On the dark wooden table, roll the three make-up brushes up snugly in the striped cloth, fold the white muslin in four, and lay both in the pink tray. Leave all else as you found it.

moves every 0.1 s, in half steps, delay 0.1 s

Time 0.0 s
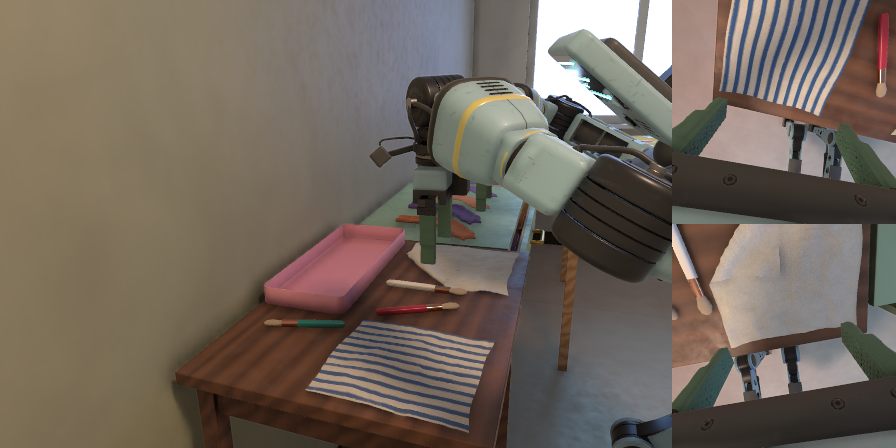C517 R587580539501600500537500593110e645537587 L541568437500600499537501593110e572537370

hold
B501501500
B502505500
B504511499
B507517499
B509522499
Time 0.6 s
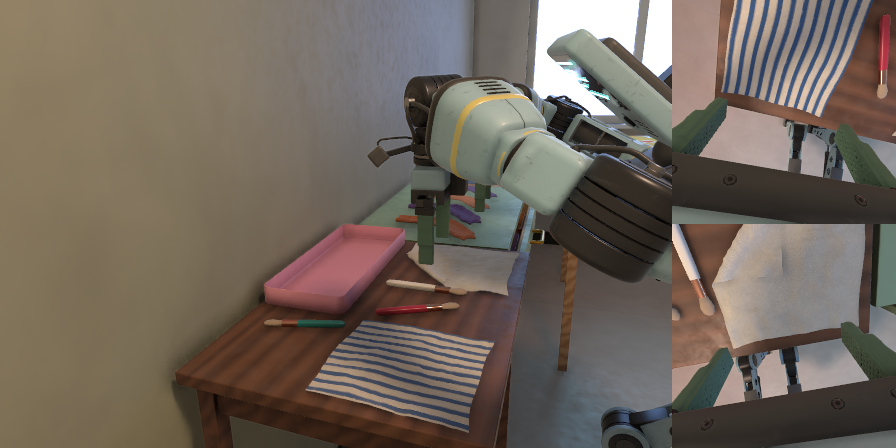C517 R586580538500600500537500593110e644537585 L540568436500600499537501593110e570537369

B510526498
B512529498
B513532498
B514534498
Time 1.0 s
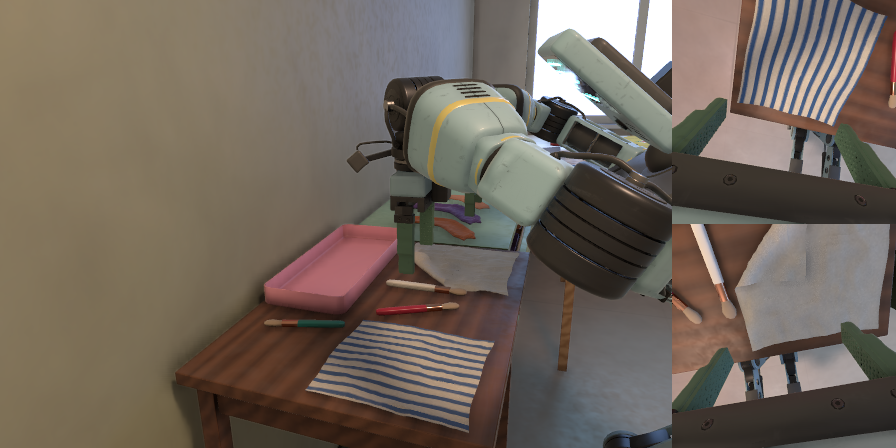C517 R576580528500600500538500593110e634537574 L530568427500600499538501593110e559537358

B514535497
B515536497
B515536498
B514535498
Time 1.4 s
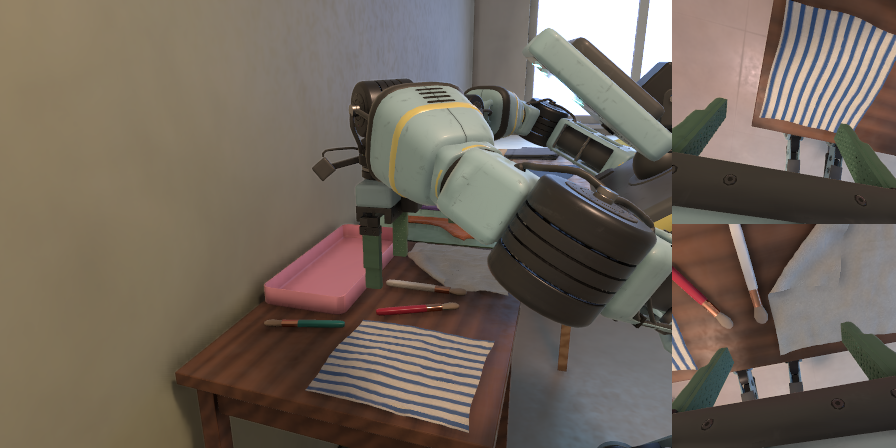C517 R567580518501600500539500592110e626537565 L519568417500600499538501592110e549537350

B513532498
B512529498
B510525498
B509522498
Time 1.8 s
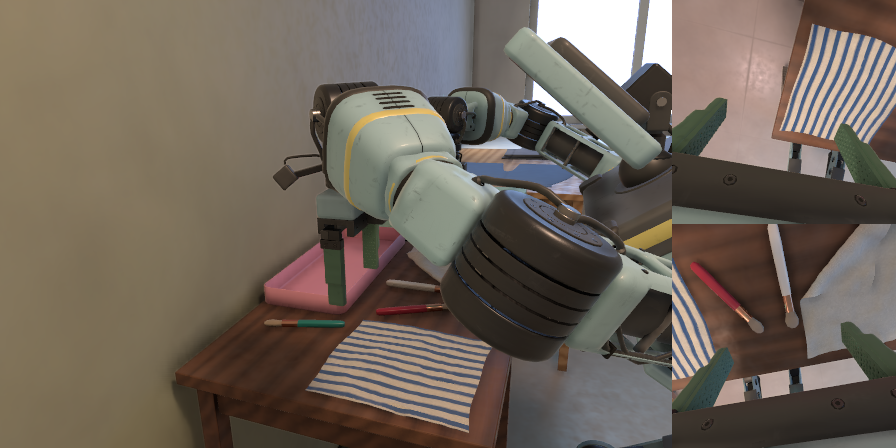C517 R556580508501600500539500592110e616537554 L508568407500600499539501592110e538537339

B507517499
B505512500
B503506500
hold
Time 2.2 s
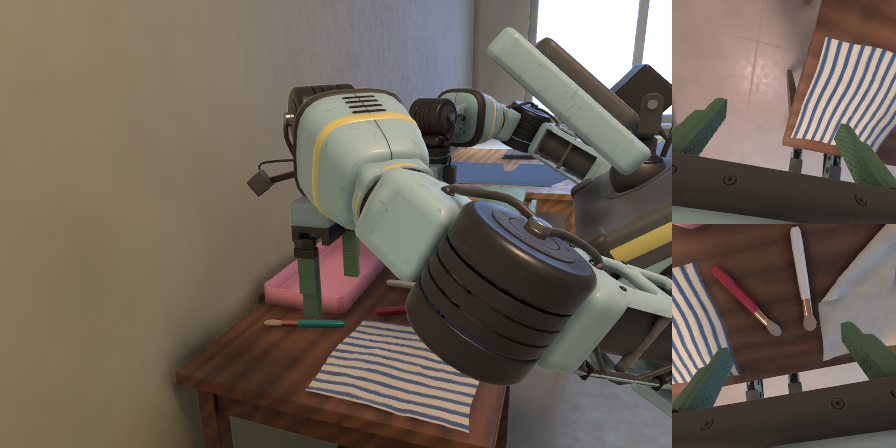C517 R550580502501600500539499592110e610537549 L502568401500600499539501592110e532537334

hold
hold
hold
hold
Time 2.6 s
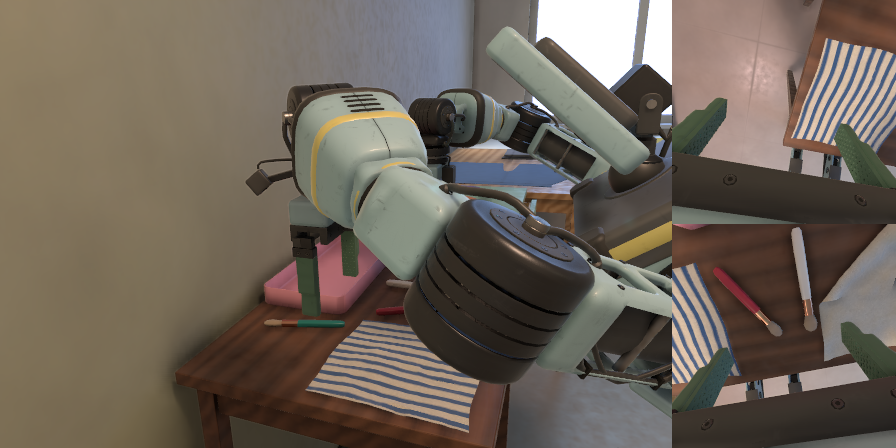C517 R550580502501600500539500592110e610537548 L502568401500600499539501592110e531537334

R499506503500500500489 L493514525500498500487
R500514506500500500471 L486526555503494501468
R499524511 L481538579503492501500
R498530513500500500474 L479546591503490503472
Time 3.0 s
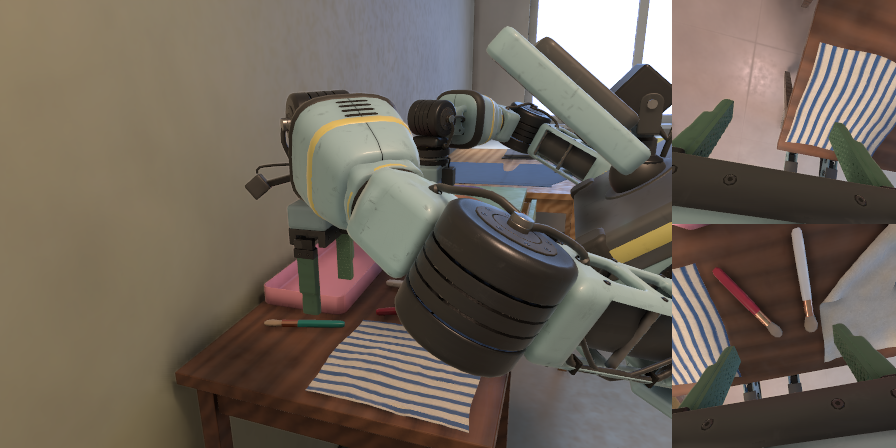C517 R550581503501600500539500592088e610538549 L501571407499600500537500593091e529537338

R499534515 L476548596503488503500e478502576
R499536517500500500478 L476548596503488503486
R499538517 L477548598503490503500
R497542518500502500487 L477548598503490503491
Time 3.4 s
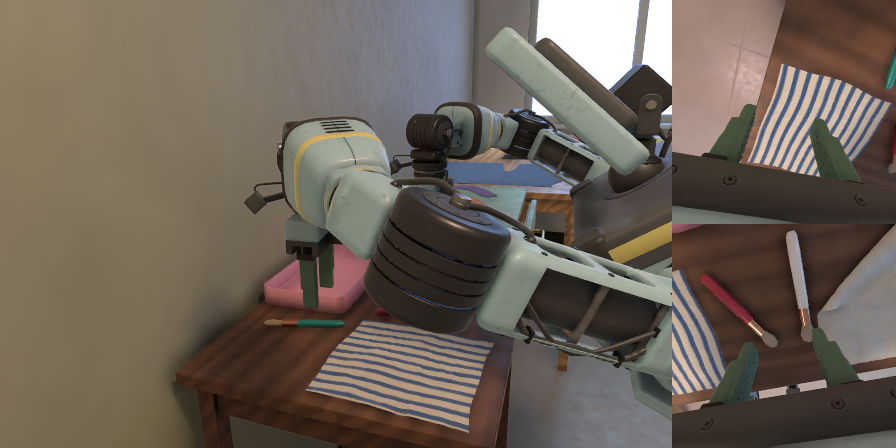C517 R550588506501600500539500592048e611542551 L496581427498600502530499596050e524539355

R497542518 L476548596503490503500
R497540518501500502496e509512510 L477550598504490505495
R499538517 L475550598506488504500
R499538515 L475548598505488503500
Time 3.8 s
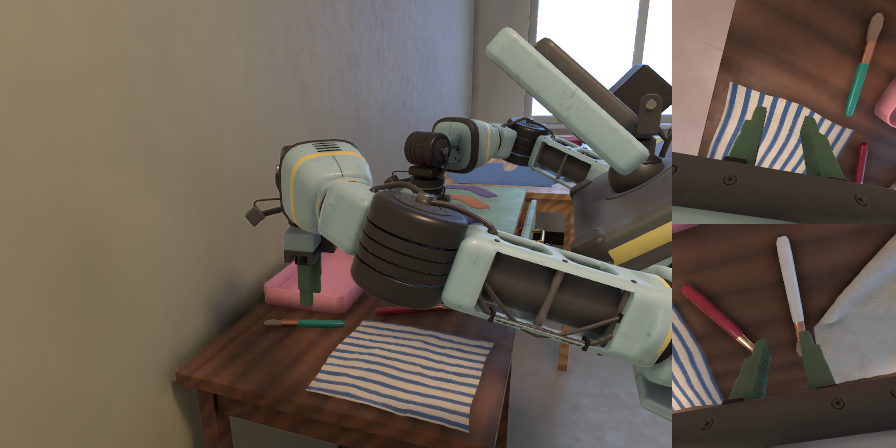C517 R549598510500600500540500592031e612546553 L491592449496600504522497597036e522544375

R498534513 L476548596503490503500e519530605
R498526513 L477546593503490503500e529532608
R501520508 L481536578503492503500
R499514504498502501500 L485528557503494503497
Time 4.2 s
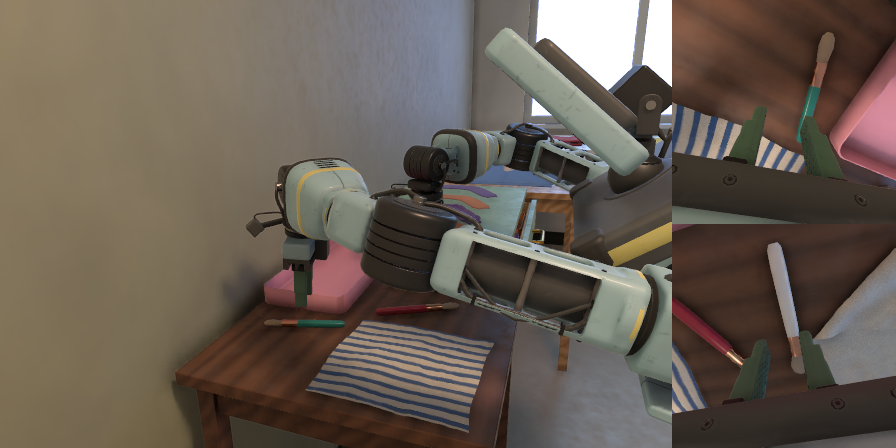C517 R549605513500600501540499592031e613550555 L486604472494600506513495599036e528553403

R499508503 L491516530503496503497
R499502503500500500500 L495504510
hold
hold
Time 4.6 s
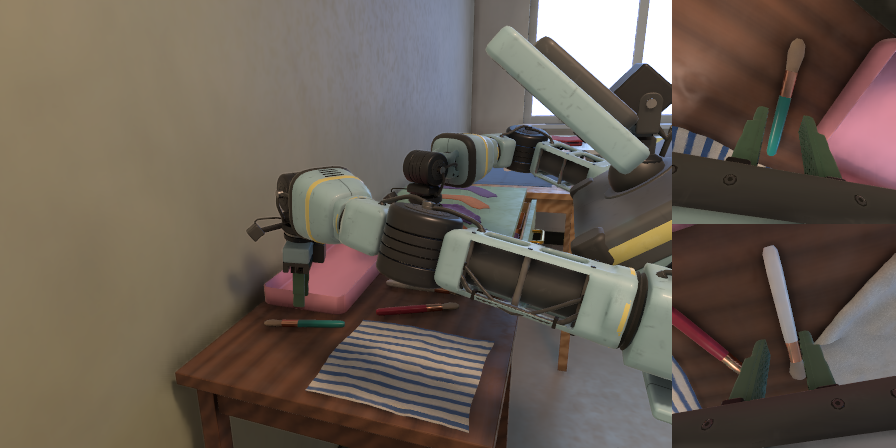C517 R549607514500600500540500592031e613551555 L485607478493599507511494599033e530555408

hold
hold
R501526502 L499526504
R501554502500498500500 L500552506
R501562502 L500560506
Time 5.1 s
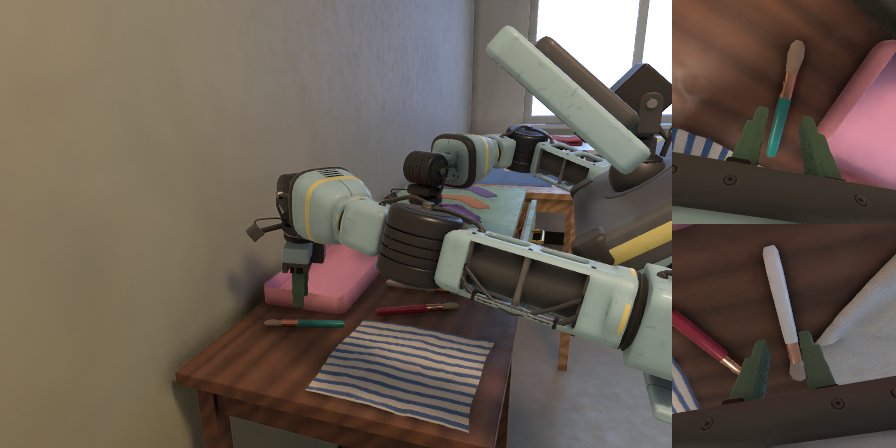C517 R549611514500600500540500592031e613554556 L485610478492599507511494599033e530558409

R501552502 L499550503
R500540500 L500540500
R500532500500500500487 L500532500500500500483
R500518500 L500518500
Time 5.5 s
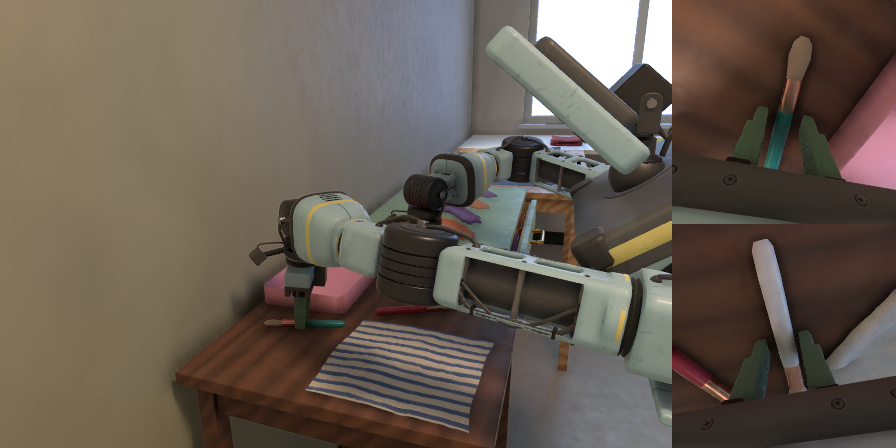C517 R549621514500600500539500592031e613558556 L484620479492599507511493599033e529562409

R500514500498500501471 L500512500500500500467
R500514500
hold
hold
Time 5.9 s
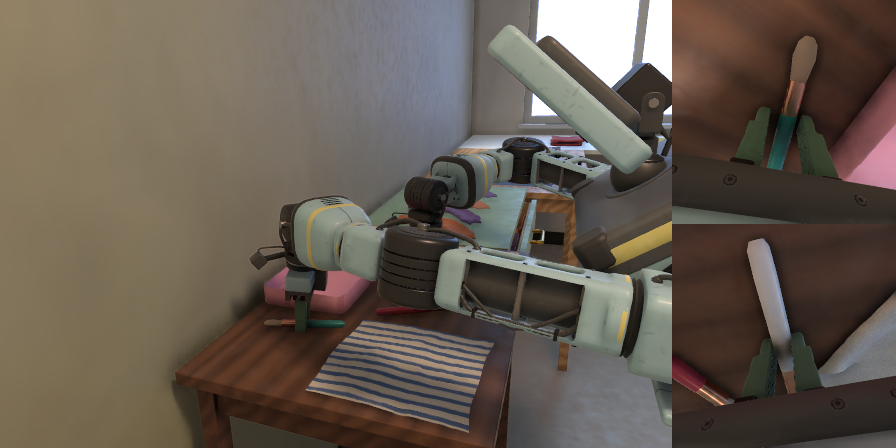C517 R549621515500600500539500592017e613558557 L484621478492599506511495599022e529563409

hold
hold
hold
R500500500 L501484510
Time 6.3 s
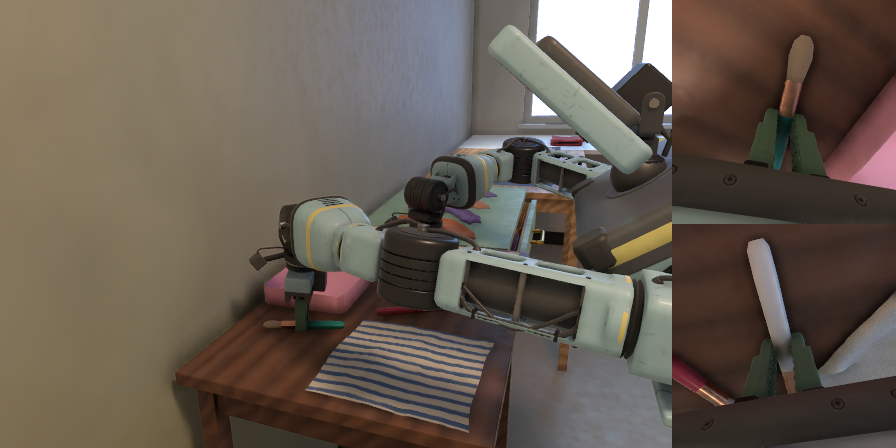C517 R549621515500600500539500592017e613558557 L484621478492599506511495599015e529563409

R500486500e502486499 L501454510e501492504
R500470500 L501424502500502500500e509458503
R501462497 L506418494500508500500e506444500
R501462497 L516430484500530500500e491452471
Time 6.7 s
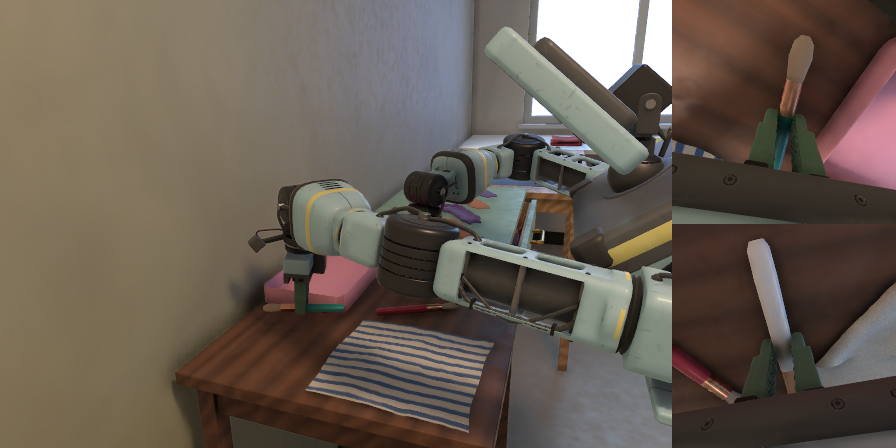C517 R549617515500600499539501592016e614556557 L484610479492599507513494599015e530559409

R499464498 L529456472497554499500e478466446
R496468495502502499500 L536474463497570499500e474472433
R498472492502506499500 L543486459497578497500
R496476487500510500500 L545492458497582497500
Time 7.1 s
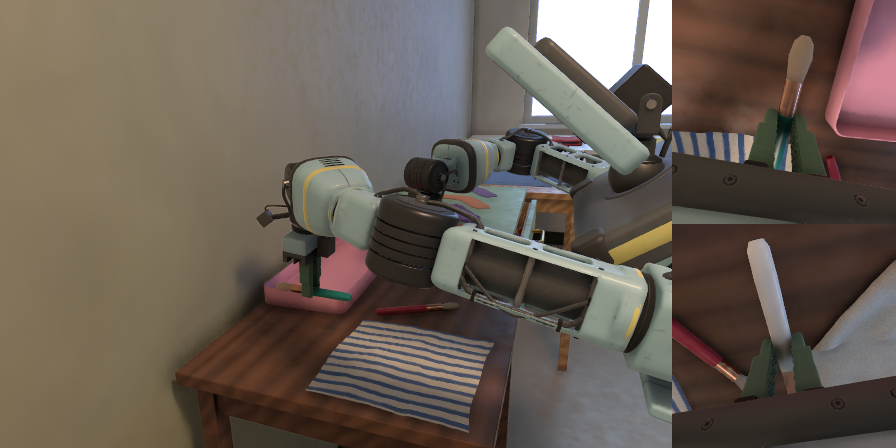C517 R549610514500600500540500591016e614553556 L491601472496600508553495585015e526551399

R494484483500514500500 L547498456497582499500
R494490481500516500500 L548504453497582499500e484498442
R493494479500516500500 L549510451497582499500
R493496479500516500500 L554522447499582498500
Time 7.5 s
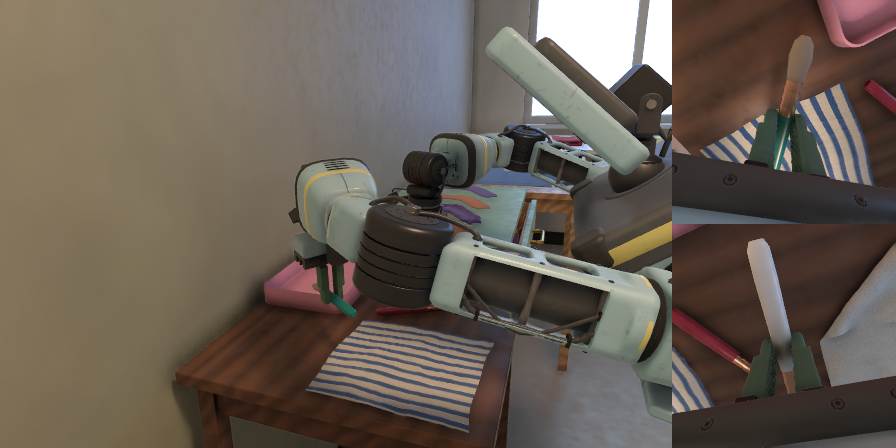C517 R548607510500600500551500586016e611550554 L503601461502600507595496530015e521550382

R493496479498516501500 L558534446501582497500
R493498479498514501500 L559544443503580497500e488526437
R494498481500514500500 L558550444503574497500e492524444
R493498479500516500500 L543556457501554497500
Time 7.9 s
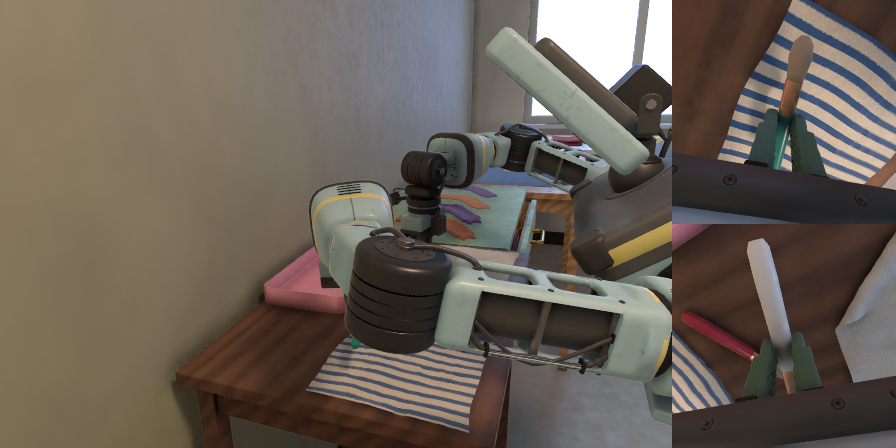C517 R546606506500600500560500580016e608549552 L514608450507600506597495478015e519554371

R493498479500516500500 L526556475499532498500
R493498479500516500500 L511546490499514498500
R493496479500516500500 L502534499500504500510
R493496479500516500500 L498518501500500500507
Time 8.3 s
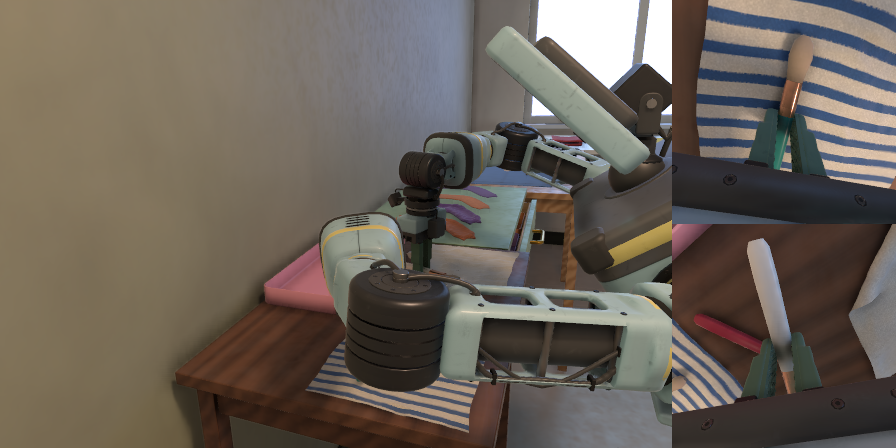C517 R545605501500600500569500572016e605548550 L519619445509599505590494457015e518560365

R493498479500516500500
R493498479500516500500
R493498479498516501500 L499494498
R493498479498516501500 L499470496
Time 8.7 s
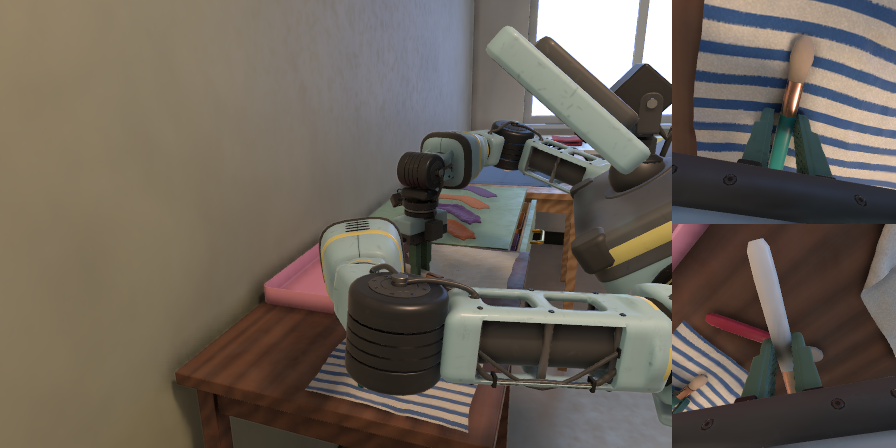C517 R544605496500600500578500563016e602547547 L519620445509599505590494457022e518562365

R493498477500518500500e484488482 L496446489500500500512
R491498473500520500500e483486480 L485450452499500503500e509470455
R490498468500522500500 L472466414497500505523
R488498462500526500500 L466482393498500507500
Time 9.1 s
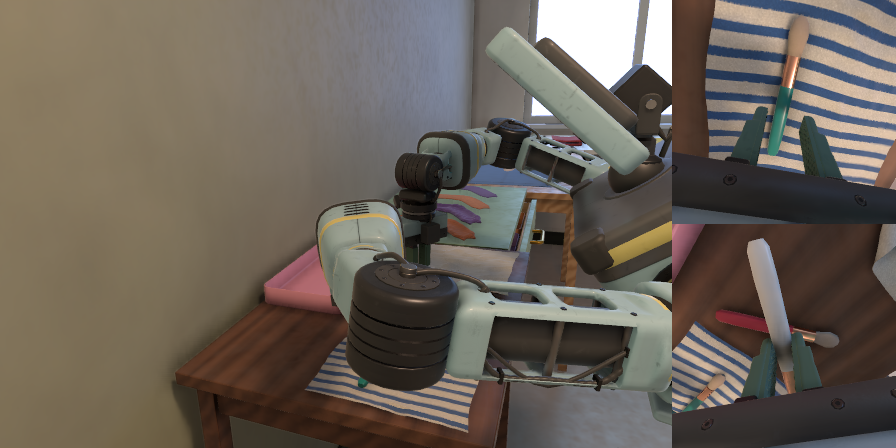C517 R542604491500600500586500551016e599545544 L516611438508600504590495457040e518557361

R487498458500528500500 L464490388496500508512
R485500452500532500500 L465492385496500506500e528498405
R482502445500536500500 L466492389496500506507e533496412
R480506433498542501500 L470494407496500506500
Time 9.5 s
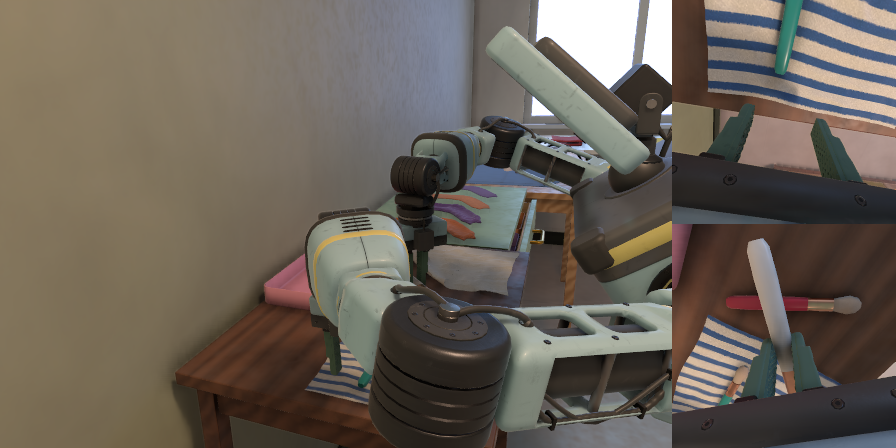C517 R538604480500600500596500526016e591543535 L507608411502600501591499457066e525557334

R477510423498546501500 L477498430
R472516412500550500500e450492424 L488498462499500503500
R469524403499554498500e449496413
R466526395498554501500
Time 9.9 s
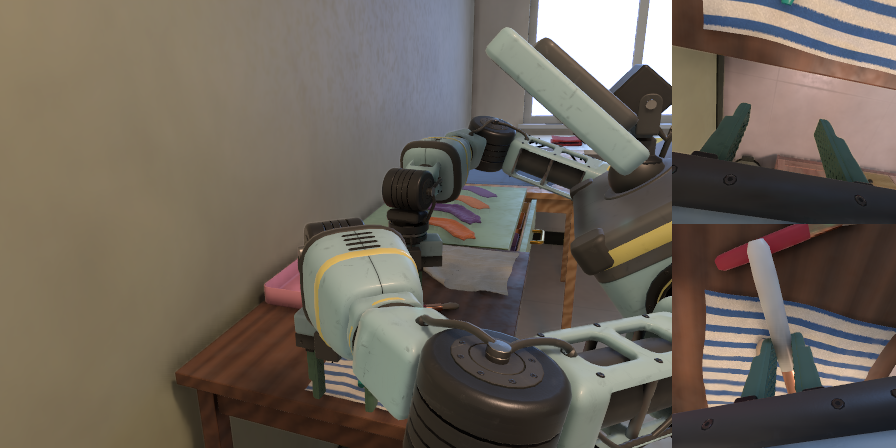C517 R532608461500600500599500489016e580542519 L504608401500600500590500457066e528558327

R468530399498552501500
R474540420498540501500
R483548449500526500500
R493544477501514502500
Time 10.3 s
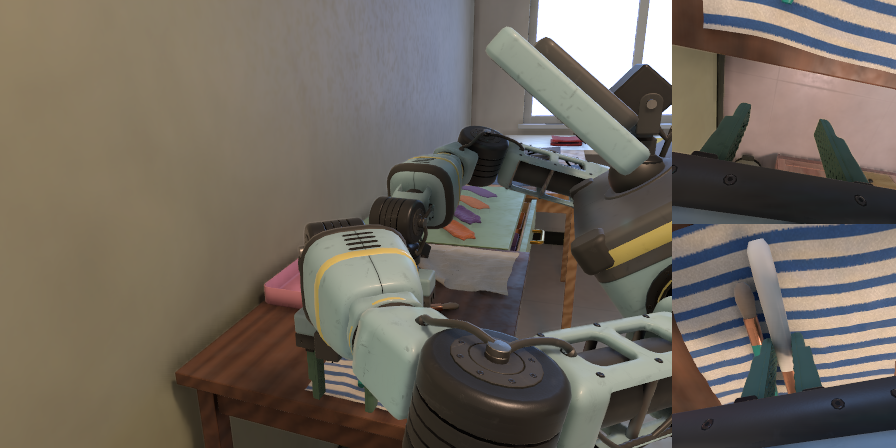C517 R527615444500600500592500461016e573545505 L504608401500600500590500457066e528558327

R498536494501504502510
R500520500498500501508
hold
hold
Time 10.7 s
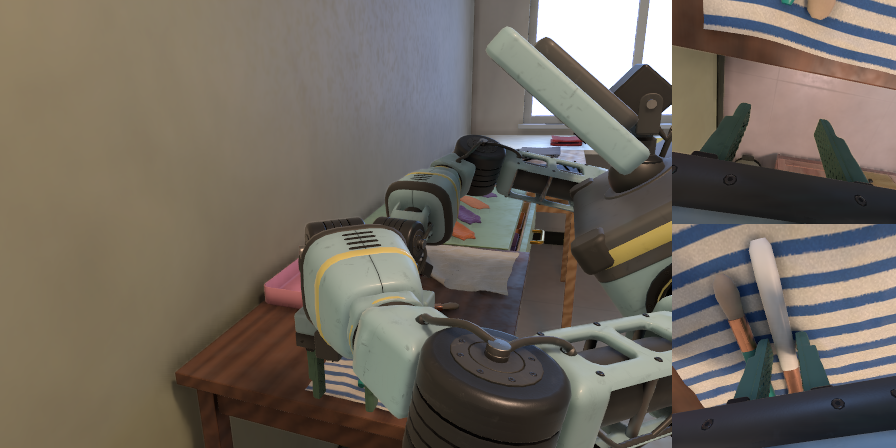C517 R526621442500600500591500457025e572549502 L504608401500600500591500457066e528558327

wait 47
R500500500
R500494500
R500470500
R502446506500502500503 L501500504
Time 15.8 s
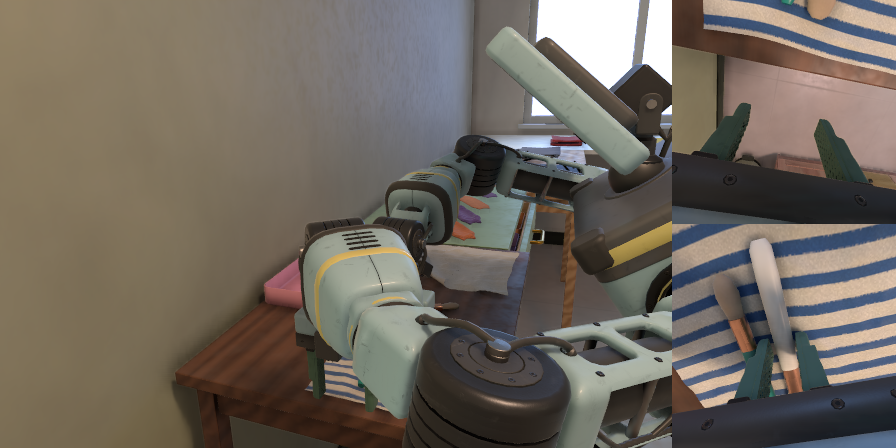C517 R526620442500600500591500458024e572549502 L504608401500600500591500457066e528558327

R508434525500516500500 L510502524
R517434551502532499505e530450541 L520504550
R525444578500548500500e540448561 L530506574
R530458593500560500500 L536506587
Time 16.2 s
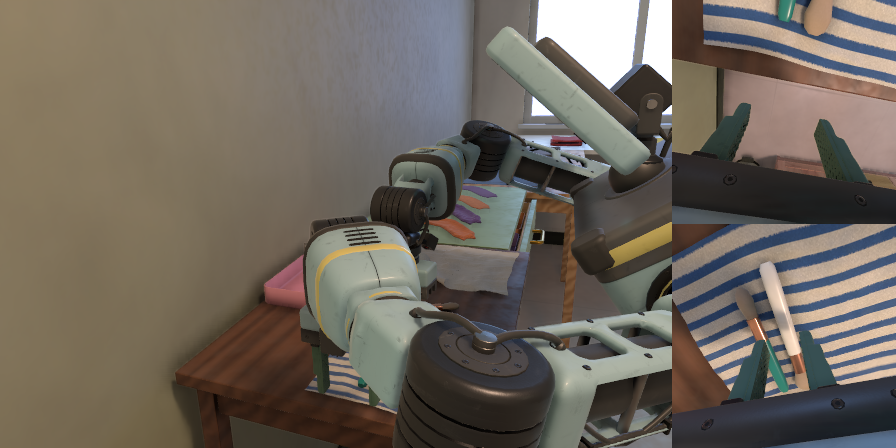C517 R528607448500600500585500447032e576541507 L506608406500600500591500458066e526557331

R533478603499566498500 L539506595
R534496607499568498503 L539506595e478490587
R534512605500566500500 L539508595e483488590
R532522599500564500500 L538506591500500500500e486494588
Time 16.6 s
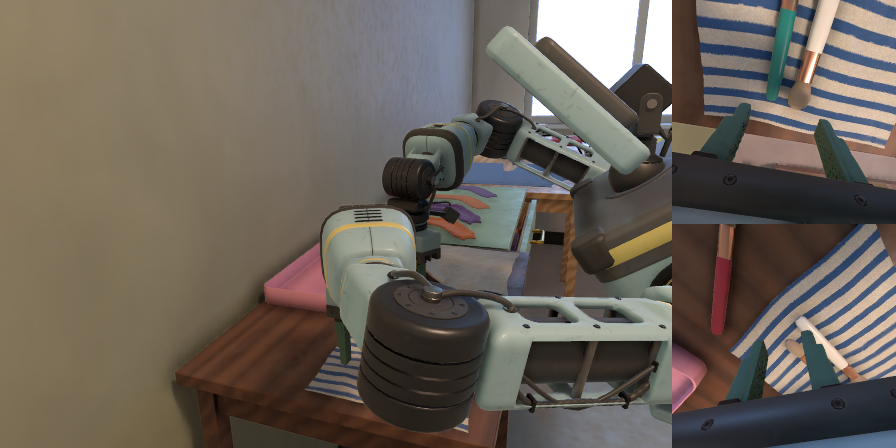C517 R535602470500600500550500414035e587534525 L515610426500600500591500457066e521556349

R526526582499554498500e542518560 L530506574e492496574
R520522561500538500500e530526547 L522504554
R510516532502520499500 L511502528
hold
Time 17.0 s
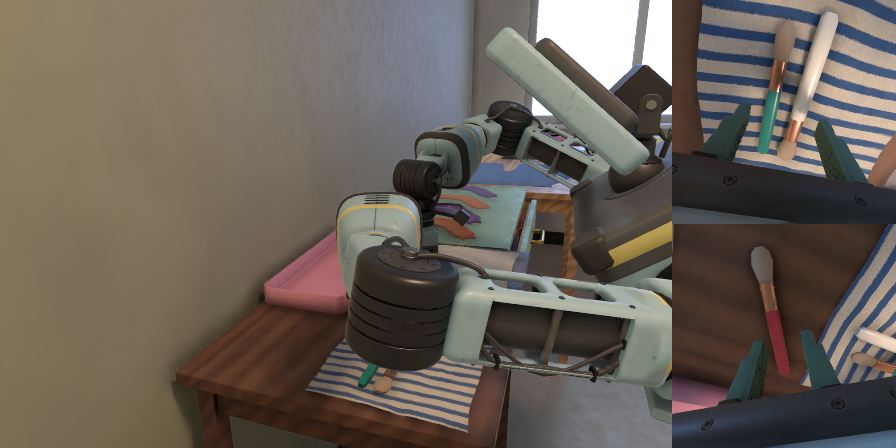C517 R541607489499600500511500401035e598537539 L522611443500600500591500458066e519554366

R499500498
R499498498500500500500
R500500500
R500504500 L500504500
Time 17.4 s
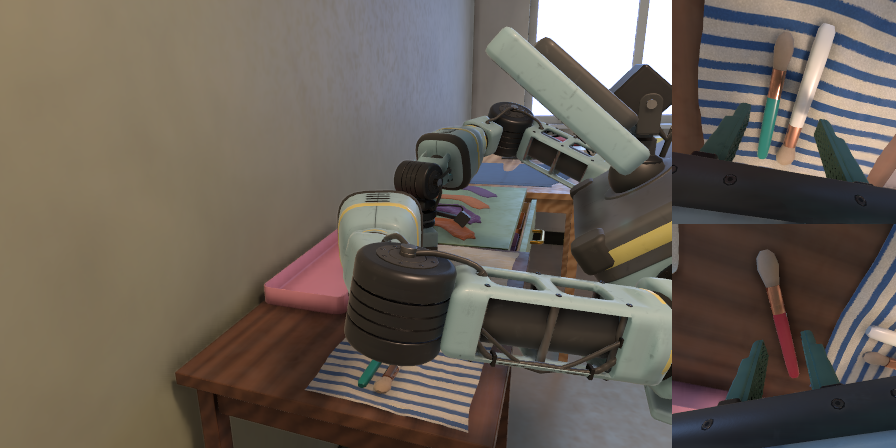C517 R541607489500600500510500400035e598537539 L522611443500600500591500458066e519554366

R500524500 L500522500
R499544503 L500542500
R499554503 L500544500
R500550500 L500534500500500500484
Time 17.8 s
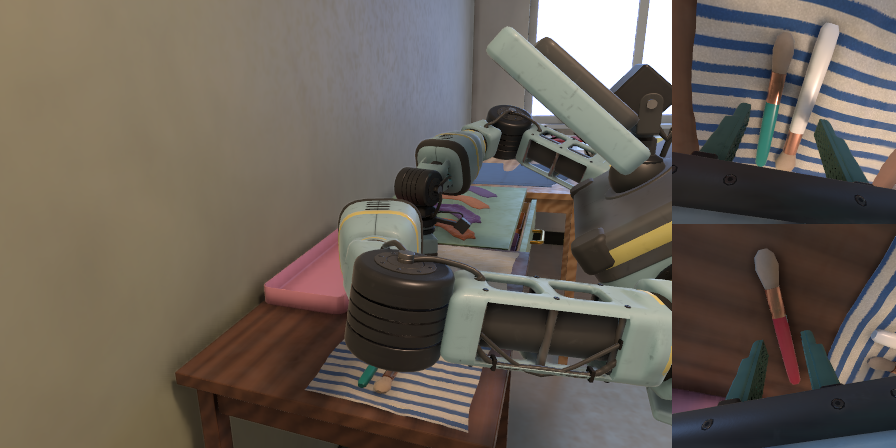C517 R541612489500600500510500400035e597539539 L522616444500600500590500457066e518557366

R502540499 L500518500
R500528500 L500506500
R500516500
hold
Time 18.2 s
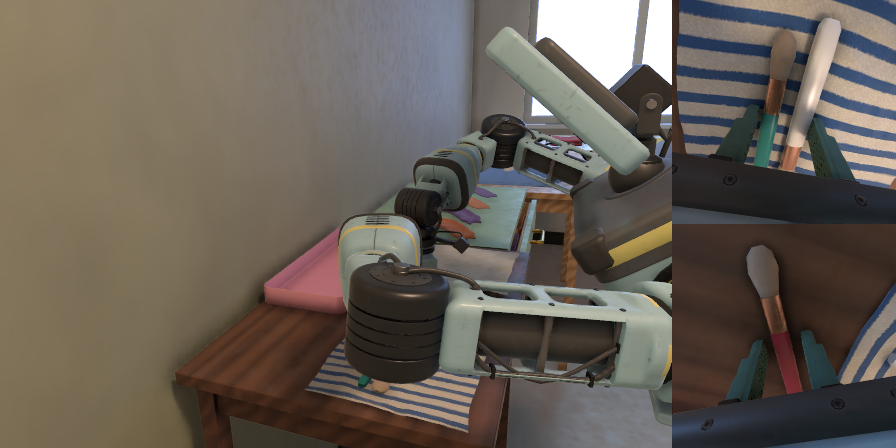C517 R541621489500600500510500400035e595544540 L522620444500600500590500457050e518559366

hold
R500506500500500500482 L498500501500500500486
hold
hold
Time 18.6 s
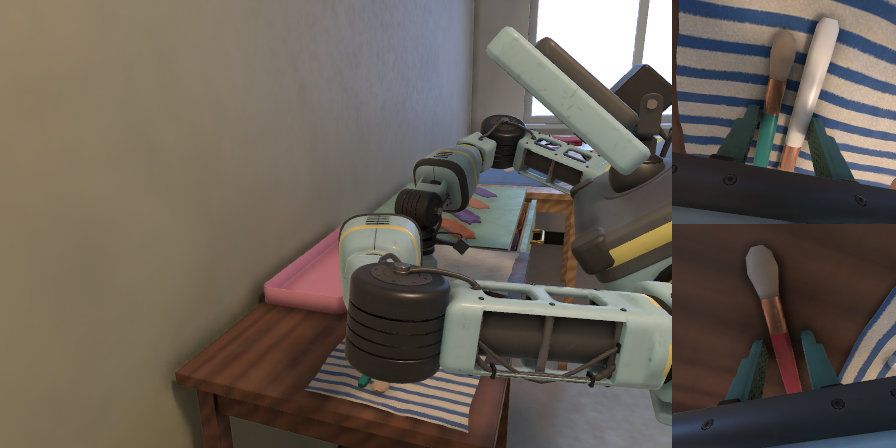C517 R541621489500600500510500400034e595544540 L522620444500600500590500457042e518559366

hold
R497508505500500500482 L500500500500500500509
hold
L498498501
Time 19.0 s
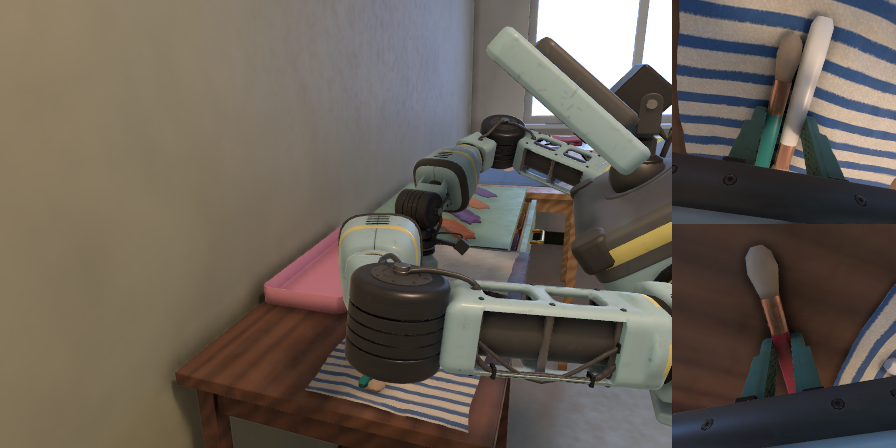C517 R541621489500600500510500400016e595544539 L522620444500600500590500457036e518559366

hold
hold
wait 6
L499502503
hold
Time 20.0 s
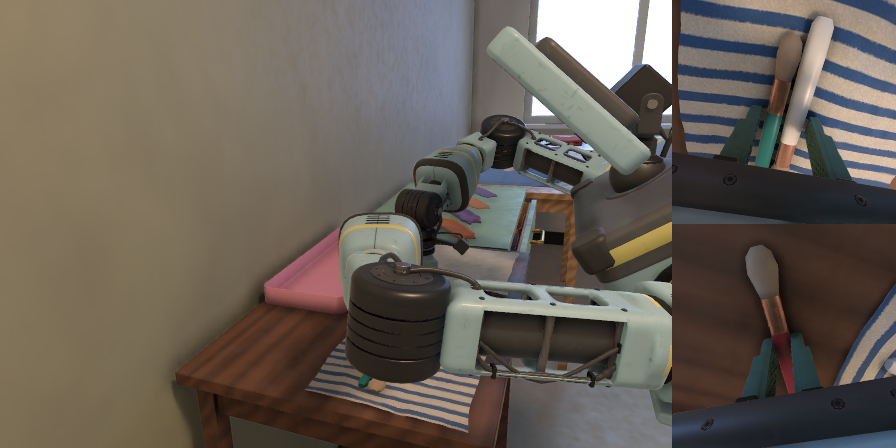C517 R541621489500600500510500400016e595544539 L522620444500600500590500457045e518559366

hold
hold
R499476503 L497472499
R498446501500498500500 L491444492500500500495
R492426482500486500500e503462484 L466444471
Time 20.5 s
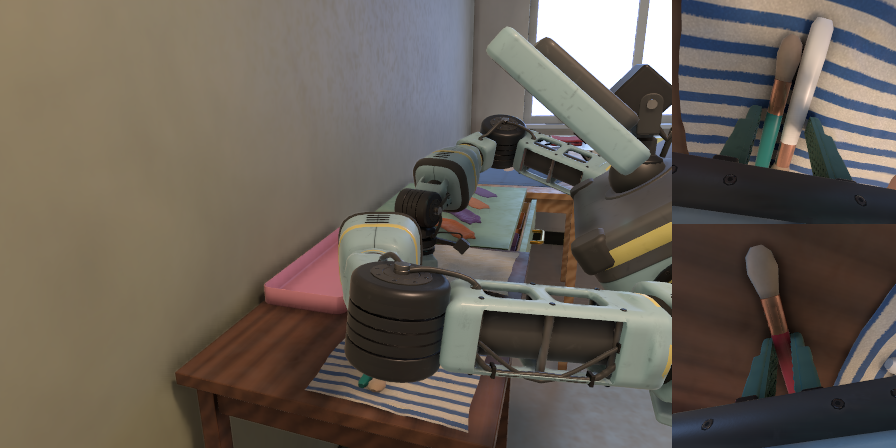C517 R541618489499600500510500401016e596542540 L522616444500600500590500457045e518557365

R485426459500468500500 L435464449500500500493
R470448426502444499500 L413484433e504496442
R460474402500426500500 L405498428500500500495e505502444
R456494390499422498500 L405502426e507506449
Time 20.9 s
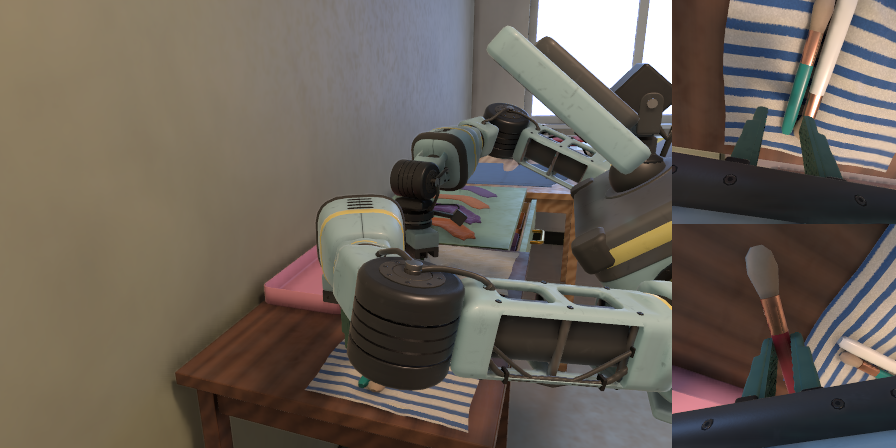C517 R536605477500600500541501409016e588537529 L507609432500600500591500458029e520556354

R454504391500426500500 L408502429500500500496e507508458
R455514393501434502500 L422500439
R459526400500442500500 L441502454
R469538422498458501500 L469500474
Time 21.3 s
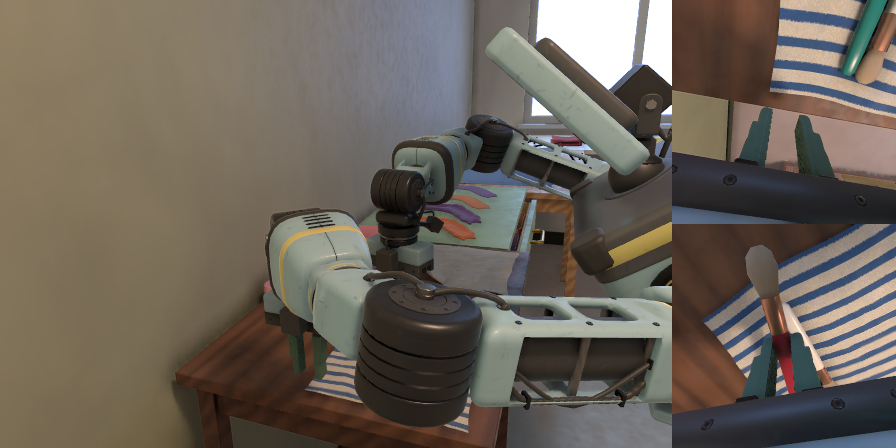C517 R527606456500600501578500438016e578542514 L490609419501600500590500457025e520557348

R478546450499472503500 L489500493
R489546478
R496538495500496500510
R500520500500500500508
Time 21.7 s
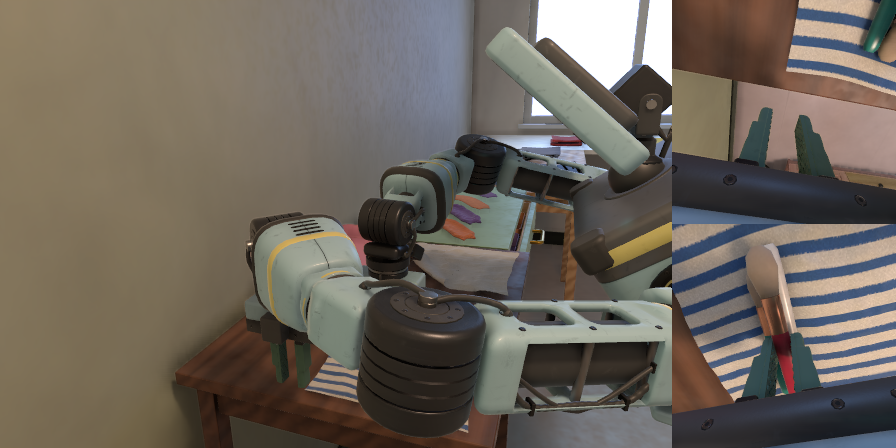C517 R522615444500600500591500458016e572549502 L486610416500600500590500457025e521558347

hold
hold
hold
R500498500
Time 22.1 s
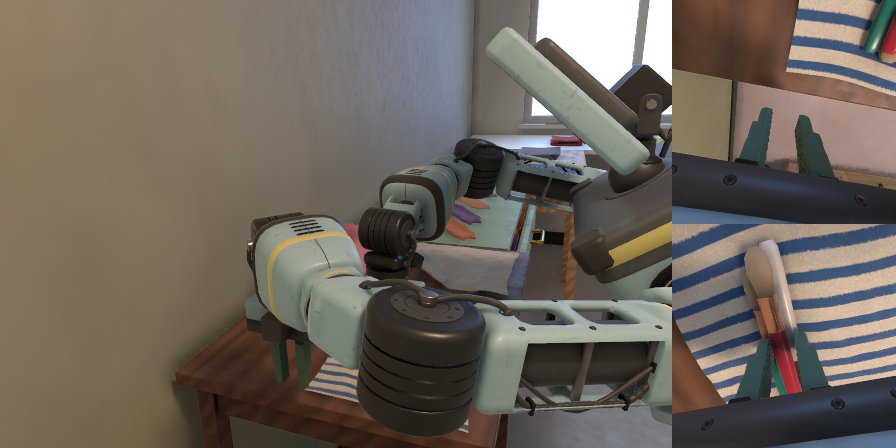C517 R522617444500600500591500458024e571551502 L486610416500600500591500458025e521558347

R500492500
R499470504
R495452516 L503500503
R484464549 L508502518
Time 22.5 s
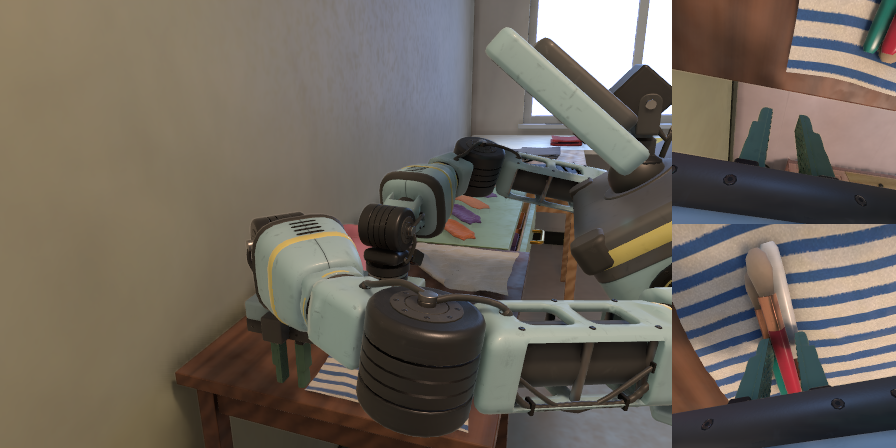C517 R522614445500600500591500458024e572549502 L486610416500600500591500457025e521558347

R472486583e516492543 L514504536
R466502603 L522508554
R464508604 L527508563e492498547
R471510585 L522506556e494494546
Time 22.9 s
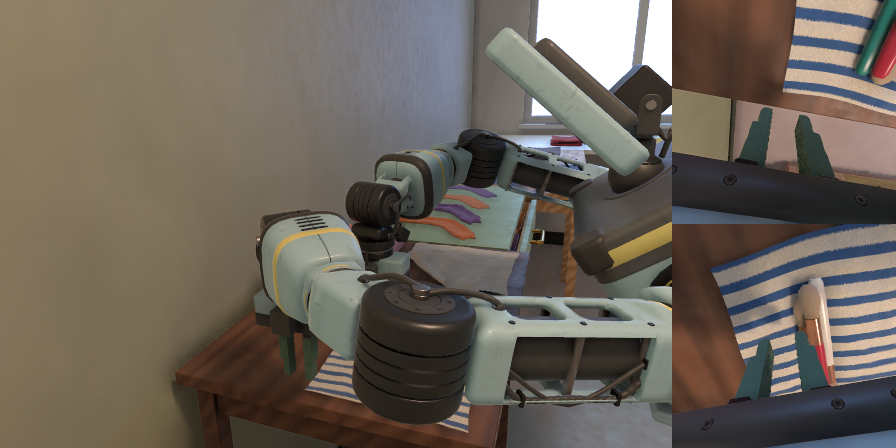C517 R516610463500600500591500457024e575548513 L490611425500600500590500457025e519558354

R478506564 L517504539
R490504533 L508504518
R497504509
L500500500
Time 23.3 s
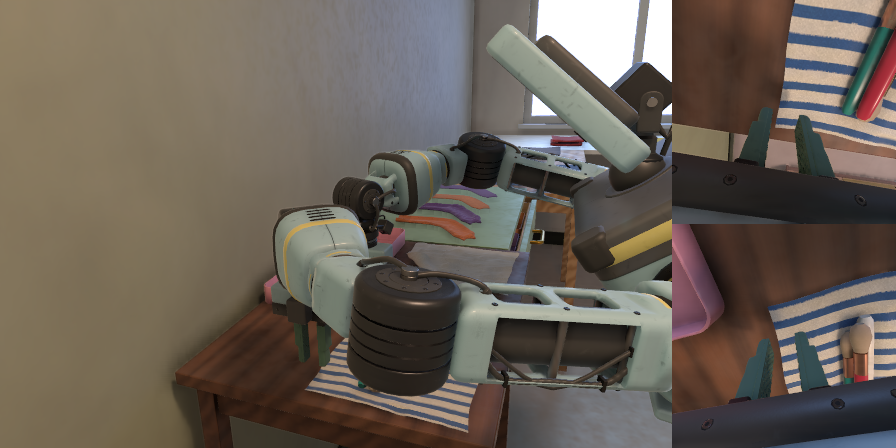C517 R513611474500600500591500458024e576549516 L493612432500600500590500457025e519557359

hold
hold
hold
R501516497 L501516497
R503532497 L505534496
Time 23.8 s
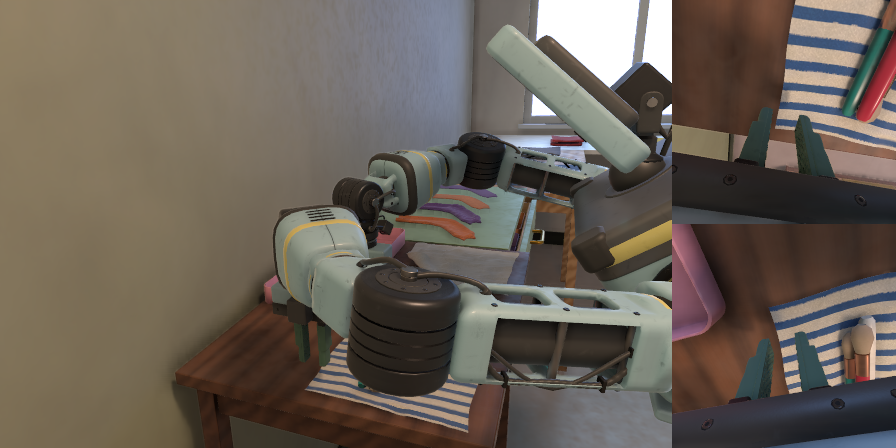C517 R512611474500600500591500458024e576549516 L493612432500600500591500457025e519557359

R504538499 L503540497
R503534501 L502534499
R500532500 L503530501
R500528500 L502526499
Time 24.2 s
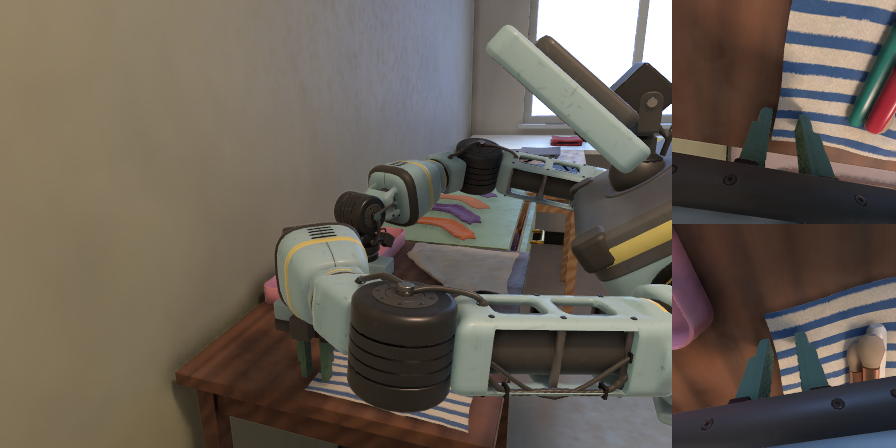C517 R513619474500600500591500458024e576553517 L493619432500600500591500458025e518561358

R503516497 L503516497
R508512498500500500493 L507514496498500501492
R509512495 L509516495
R510512497500500500491 L509514495500500500488
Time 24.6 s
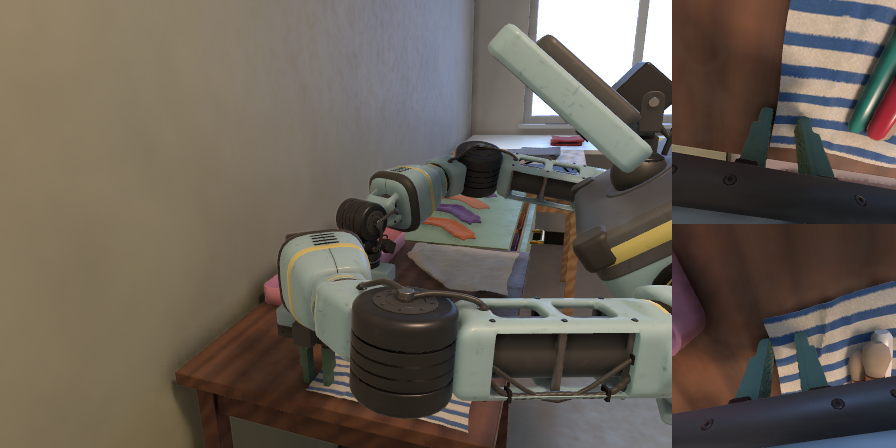C517 R514621474500600500591500458019e576554517 L494621432500600500590500457021e518562358

R509512495 L509516495
R508512498499500498495 L507516496500500500495
R510512497 L509516495
R508512498 L505516496
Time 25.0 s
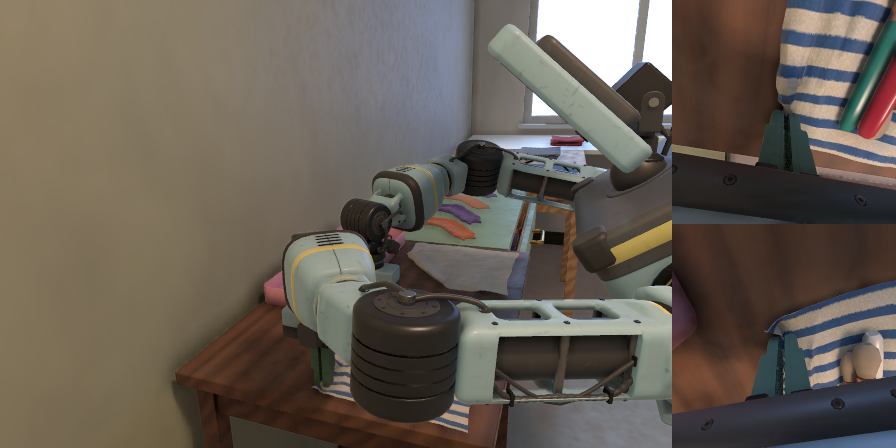C517 R516621473499600500590501457002e576554518 L496621431499600500590501457002e518562356

L505516496
hold
hold
hold
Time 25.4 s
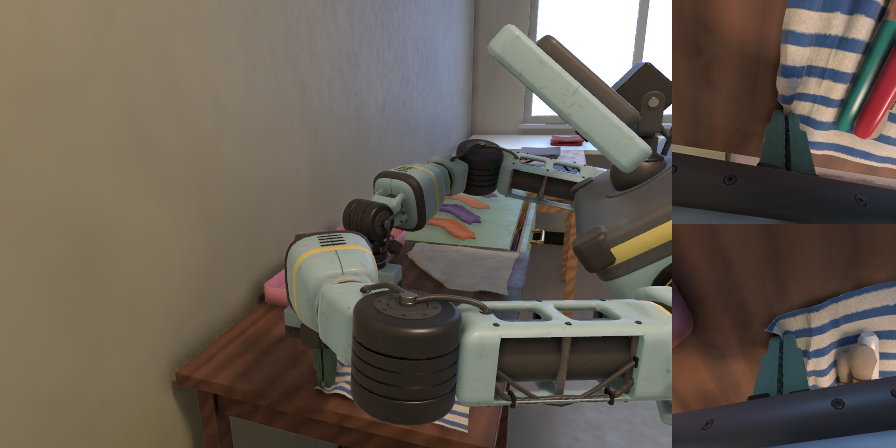C517 R516621472499600500590501457002e576553519 L497621431499600501590501457002e518562355

R517486493500500500500 L516488491e503486489
R533460485503500501500 L532464483501500502500e507470475
R551442477506500513500 L551444475506500513500
R568448470509500522500 L565448468509500520500
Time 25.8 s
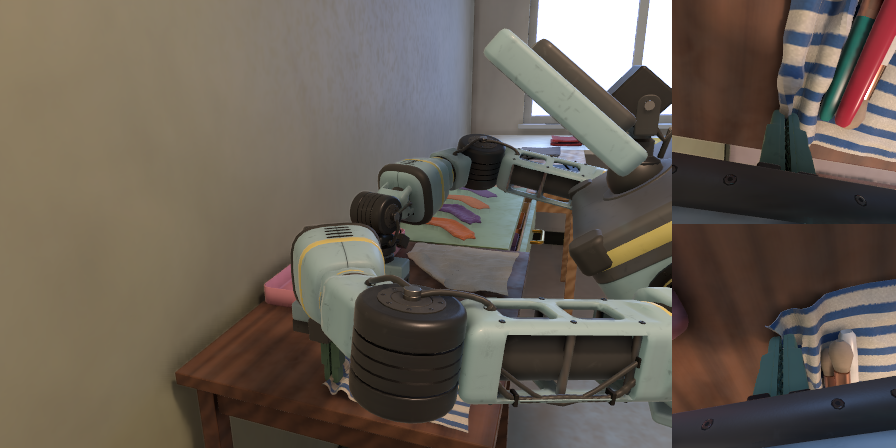C517 R523614469495600502590505458002e579548521 L503614427495600502590505457002e520558349

R568476470512500525500e527444512 L564476471513500527500
R555506474513500527507e516458499 L551506477514500529507
R538522481509500520500e506478494 L536520482509500520500
R527522487505500509510 L525522488502500508510
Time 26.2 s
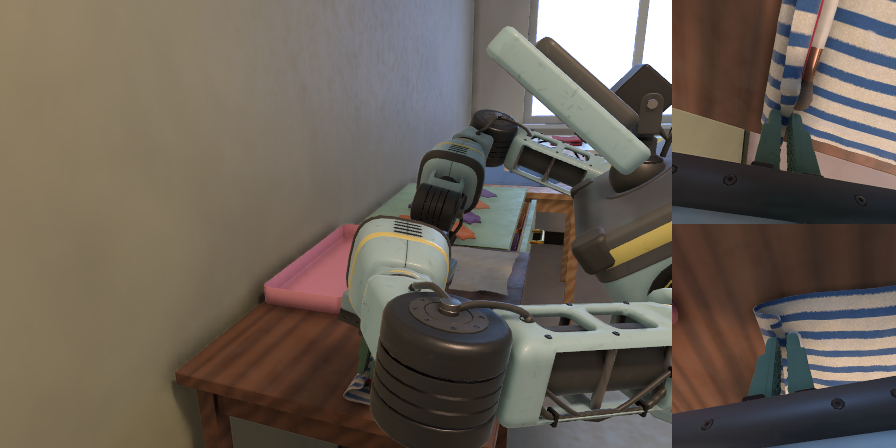C517 R535613464477597511587526459008e584538523 L515613422476597511587526459008e523557338

R520516489499500498500 L520516491499500496500
R520514489495500491503 L520512491497500490503
R522514491494500489500 L522512491494500489500
R526512490496500489500 L526514490494500489500
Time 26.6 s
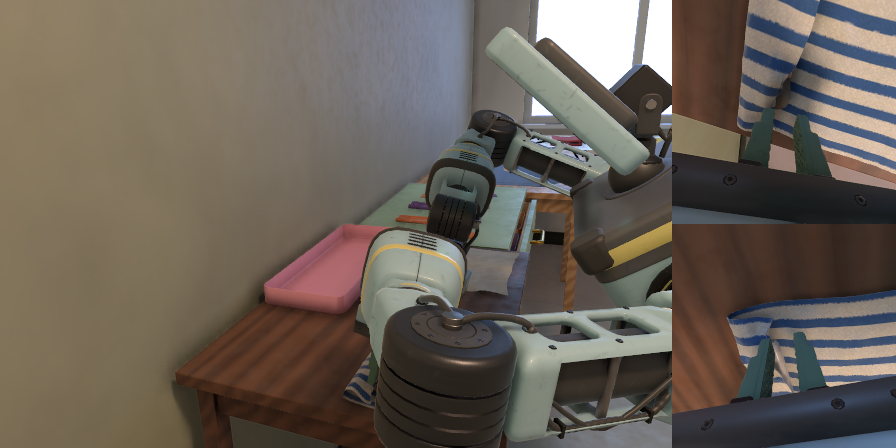C517 R540616462480598509588522458021e583540523 L519616420480598509588521459021e524558337

R535506485493500483500 L537510484493500485500
R547498476491500480503 L549500476491500480503
R569486467492500482500 L570484469491500480500
R586474460493500483500e506482498 L585472462493500483500e513480483
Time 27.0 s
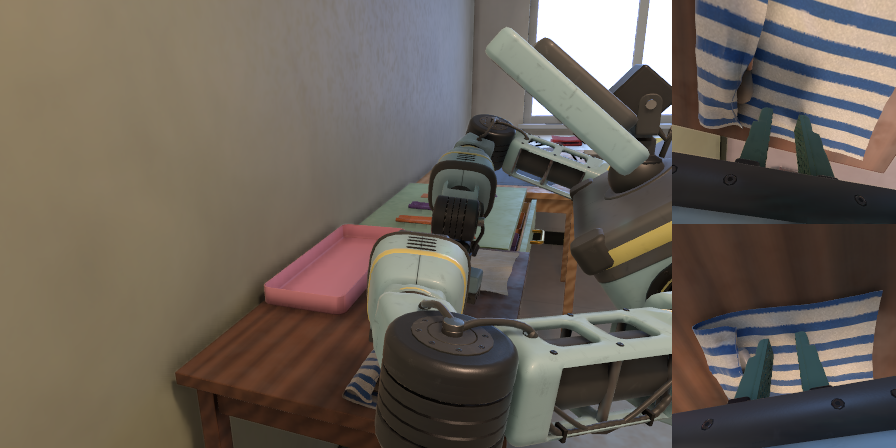C517 R550616456493600503590508458024e583541523 L531616415493600503590507458024e524558336

R579472464494500487500e507478496 L579472464494500489500
R560480472495500491500e504484494 L562478472495500491500
R533490485 L534488483
hold
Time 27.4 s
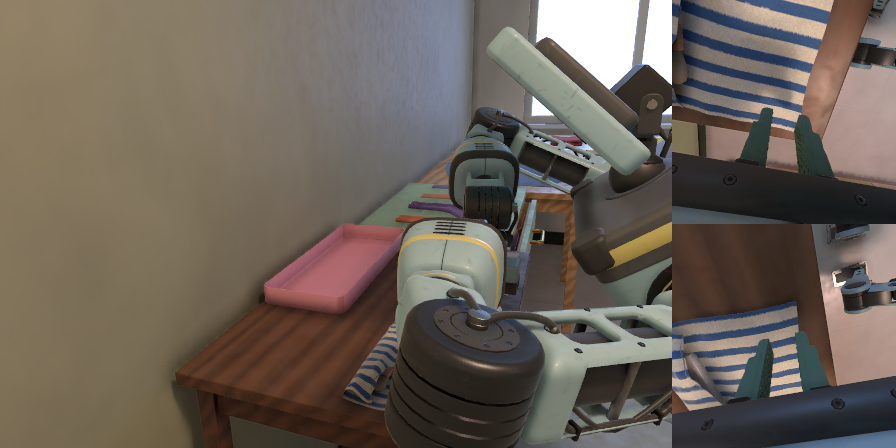C517 R563611451499600500590500457024e584538522 L543611408499600500591501458024e526555333

hold
R500500500
R500502500 L501504502
R500518500 L503518501
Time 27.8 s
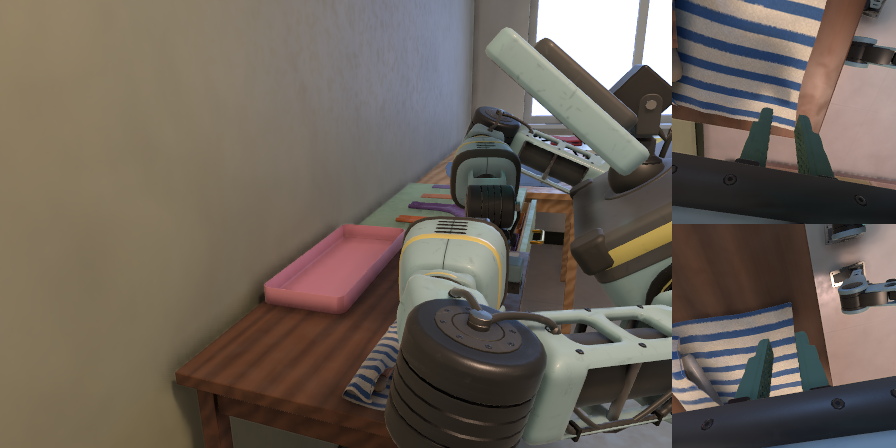C517 R564611450500600500590500457024e584537522 L544611408500600500591500458024e526555333

R500532500 L504532499
R500536500 L501538497
R500536500 L499536498
R499532498 L500530500
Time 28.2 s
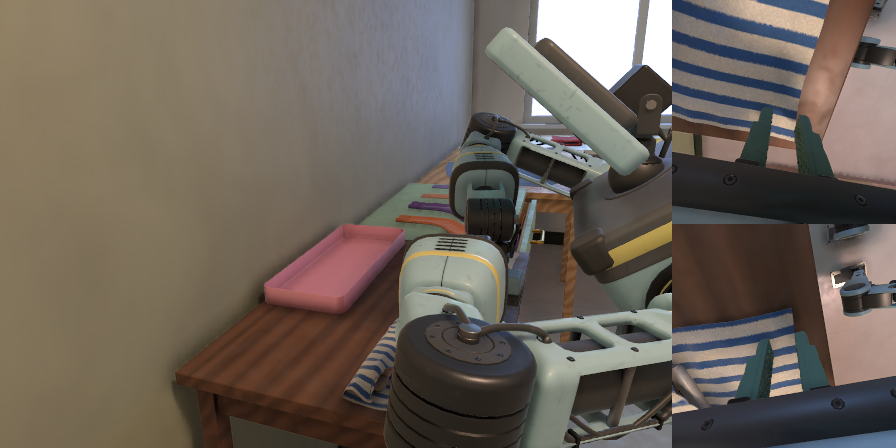C517 R564617450500600500590500457024e582540522 L544618408500600500591500458024e525558333

R500526500 L500526500
R498516501 L498516501
R493510504500500500492 L492512502499500498493
R489510506 L490512503
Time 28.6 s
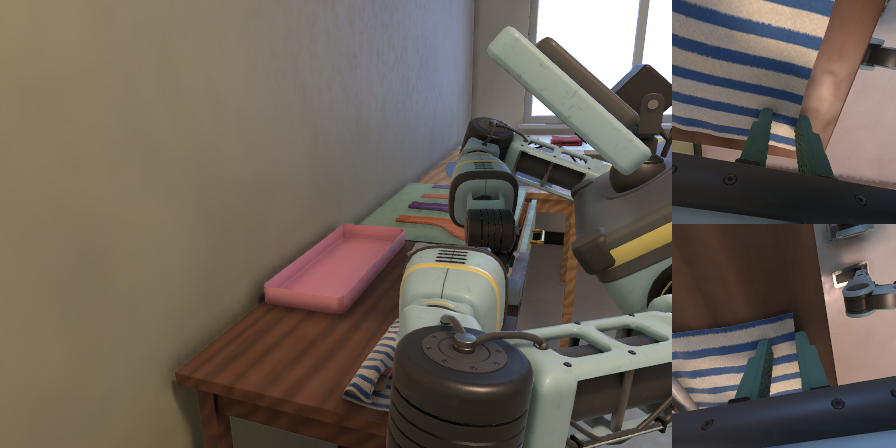C517 R564621450500600500590500457024e581543522 L544621408500600500591500458024e525560333

R489510506500500500491 L487512504500500500490
R487510506500500500493 L487512504500500500490
R489510506502500499495 L489512504500500500490
R490510507 L490512503500500500493
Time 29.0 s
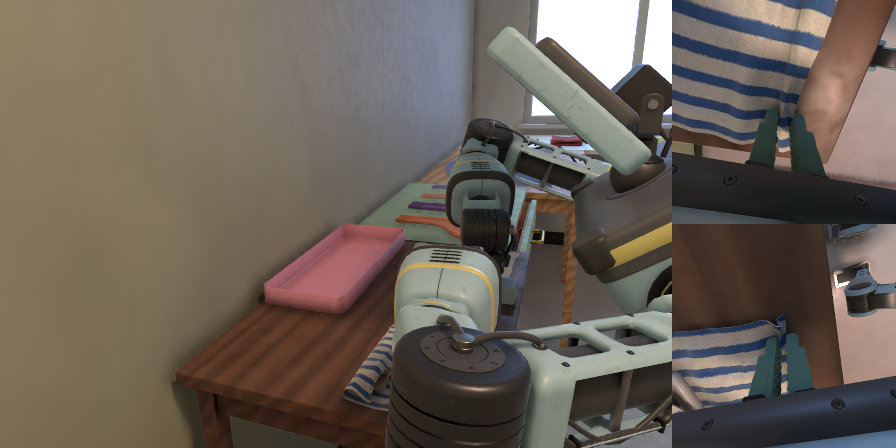C517 R562621451499600500590500457007e581543522 L542621409500600500591500458012e525560333

R492510507 L490512503500500500494
L492512502
hold
hold
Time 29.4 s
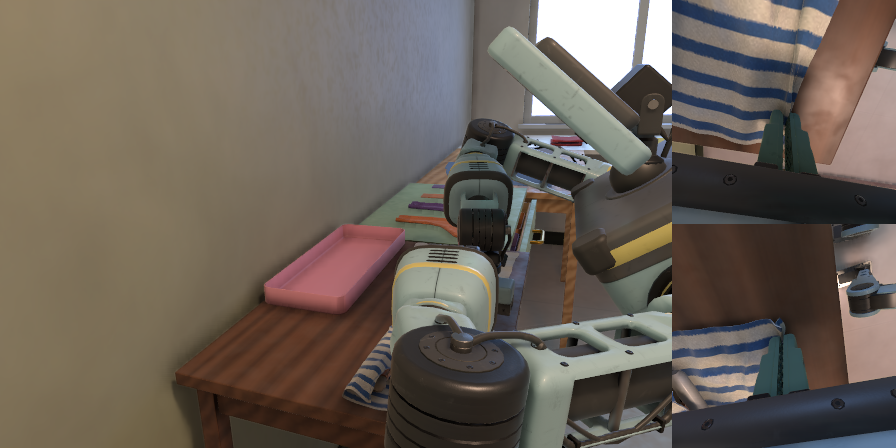C517 R561621451499600500590501457002e581543522 L541621410500600500590500457004e525560334

hold
R490482507 L490488501
R480452511499500498500e515474508 L483460506e501472502
R469424514 L476432512500500500495
R460412519499500498500 L469420516499500498500
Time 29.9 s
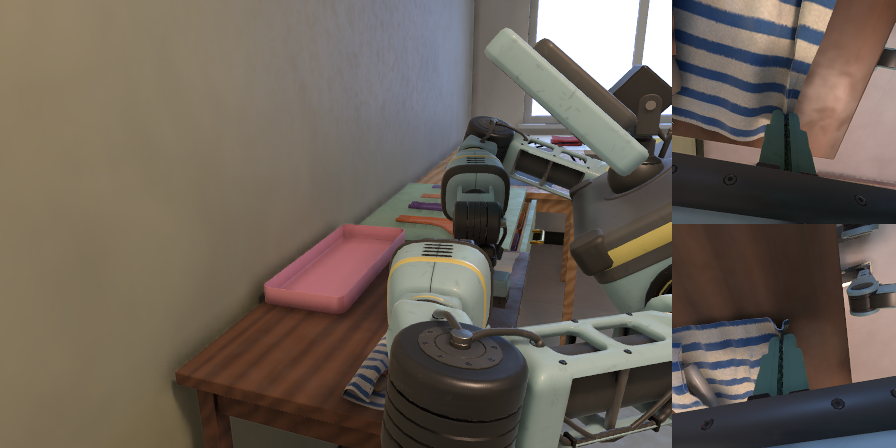C517 R558616453500600500590500457002e583541523 L539617410500600500591500458003e525558334

R442418527498500494500 L454422521499500496500
R425432535494500489500 L440430528498500494500
R414458540493500483500 L427446534494500489500e489476545
R411480543491500478500 L419464536493500483500e485482559
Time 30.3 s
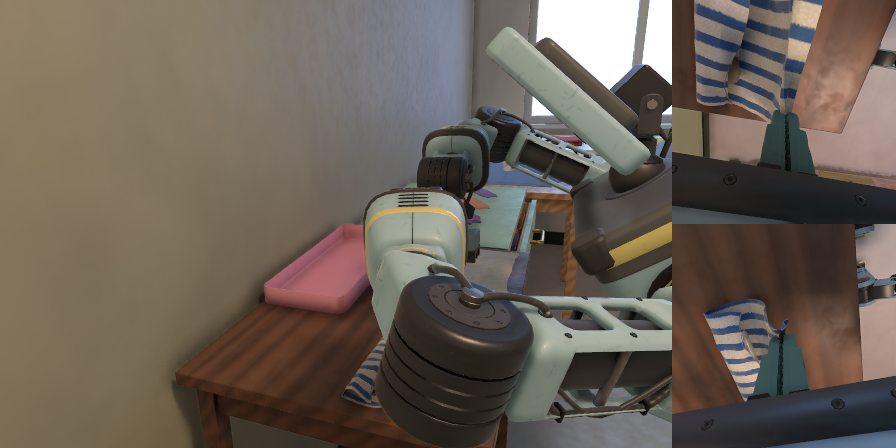C517 R546599458505600497590495457002e585538524 L530600415503600499591497458002e525551338

R416504540488500476500 L417484537491500480500
R425520535488500476500 L421502536489500480500
R436532529490500476500 L430518531489500480500
R447536523491500478513 L441528525489500480500
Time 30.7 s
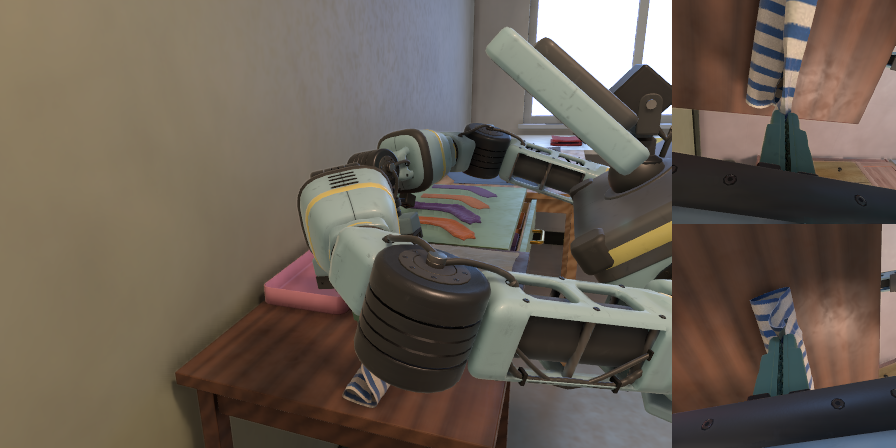C517 R526599468525596488587472459002e576549515 L511596424520598491588478459002e520551356

R463532516494500487500 L450534520491500480500
R476524512499498496515 L460534519493500483515e494514561
R486520515503492510500 L471526514495500491500e499502542
R495520518505482522500 L482518508497500499512
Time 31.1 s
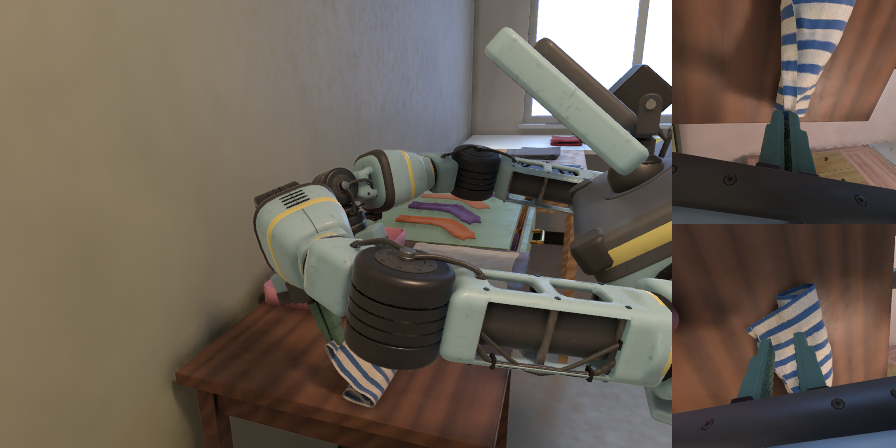C517 R520604471533593484584463461022e572554509 L501602428533593485584464460009e519555367

R521508520504468526500 L489516510502504508500
R549492516502458527500e543464574 L492514513507508517500
R563484513502452527500 L499510515511512520500
R572484515500444527500 L526496517512526525500
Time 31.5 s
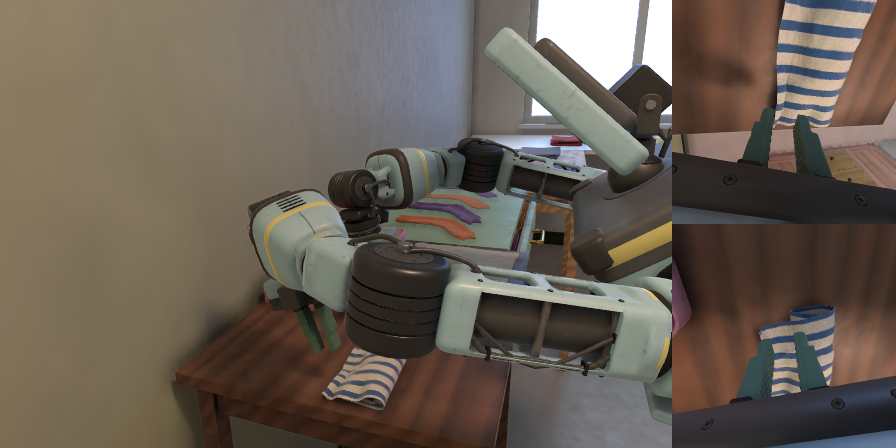C517 R526606475517598494597482485022e581548524 L498606431526596486585471456021e519555368

R576486515500436527500 L555482520515542533500
R581488512502430527500 L573478531515548533497
R585494504504424526500 L581484543513550527500e506476498
R584502498503420522500e554496552 L580496554506548519494e505480528
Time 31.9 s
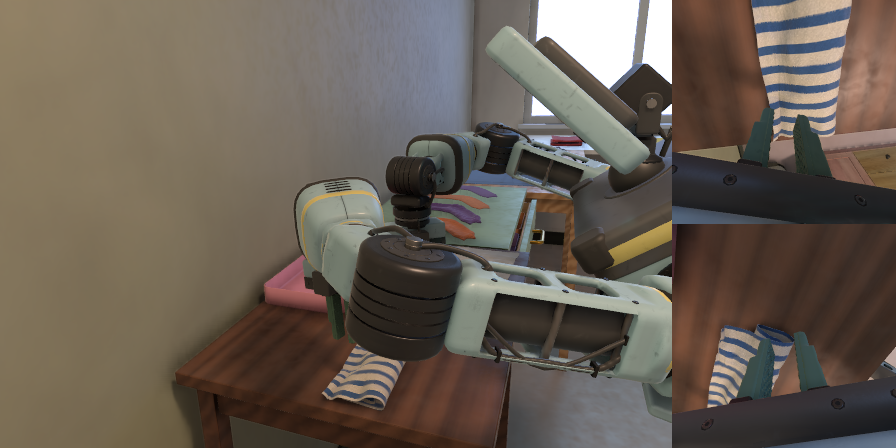C517 R540603478500600498596501527022e591546537 L508603436503600492574492433021e519551363

R580508495506418519503 L578506559502544512492e504486551
R577512490507418517500 L577512563499542509500e505492568
R573516485507420515500 L575516564496538506500e507496575
R562518484507430510500 L563516558495532504500
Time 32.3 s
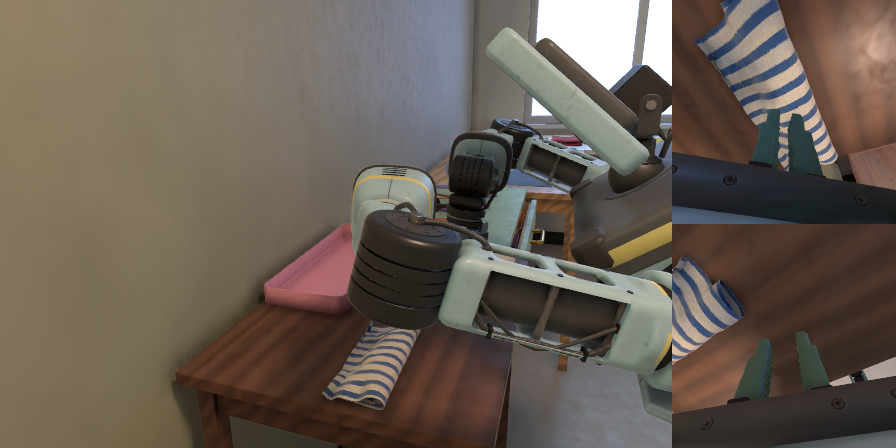C517 R558604477485599497561512578025e601546546 L526604448490599496547502412010e521548373

R550516486507442508500 L548514544497524503500
R530510490504464505500 L527508525498514501500
R511504496503486501500 L509502510500504500503
L501500502
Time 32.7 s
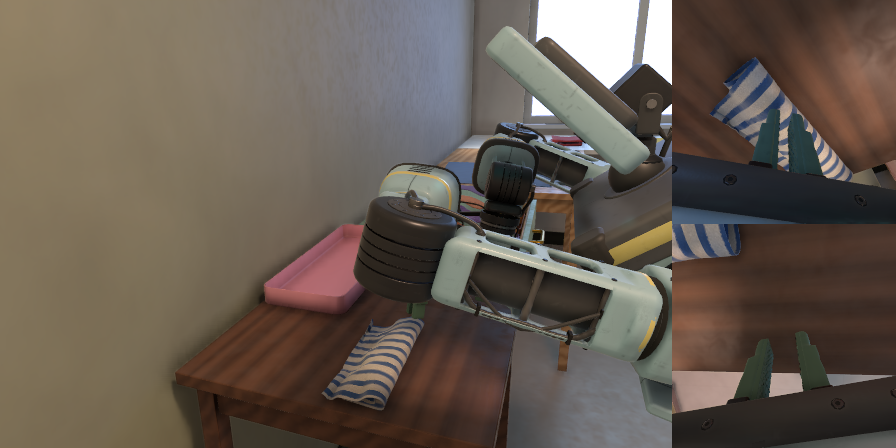C517 R569607474479598494522511597025e605549550 L537606458486599496529500404010e522548385

L500500500500500500495
hold
hold
hold
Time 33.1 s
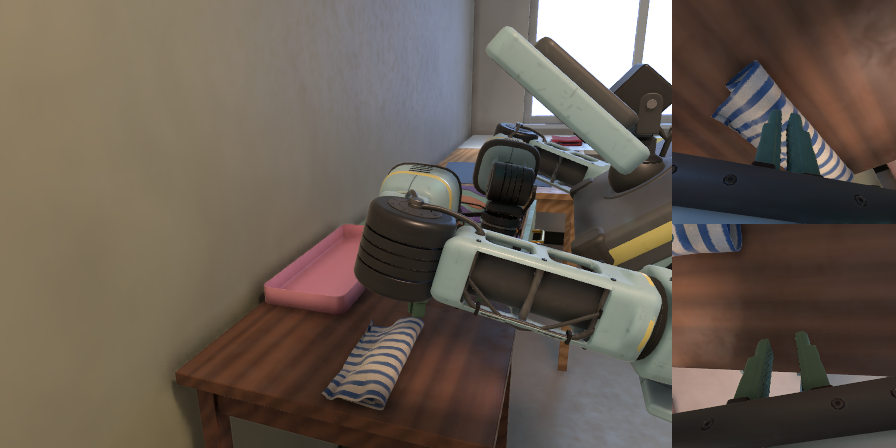C517 R569607474480598494521510597025e605549549 L537606458486599496529500404007e522548386

hold
B500497500
B500494500
B500491500
B500487500
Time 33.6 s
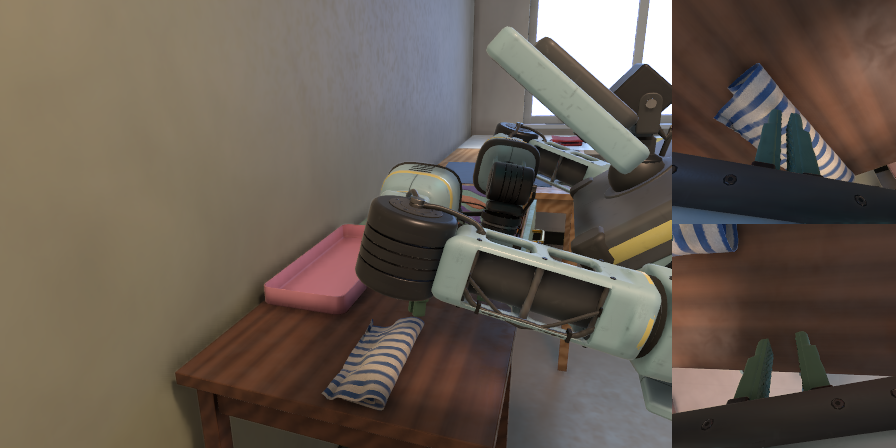C517 R570607475480598494521510597025e605549551 L537606459486599496529500404007e523548387

B500484500
B500481500
B500477500
B500474500
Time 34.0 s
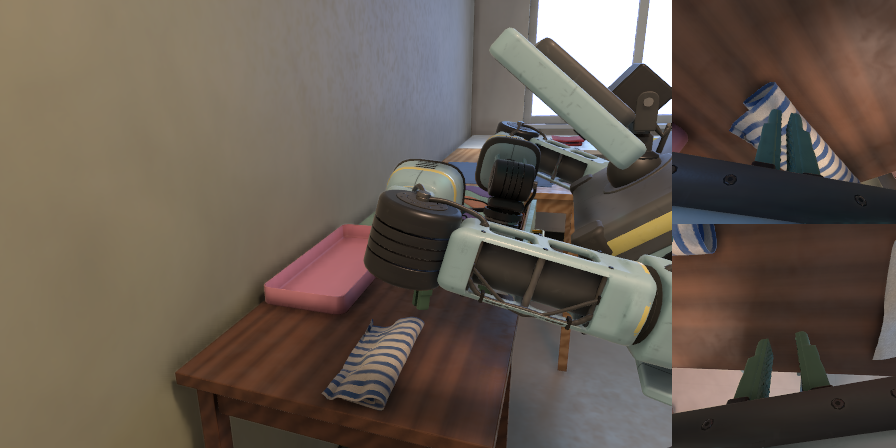C517 R573607483480598494521510597025e609549559 L541606467486599496529500404007e527548395

B500472500
L500500500 B500470500
B500468500
B501466500
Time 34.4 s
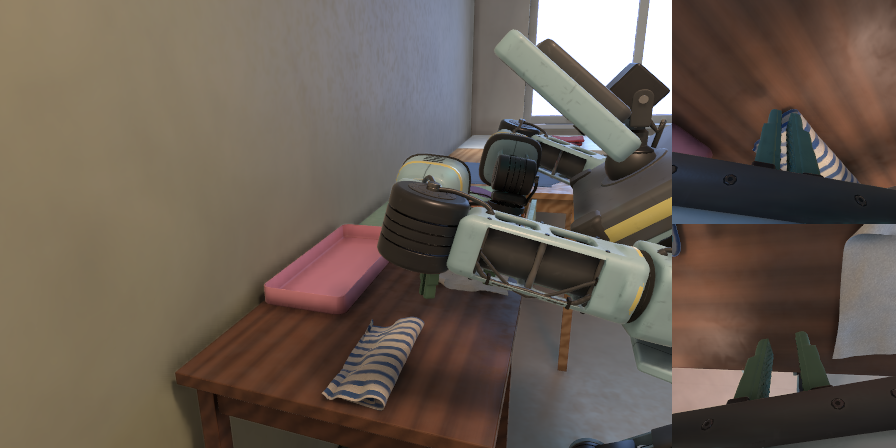C517 R577607494480598494521510597025e612549568 L545606478486599496529500404007e530548404

B501465500
B500463500
B500462500
B500462500
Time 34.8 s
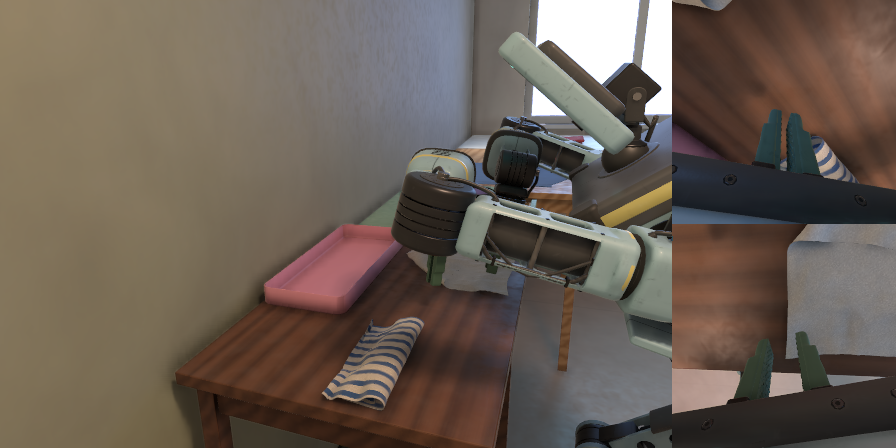C517 R584607510480598494521510597025e620549586 L552606494486599496529500404007e538548422

B500462500
B500461501
B500461501
B500462500
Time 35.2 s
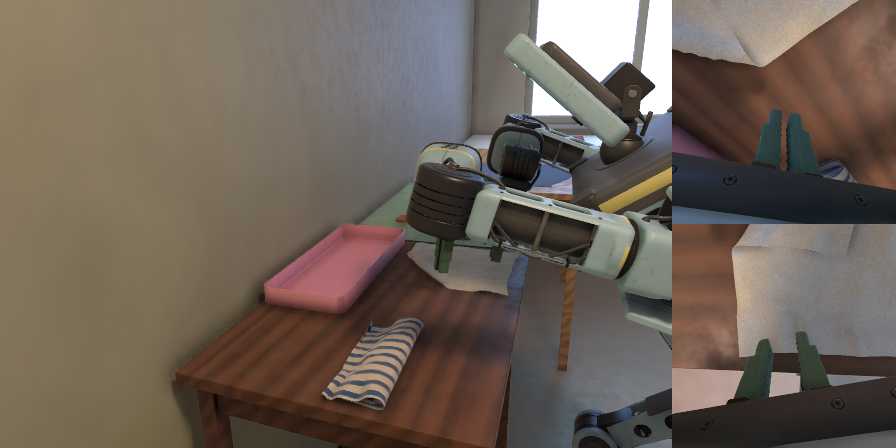C517 R590607524480598494521510597025e625549598 L558606508486599496529500404007e543548434

B500464500
B501465500
B501467500
B500469500
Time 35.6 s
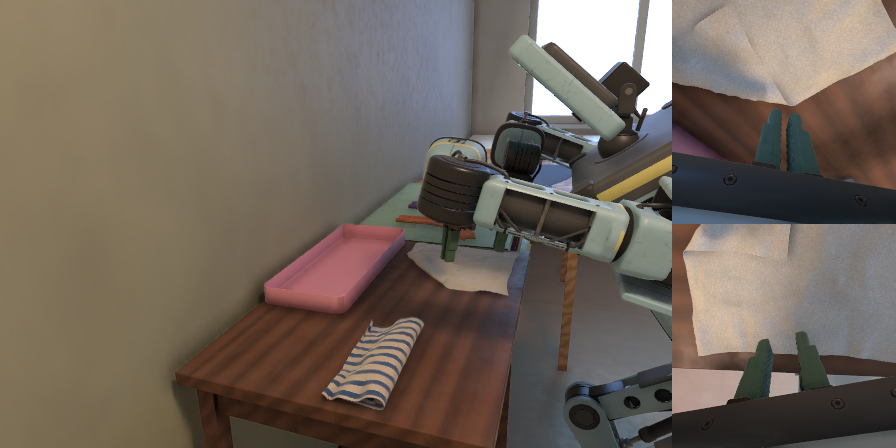C517 R596607538480598494521510597025e631549613 L564606523486599496529500404007e549548449

B500471500
B500473500
B500476500
B500479500
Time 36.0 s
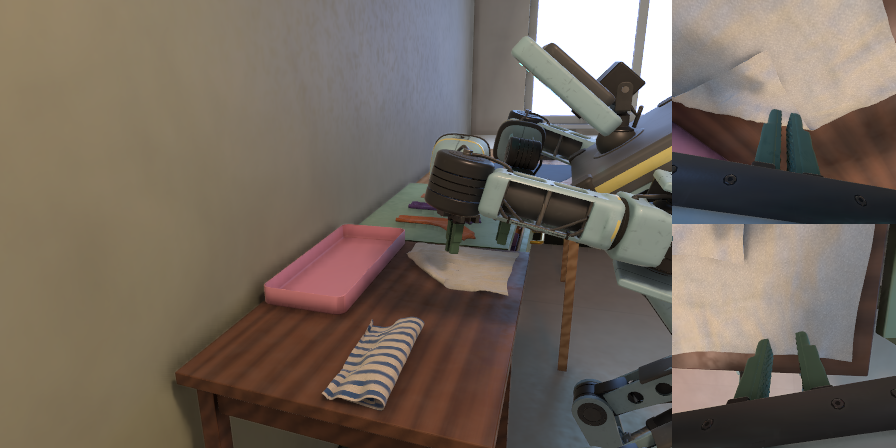C517 R601608551480598494521510597025e637549627 L569606535486599495529500404007e555548463

B500482500
B500485500
B500488500
B500492500
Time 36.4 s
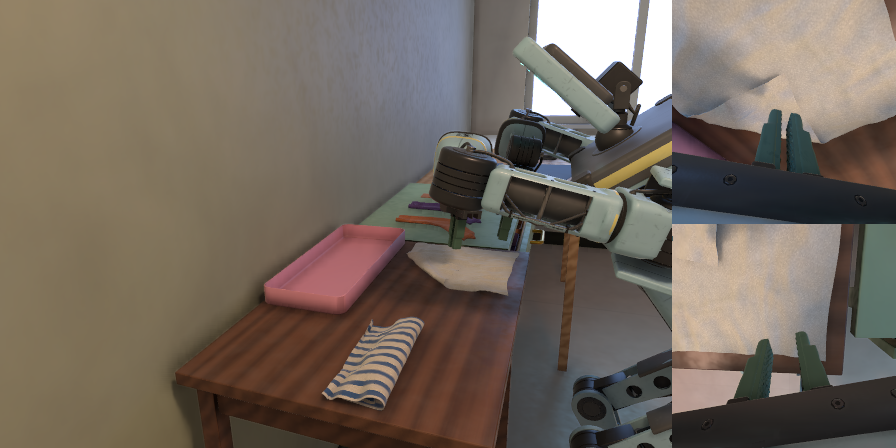C517 R604607557480598494521510597025e639549632 L572606541486599495529500404007e557548468

B500495500
hold
hold
hold
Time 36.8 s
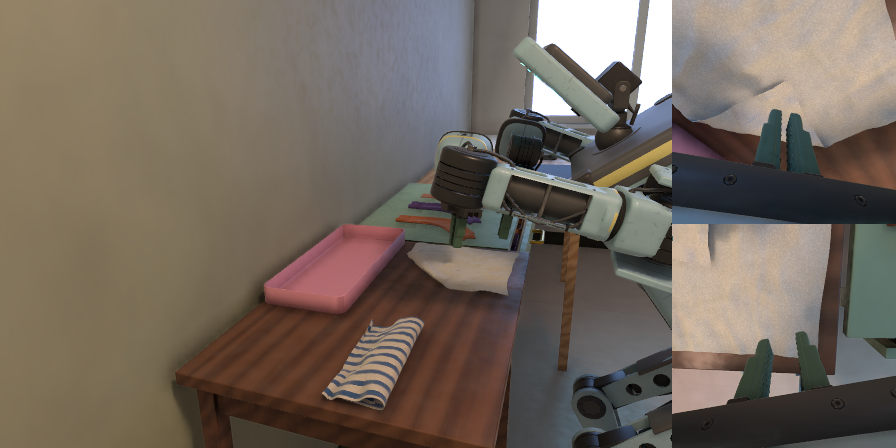C517 R605607559480598494521510597025e640549635 L572606543486599496529500404007e558548471

R500520500 L500522500
R501542502 L503544501
R499548503 L503552501
R498542501 L501548502
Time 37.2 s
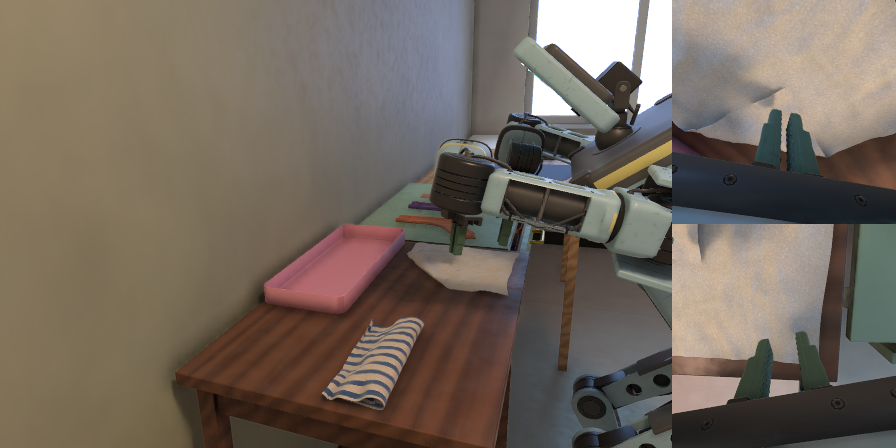C517 R604615559480598494521510597025e639553635 L573614543486599496529500404007e557552471

R499536498 L500540500
R500528500 L500532500
R500516500 L500518500
hold
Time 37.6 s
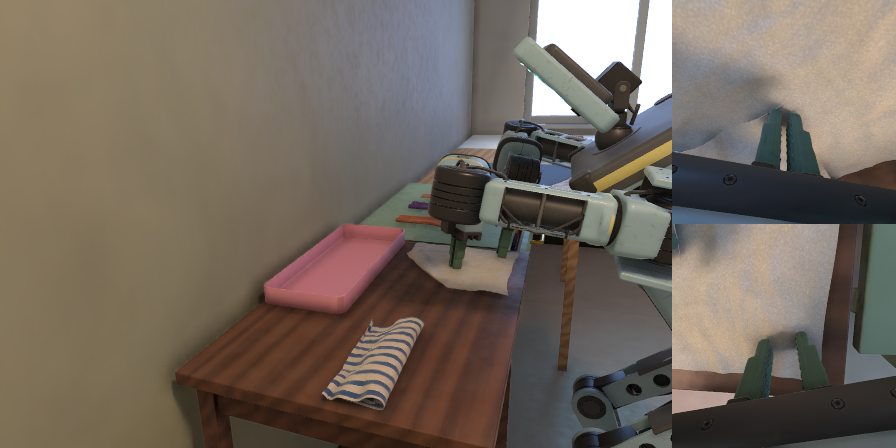C517 R604620559480598494521510597025e638557635 L573620543486599496529500404007e557556472

hold
hold
L481502493
L462500487e495498478
L453500484e495494472
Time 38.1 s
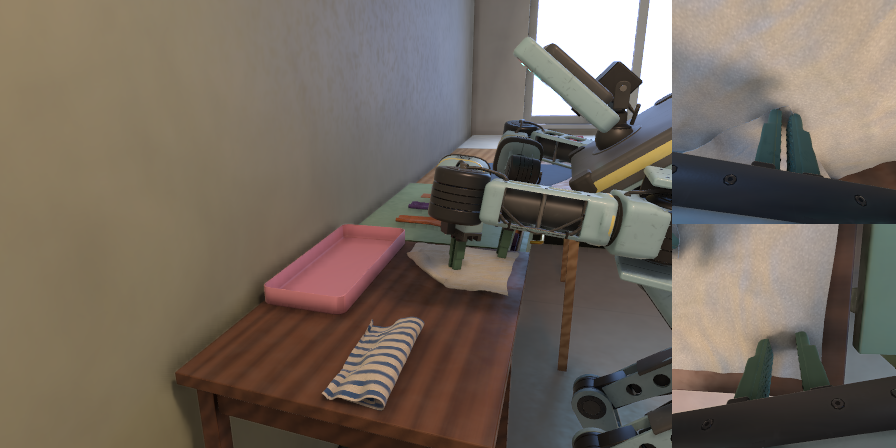C517 R604620559480598494521510597025e638557635 L570620542486599496529500404007e556556470

L451500484
L449500485
L445500484
L445500484
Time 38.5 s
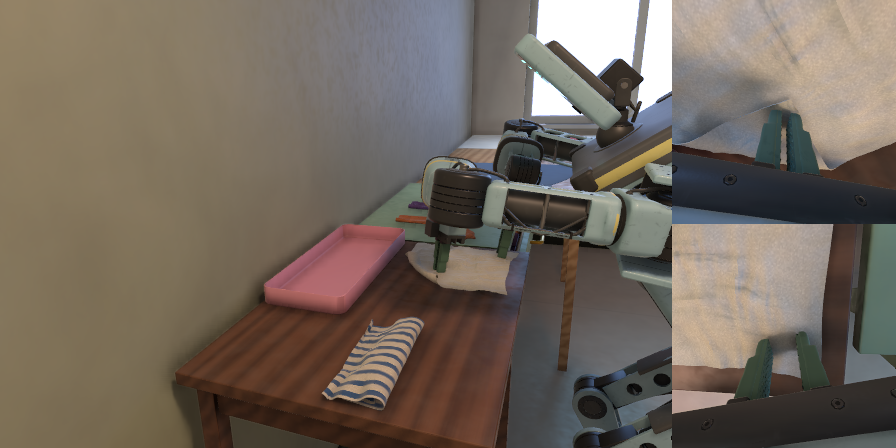C517 R604620559480598495521510597025e638556635 L561620539487599496529500404007e555556465

L445500484
L445500484
L444500482
L446500484
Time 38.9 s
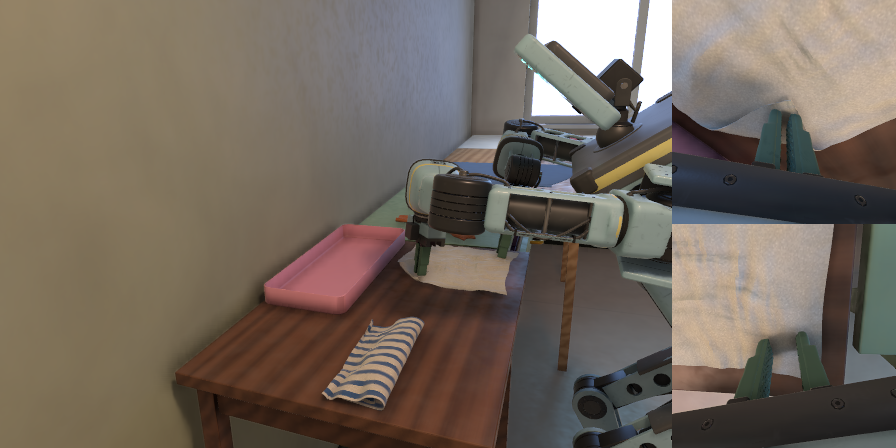C517 R604620559480598495521510597025e638556635 L549620536486599496529500404007e555557461

L446500484
L449498485
L453498484502500499500e499494490
Re501502502 L459500475e498498482
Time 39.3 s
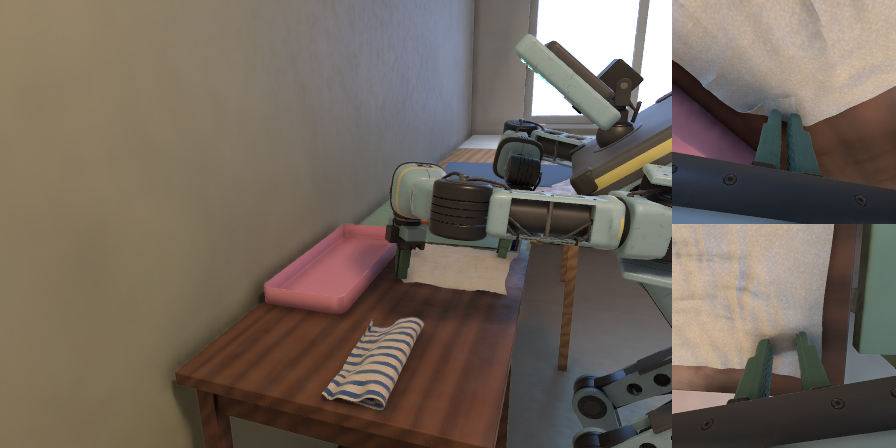C517 R604620559480598495521510597025e638556635 L537620532487599496529500404007e554558458

L465496469e498500475
L476478470
L490462474
L501450483
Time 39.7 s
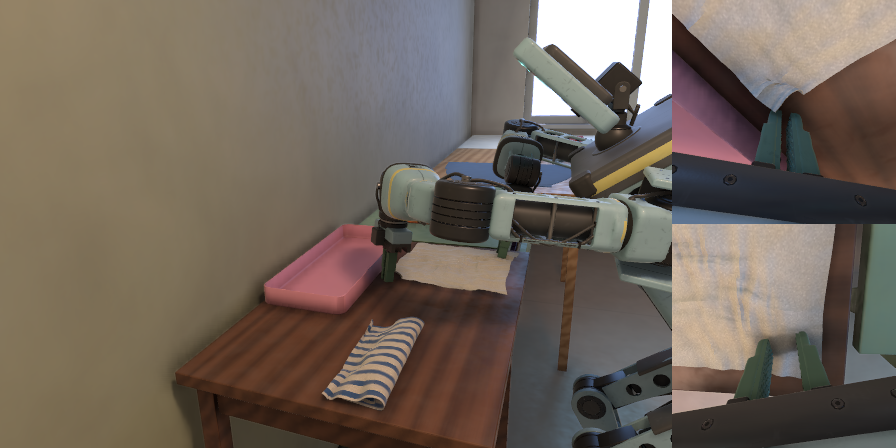C517 R604620559480598495521510597025e638556635 L529618526487599496529500404007e554557453

L508450491
L505468496
L502490499
hold
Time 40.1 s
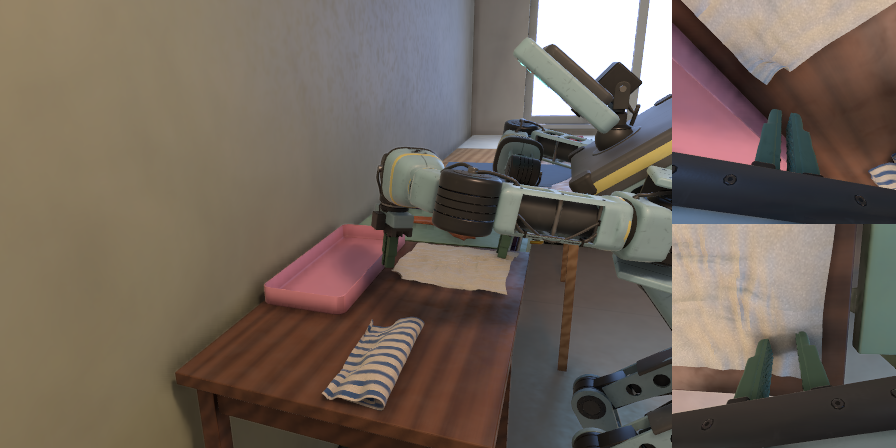C517 R604620559480598495521510597025e638556635 L530609524487599496529500404007e555553450

hold
L509502508503474501500
L518502515505446503500e501492516
L524502522507428502500e502490520
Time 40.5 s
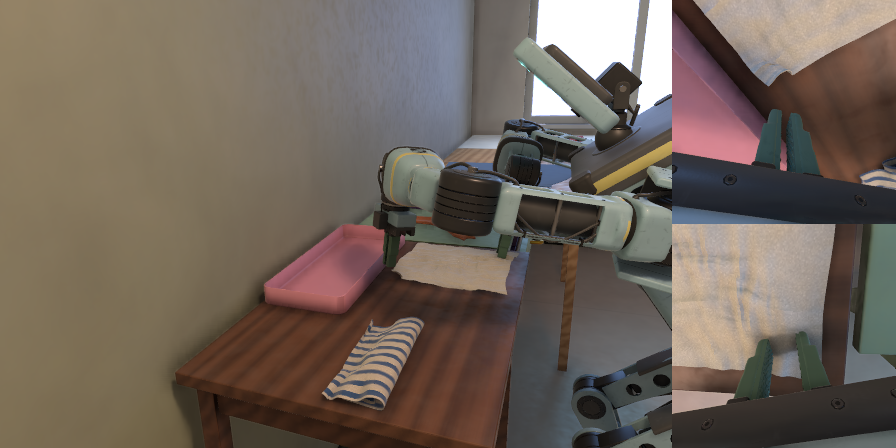C517 R604620559480598495521510597025e638556635 L531609525487599496542502409007e555553450

L524502524509416503500e502492520
L527506525511408503500e500500521
L527502525511408503500e502494520
L527504525509410503500e503494522
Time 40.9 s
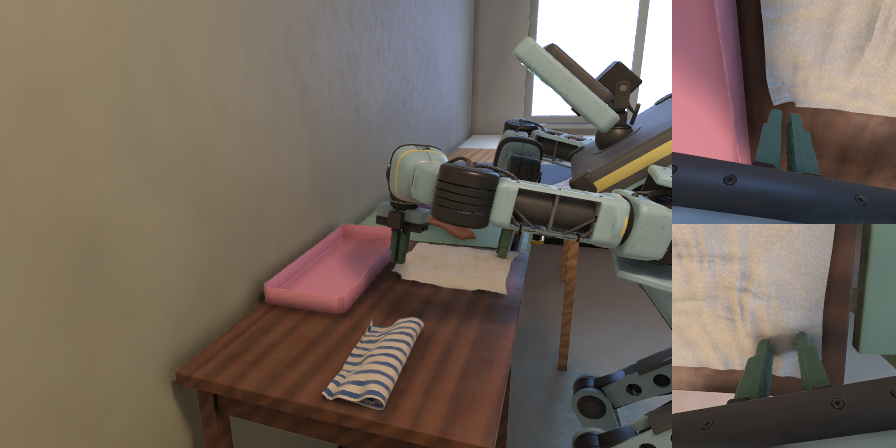C517 R604620559480598495521510597025e638556635 L538609530488599495591509460007e555551456

L526506523509412503500e502498520
L524506524509416503500e503496522
L521510521509424501500e502498520
L516520516509438501500
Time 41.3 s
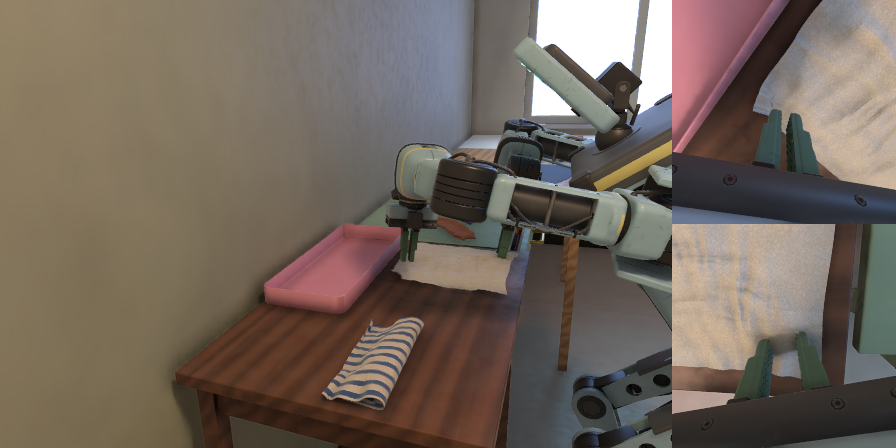C517 R604620559480598495521510597025e638556635 L543611535488599494598512515007e556551460

L511534509507454502500
L503542503503474501500
L493542498
L480526492
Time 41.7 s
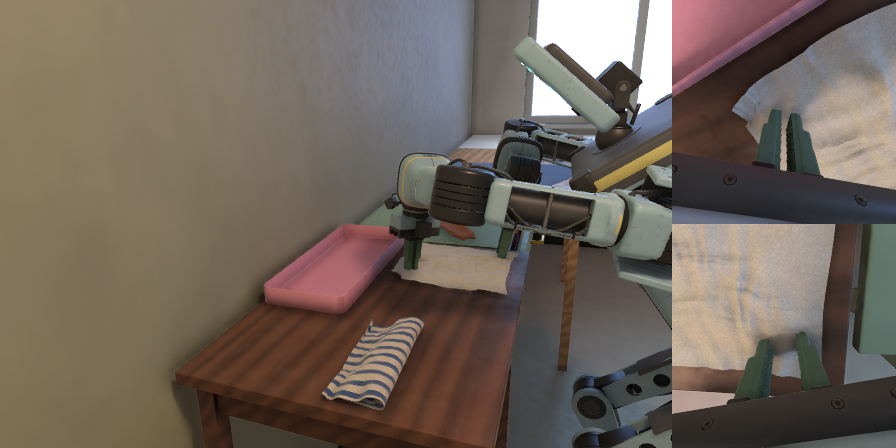C517 R604620559480598495521510597025e638556635 L544619536489599495589512543007e555555462

L468510485
L463502482
L465500482
L465500484
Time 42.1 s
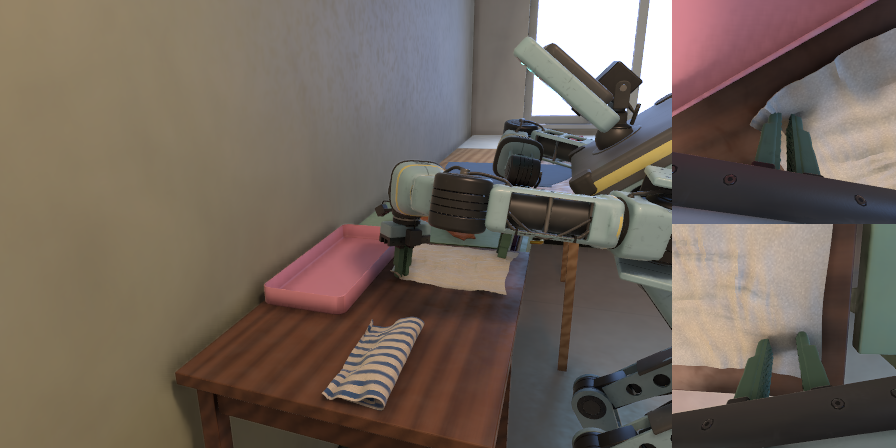C517 R604620559480598495521510597025e638556635 L537620533489599495590512543007e554556459

L465500482
L466500479e500496485
R499502498 L469500476
R498480492 L476500472
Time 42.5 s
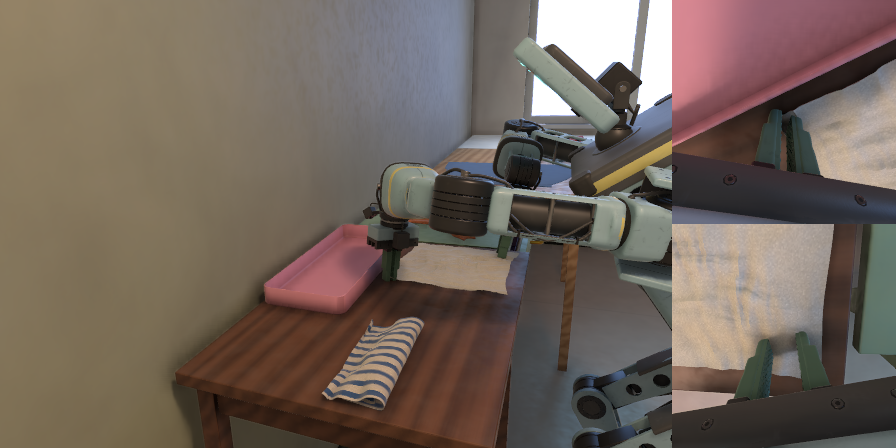C517 R604620559480598495521510597025e637556635 L530620528489599495590512543008e554556456

R492458482499502498500 L481496466
R483448459501504496500e466462465 L492476475
R471454436499508492500e441460435 L503454489500496500504
R460472414501510489500e423466411 L513450502501484497500
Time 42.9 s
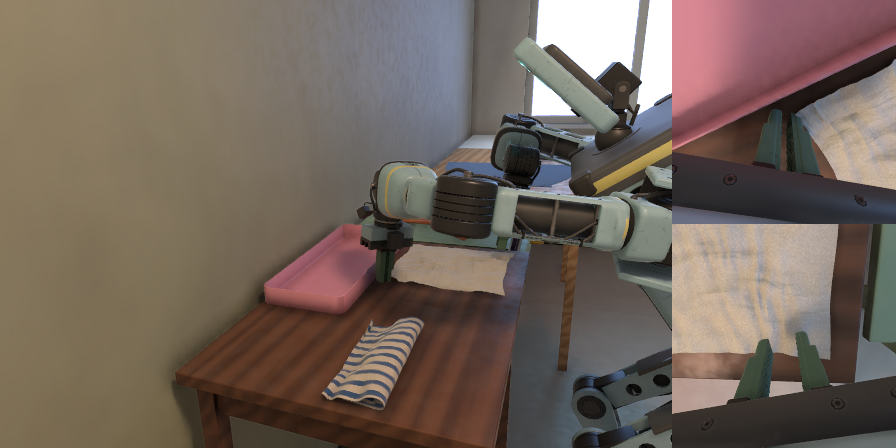C517 R602611552482598495524509597025e634551631 L527617524489599495589512543007e554556452

R456488403503512489500 L517458507503470497509
R453494398502512487500 L517470513506460494500
R453496398502512487500 L521484519506454494505
R453496399503512489500 L521492521506448494500
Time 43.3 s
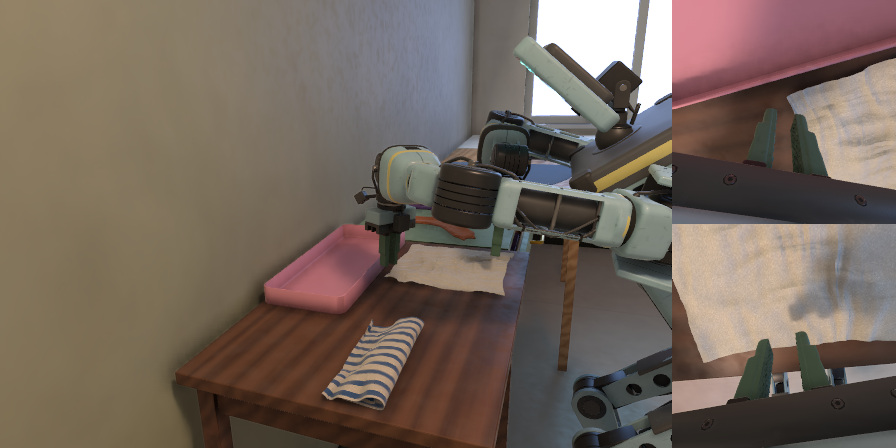C517 R591608531491600498533504594025e617547609 L531609525493600496577508564021e555551452

R457496405501512489500 L521494521506446494504e502494508
R464498421499510492500 L519496519506452494500e502492508
R474498443500508494500 L516498516506460494500
R486498471 L509500510503476497500
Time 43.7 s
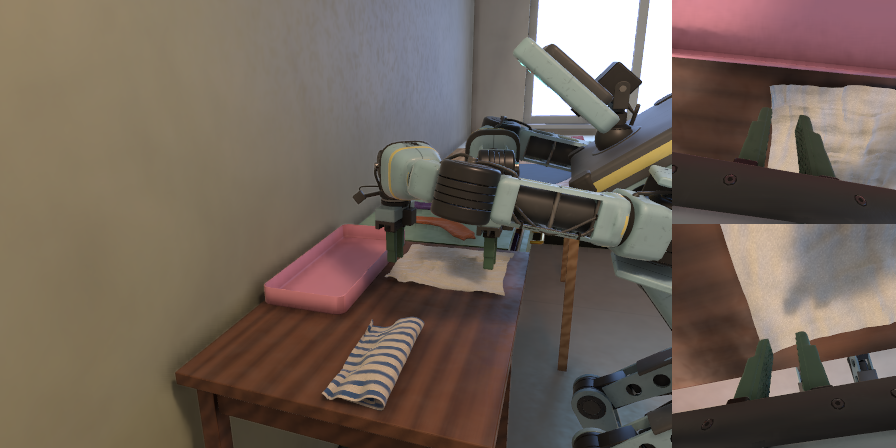C517 R583608512499600500541500591025e607548587 L535607530499600499548501588025e555550455

hold
R499500503500500500500
hold
L500500500
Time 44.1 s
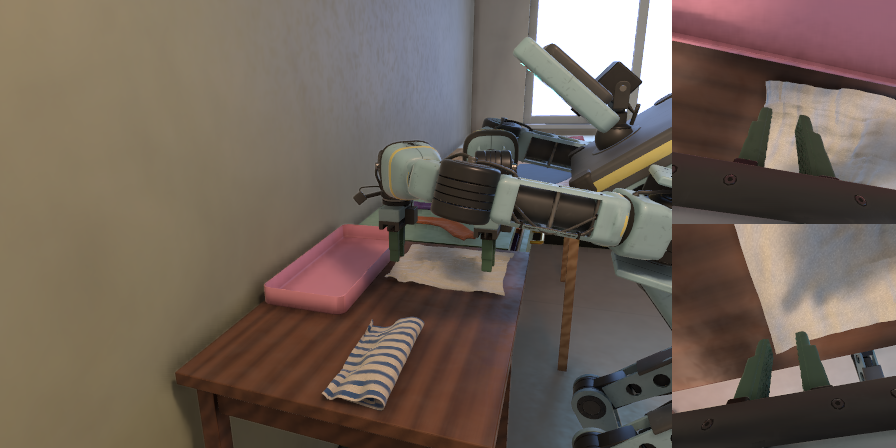C517 R582608510500600500542500591025e606549583 L536607530500600500542500591025e555550455

R499504498 L499504498
R498522494500498500500 L498522492500498500500
R497542490500494500500 L493542485500494500500
R495550491e494522494 L493548483
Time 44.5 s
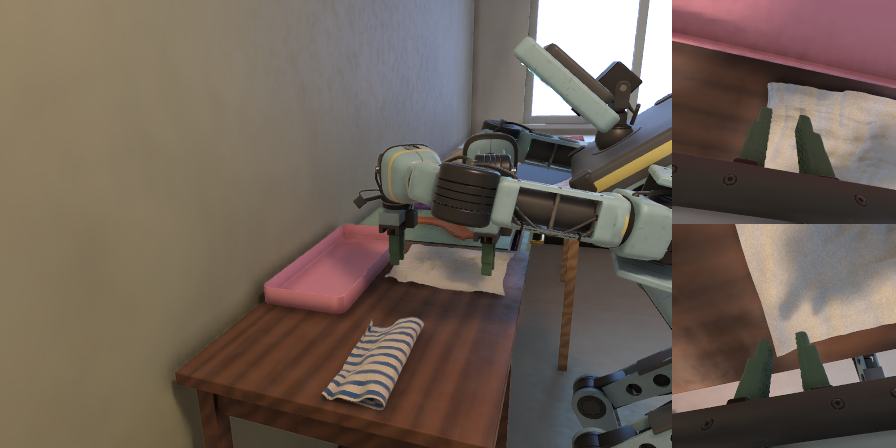C517 R582611509500600500541500591025e606550582 L536611529500600500541500591025e555551454

R496548495500496500500e494520494 L494548487500496500500
R499540498e497518497 L496542495
R500534500e497514499 L500538500
R501518504e499510503 L501518504
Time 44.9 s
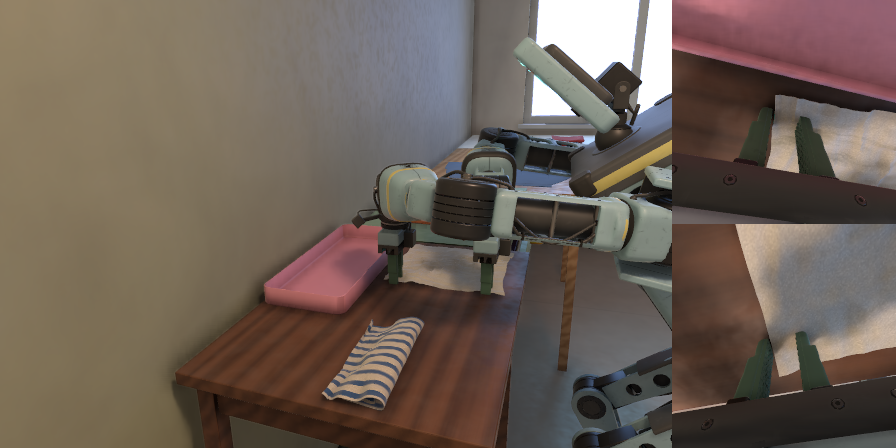C517 R581621509500600500538499592025e605555581 L535621527500600500539500592025e554557452

R502510508500500500490e501504510 L504510507500500500490
R503510510 L505510509499500498500
R504510511500500500490 L505510509499500498490
R503510510500500500494 L503510510499500498494
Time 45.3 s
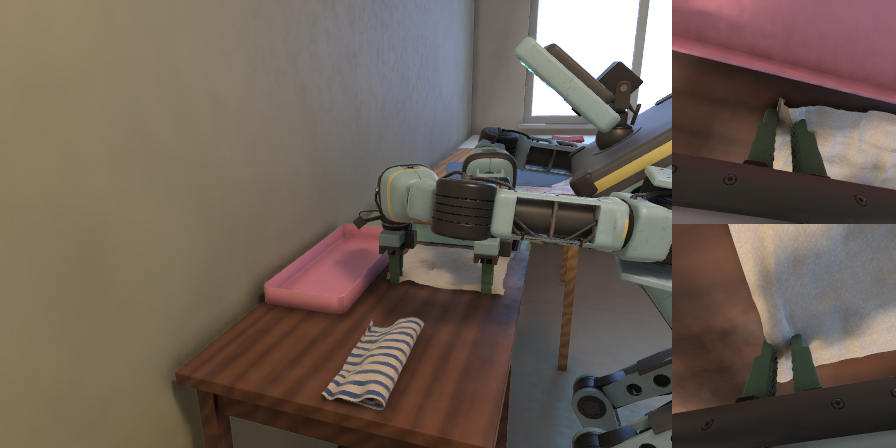C517 R582621510500600501539499592013e605555581 L536621529499600500538500592014e554557453

R504510511500500500494 L503510510499500498493
R503510510 L503510510499500498495
R502510508500500500495 L504510507
R502510508
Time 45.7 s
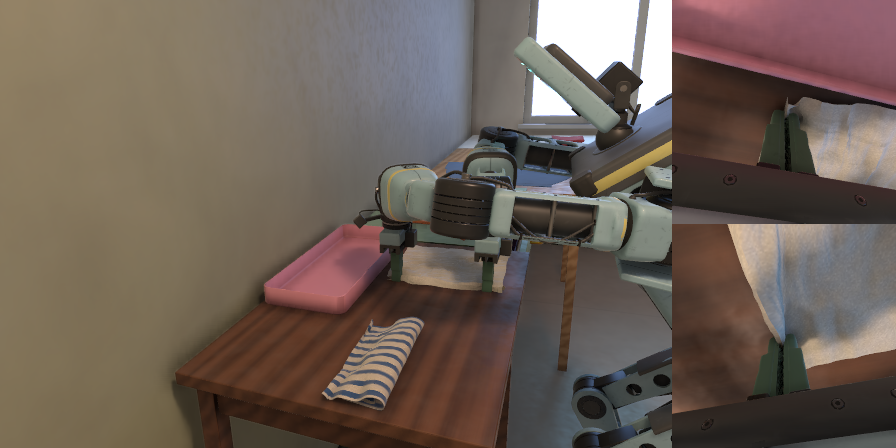C517 R582621511500600500539500592002e605555583 L536621530500600500538500592002e554557455

hold
hold
L501510502
R500506506 L501506504
R505484517 L507484515
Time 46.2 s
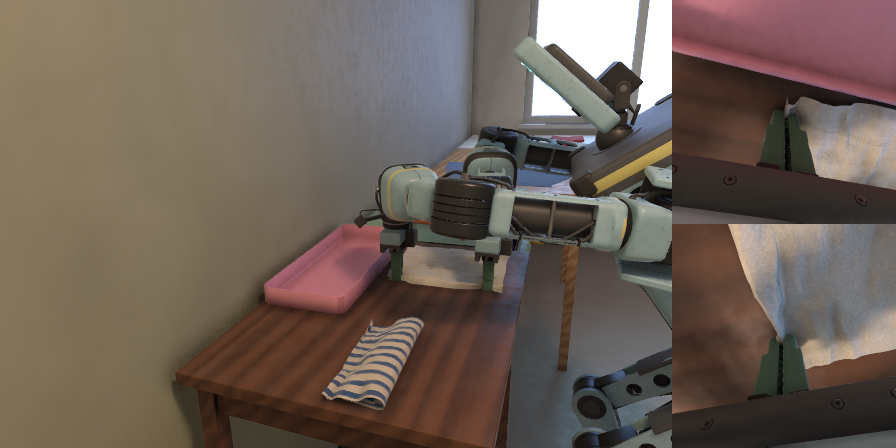C517 R582621512500600500539500592002e605554584 L536621531500600500538500592002e554557456

R512456532 L514456529e505474523
R519432546 L520430548
R526426561502500499500 L526424563502502499500
R531432578503500497500 L533434578504502499500
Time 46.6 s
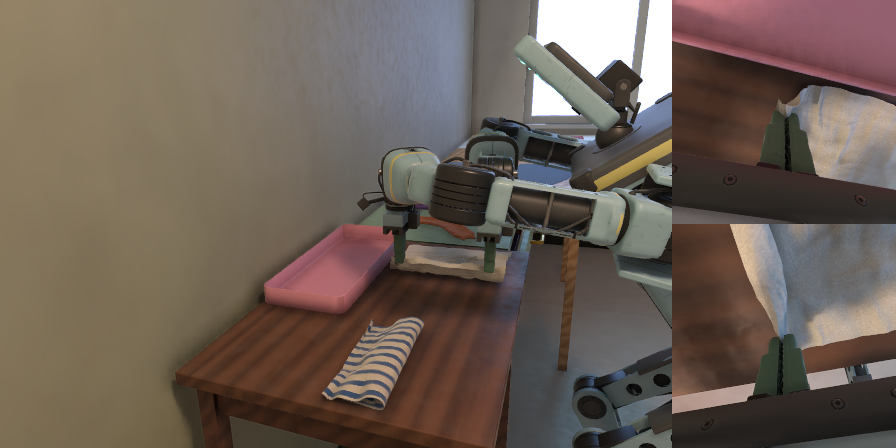C517 R586611519499600500539500592002e608549591 L539610538500600500538500592002e555553461

R536444592505500496500 L536444592506500498500e524474574
R541476600507500496500 L540478599508500498500e525488584
R543510602510500497500 L542512600508500498500
R539544595510500497500e542516571 L539544595508500498500
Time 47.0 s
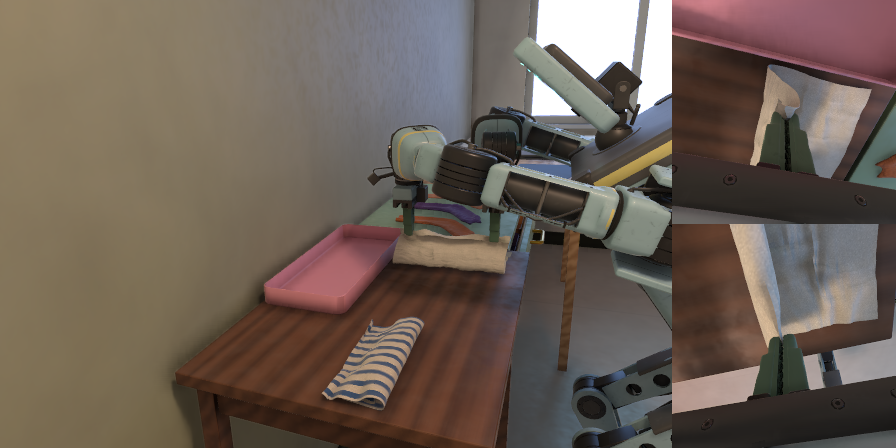C517 R594602540502600504539496592002e617544608 L548602558502600504539495592002e560548477

R533564584509500495500e536524560 L531564583508500498500
R528562567507500496500 L525564565508500498500
R521552552506500498510 L520552550506500498506
R515538539504500499506 L516538537504500499500
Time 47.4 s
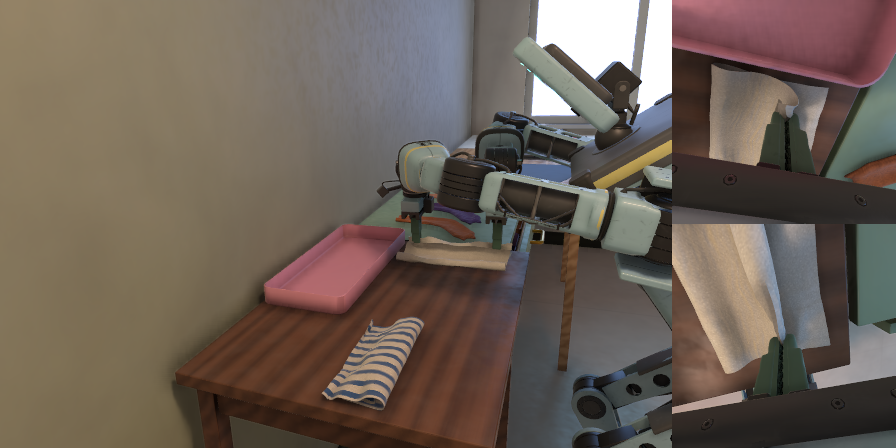C517 R601614556504599510538490592002e625549621 L555614575504599509539490592002e565556492

R512528530504500499513 L512526530504500499511
R510514526506500498500 L510514526506500498500
R510498526506502498510 L510498524506500498500
R507468523504508499500 L506466513504506501500
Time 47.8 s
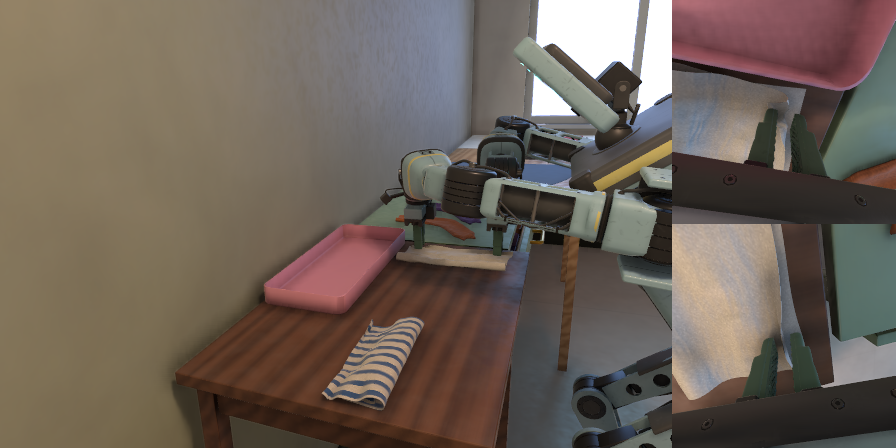C517 R604619563505599513538486591017e628552626 L558619581506599513538486591015e567561498

R505444522500518500505 L502442493505518503507e494468487
R503450530494544506500e548472531 L496448461504544505500e479466454
R501470542488568510504e563486545 L491470433505570509504e460480429
R494482546487580511500e563502545 L493486425506582513500e456492413
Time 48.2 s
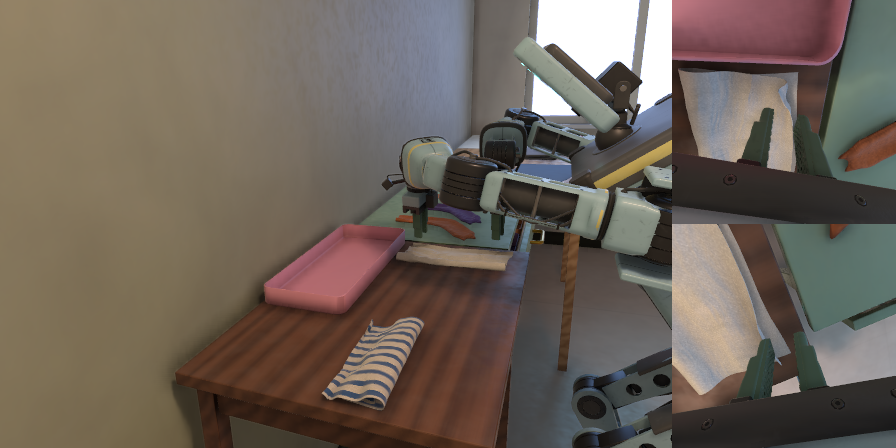C517 R605610569505599509560490580026e635548631 L558609577506599514559485579026e566556494

R484488541488584510500e553506535 L501492424509586514500e466500414
R469496529490586507500e529502518 L517496427511586513500e466504412
R452500515493586504500e503498501 L529502432514584512500e475508414
R434506504497588503500e476496485 L541508437516584512500e480516416
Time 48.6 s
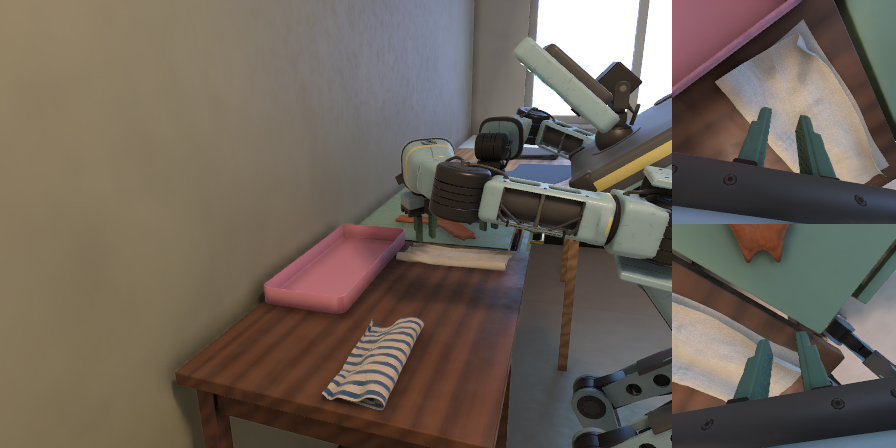C517 R600608577501600499596499528026e646548638 L559608561506598519596489526026e558555475

R423510495496586501503e458496474 L548512441519582513500e481522420
R428510492498574501500 L546512452518570511500e489524432
R443508491498558501500 L537508463515554508500e494520447
R469506495498532501500 L523506480508530504500
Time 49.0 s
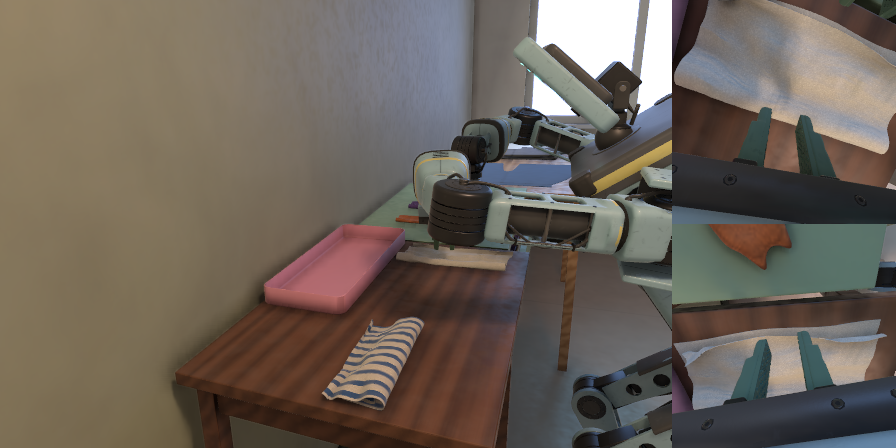C517 R585609576499600497595500470029e639547634 L569610549510595528595499469026e554559458

R489502499
hold
L498500501499500498500
hold
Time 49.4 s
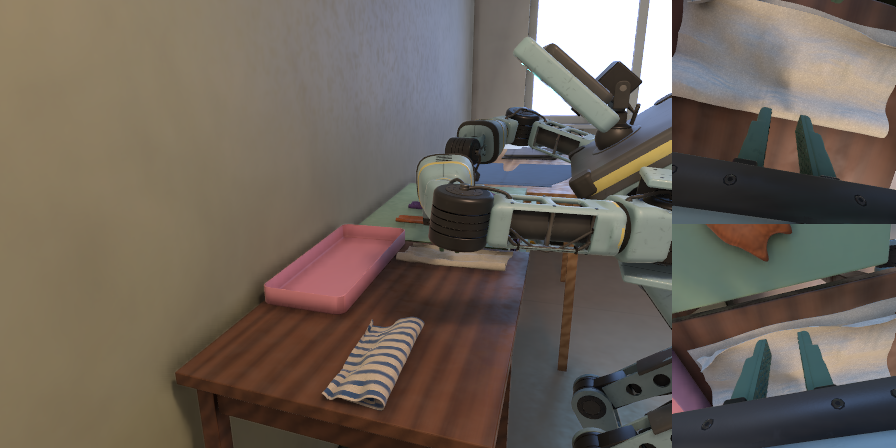C517 R582610576499600497592500461029e637547632 L571610547512595529592500461026e554561454

hold
R500506500 L503514510
R500510500 L506528519
R501512502 L507534521
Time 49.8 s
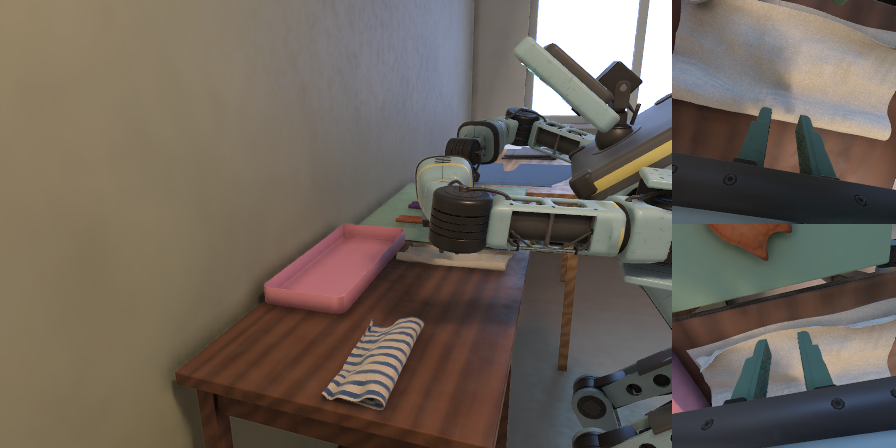C517 R582611576498600497592500461029e637548632 L571612549512595529592500461026e554562455

R501510502 L505534517
R501510502 L502534508
R501510502 L501528502
R500510500 L500516500
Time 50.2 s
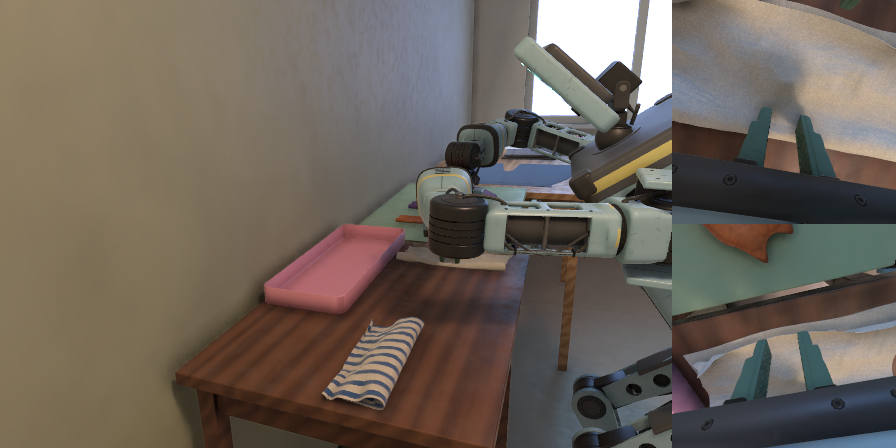C517 R582613576498600497592500462029e637549632 L572619552512595529592500461026e553566459

R500510500 L499506498498500501500
L498506494
L495506491
R498500501 L494506487
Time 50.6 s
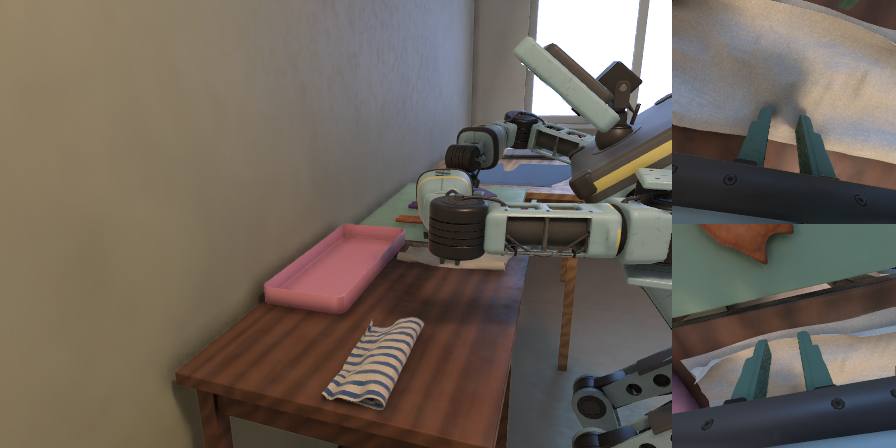C517 R582615576499600497592500462029e636550632 L572620551512595529592500461026e553566459

L494506487
L497506490
hold
hold
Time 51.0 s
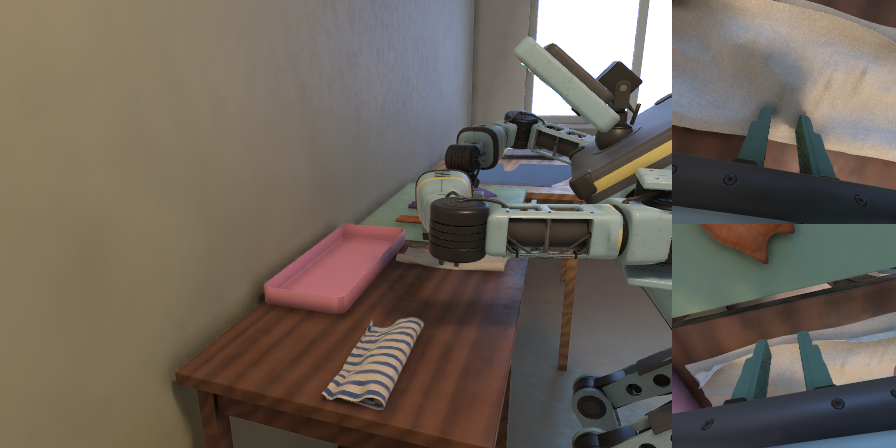C517 R582615576498600497592500462029e636550632 L571620549512595529592500461026e553567457

hold
R499510498502500499500 L499506498508500498500
R499518496504500499500 L499506498513500494500
R499522496 L499506498511500494500e499508477
R497522499502500499500 L499506498
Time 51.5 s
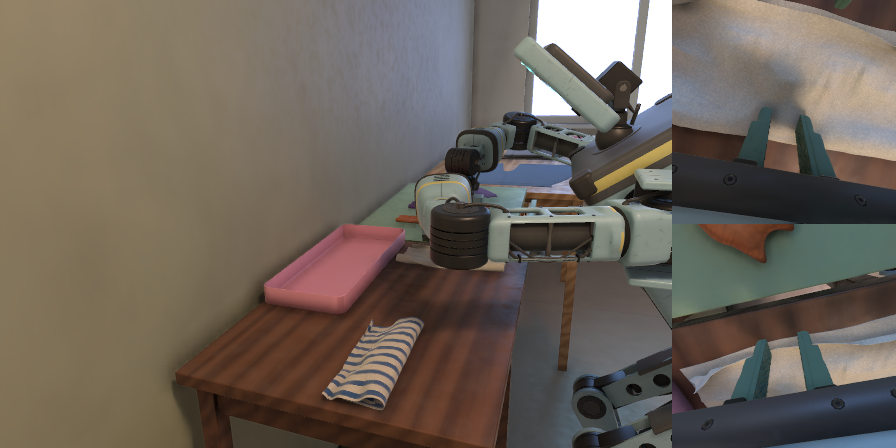C517 R582617576499600498592500462029e635550632 L571620549515593535592500461026e553568454

R499522498
R499520498
R500512500
R500506500499500498497
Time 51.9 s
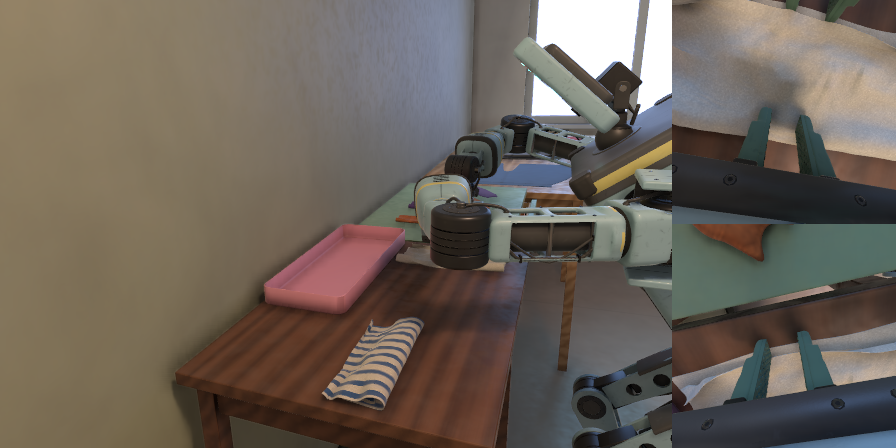C517 R582621576499600499592500462029e634553631 L571620549515592536592500461026e553568452

R498506501499500498496
hold
R501506502500500500503
hold
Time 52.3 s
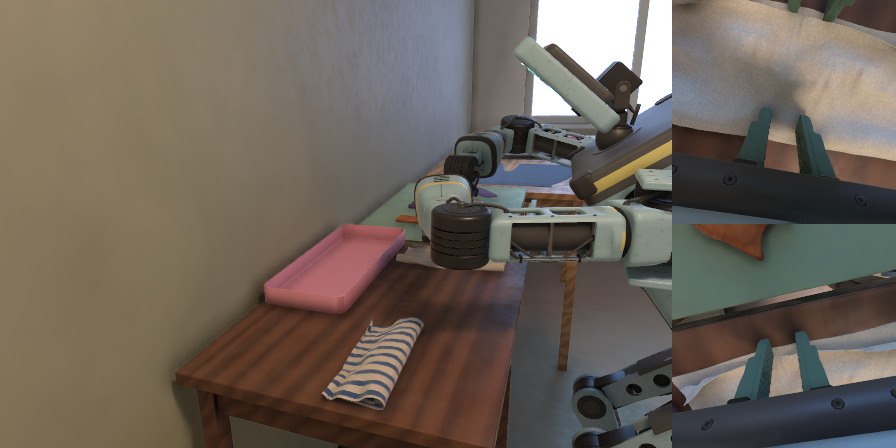C517 R582621576500600499592500462026e634553631 L571620549515592536592500462026e553568452

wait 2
R498508501 L499504498
hold
L499504496
R501510502 L496504493
L494504489
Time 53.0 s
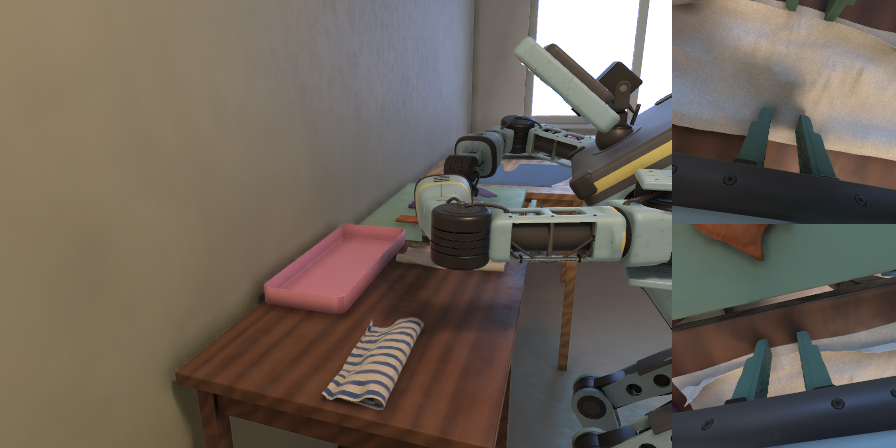C517 R582621576500600498592500462028e634553631 L571620549515592536592500461026e553568452

L494504489
L498504492
hold
hold
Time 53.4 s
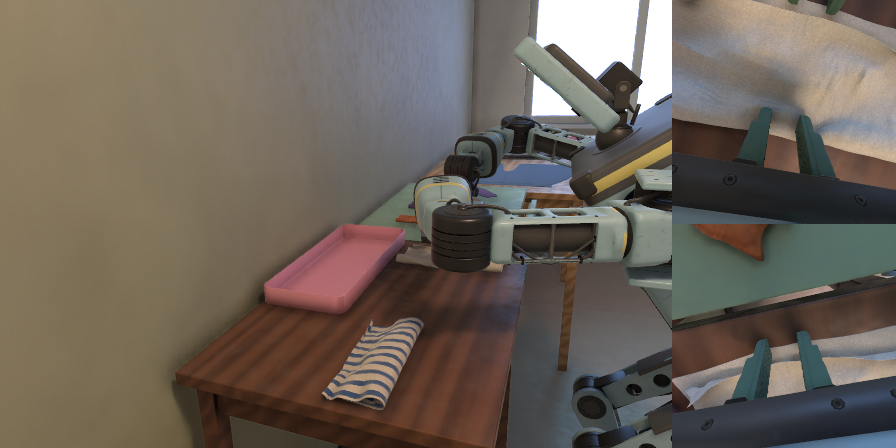C517 R582621576500600498592500462028e634553631 L570620548515592536592500462026e553568451

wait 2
R500508500 L499508498
L500510500
L500512500
R500510500500500500490 L500514500498500501490
hold
R499512503
R499512503502502499497 L499516498
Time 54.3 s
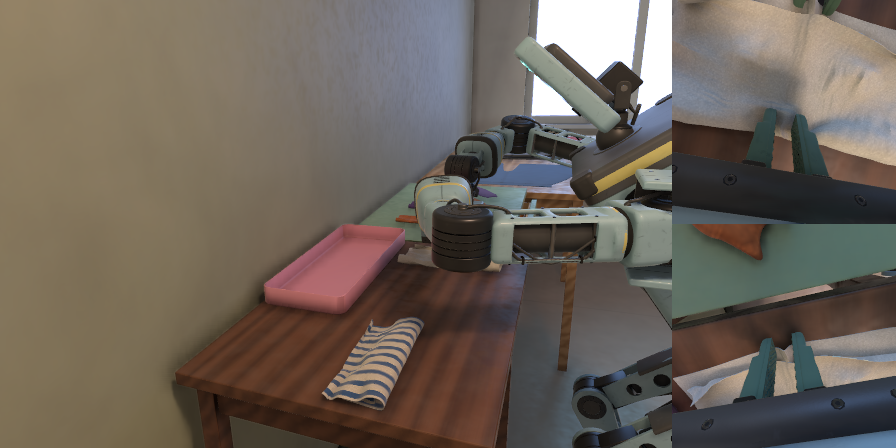C517 R582621575499600498592500462018e634553631 L570620548515592536592500462017e553568451

hold
hold
R499512503500500500494 L499516498497500499491
R499510503 L499514498
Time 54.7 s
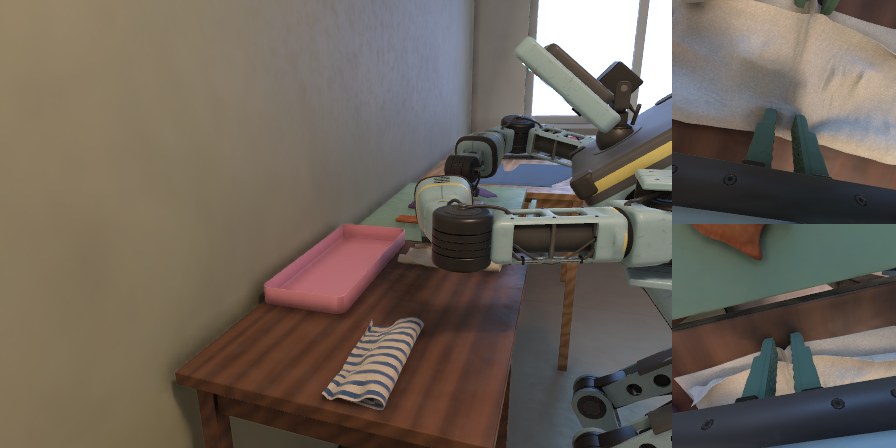C517 R582621575499600499592500461010e634553631 L570620548515592536592500462013e553569451

R499510503500500500495 L499514498498500501493
R499510503502500499495 L500514500498502501495
hold
hold
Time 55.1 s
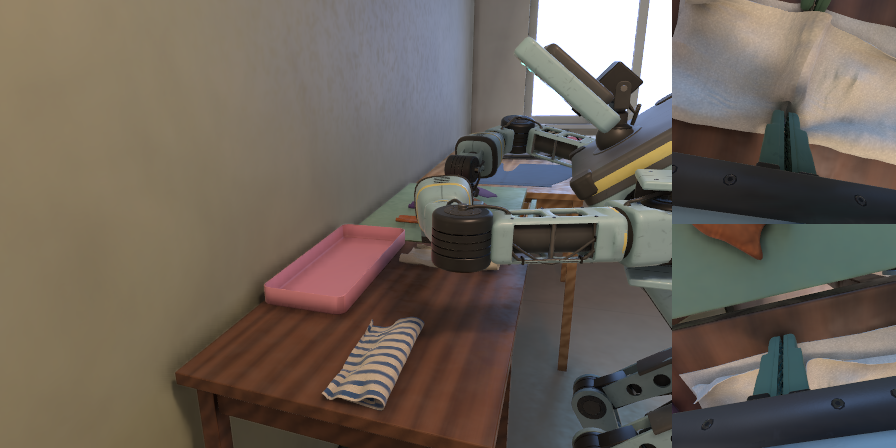C517 R582621575499600499592500461002e634553631 L570620548515592536592501461003e553569451

hold
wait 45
R499506503 L499510498
R498494501 L499500498
R498480501 L500486500
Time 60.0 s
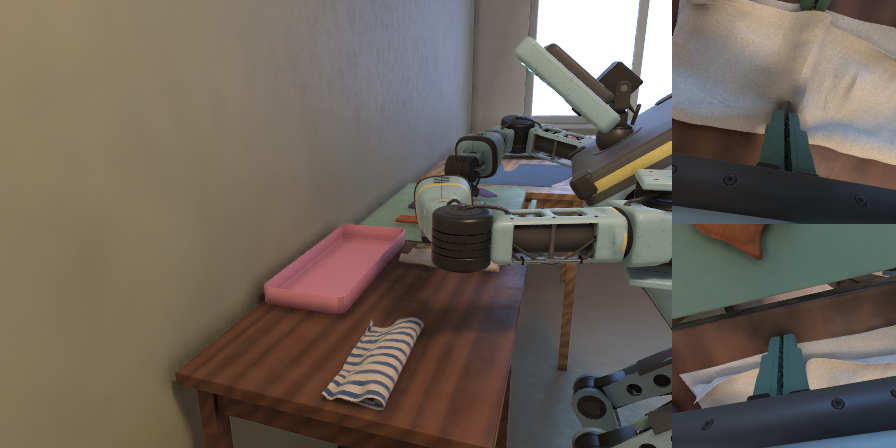C517 R582621575499600499592500461002e634553631 L570620548515592536592501461003e553569451

R500468500500500500500 L500474500
R499466498e503480497 L503472501
R499480498e501484496 L501482502
hold
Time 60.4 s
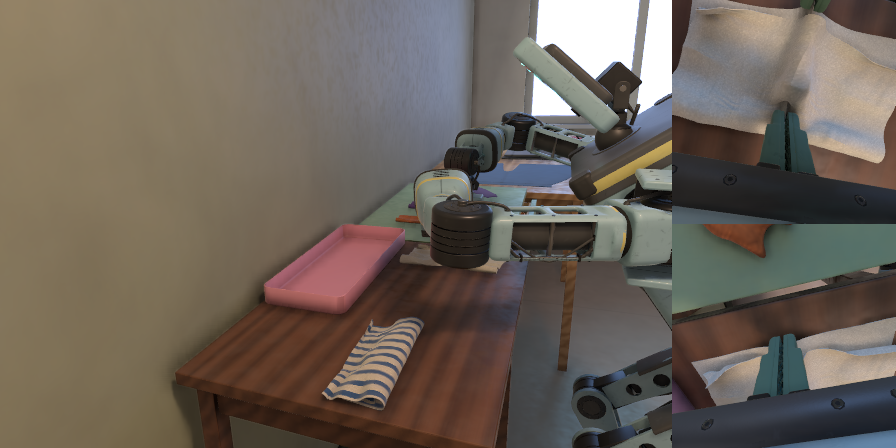C517 R581615575499600499592500461002e634549630 L570615548515592536592500461002e553566452

hold
hold
R498470501 L498472501
R496440501 L496442501
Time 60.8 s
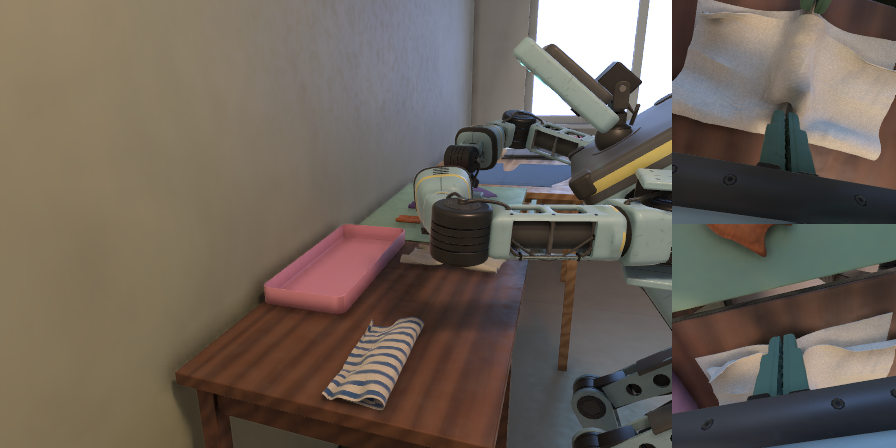C517 R581615575500600499592500461002e634549630 L570614548515592535592500461002e553566452

R490422501501500502500 L490422501501500502500e504458505
R484418501501500504500 L484416501501500504500e505454503
R475416502504500505500 L475416500502500506500e506454498
R465422503504500507500 L465422503504500507500
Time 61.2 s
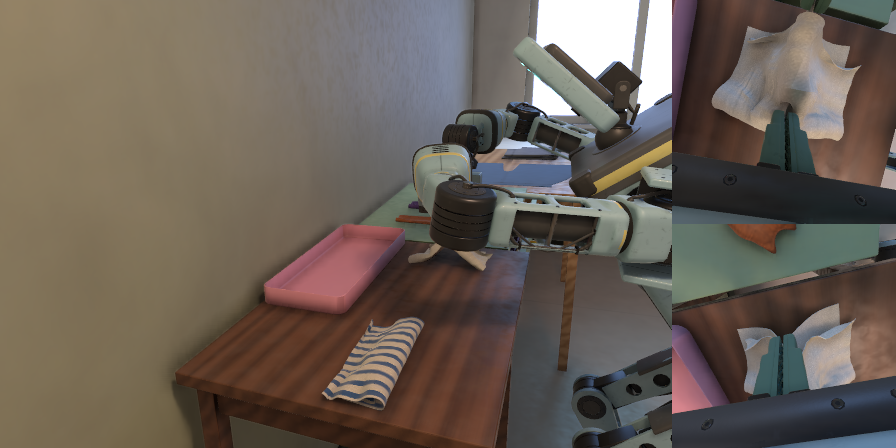C517 R579599575498600499592502461002e636542629 L568599549513592536592502461002e554558452

R444446509502500508500 L445444511504500507500
R424474520502500508500 L424472520502500508500
R412502528504500507500 L412500528502500506500
R409518531504500505500e464512467 L409516531502500506500e500508534
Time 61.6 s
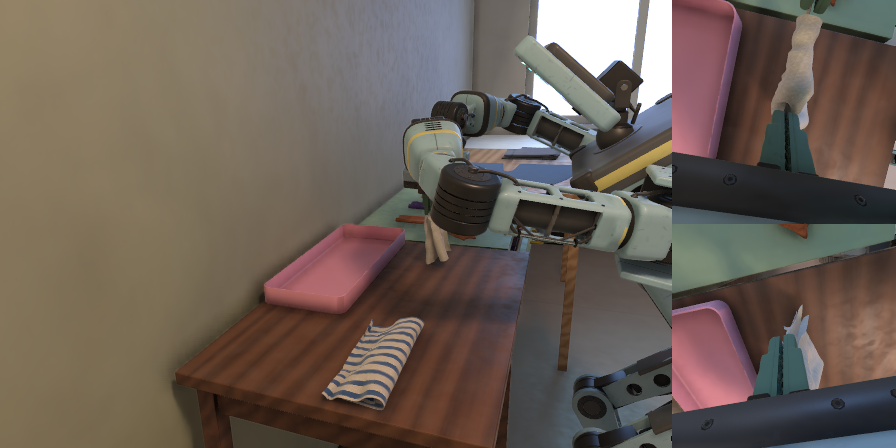C517 R565587578492600502592508461002e630539622 L554587552508592538592508461002e555554456

R411526531502500508500 L413526530502500508500e501508537
R417530531502500508500 L417528531503500510500
R422534531503500510500 L421532529505500509500
R424536531503502510500 L424536531505500509500
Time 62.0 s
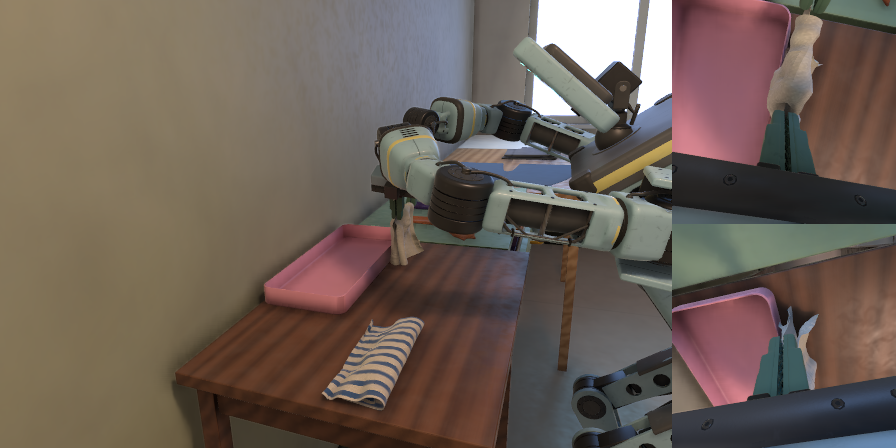C517 R548591584488599504592512462002e624542616 L537591558504592539591512461002e555556462

R426538530506500511500 L426538530503498510500
R430540531506500511500 L429536529504498511500
R436540529503500510500 L435538527504500511500
R439540526503500510500 L439540526505500509500
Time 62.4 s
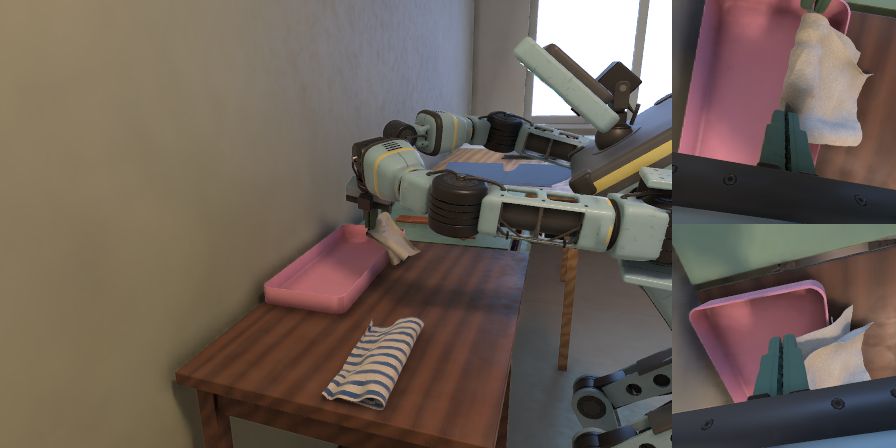C517 R533599591482598506590519462002e616549609 L521599564499591542590519462002e556561472

R444544522505500509500 L446542521505500509500
R452546522505500509500 L452542520503500510500
R459546517504500507500 L457544518502498508500
R464544518502500508500 L464542518502498508500
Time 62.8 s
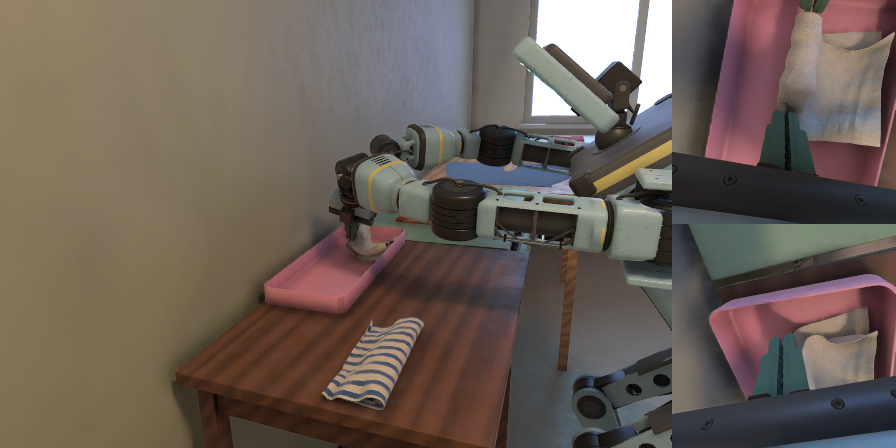C517 R521608596476597509589525462002e610556601 L510608569494589545589525462002e559566483

R466542513502500508500 L467540515502500508500
R472536511 L470534512502500506500
R483522507503500503500 L481522506
L494508502e510500512
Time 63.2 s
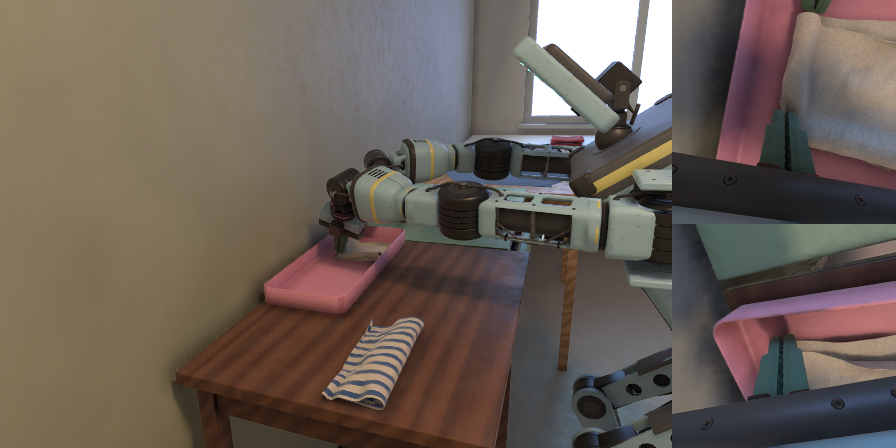C517 R514617599472596510588530463002e606564592 L502616573490588546588530462002e566569496

R498502501 Le494502487
Le498502492
L498502501500500500500e503500497
Le504500499
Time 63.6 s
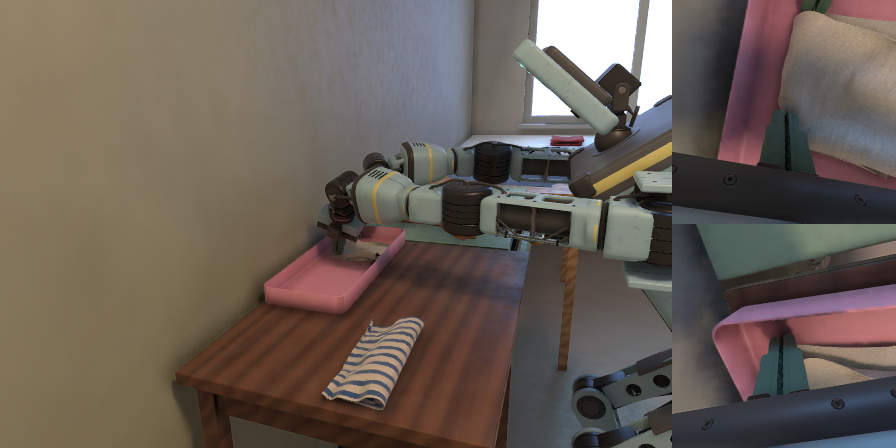C517 R513618599471595511588531463002e606565591 L502617573489588546588530463002e567569498

Le502500499
R500500500 Le502502499
Le501502497
Le501500497
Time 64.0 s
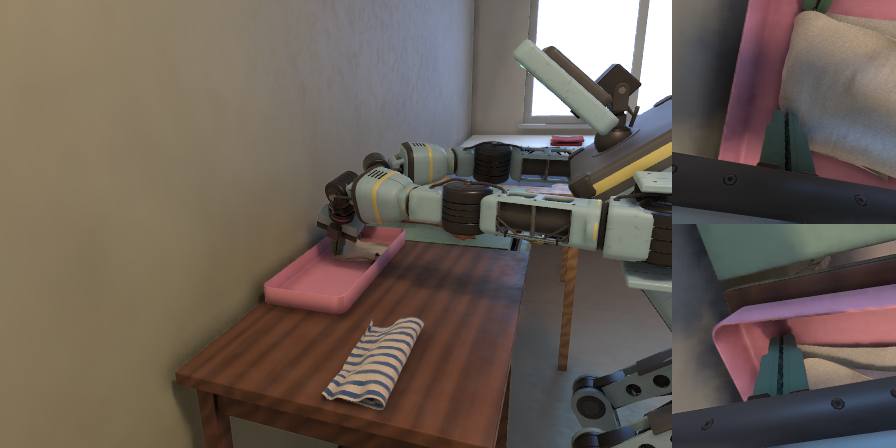C517 R513618599471595511588531463002e606565591 L502617573489588546588531463002e567569498

Le502500499
Le502500499
Le502500499
Le504500501
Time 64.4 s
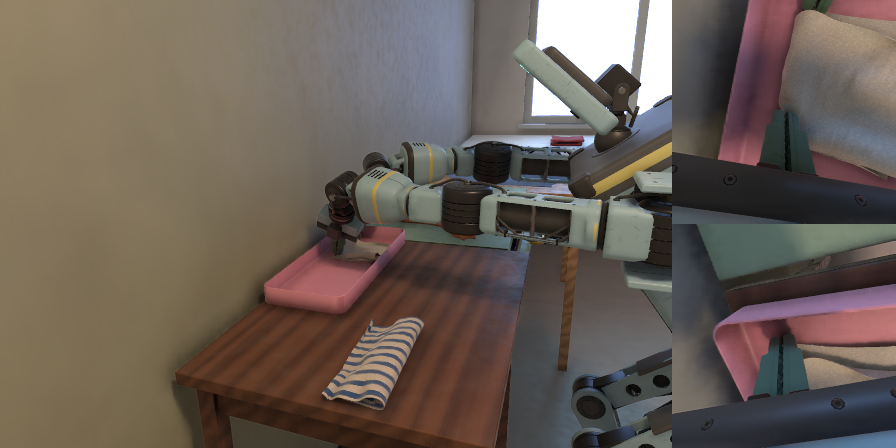C517 R513618599471595511588531463002e606565592 L502617573489588546588531463002e567569498

Le504502501
Le501502497
Le501500497
Le501500497
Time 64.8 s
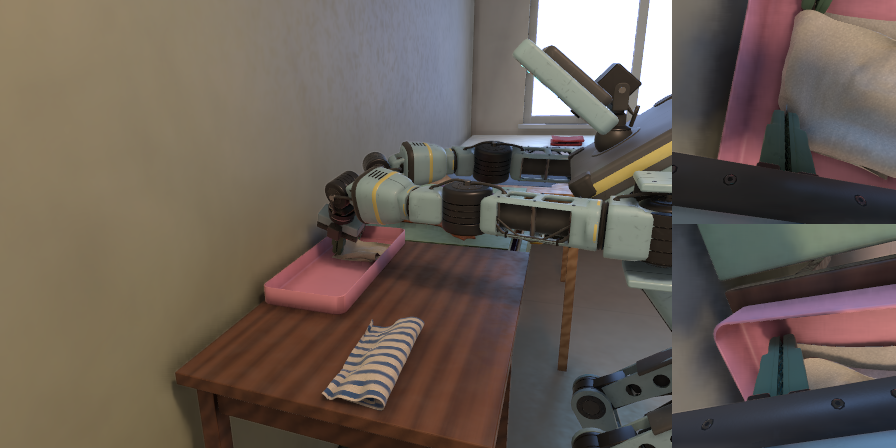C517 R513618599471595511588531463002e606565591 L502617573489588546588531463002e567569498

hold
hold
R500498500500500500513 L502498499500500500513
R502494499 L504492499
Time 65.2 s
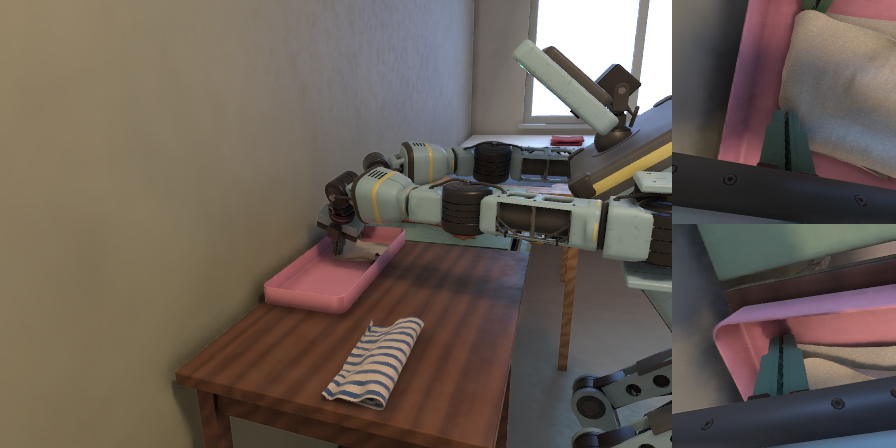C517 R513618599471595511588531463002e606565592 L502617573489588546588531463002e567569497

R508476498499500498500 L509472495499500498500
R515454495499500496500 L518446492498500494500
R528436489495500491500 L532426483494500489500
R541428483493500485503 L544422473491500484511
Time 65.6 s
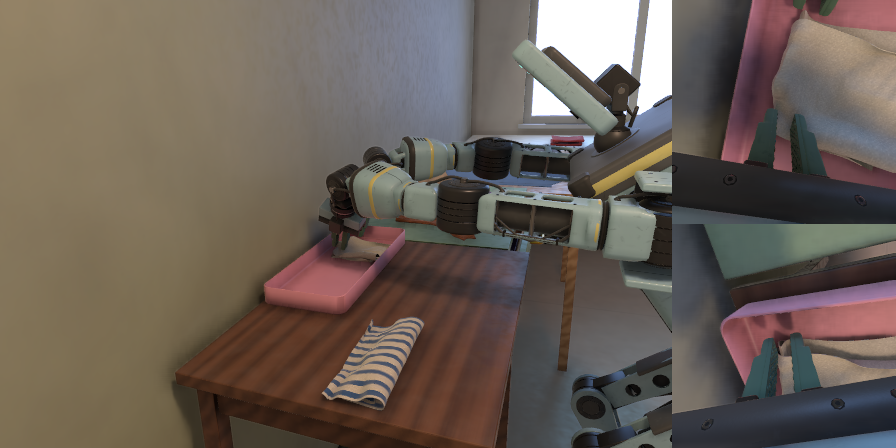C517 R515611599473596510588529463015e607560595 L505609571492589545588528462015e562563490

R551430482493500483500 L541430445487500485500
R559440481493500485507 L533448414482500489517
R568454482495500485500 L525468387477500493500
R575468484496500487507 L518484372473500496519
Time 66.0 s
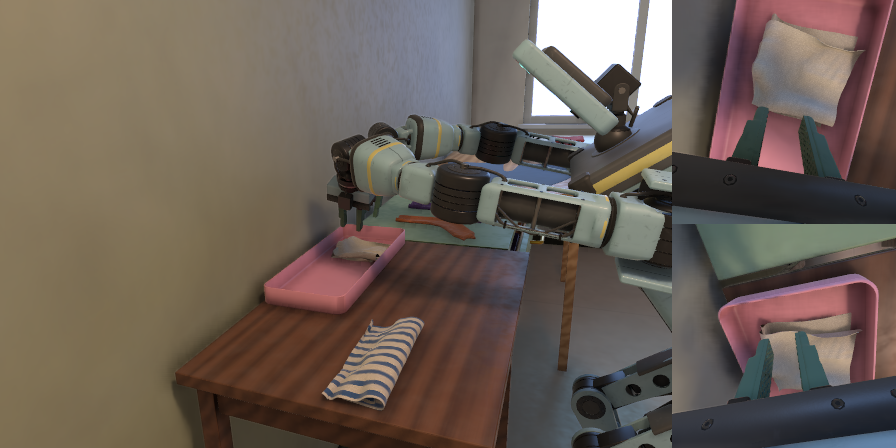C517 R525598595483598506591518462025e611552600 L512597560499593537590517461040e558557478

R579478485496500487500 L512494368474500498500e489468399
R582482486496500487508 L510496369474502498514e498468402
R582482486496500489500 L512500368476502497500e501482405
R582486486496500489505 L512506368479500498508e504494402
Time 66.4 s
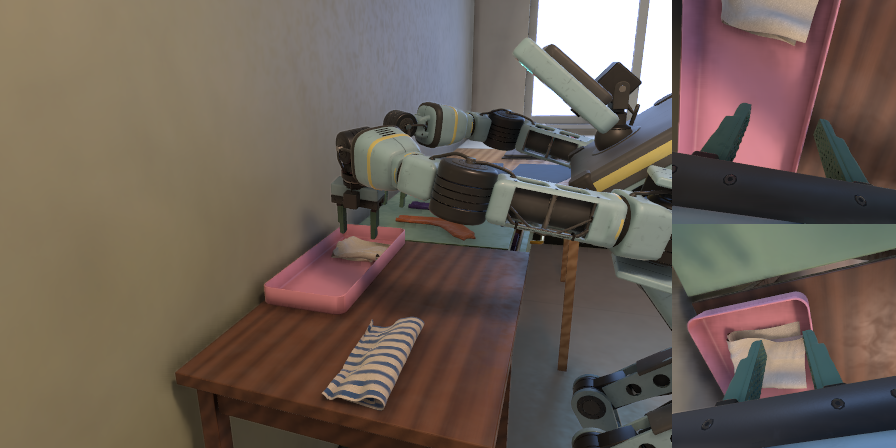C517 R544591591493600503592508461040e621545615 L515594529500599516590507458071e555550451

R572486488494500489500 L512506372483500499500e509498403
R558488490495500491500 L510508375487500498504e516496405
R532496494 L511514377489500497500
R510498497 L510514379491500499500
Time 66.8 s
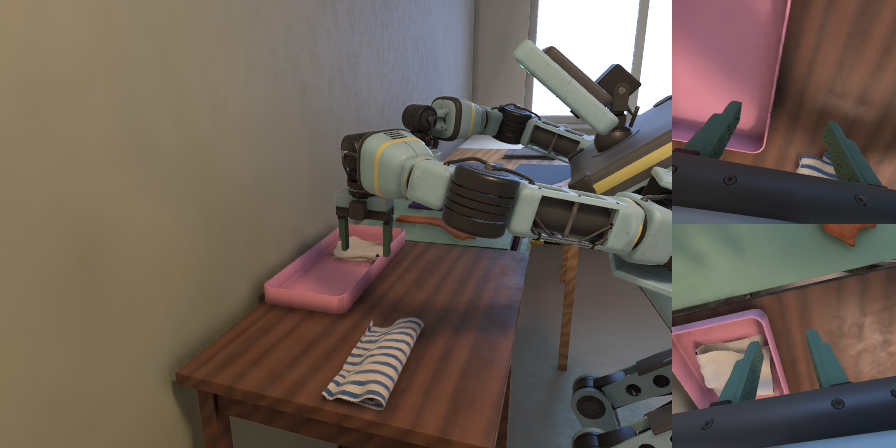C517 R557589589499600500592501461045e627544621 L517595504500600506591503458083e557549435

L508520382494500500500
L509522384496500499500
L512522387e538520416
L512522387497500499503e545518418
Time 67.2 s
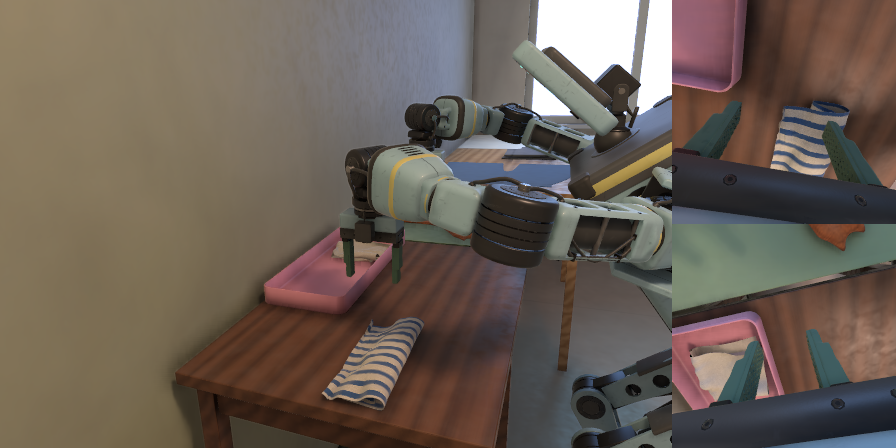C517 R558589589500600500592500461045e627544622 L519599475500600501591500458083e566555410

L510524388e549520423
L510524392
L509520409
L505514431
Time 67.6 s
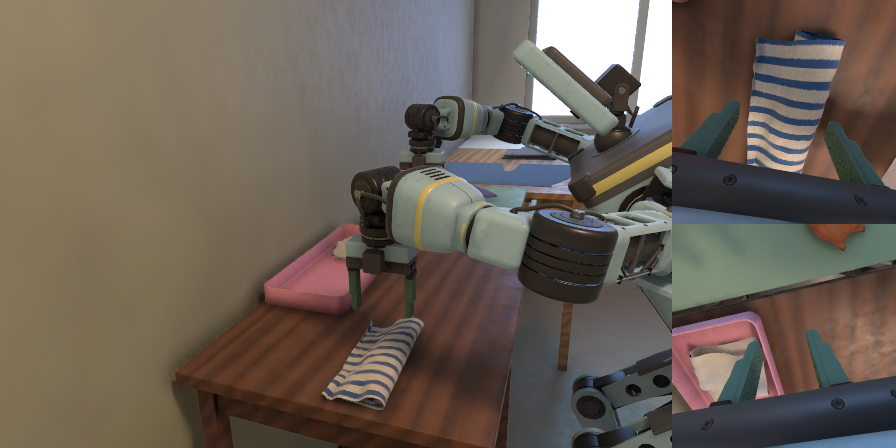C517 R558589589500600500592500461045e627544622 L521604454500600500591500458086e574558397

R501500502 L503508463
hold
L500500500
hold
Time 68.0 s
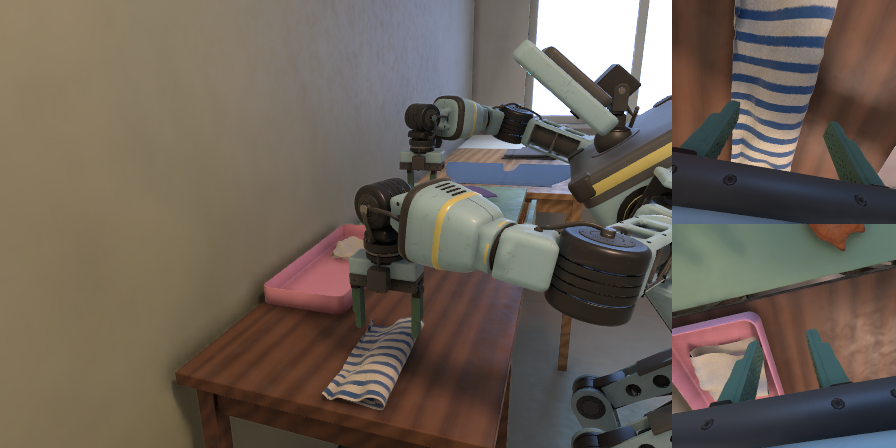C517 R559589589500600500592500461045e627544622 L522605444500600500591500458086e579561392

hold
hold
L501522502
L499542503500498500500
L498550501500496500500
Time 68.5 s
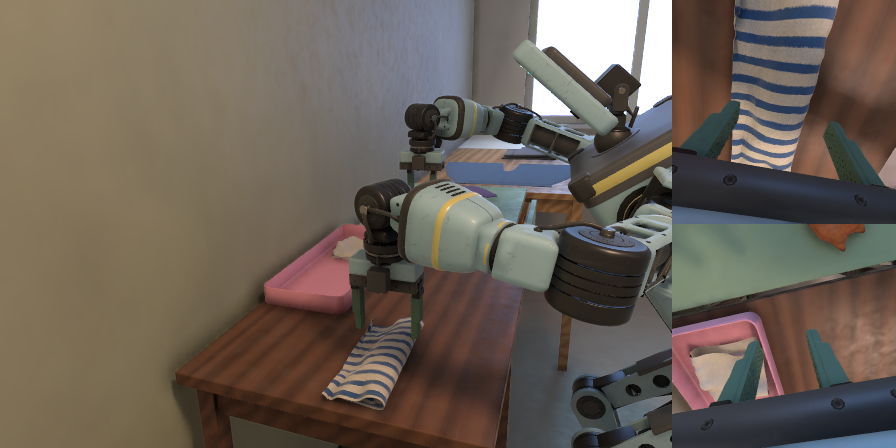C517 R559589589500600500592500461045e627544622 L522607445500600500591500458086e579562392

L498546501
L500542500
L500536500
L500522500
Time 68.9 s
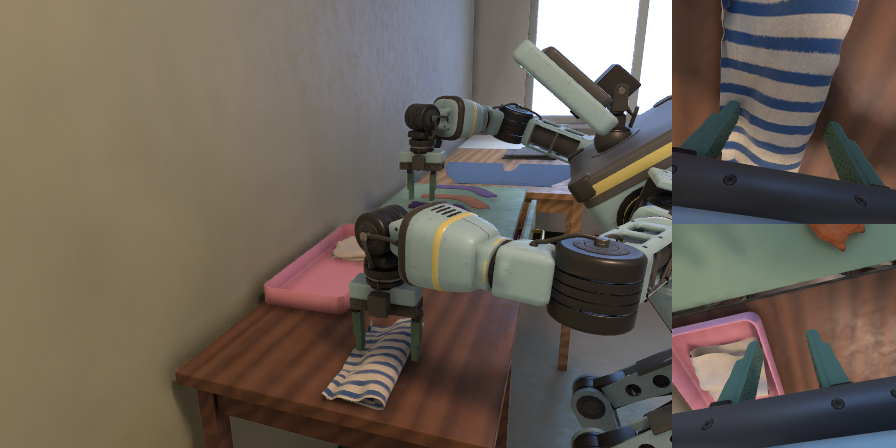C517 R559589589500600500592500461045e627544622 L522619445500600500591500459086e579565392

hold
hold
L500500500500500500460
L500500500500500500460
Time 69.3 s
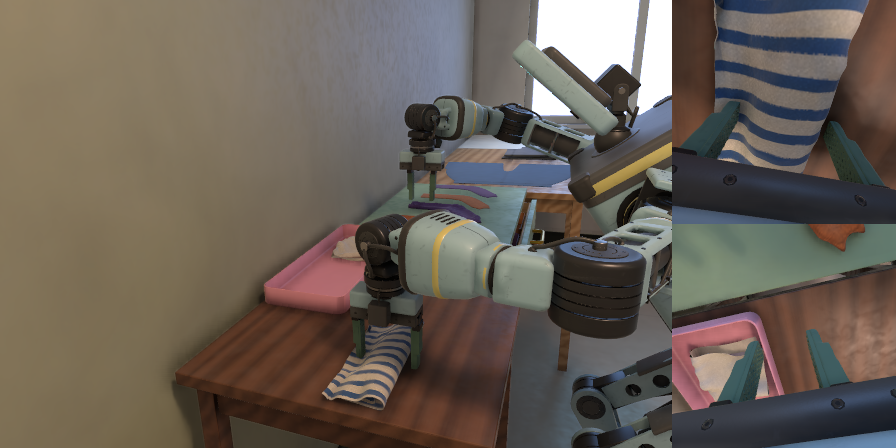C517 R559589589500600500592500461045e627544622 L522620445500600500591500459086e579565392

L500502500500500500460
L500502500500500500460
L500500500500500500490
L500500500500500500490
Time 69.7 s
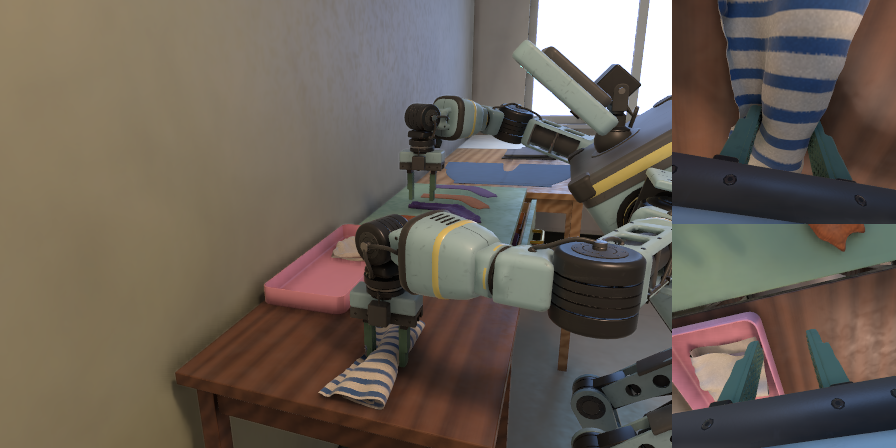C517 R559589589500600500592500461045e627544622 L522620445500600500591500459039e579565392

L500500500500500500490
L500500500500500500490
L500498500500500500490
L500490500500500500490
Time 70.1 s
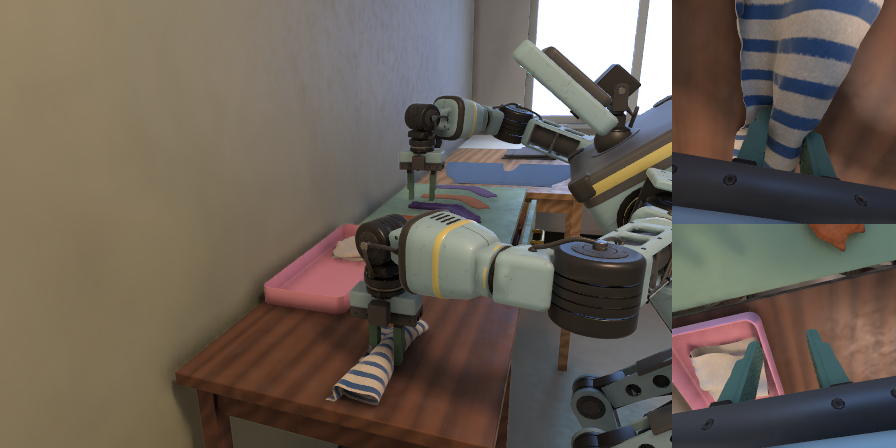C517 R559589589500600500592500461045e627544622 L522620445500600500591500459026e579565392

L498472501500500500490e501488502
L496456508500500500490e496482508
L496446514500500500491e491482511
L494448514500500500491e491486511
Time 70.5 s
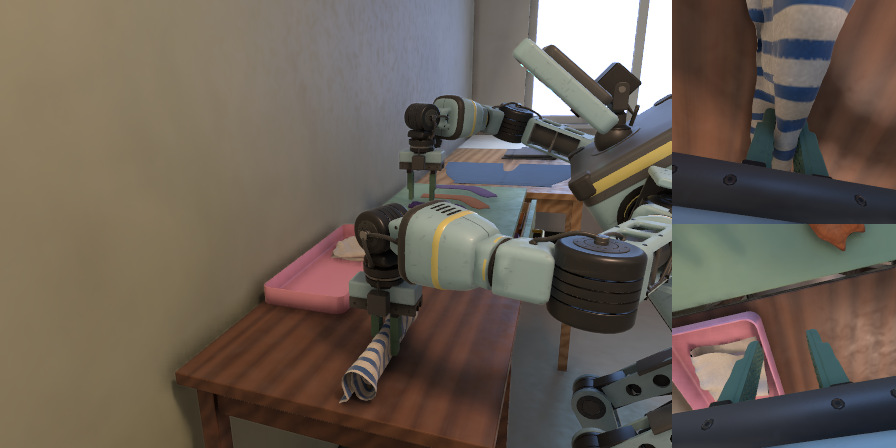C517 R559589589500600500592500461045e627544622 L522613446500600500591500459017e578562393

L494456513500500500491e493482511
L498474507e494488508
hold
L500500500
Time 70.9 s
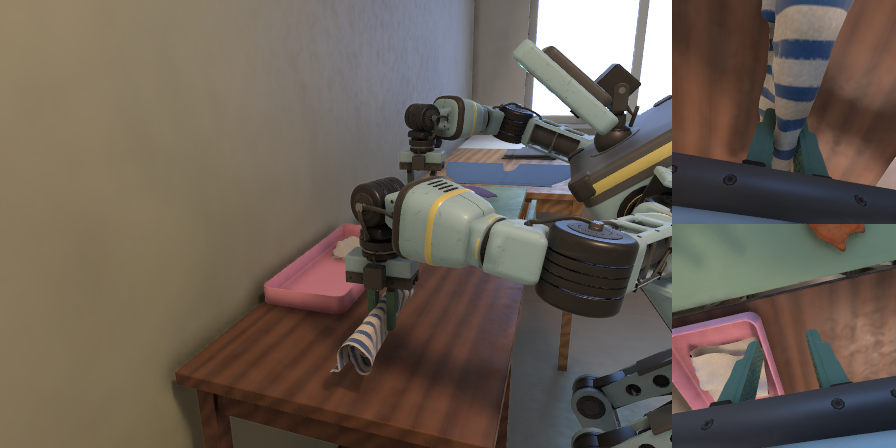C517 R559589589500600500592500461045e627544622 L521605448500600500591500459017e577560394

hold
hold
hold
hold
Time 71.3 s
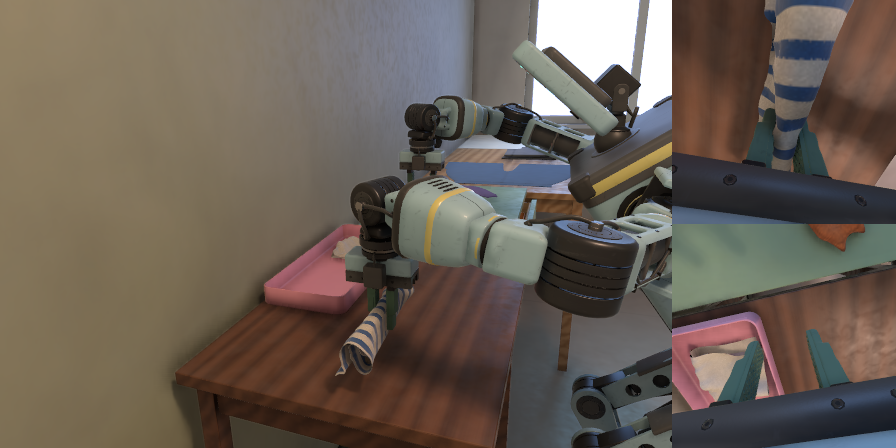C517 R559589589500600500592500461045e627544622 L521605448500600500591500459017e577560395

hold
hold
hold
hold
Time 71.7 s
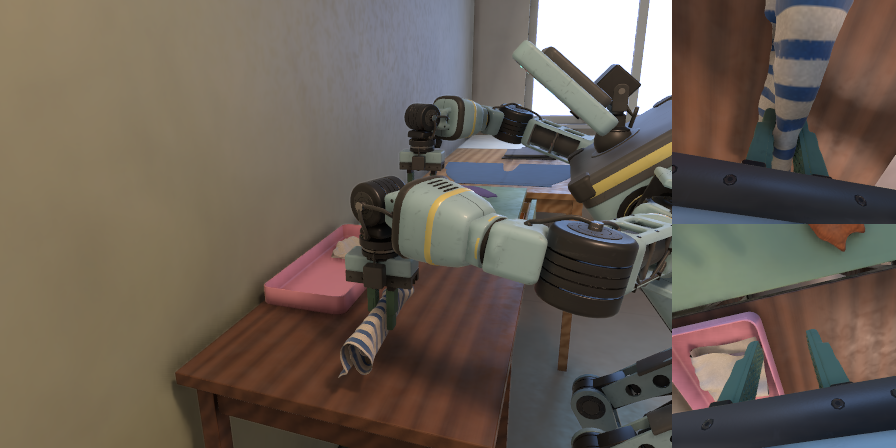C517 R559589589500600500592500461045e627544622 L521605448500600500591500459017e577560395

hold
hold
hold
L501496529
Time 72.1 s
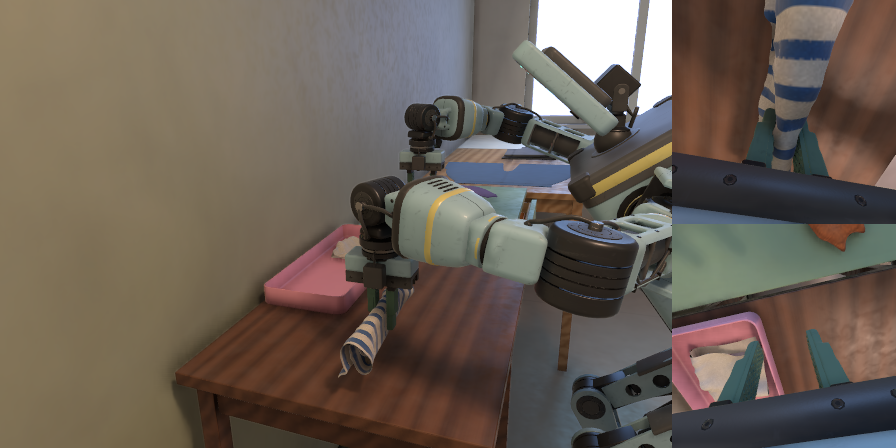C517 R559589589500600500592500461045e627544622 L521606448500600500591500459017e577560395

L504492564
L507488594
L508484611
L509484619e455470575
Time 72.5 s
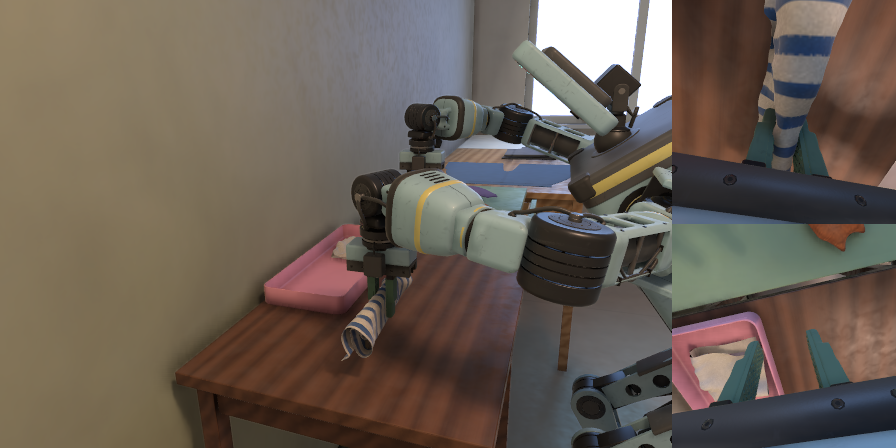C517 R559589589500600500592500461045e627544622 L522604463500600500591500459017e569557405

L507484620500498500500
L507484620
L506486618
L501486615e470482598
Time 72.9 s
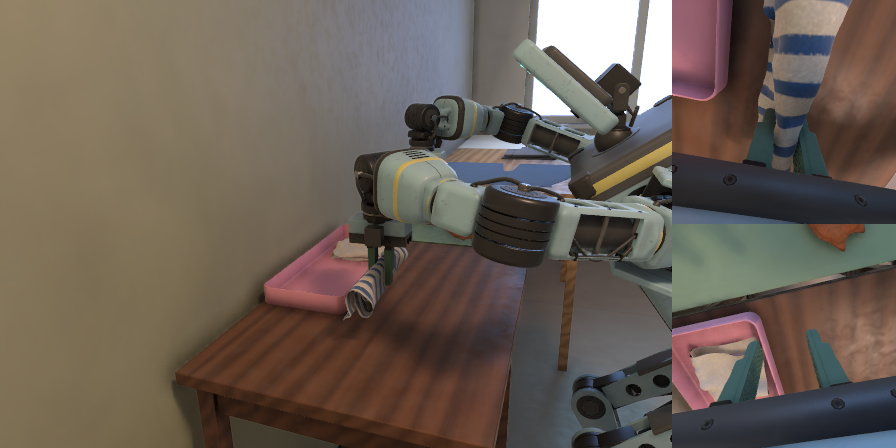C517 R559589589500600500592500461045e627544622 L523601486500600499592499460017e562553419

L494488611503498501500e478484595
L475490600503498503500e482492596
L457496587502500506500e489494596
L442506573502500508500
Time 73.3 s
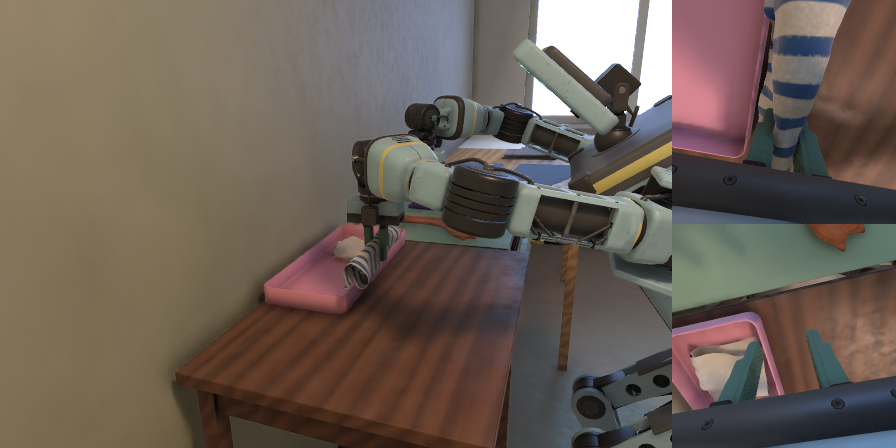C517 R559589589500600500592500461045e627544622 L521598513500600500592500461017e556549446

L437516558502500508500
L451538537502500508500
L466556519502500508500
L473560509502500508500
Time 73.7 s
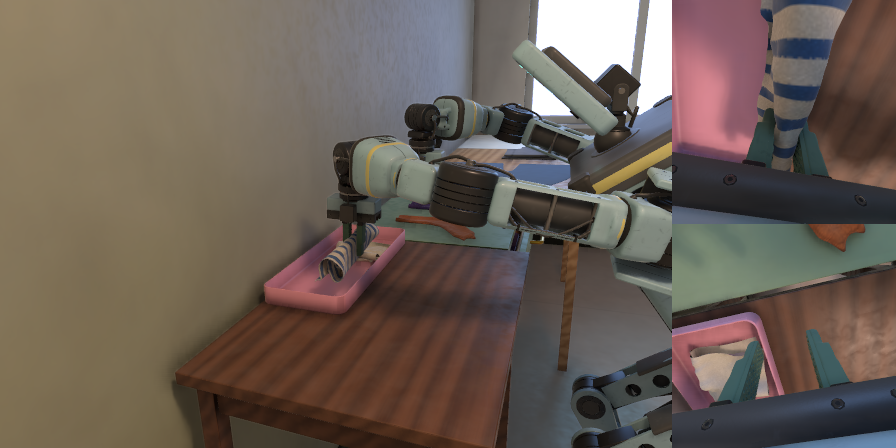C517 R559589589500600500592500461045e627544622 L510603524496600502592505461017e555553458

L475554508502500508500
L473544509502500506500e499518515
L471534509501500504500
L472518511503500503500
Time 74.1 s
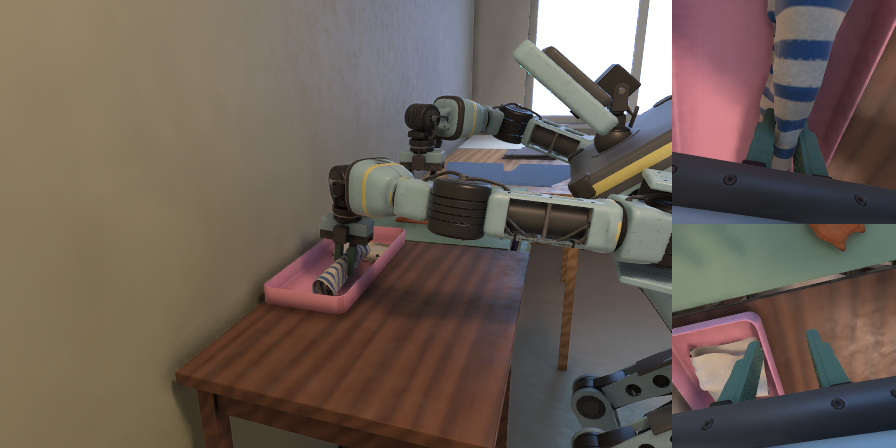C517 R559589589500600500592500461045e627544622 L504615526491600504592510461017e554559462

L474508510501500502517
L476498510
L476494512501500502536
L474488510
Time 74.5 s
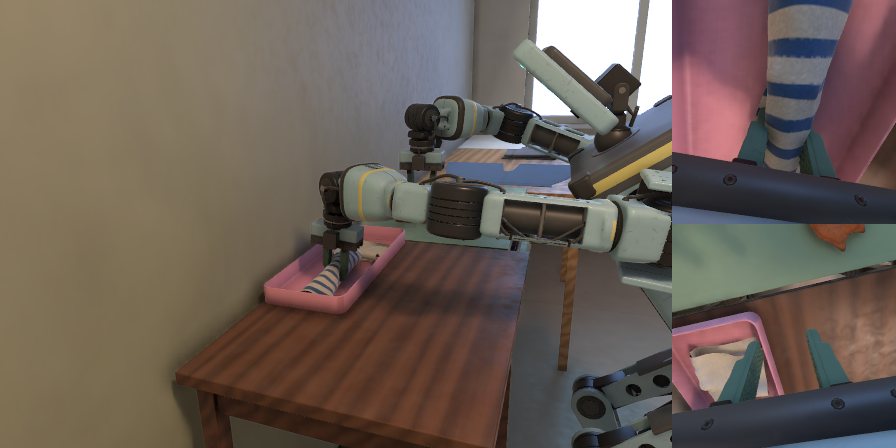C517 R559589589500600500592500461045e627544622 L499617528490599504592511461034e555561467

L472484511501500504510
L471478514502500506500
L469472514502500508500
L474462510502500508500
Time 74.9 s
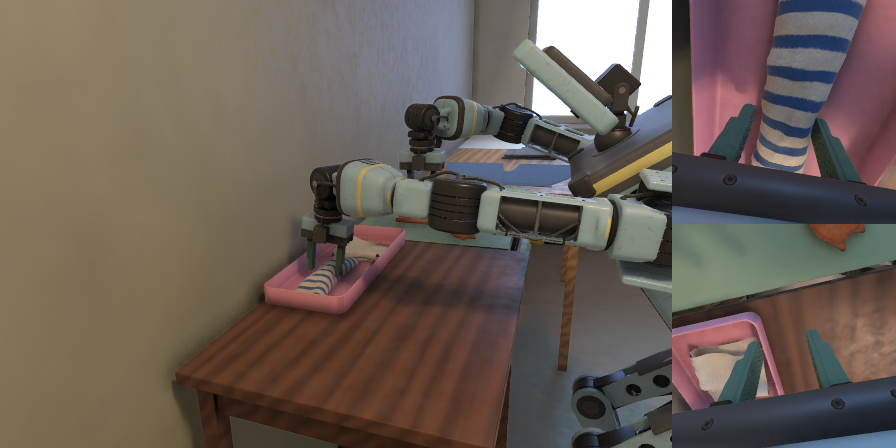C517 R559589589500600500592500461045e627544622 L492613532487599505591514461058e558561479

L483458505502500508500
L490470503
hold
hold
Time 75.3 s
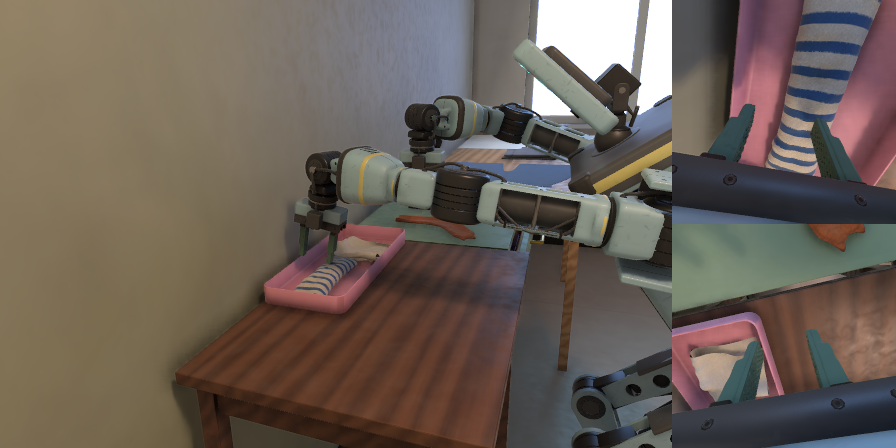C517 R559589589500600500592500461045e627544622 L489606533483598507591518462058e560559483

hold
hold
L511480494
L524460488499500498497
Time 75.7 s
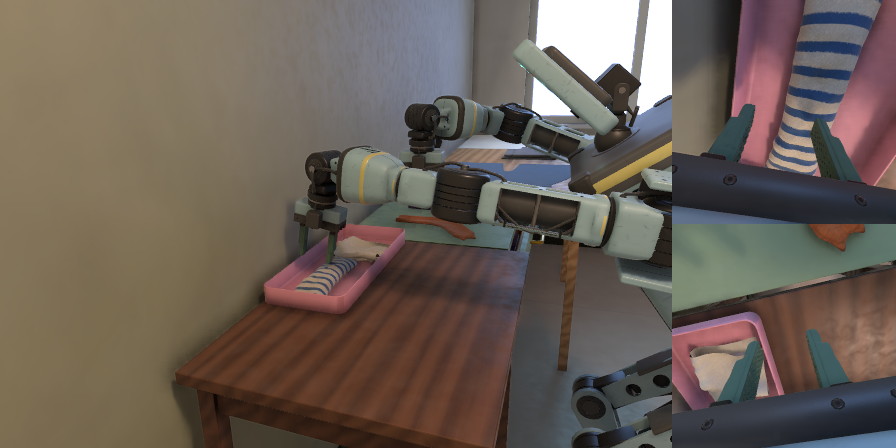C517 R559589589500600500592500461045e627544622 L489606533483598507591518462058e560559483

Re500500500 L536456476e483460421
L551464469501500496497
L562470459500500494500
L571474452498500492496
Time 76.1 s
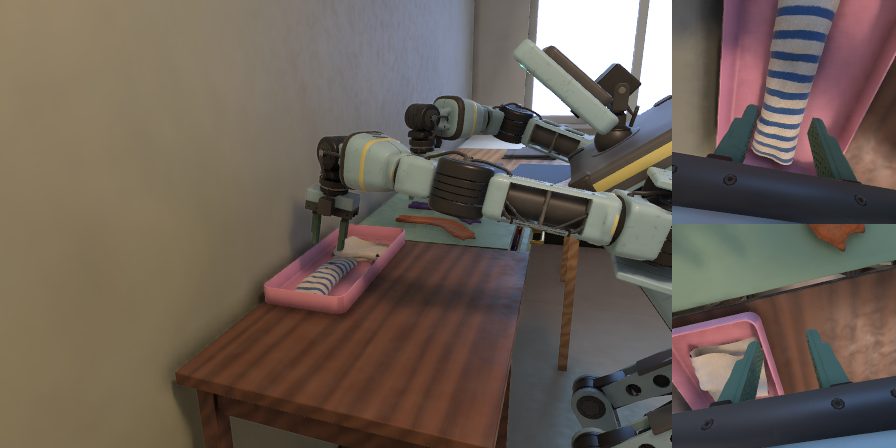C517 R559589589500600500592500461045e627544622 L500596526485599506591516462052e556550462

L575476447497500490500e501478411
L577476446497500490500e507476418
L566480451498500492500
L553484462498500494500
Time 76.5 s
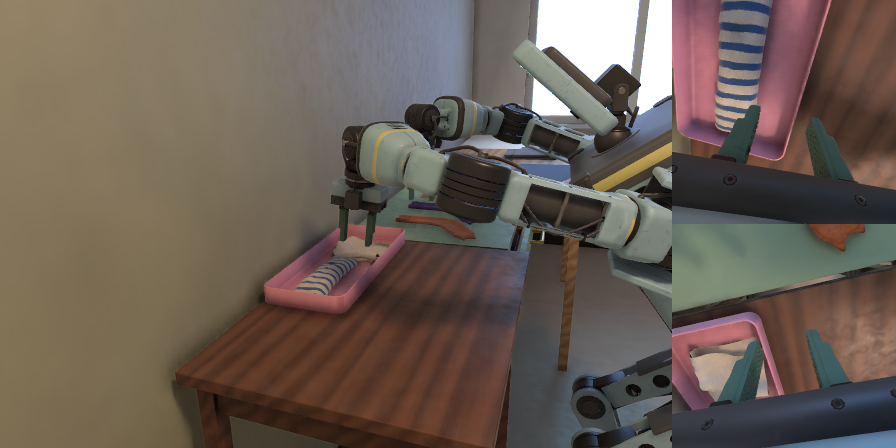C517 R559589589500600500592500461045e627544622 L514591516489599504592511461048e556547447

L533490477498502494500
L514496491
L504500499499500498500
hold
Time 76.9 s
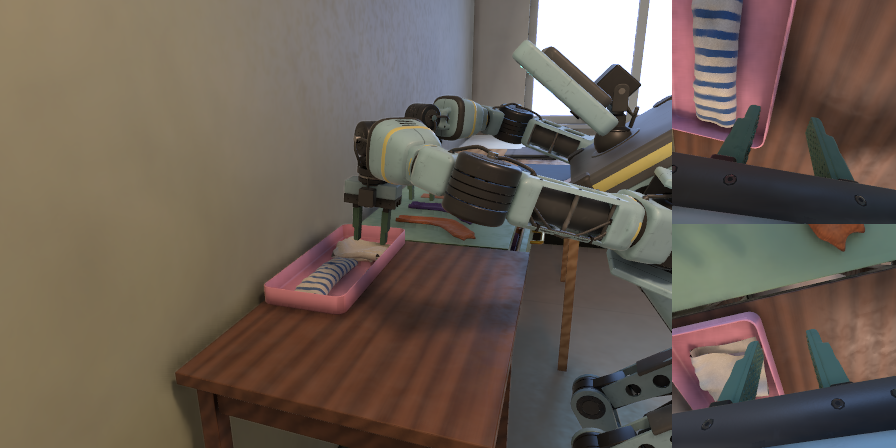C517 R559589589500600500592500461045e627544622 L520590511492600504592509461048e558546440

hold
hold
hold
hold
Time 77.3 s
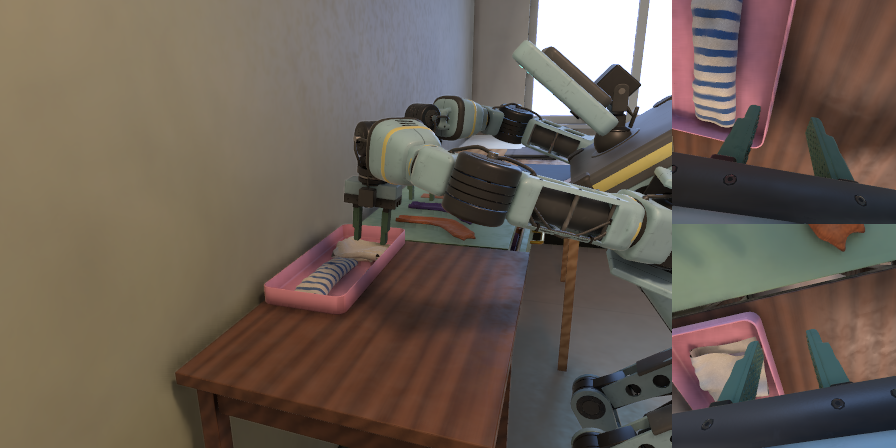C517 R559589589500600500592500461045e627544622 L520590511492600504592509461048e558546440

hold
hold
hold
hold
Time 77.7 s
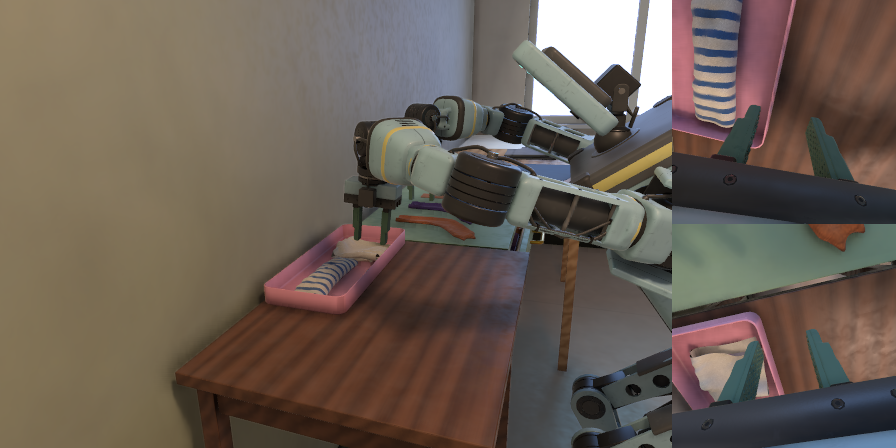C517 R559589589500600500592500461045e627544622 L520590511492600504592509461048e558546440

done
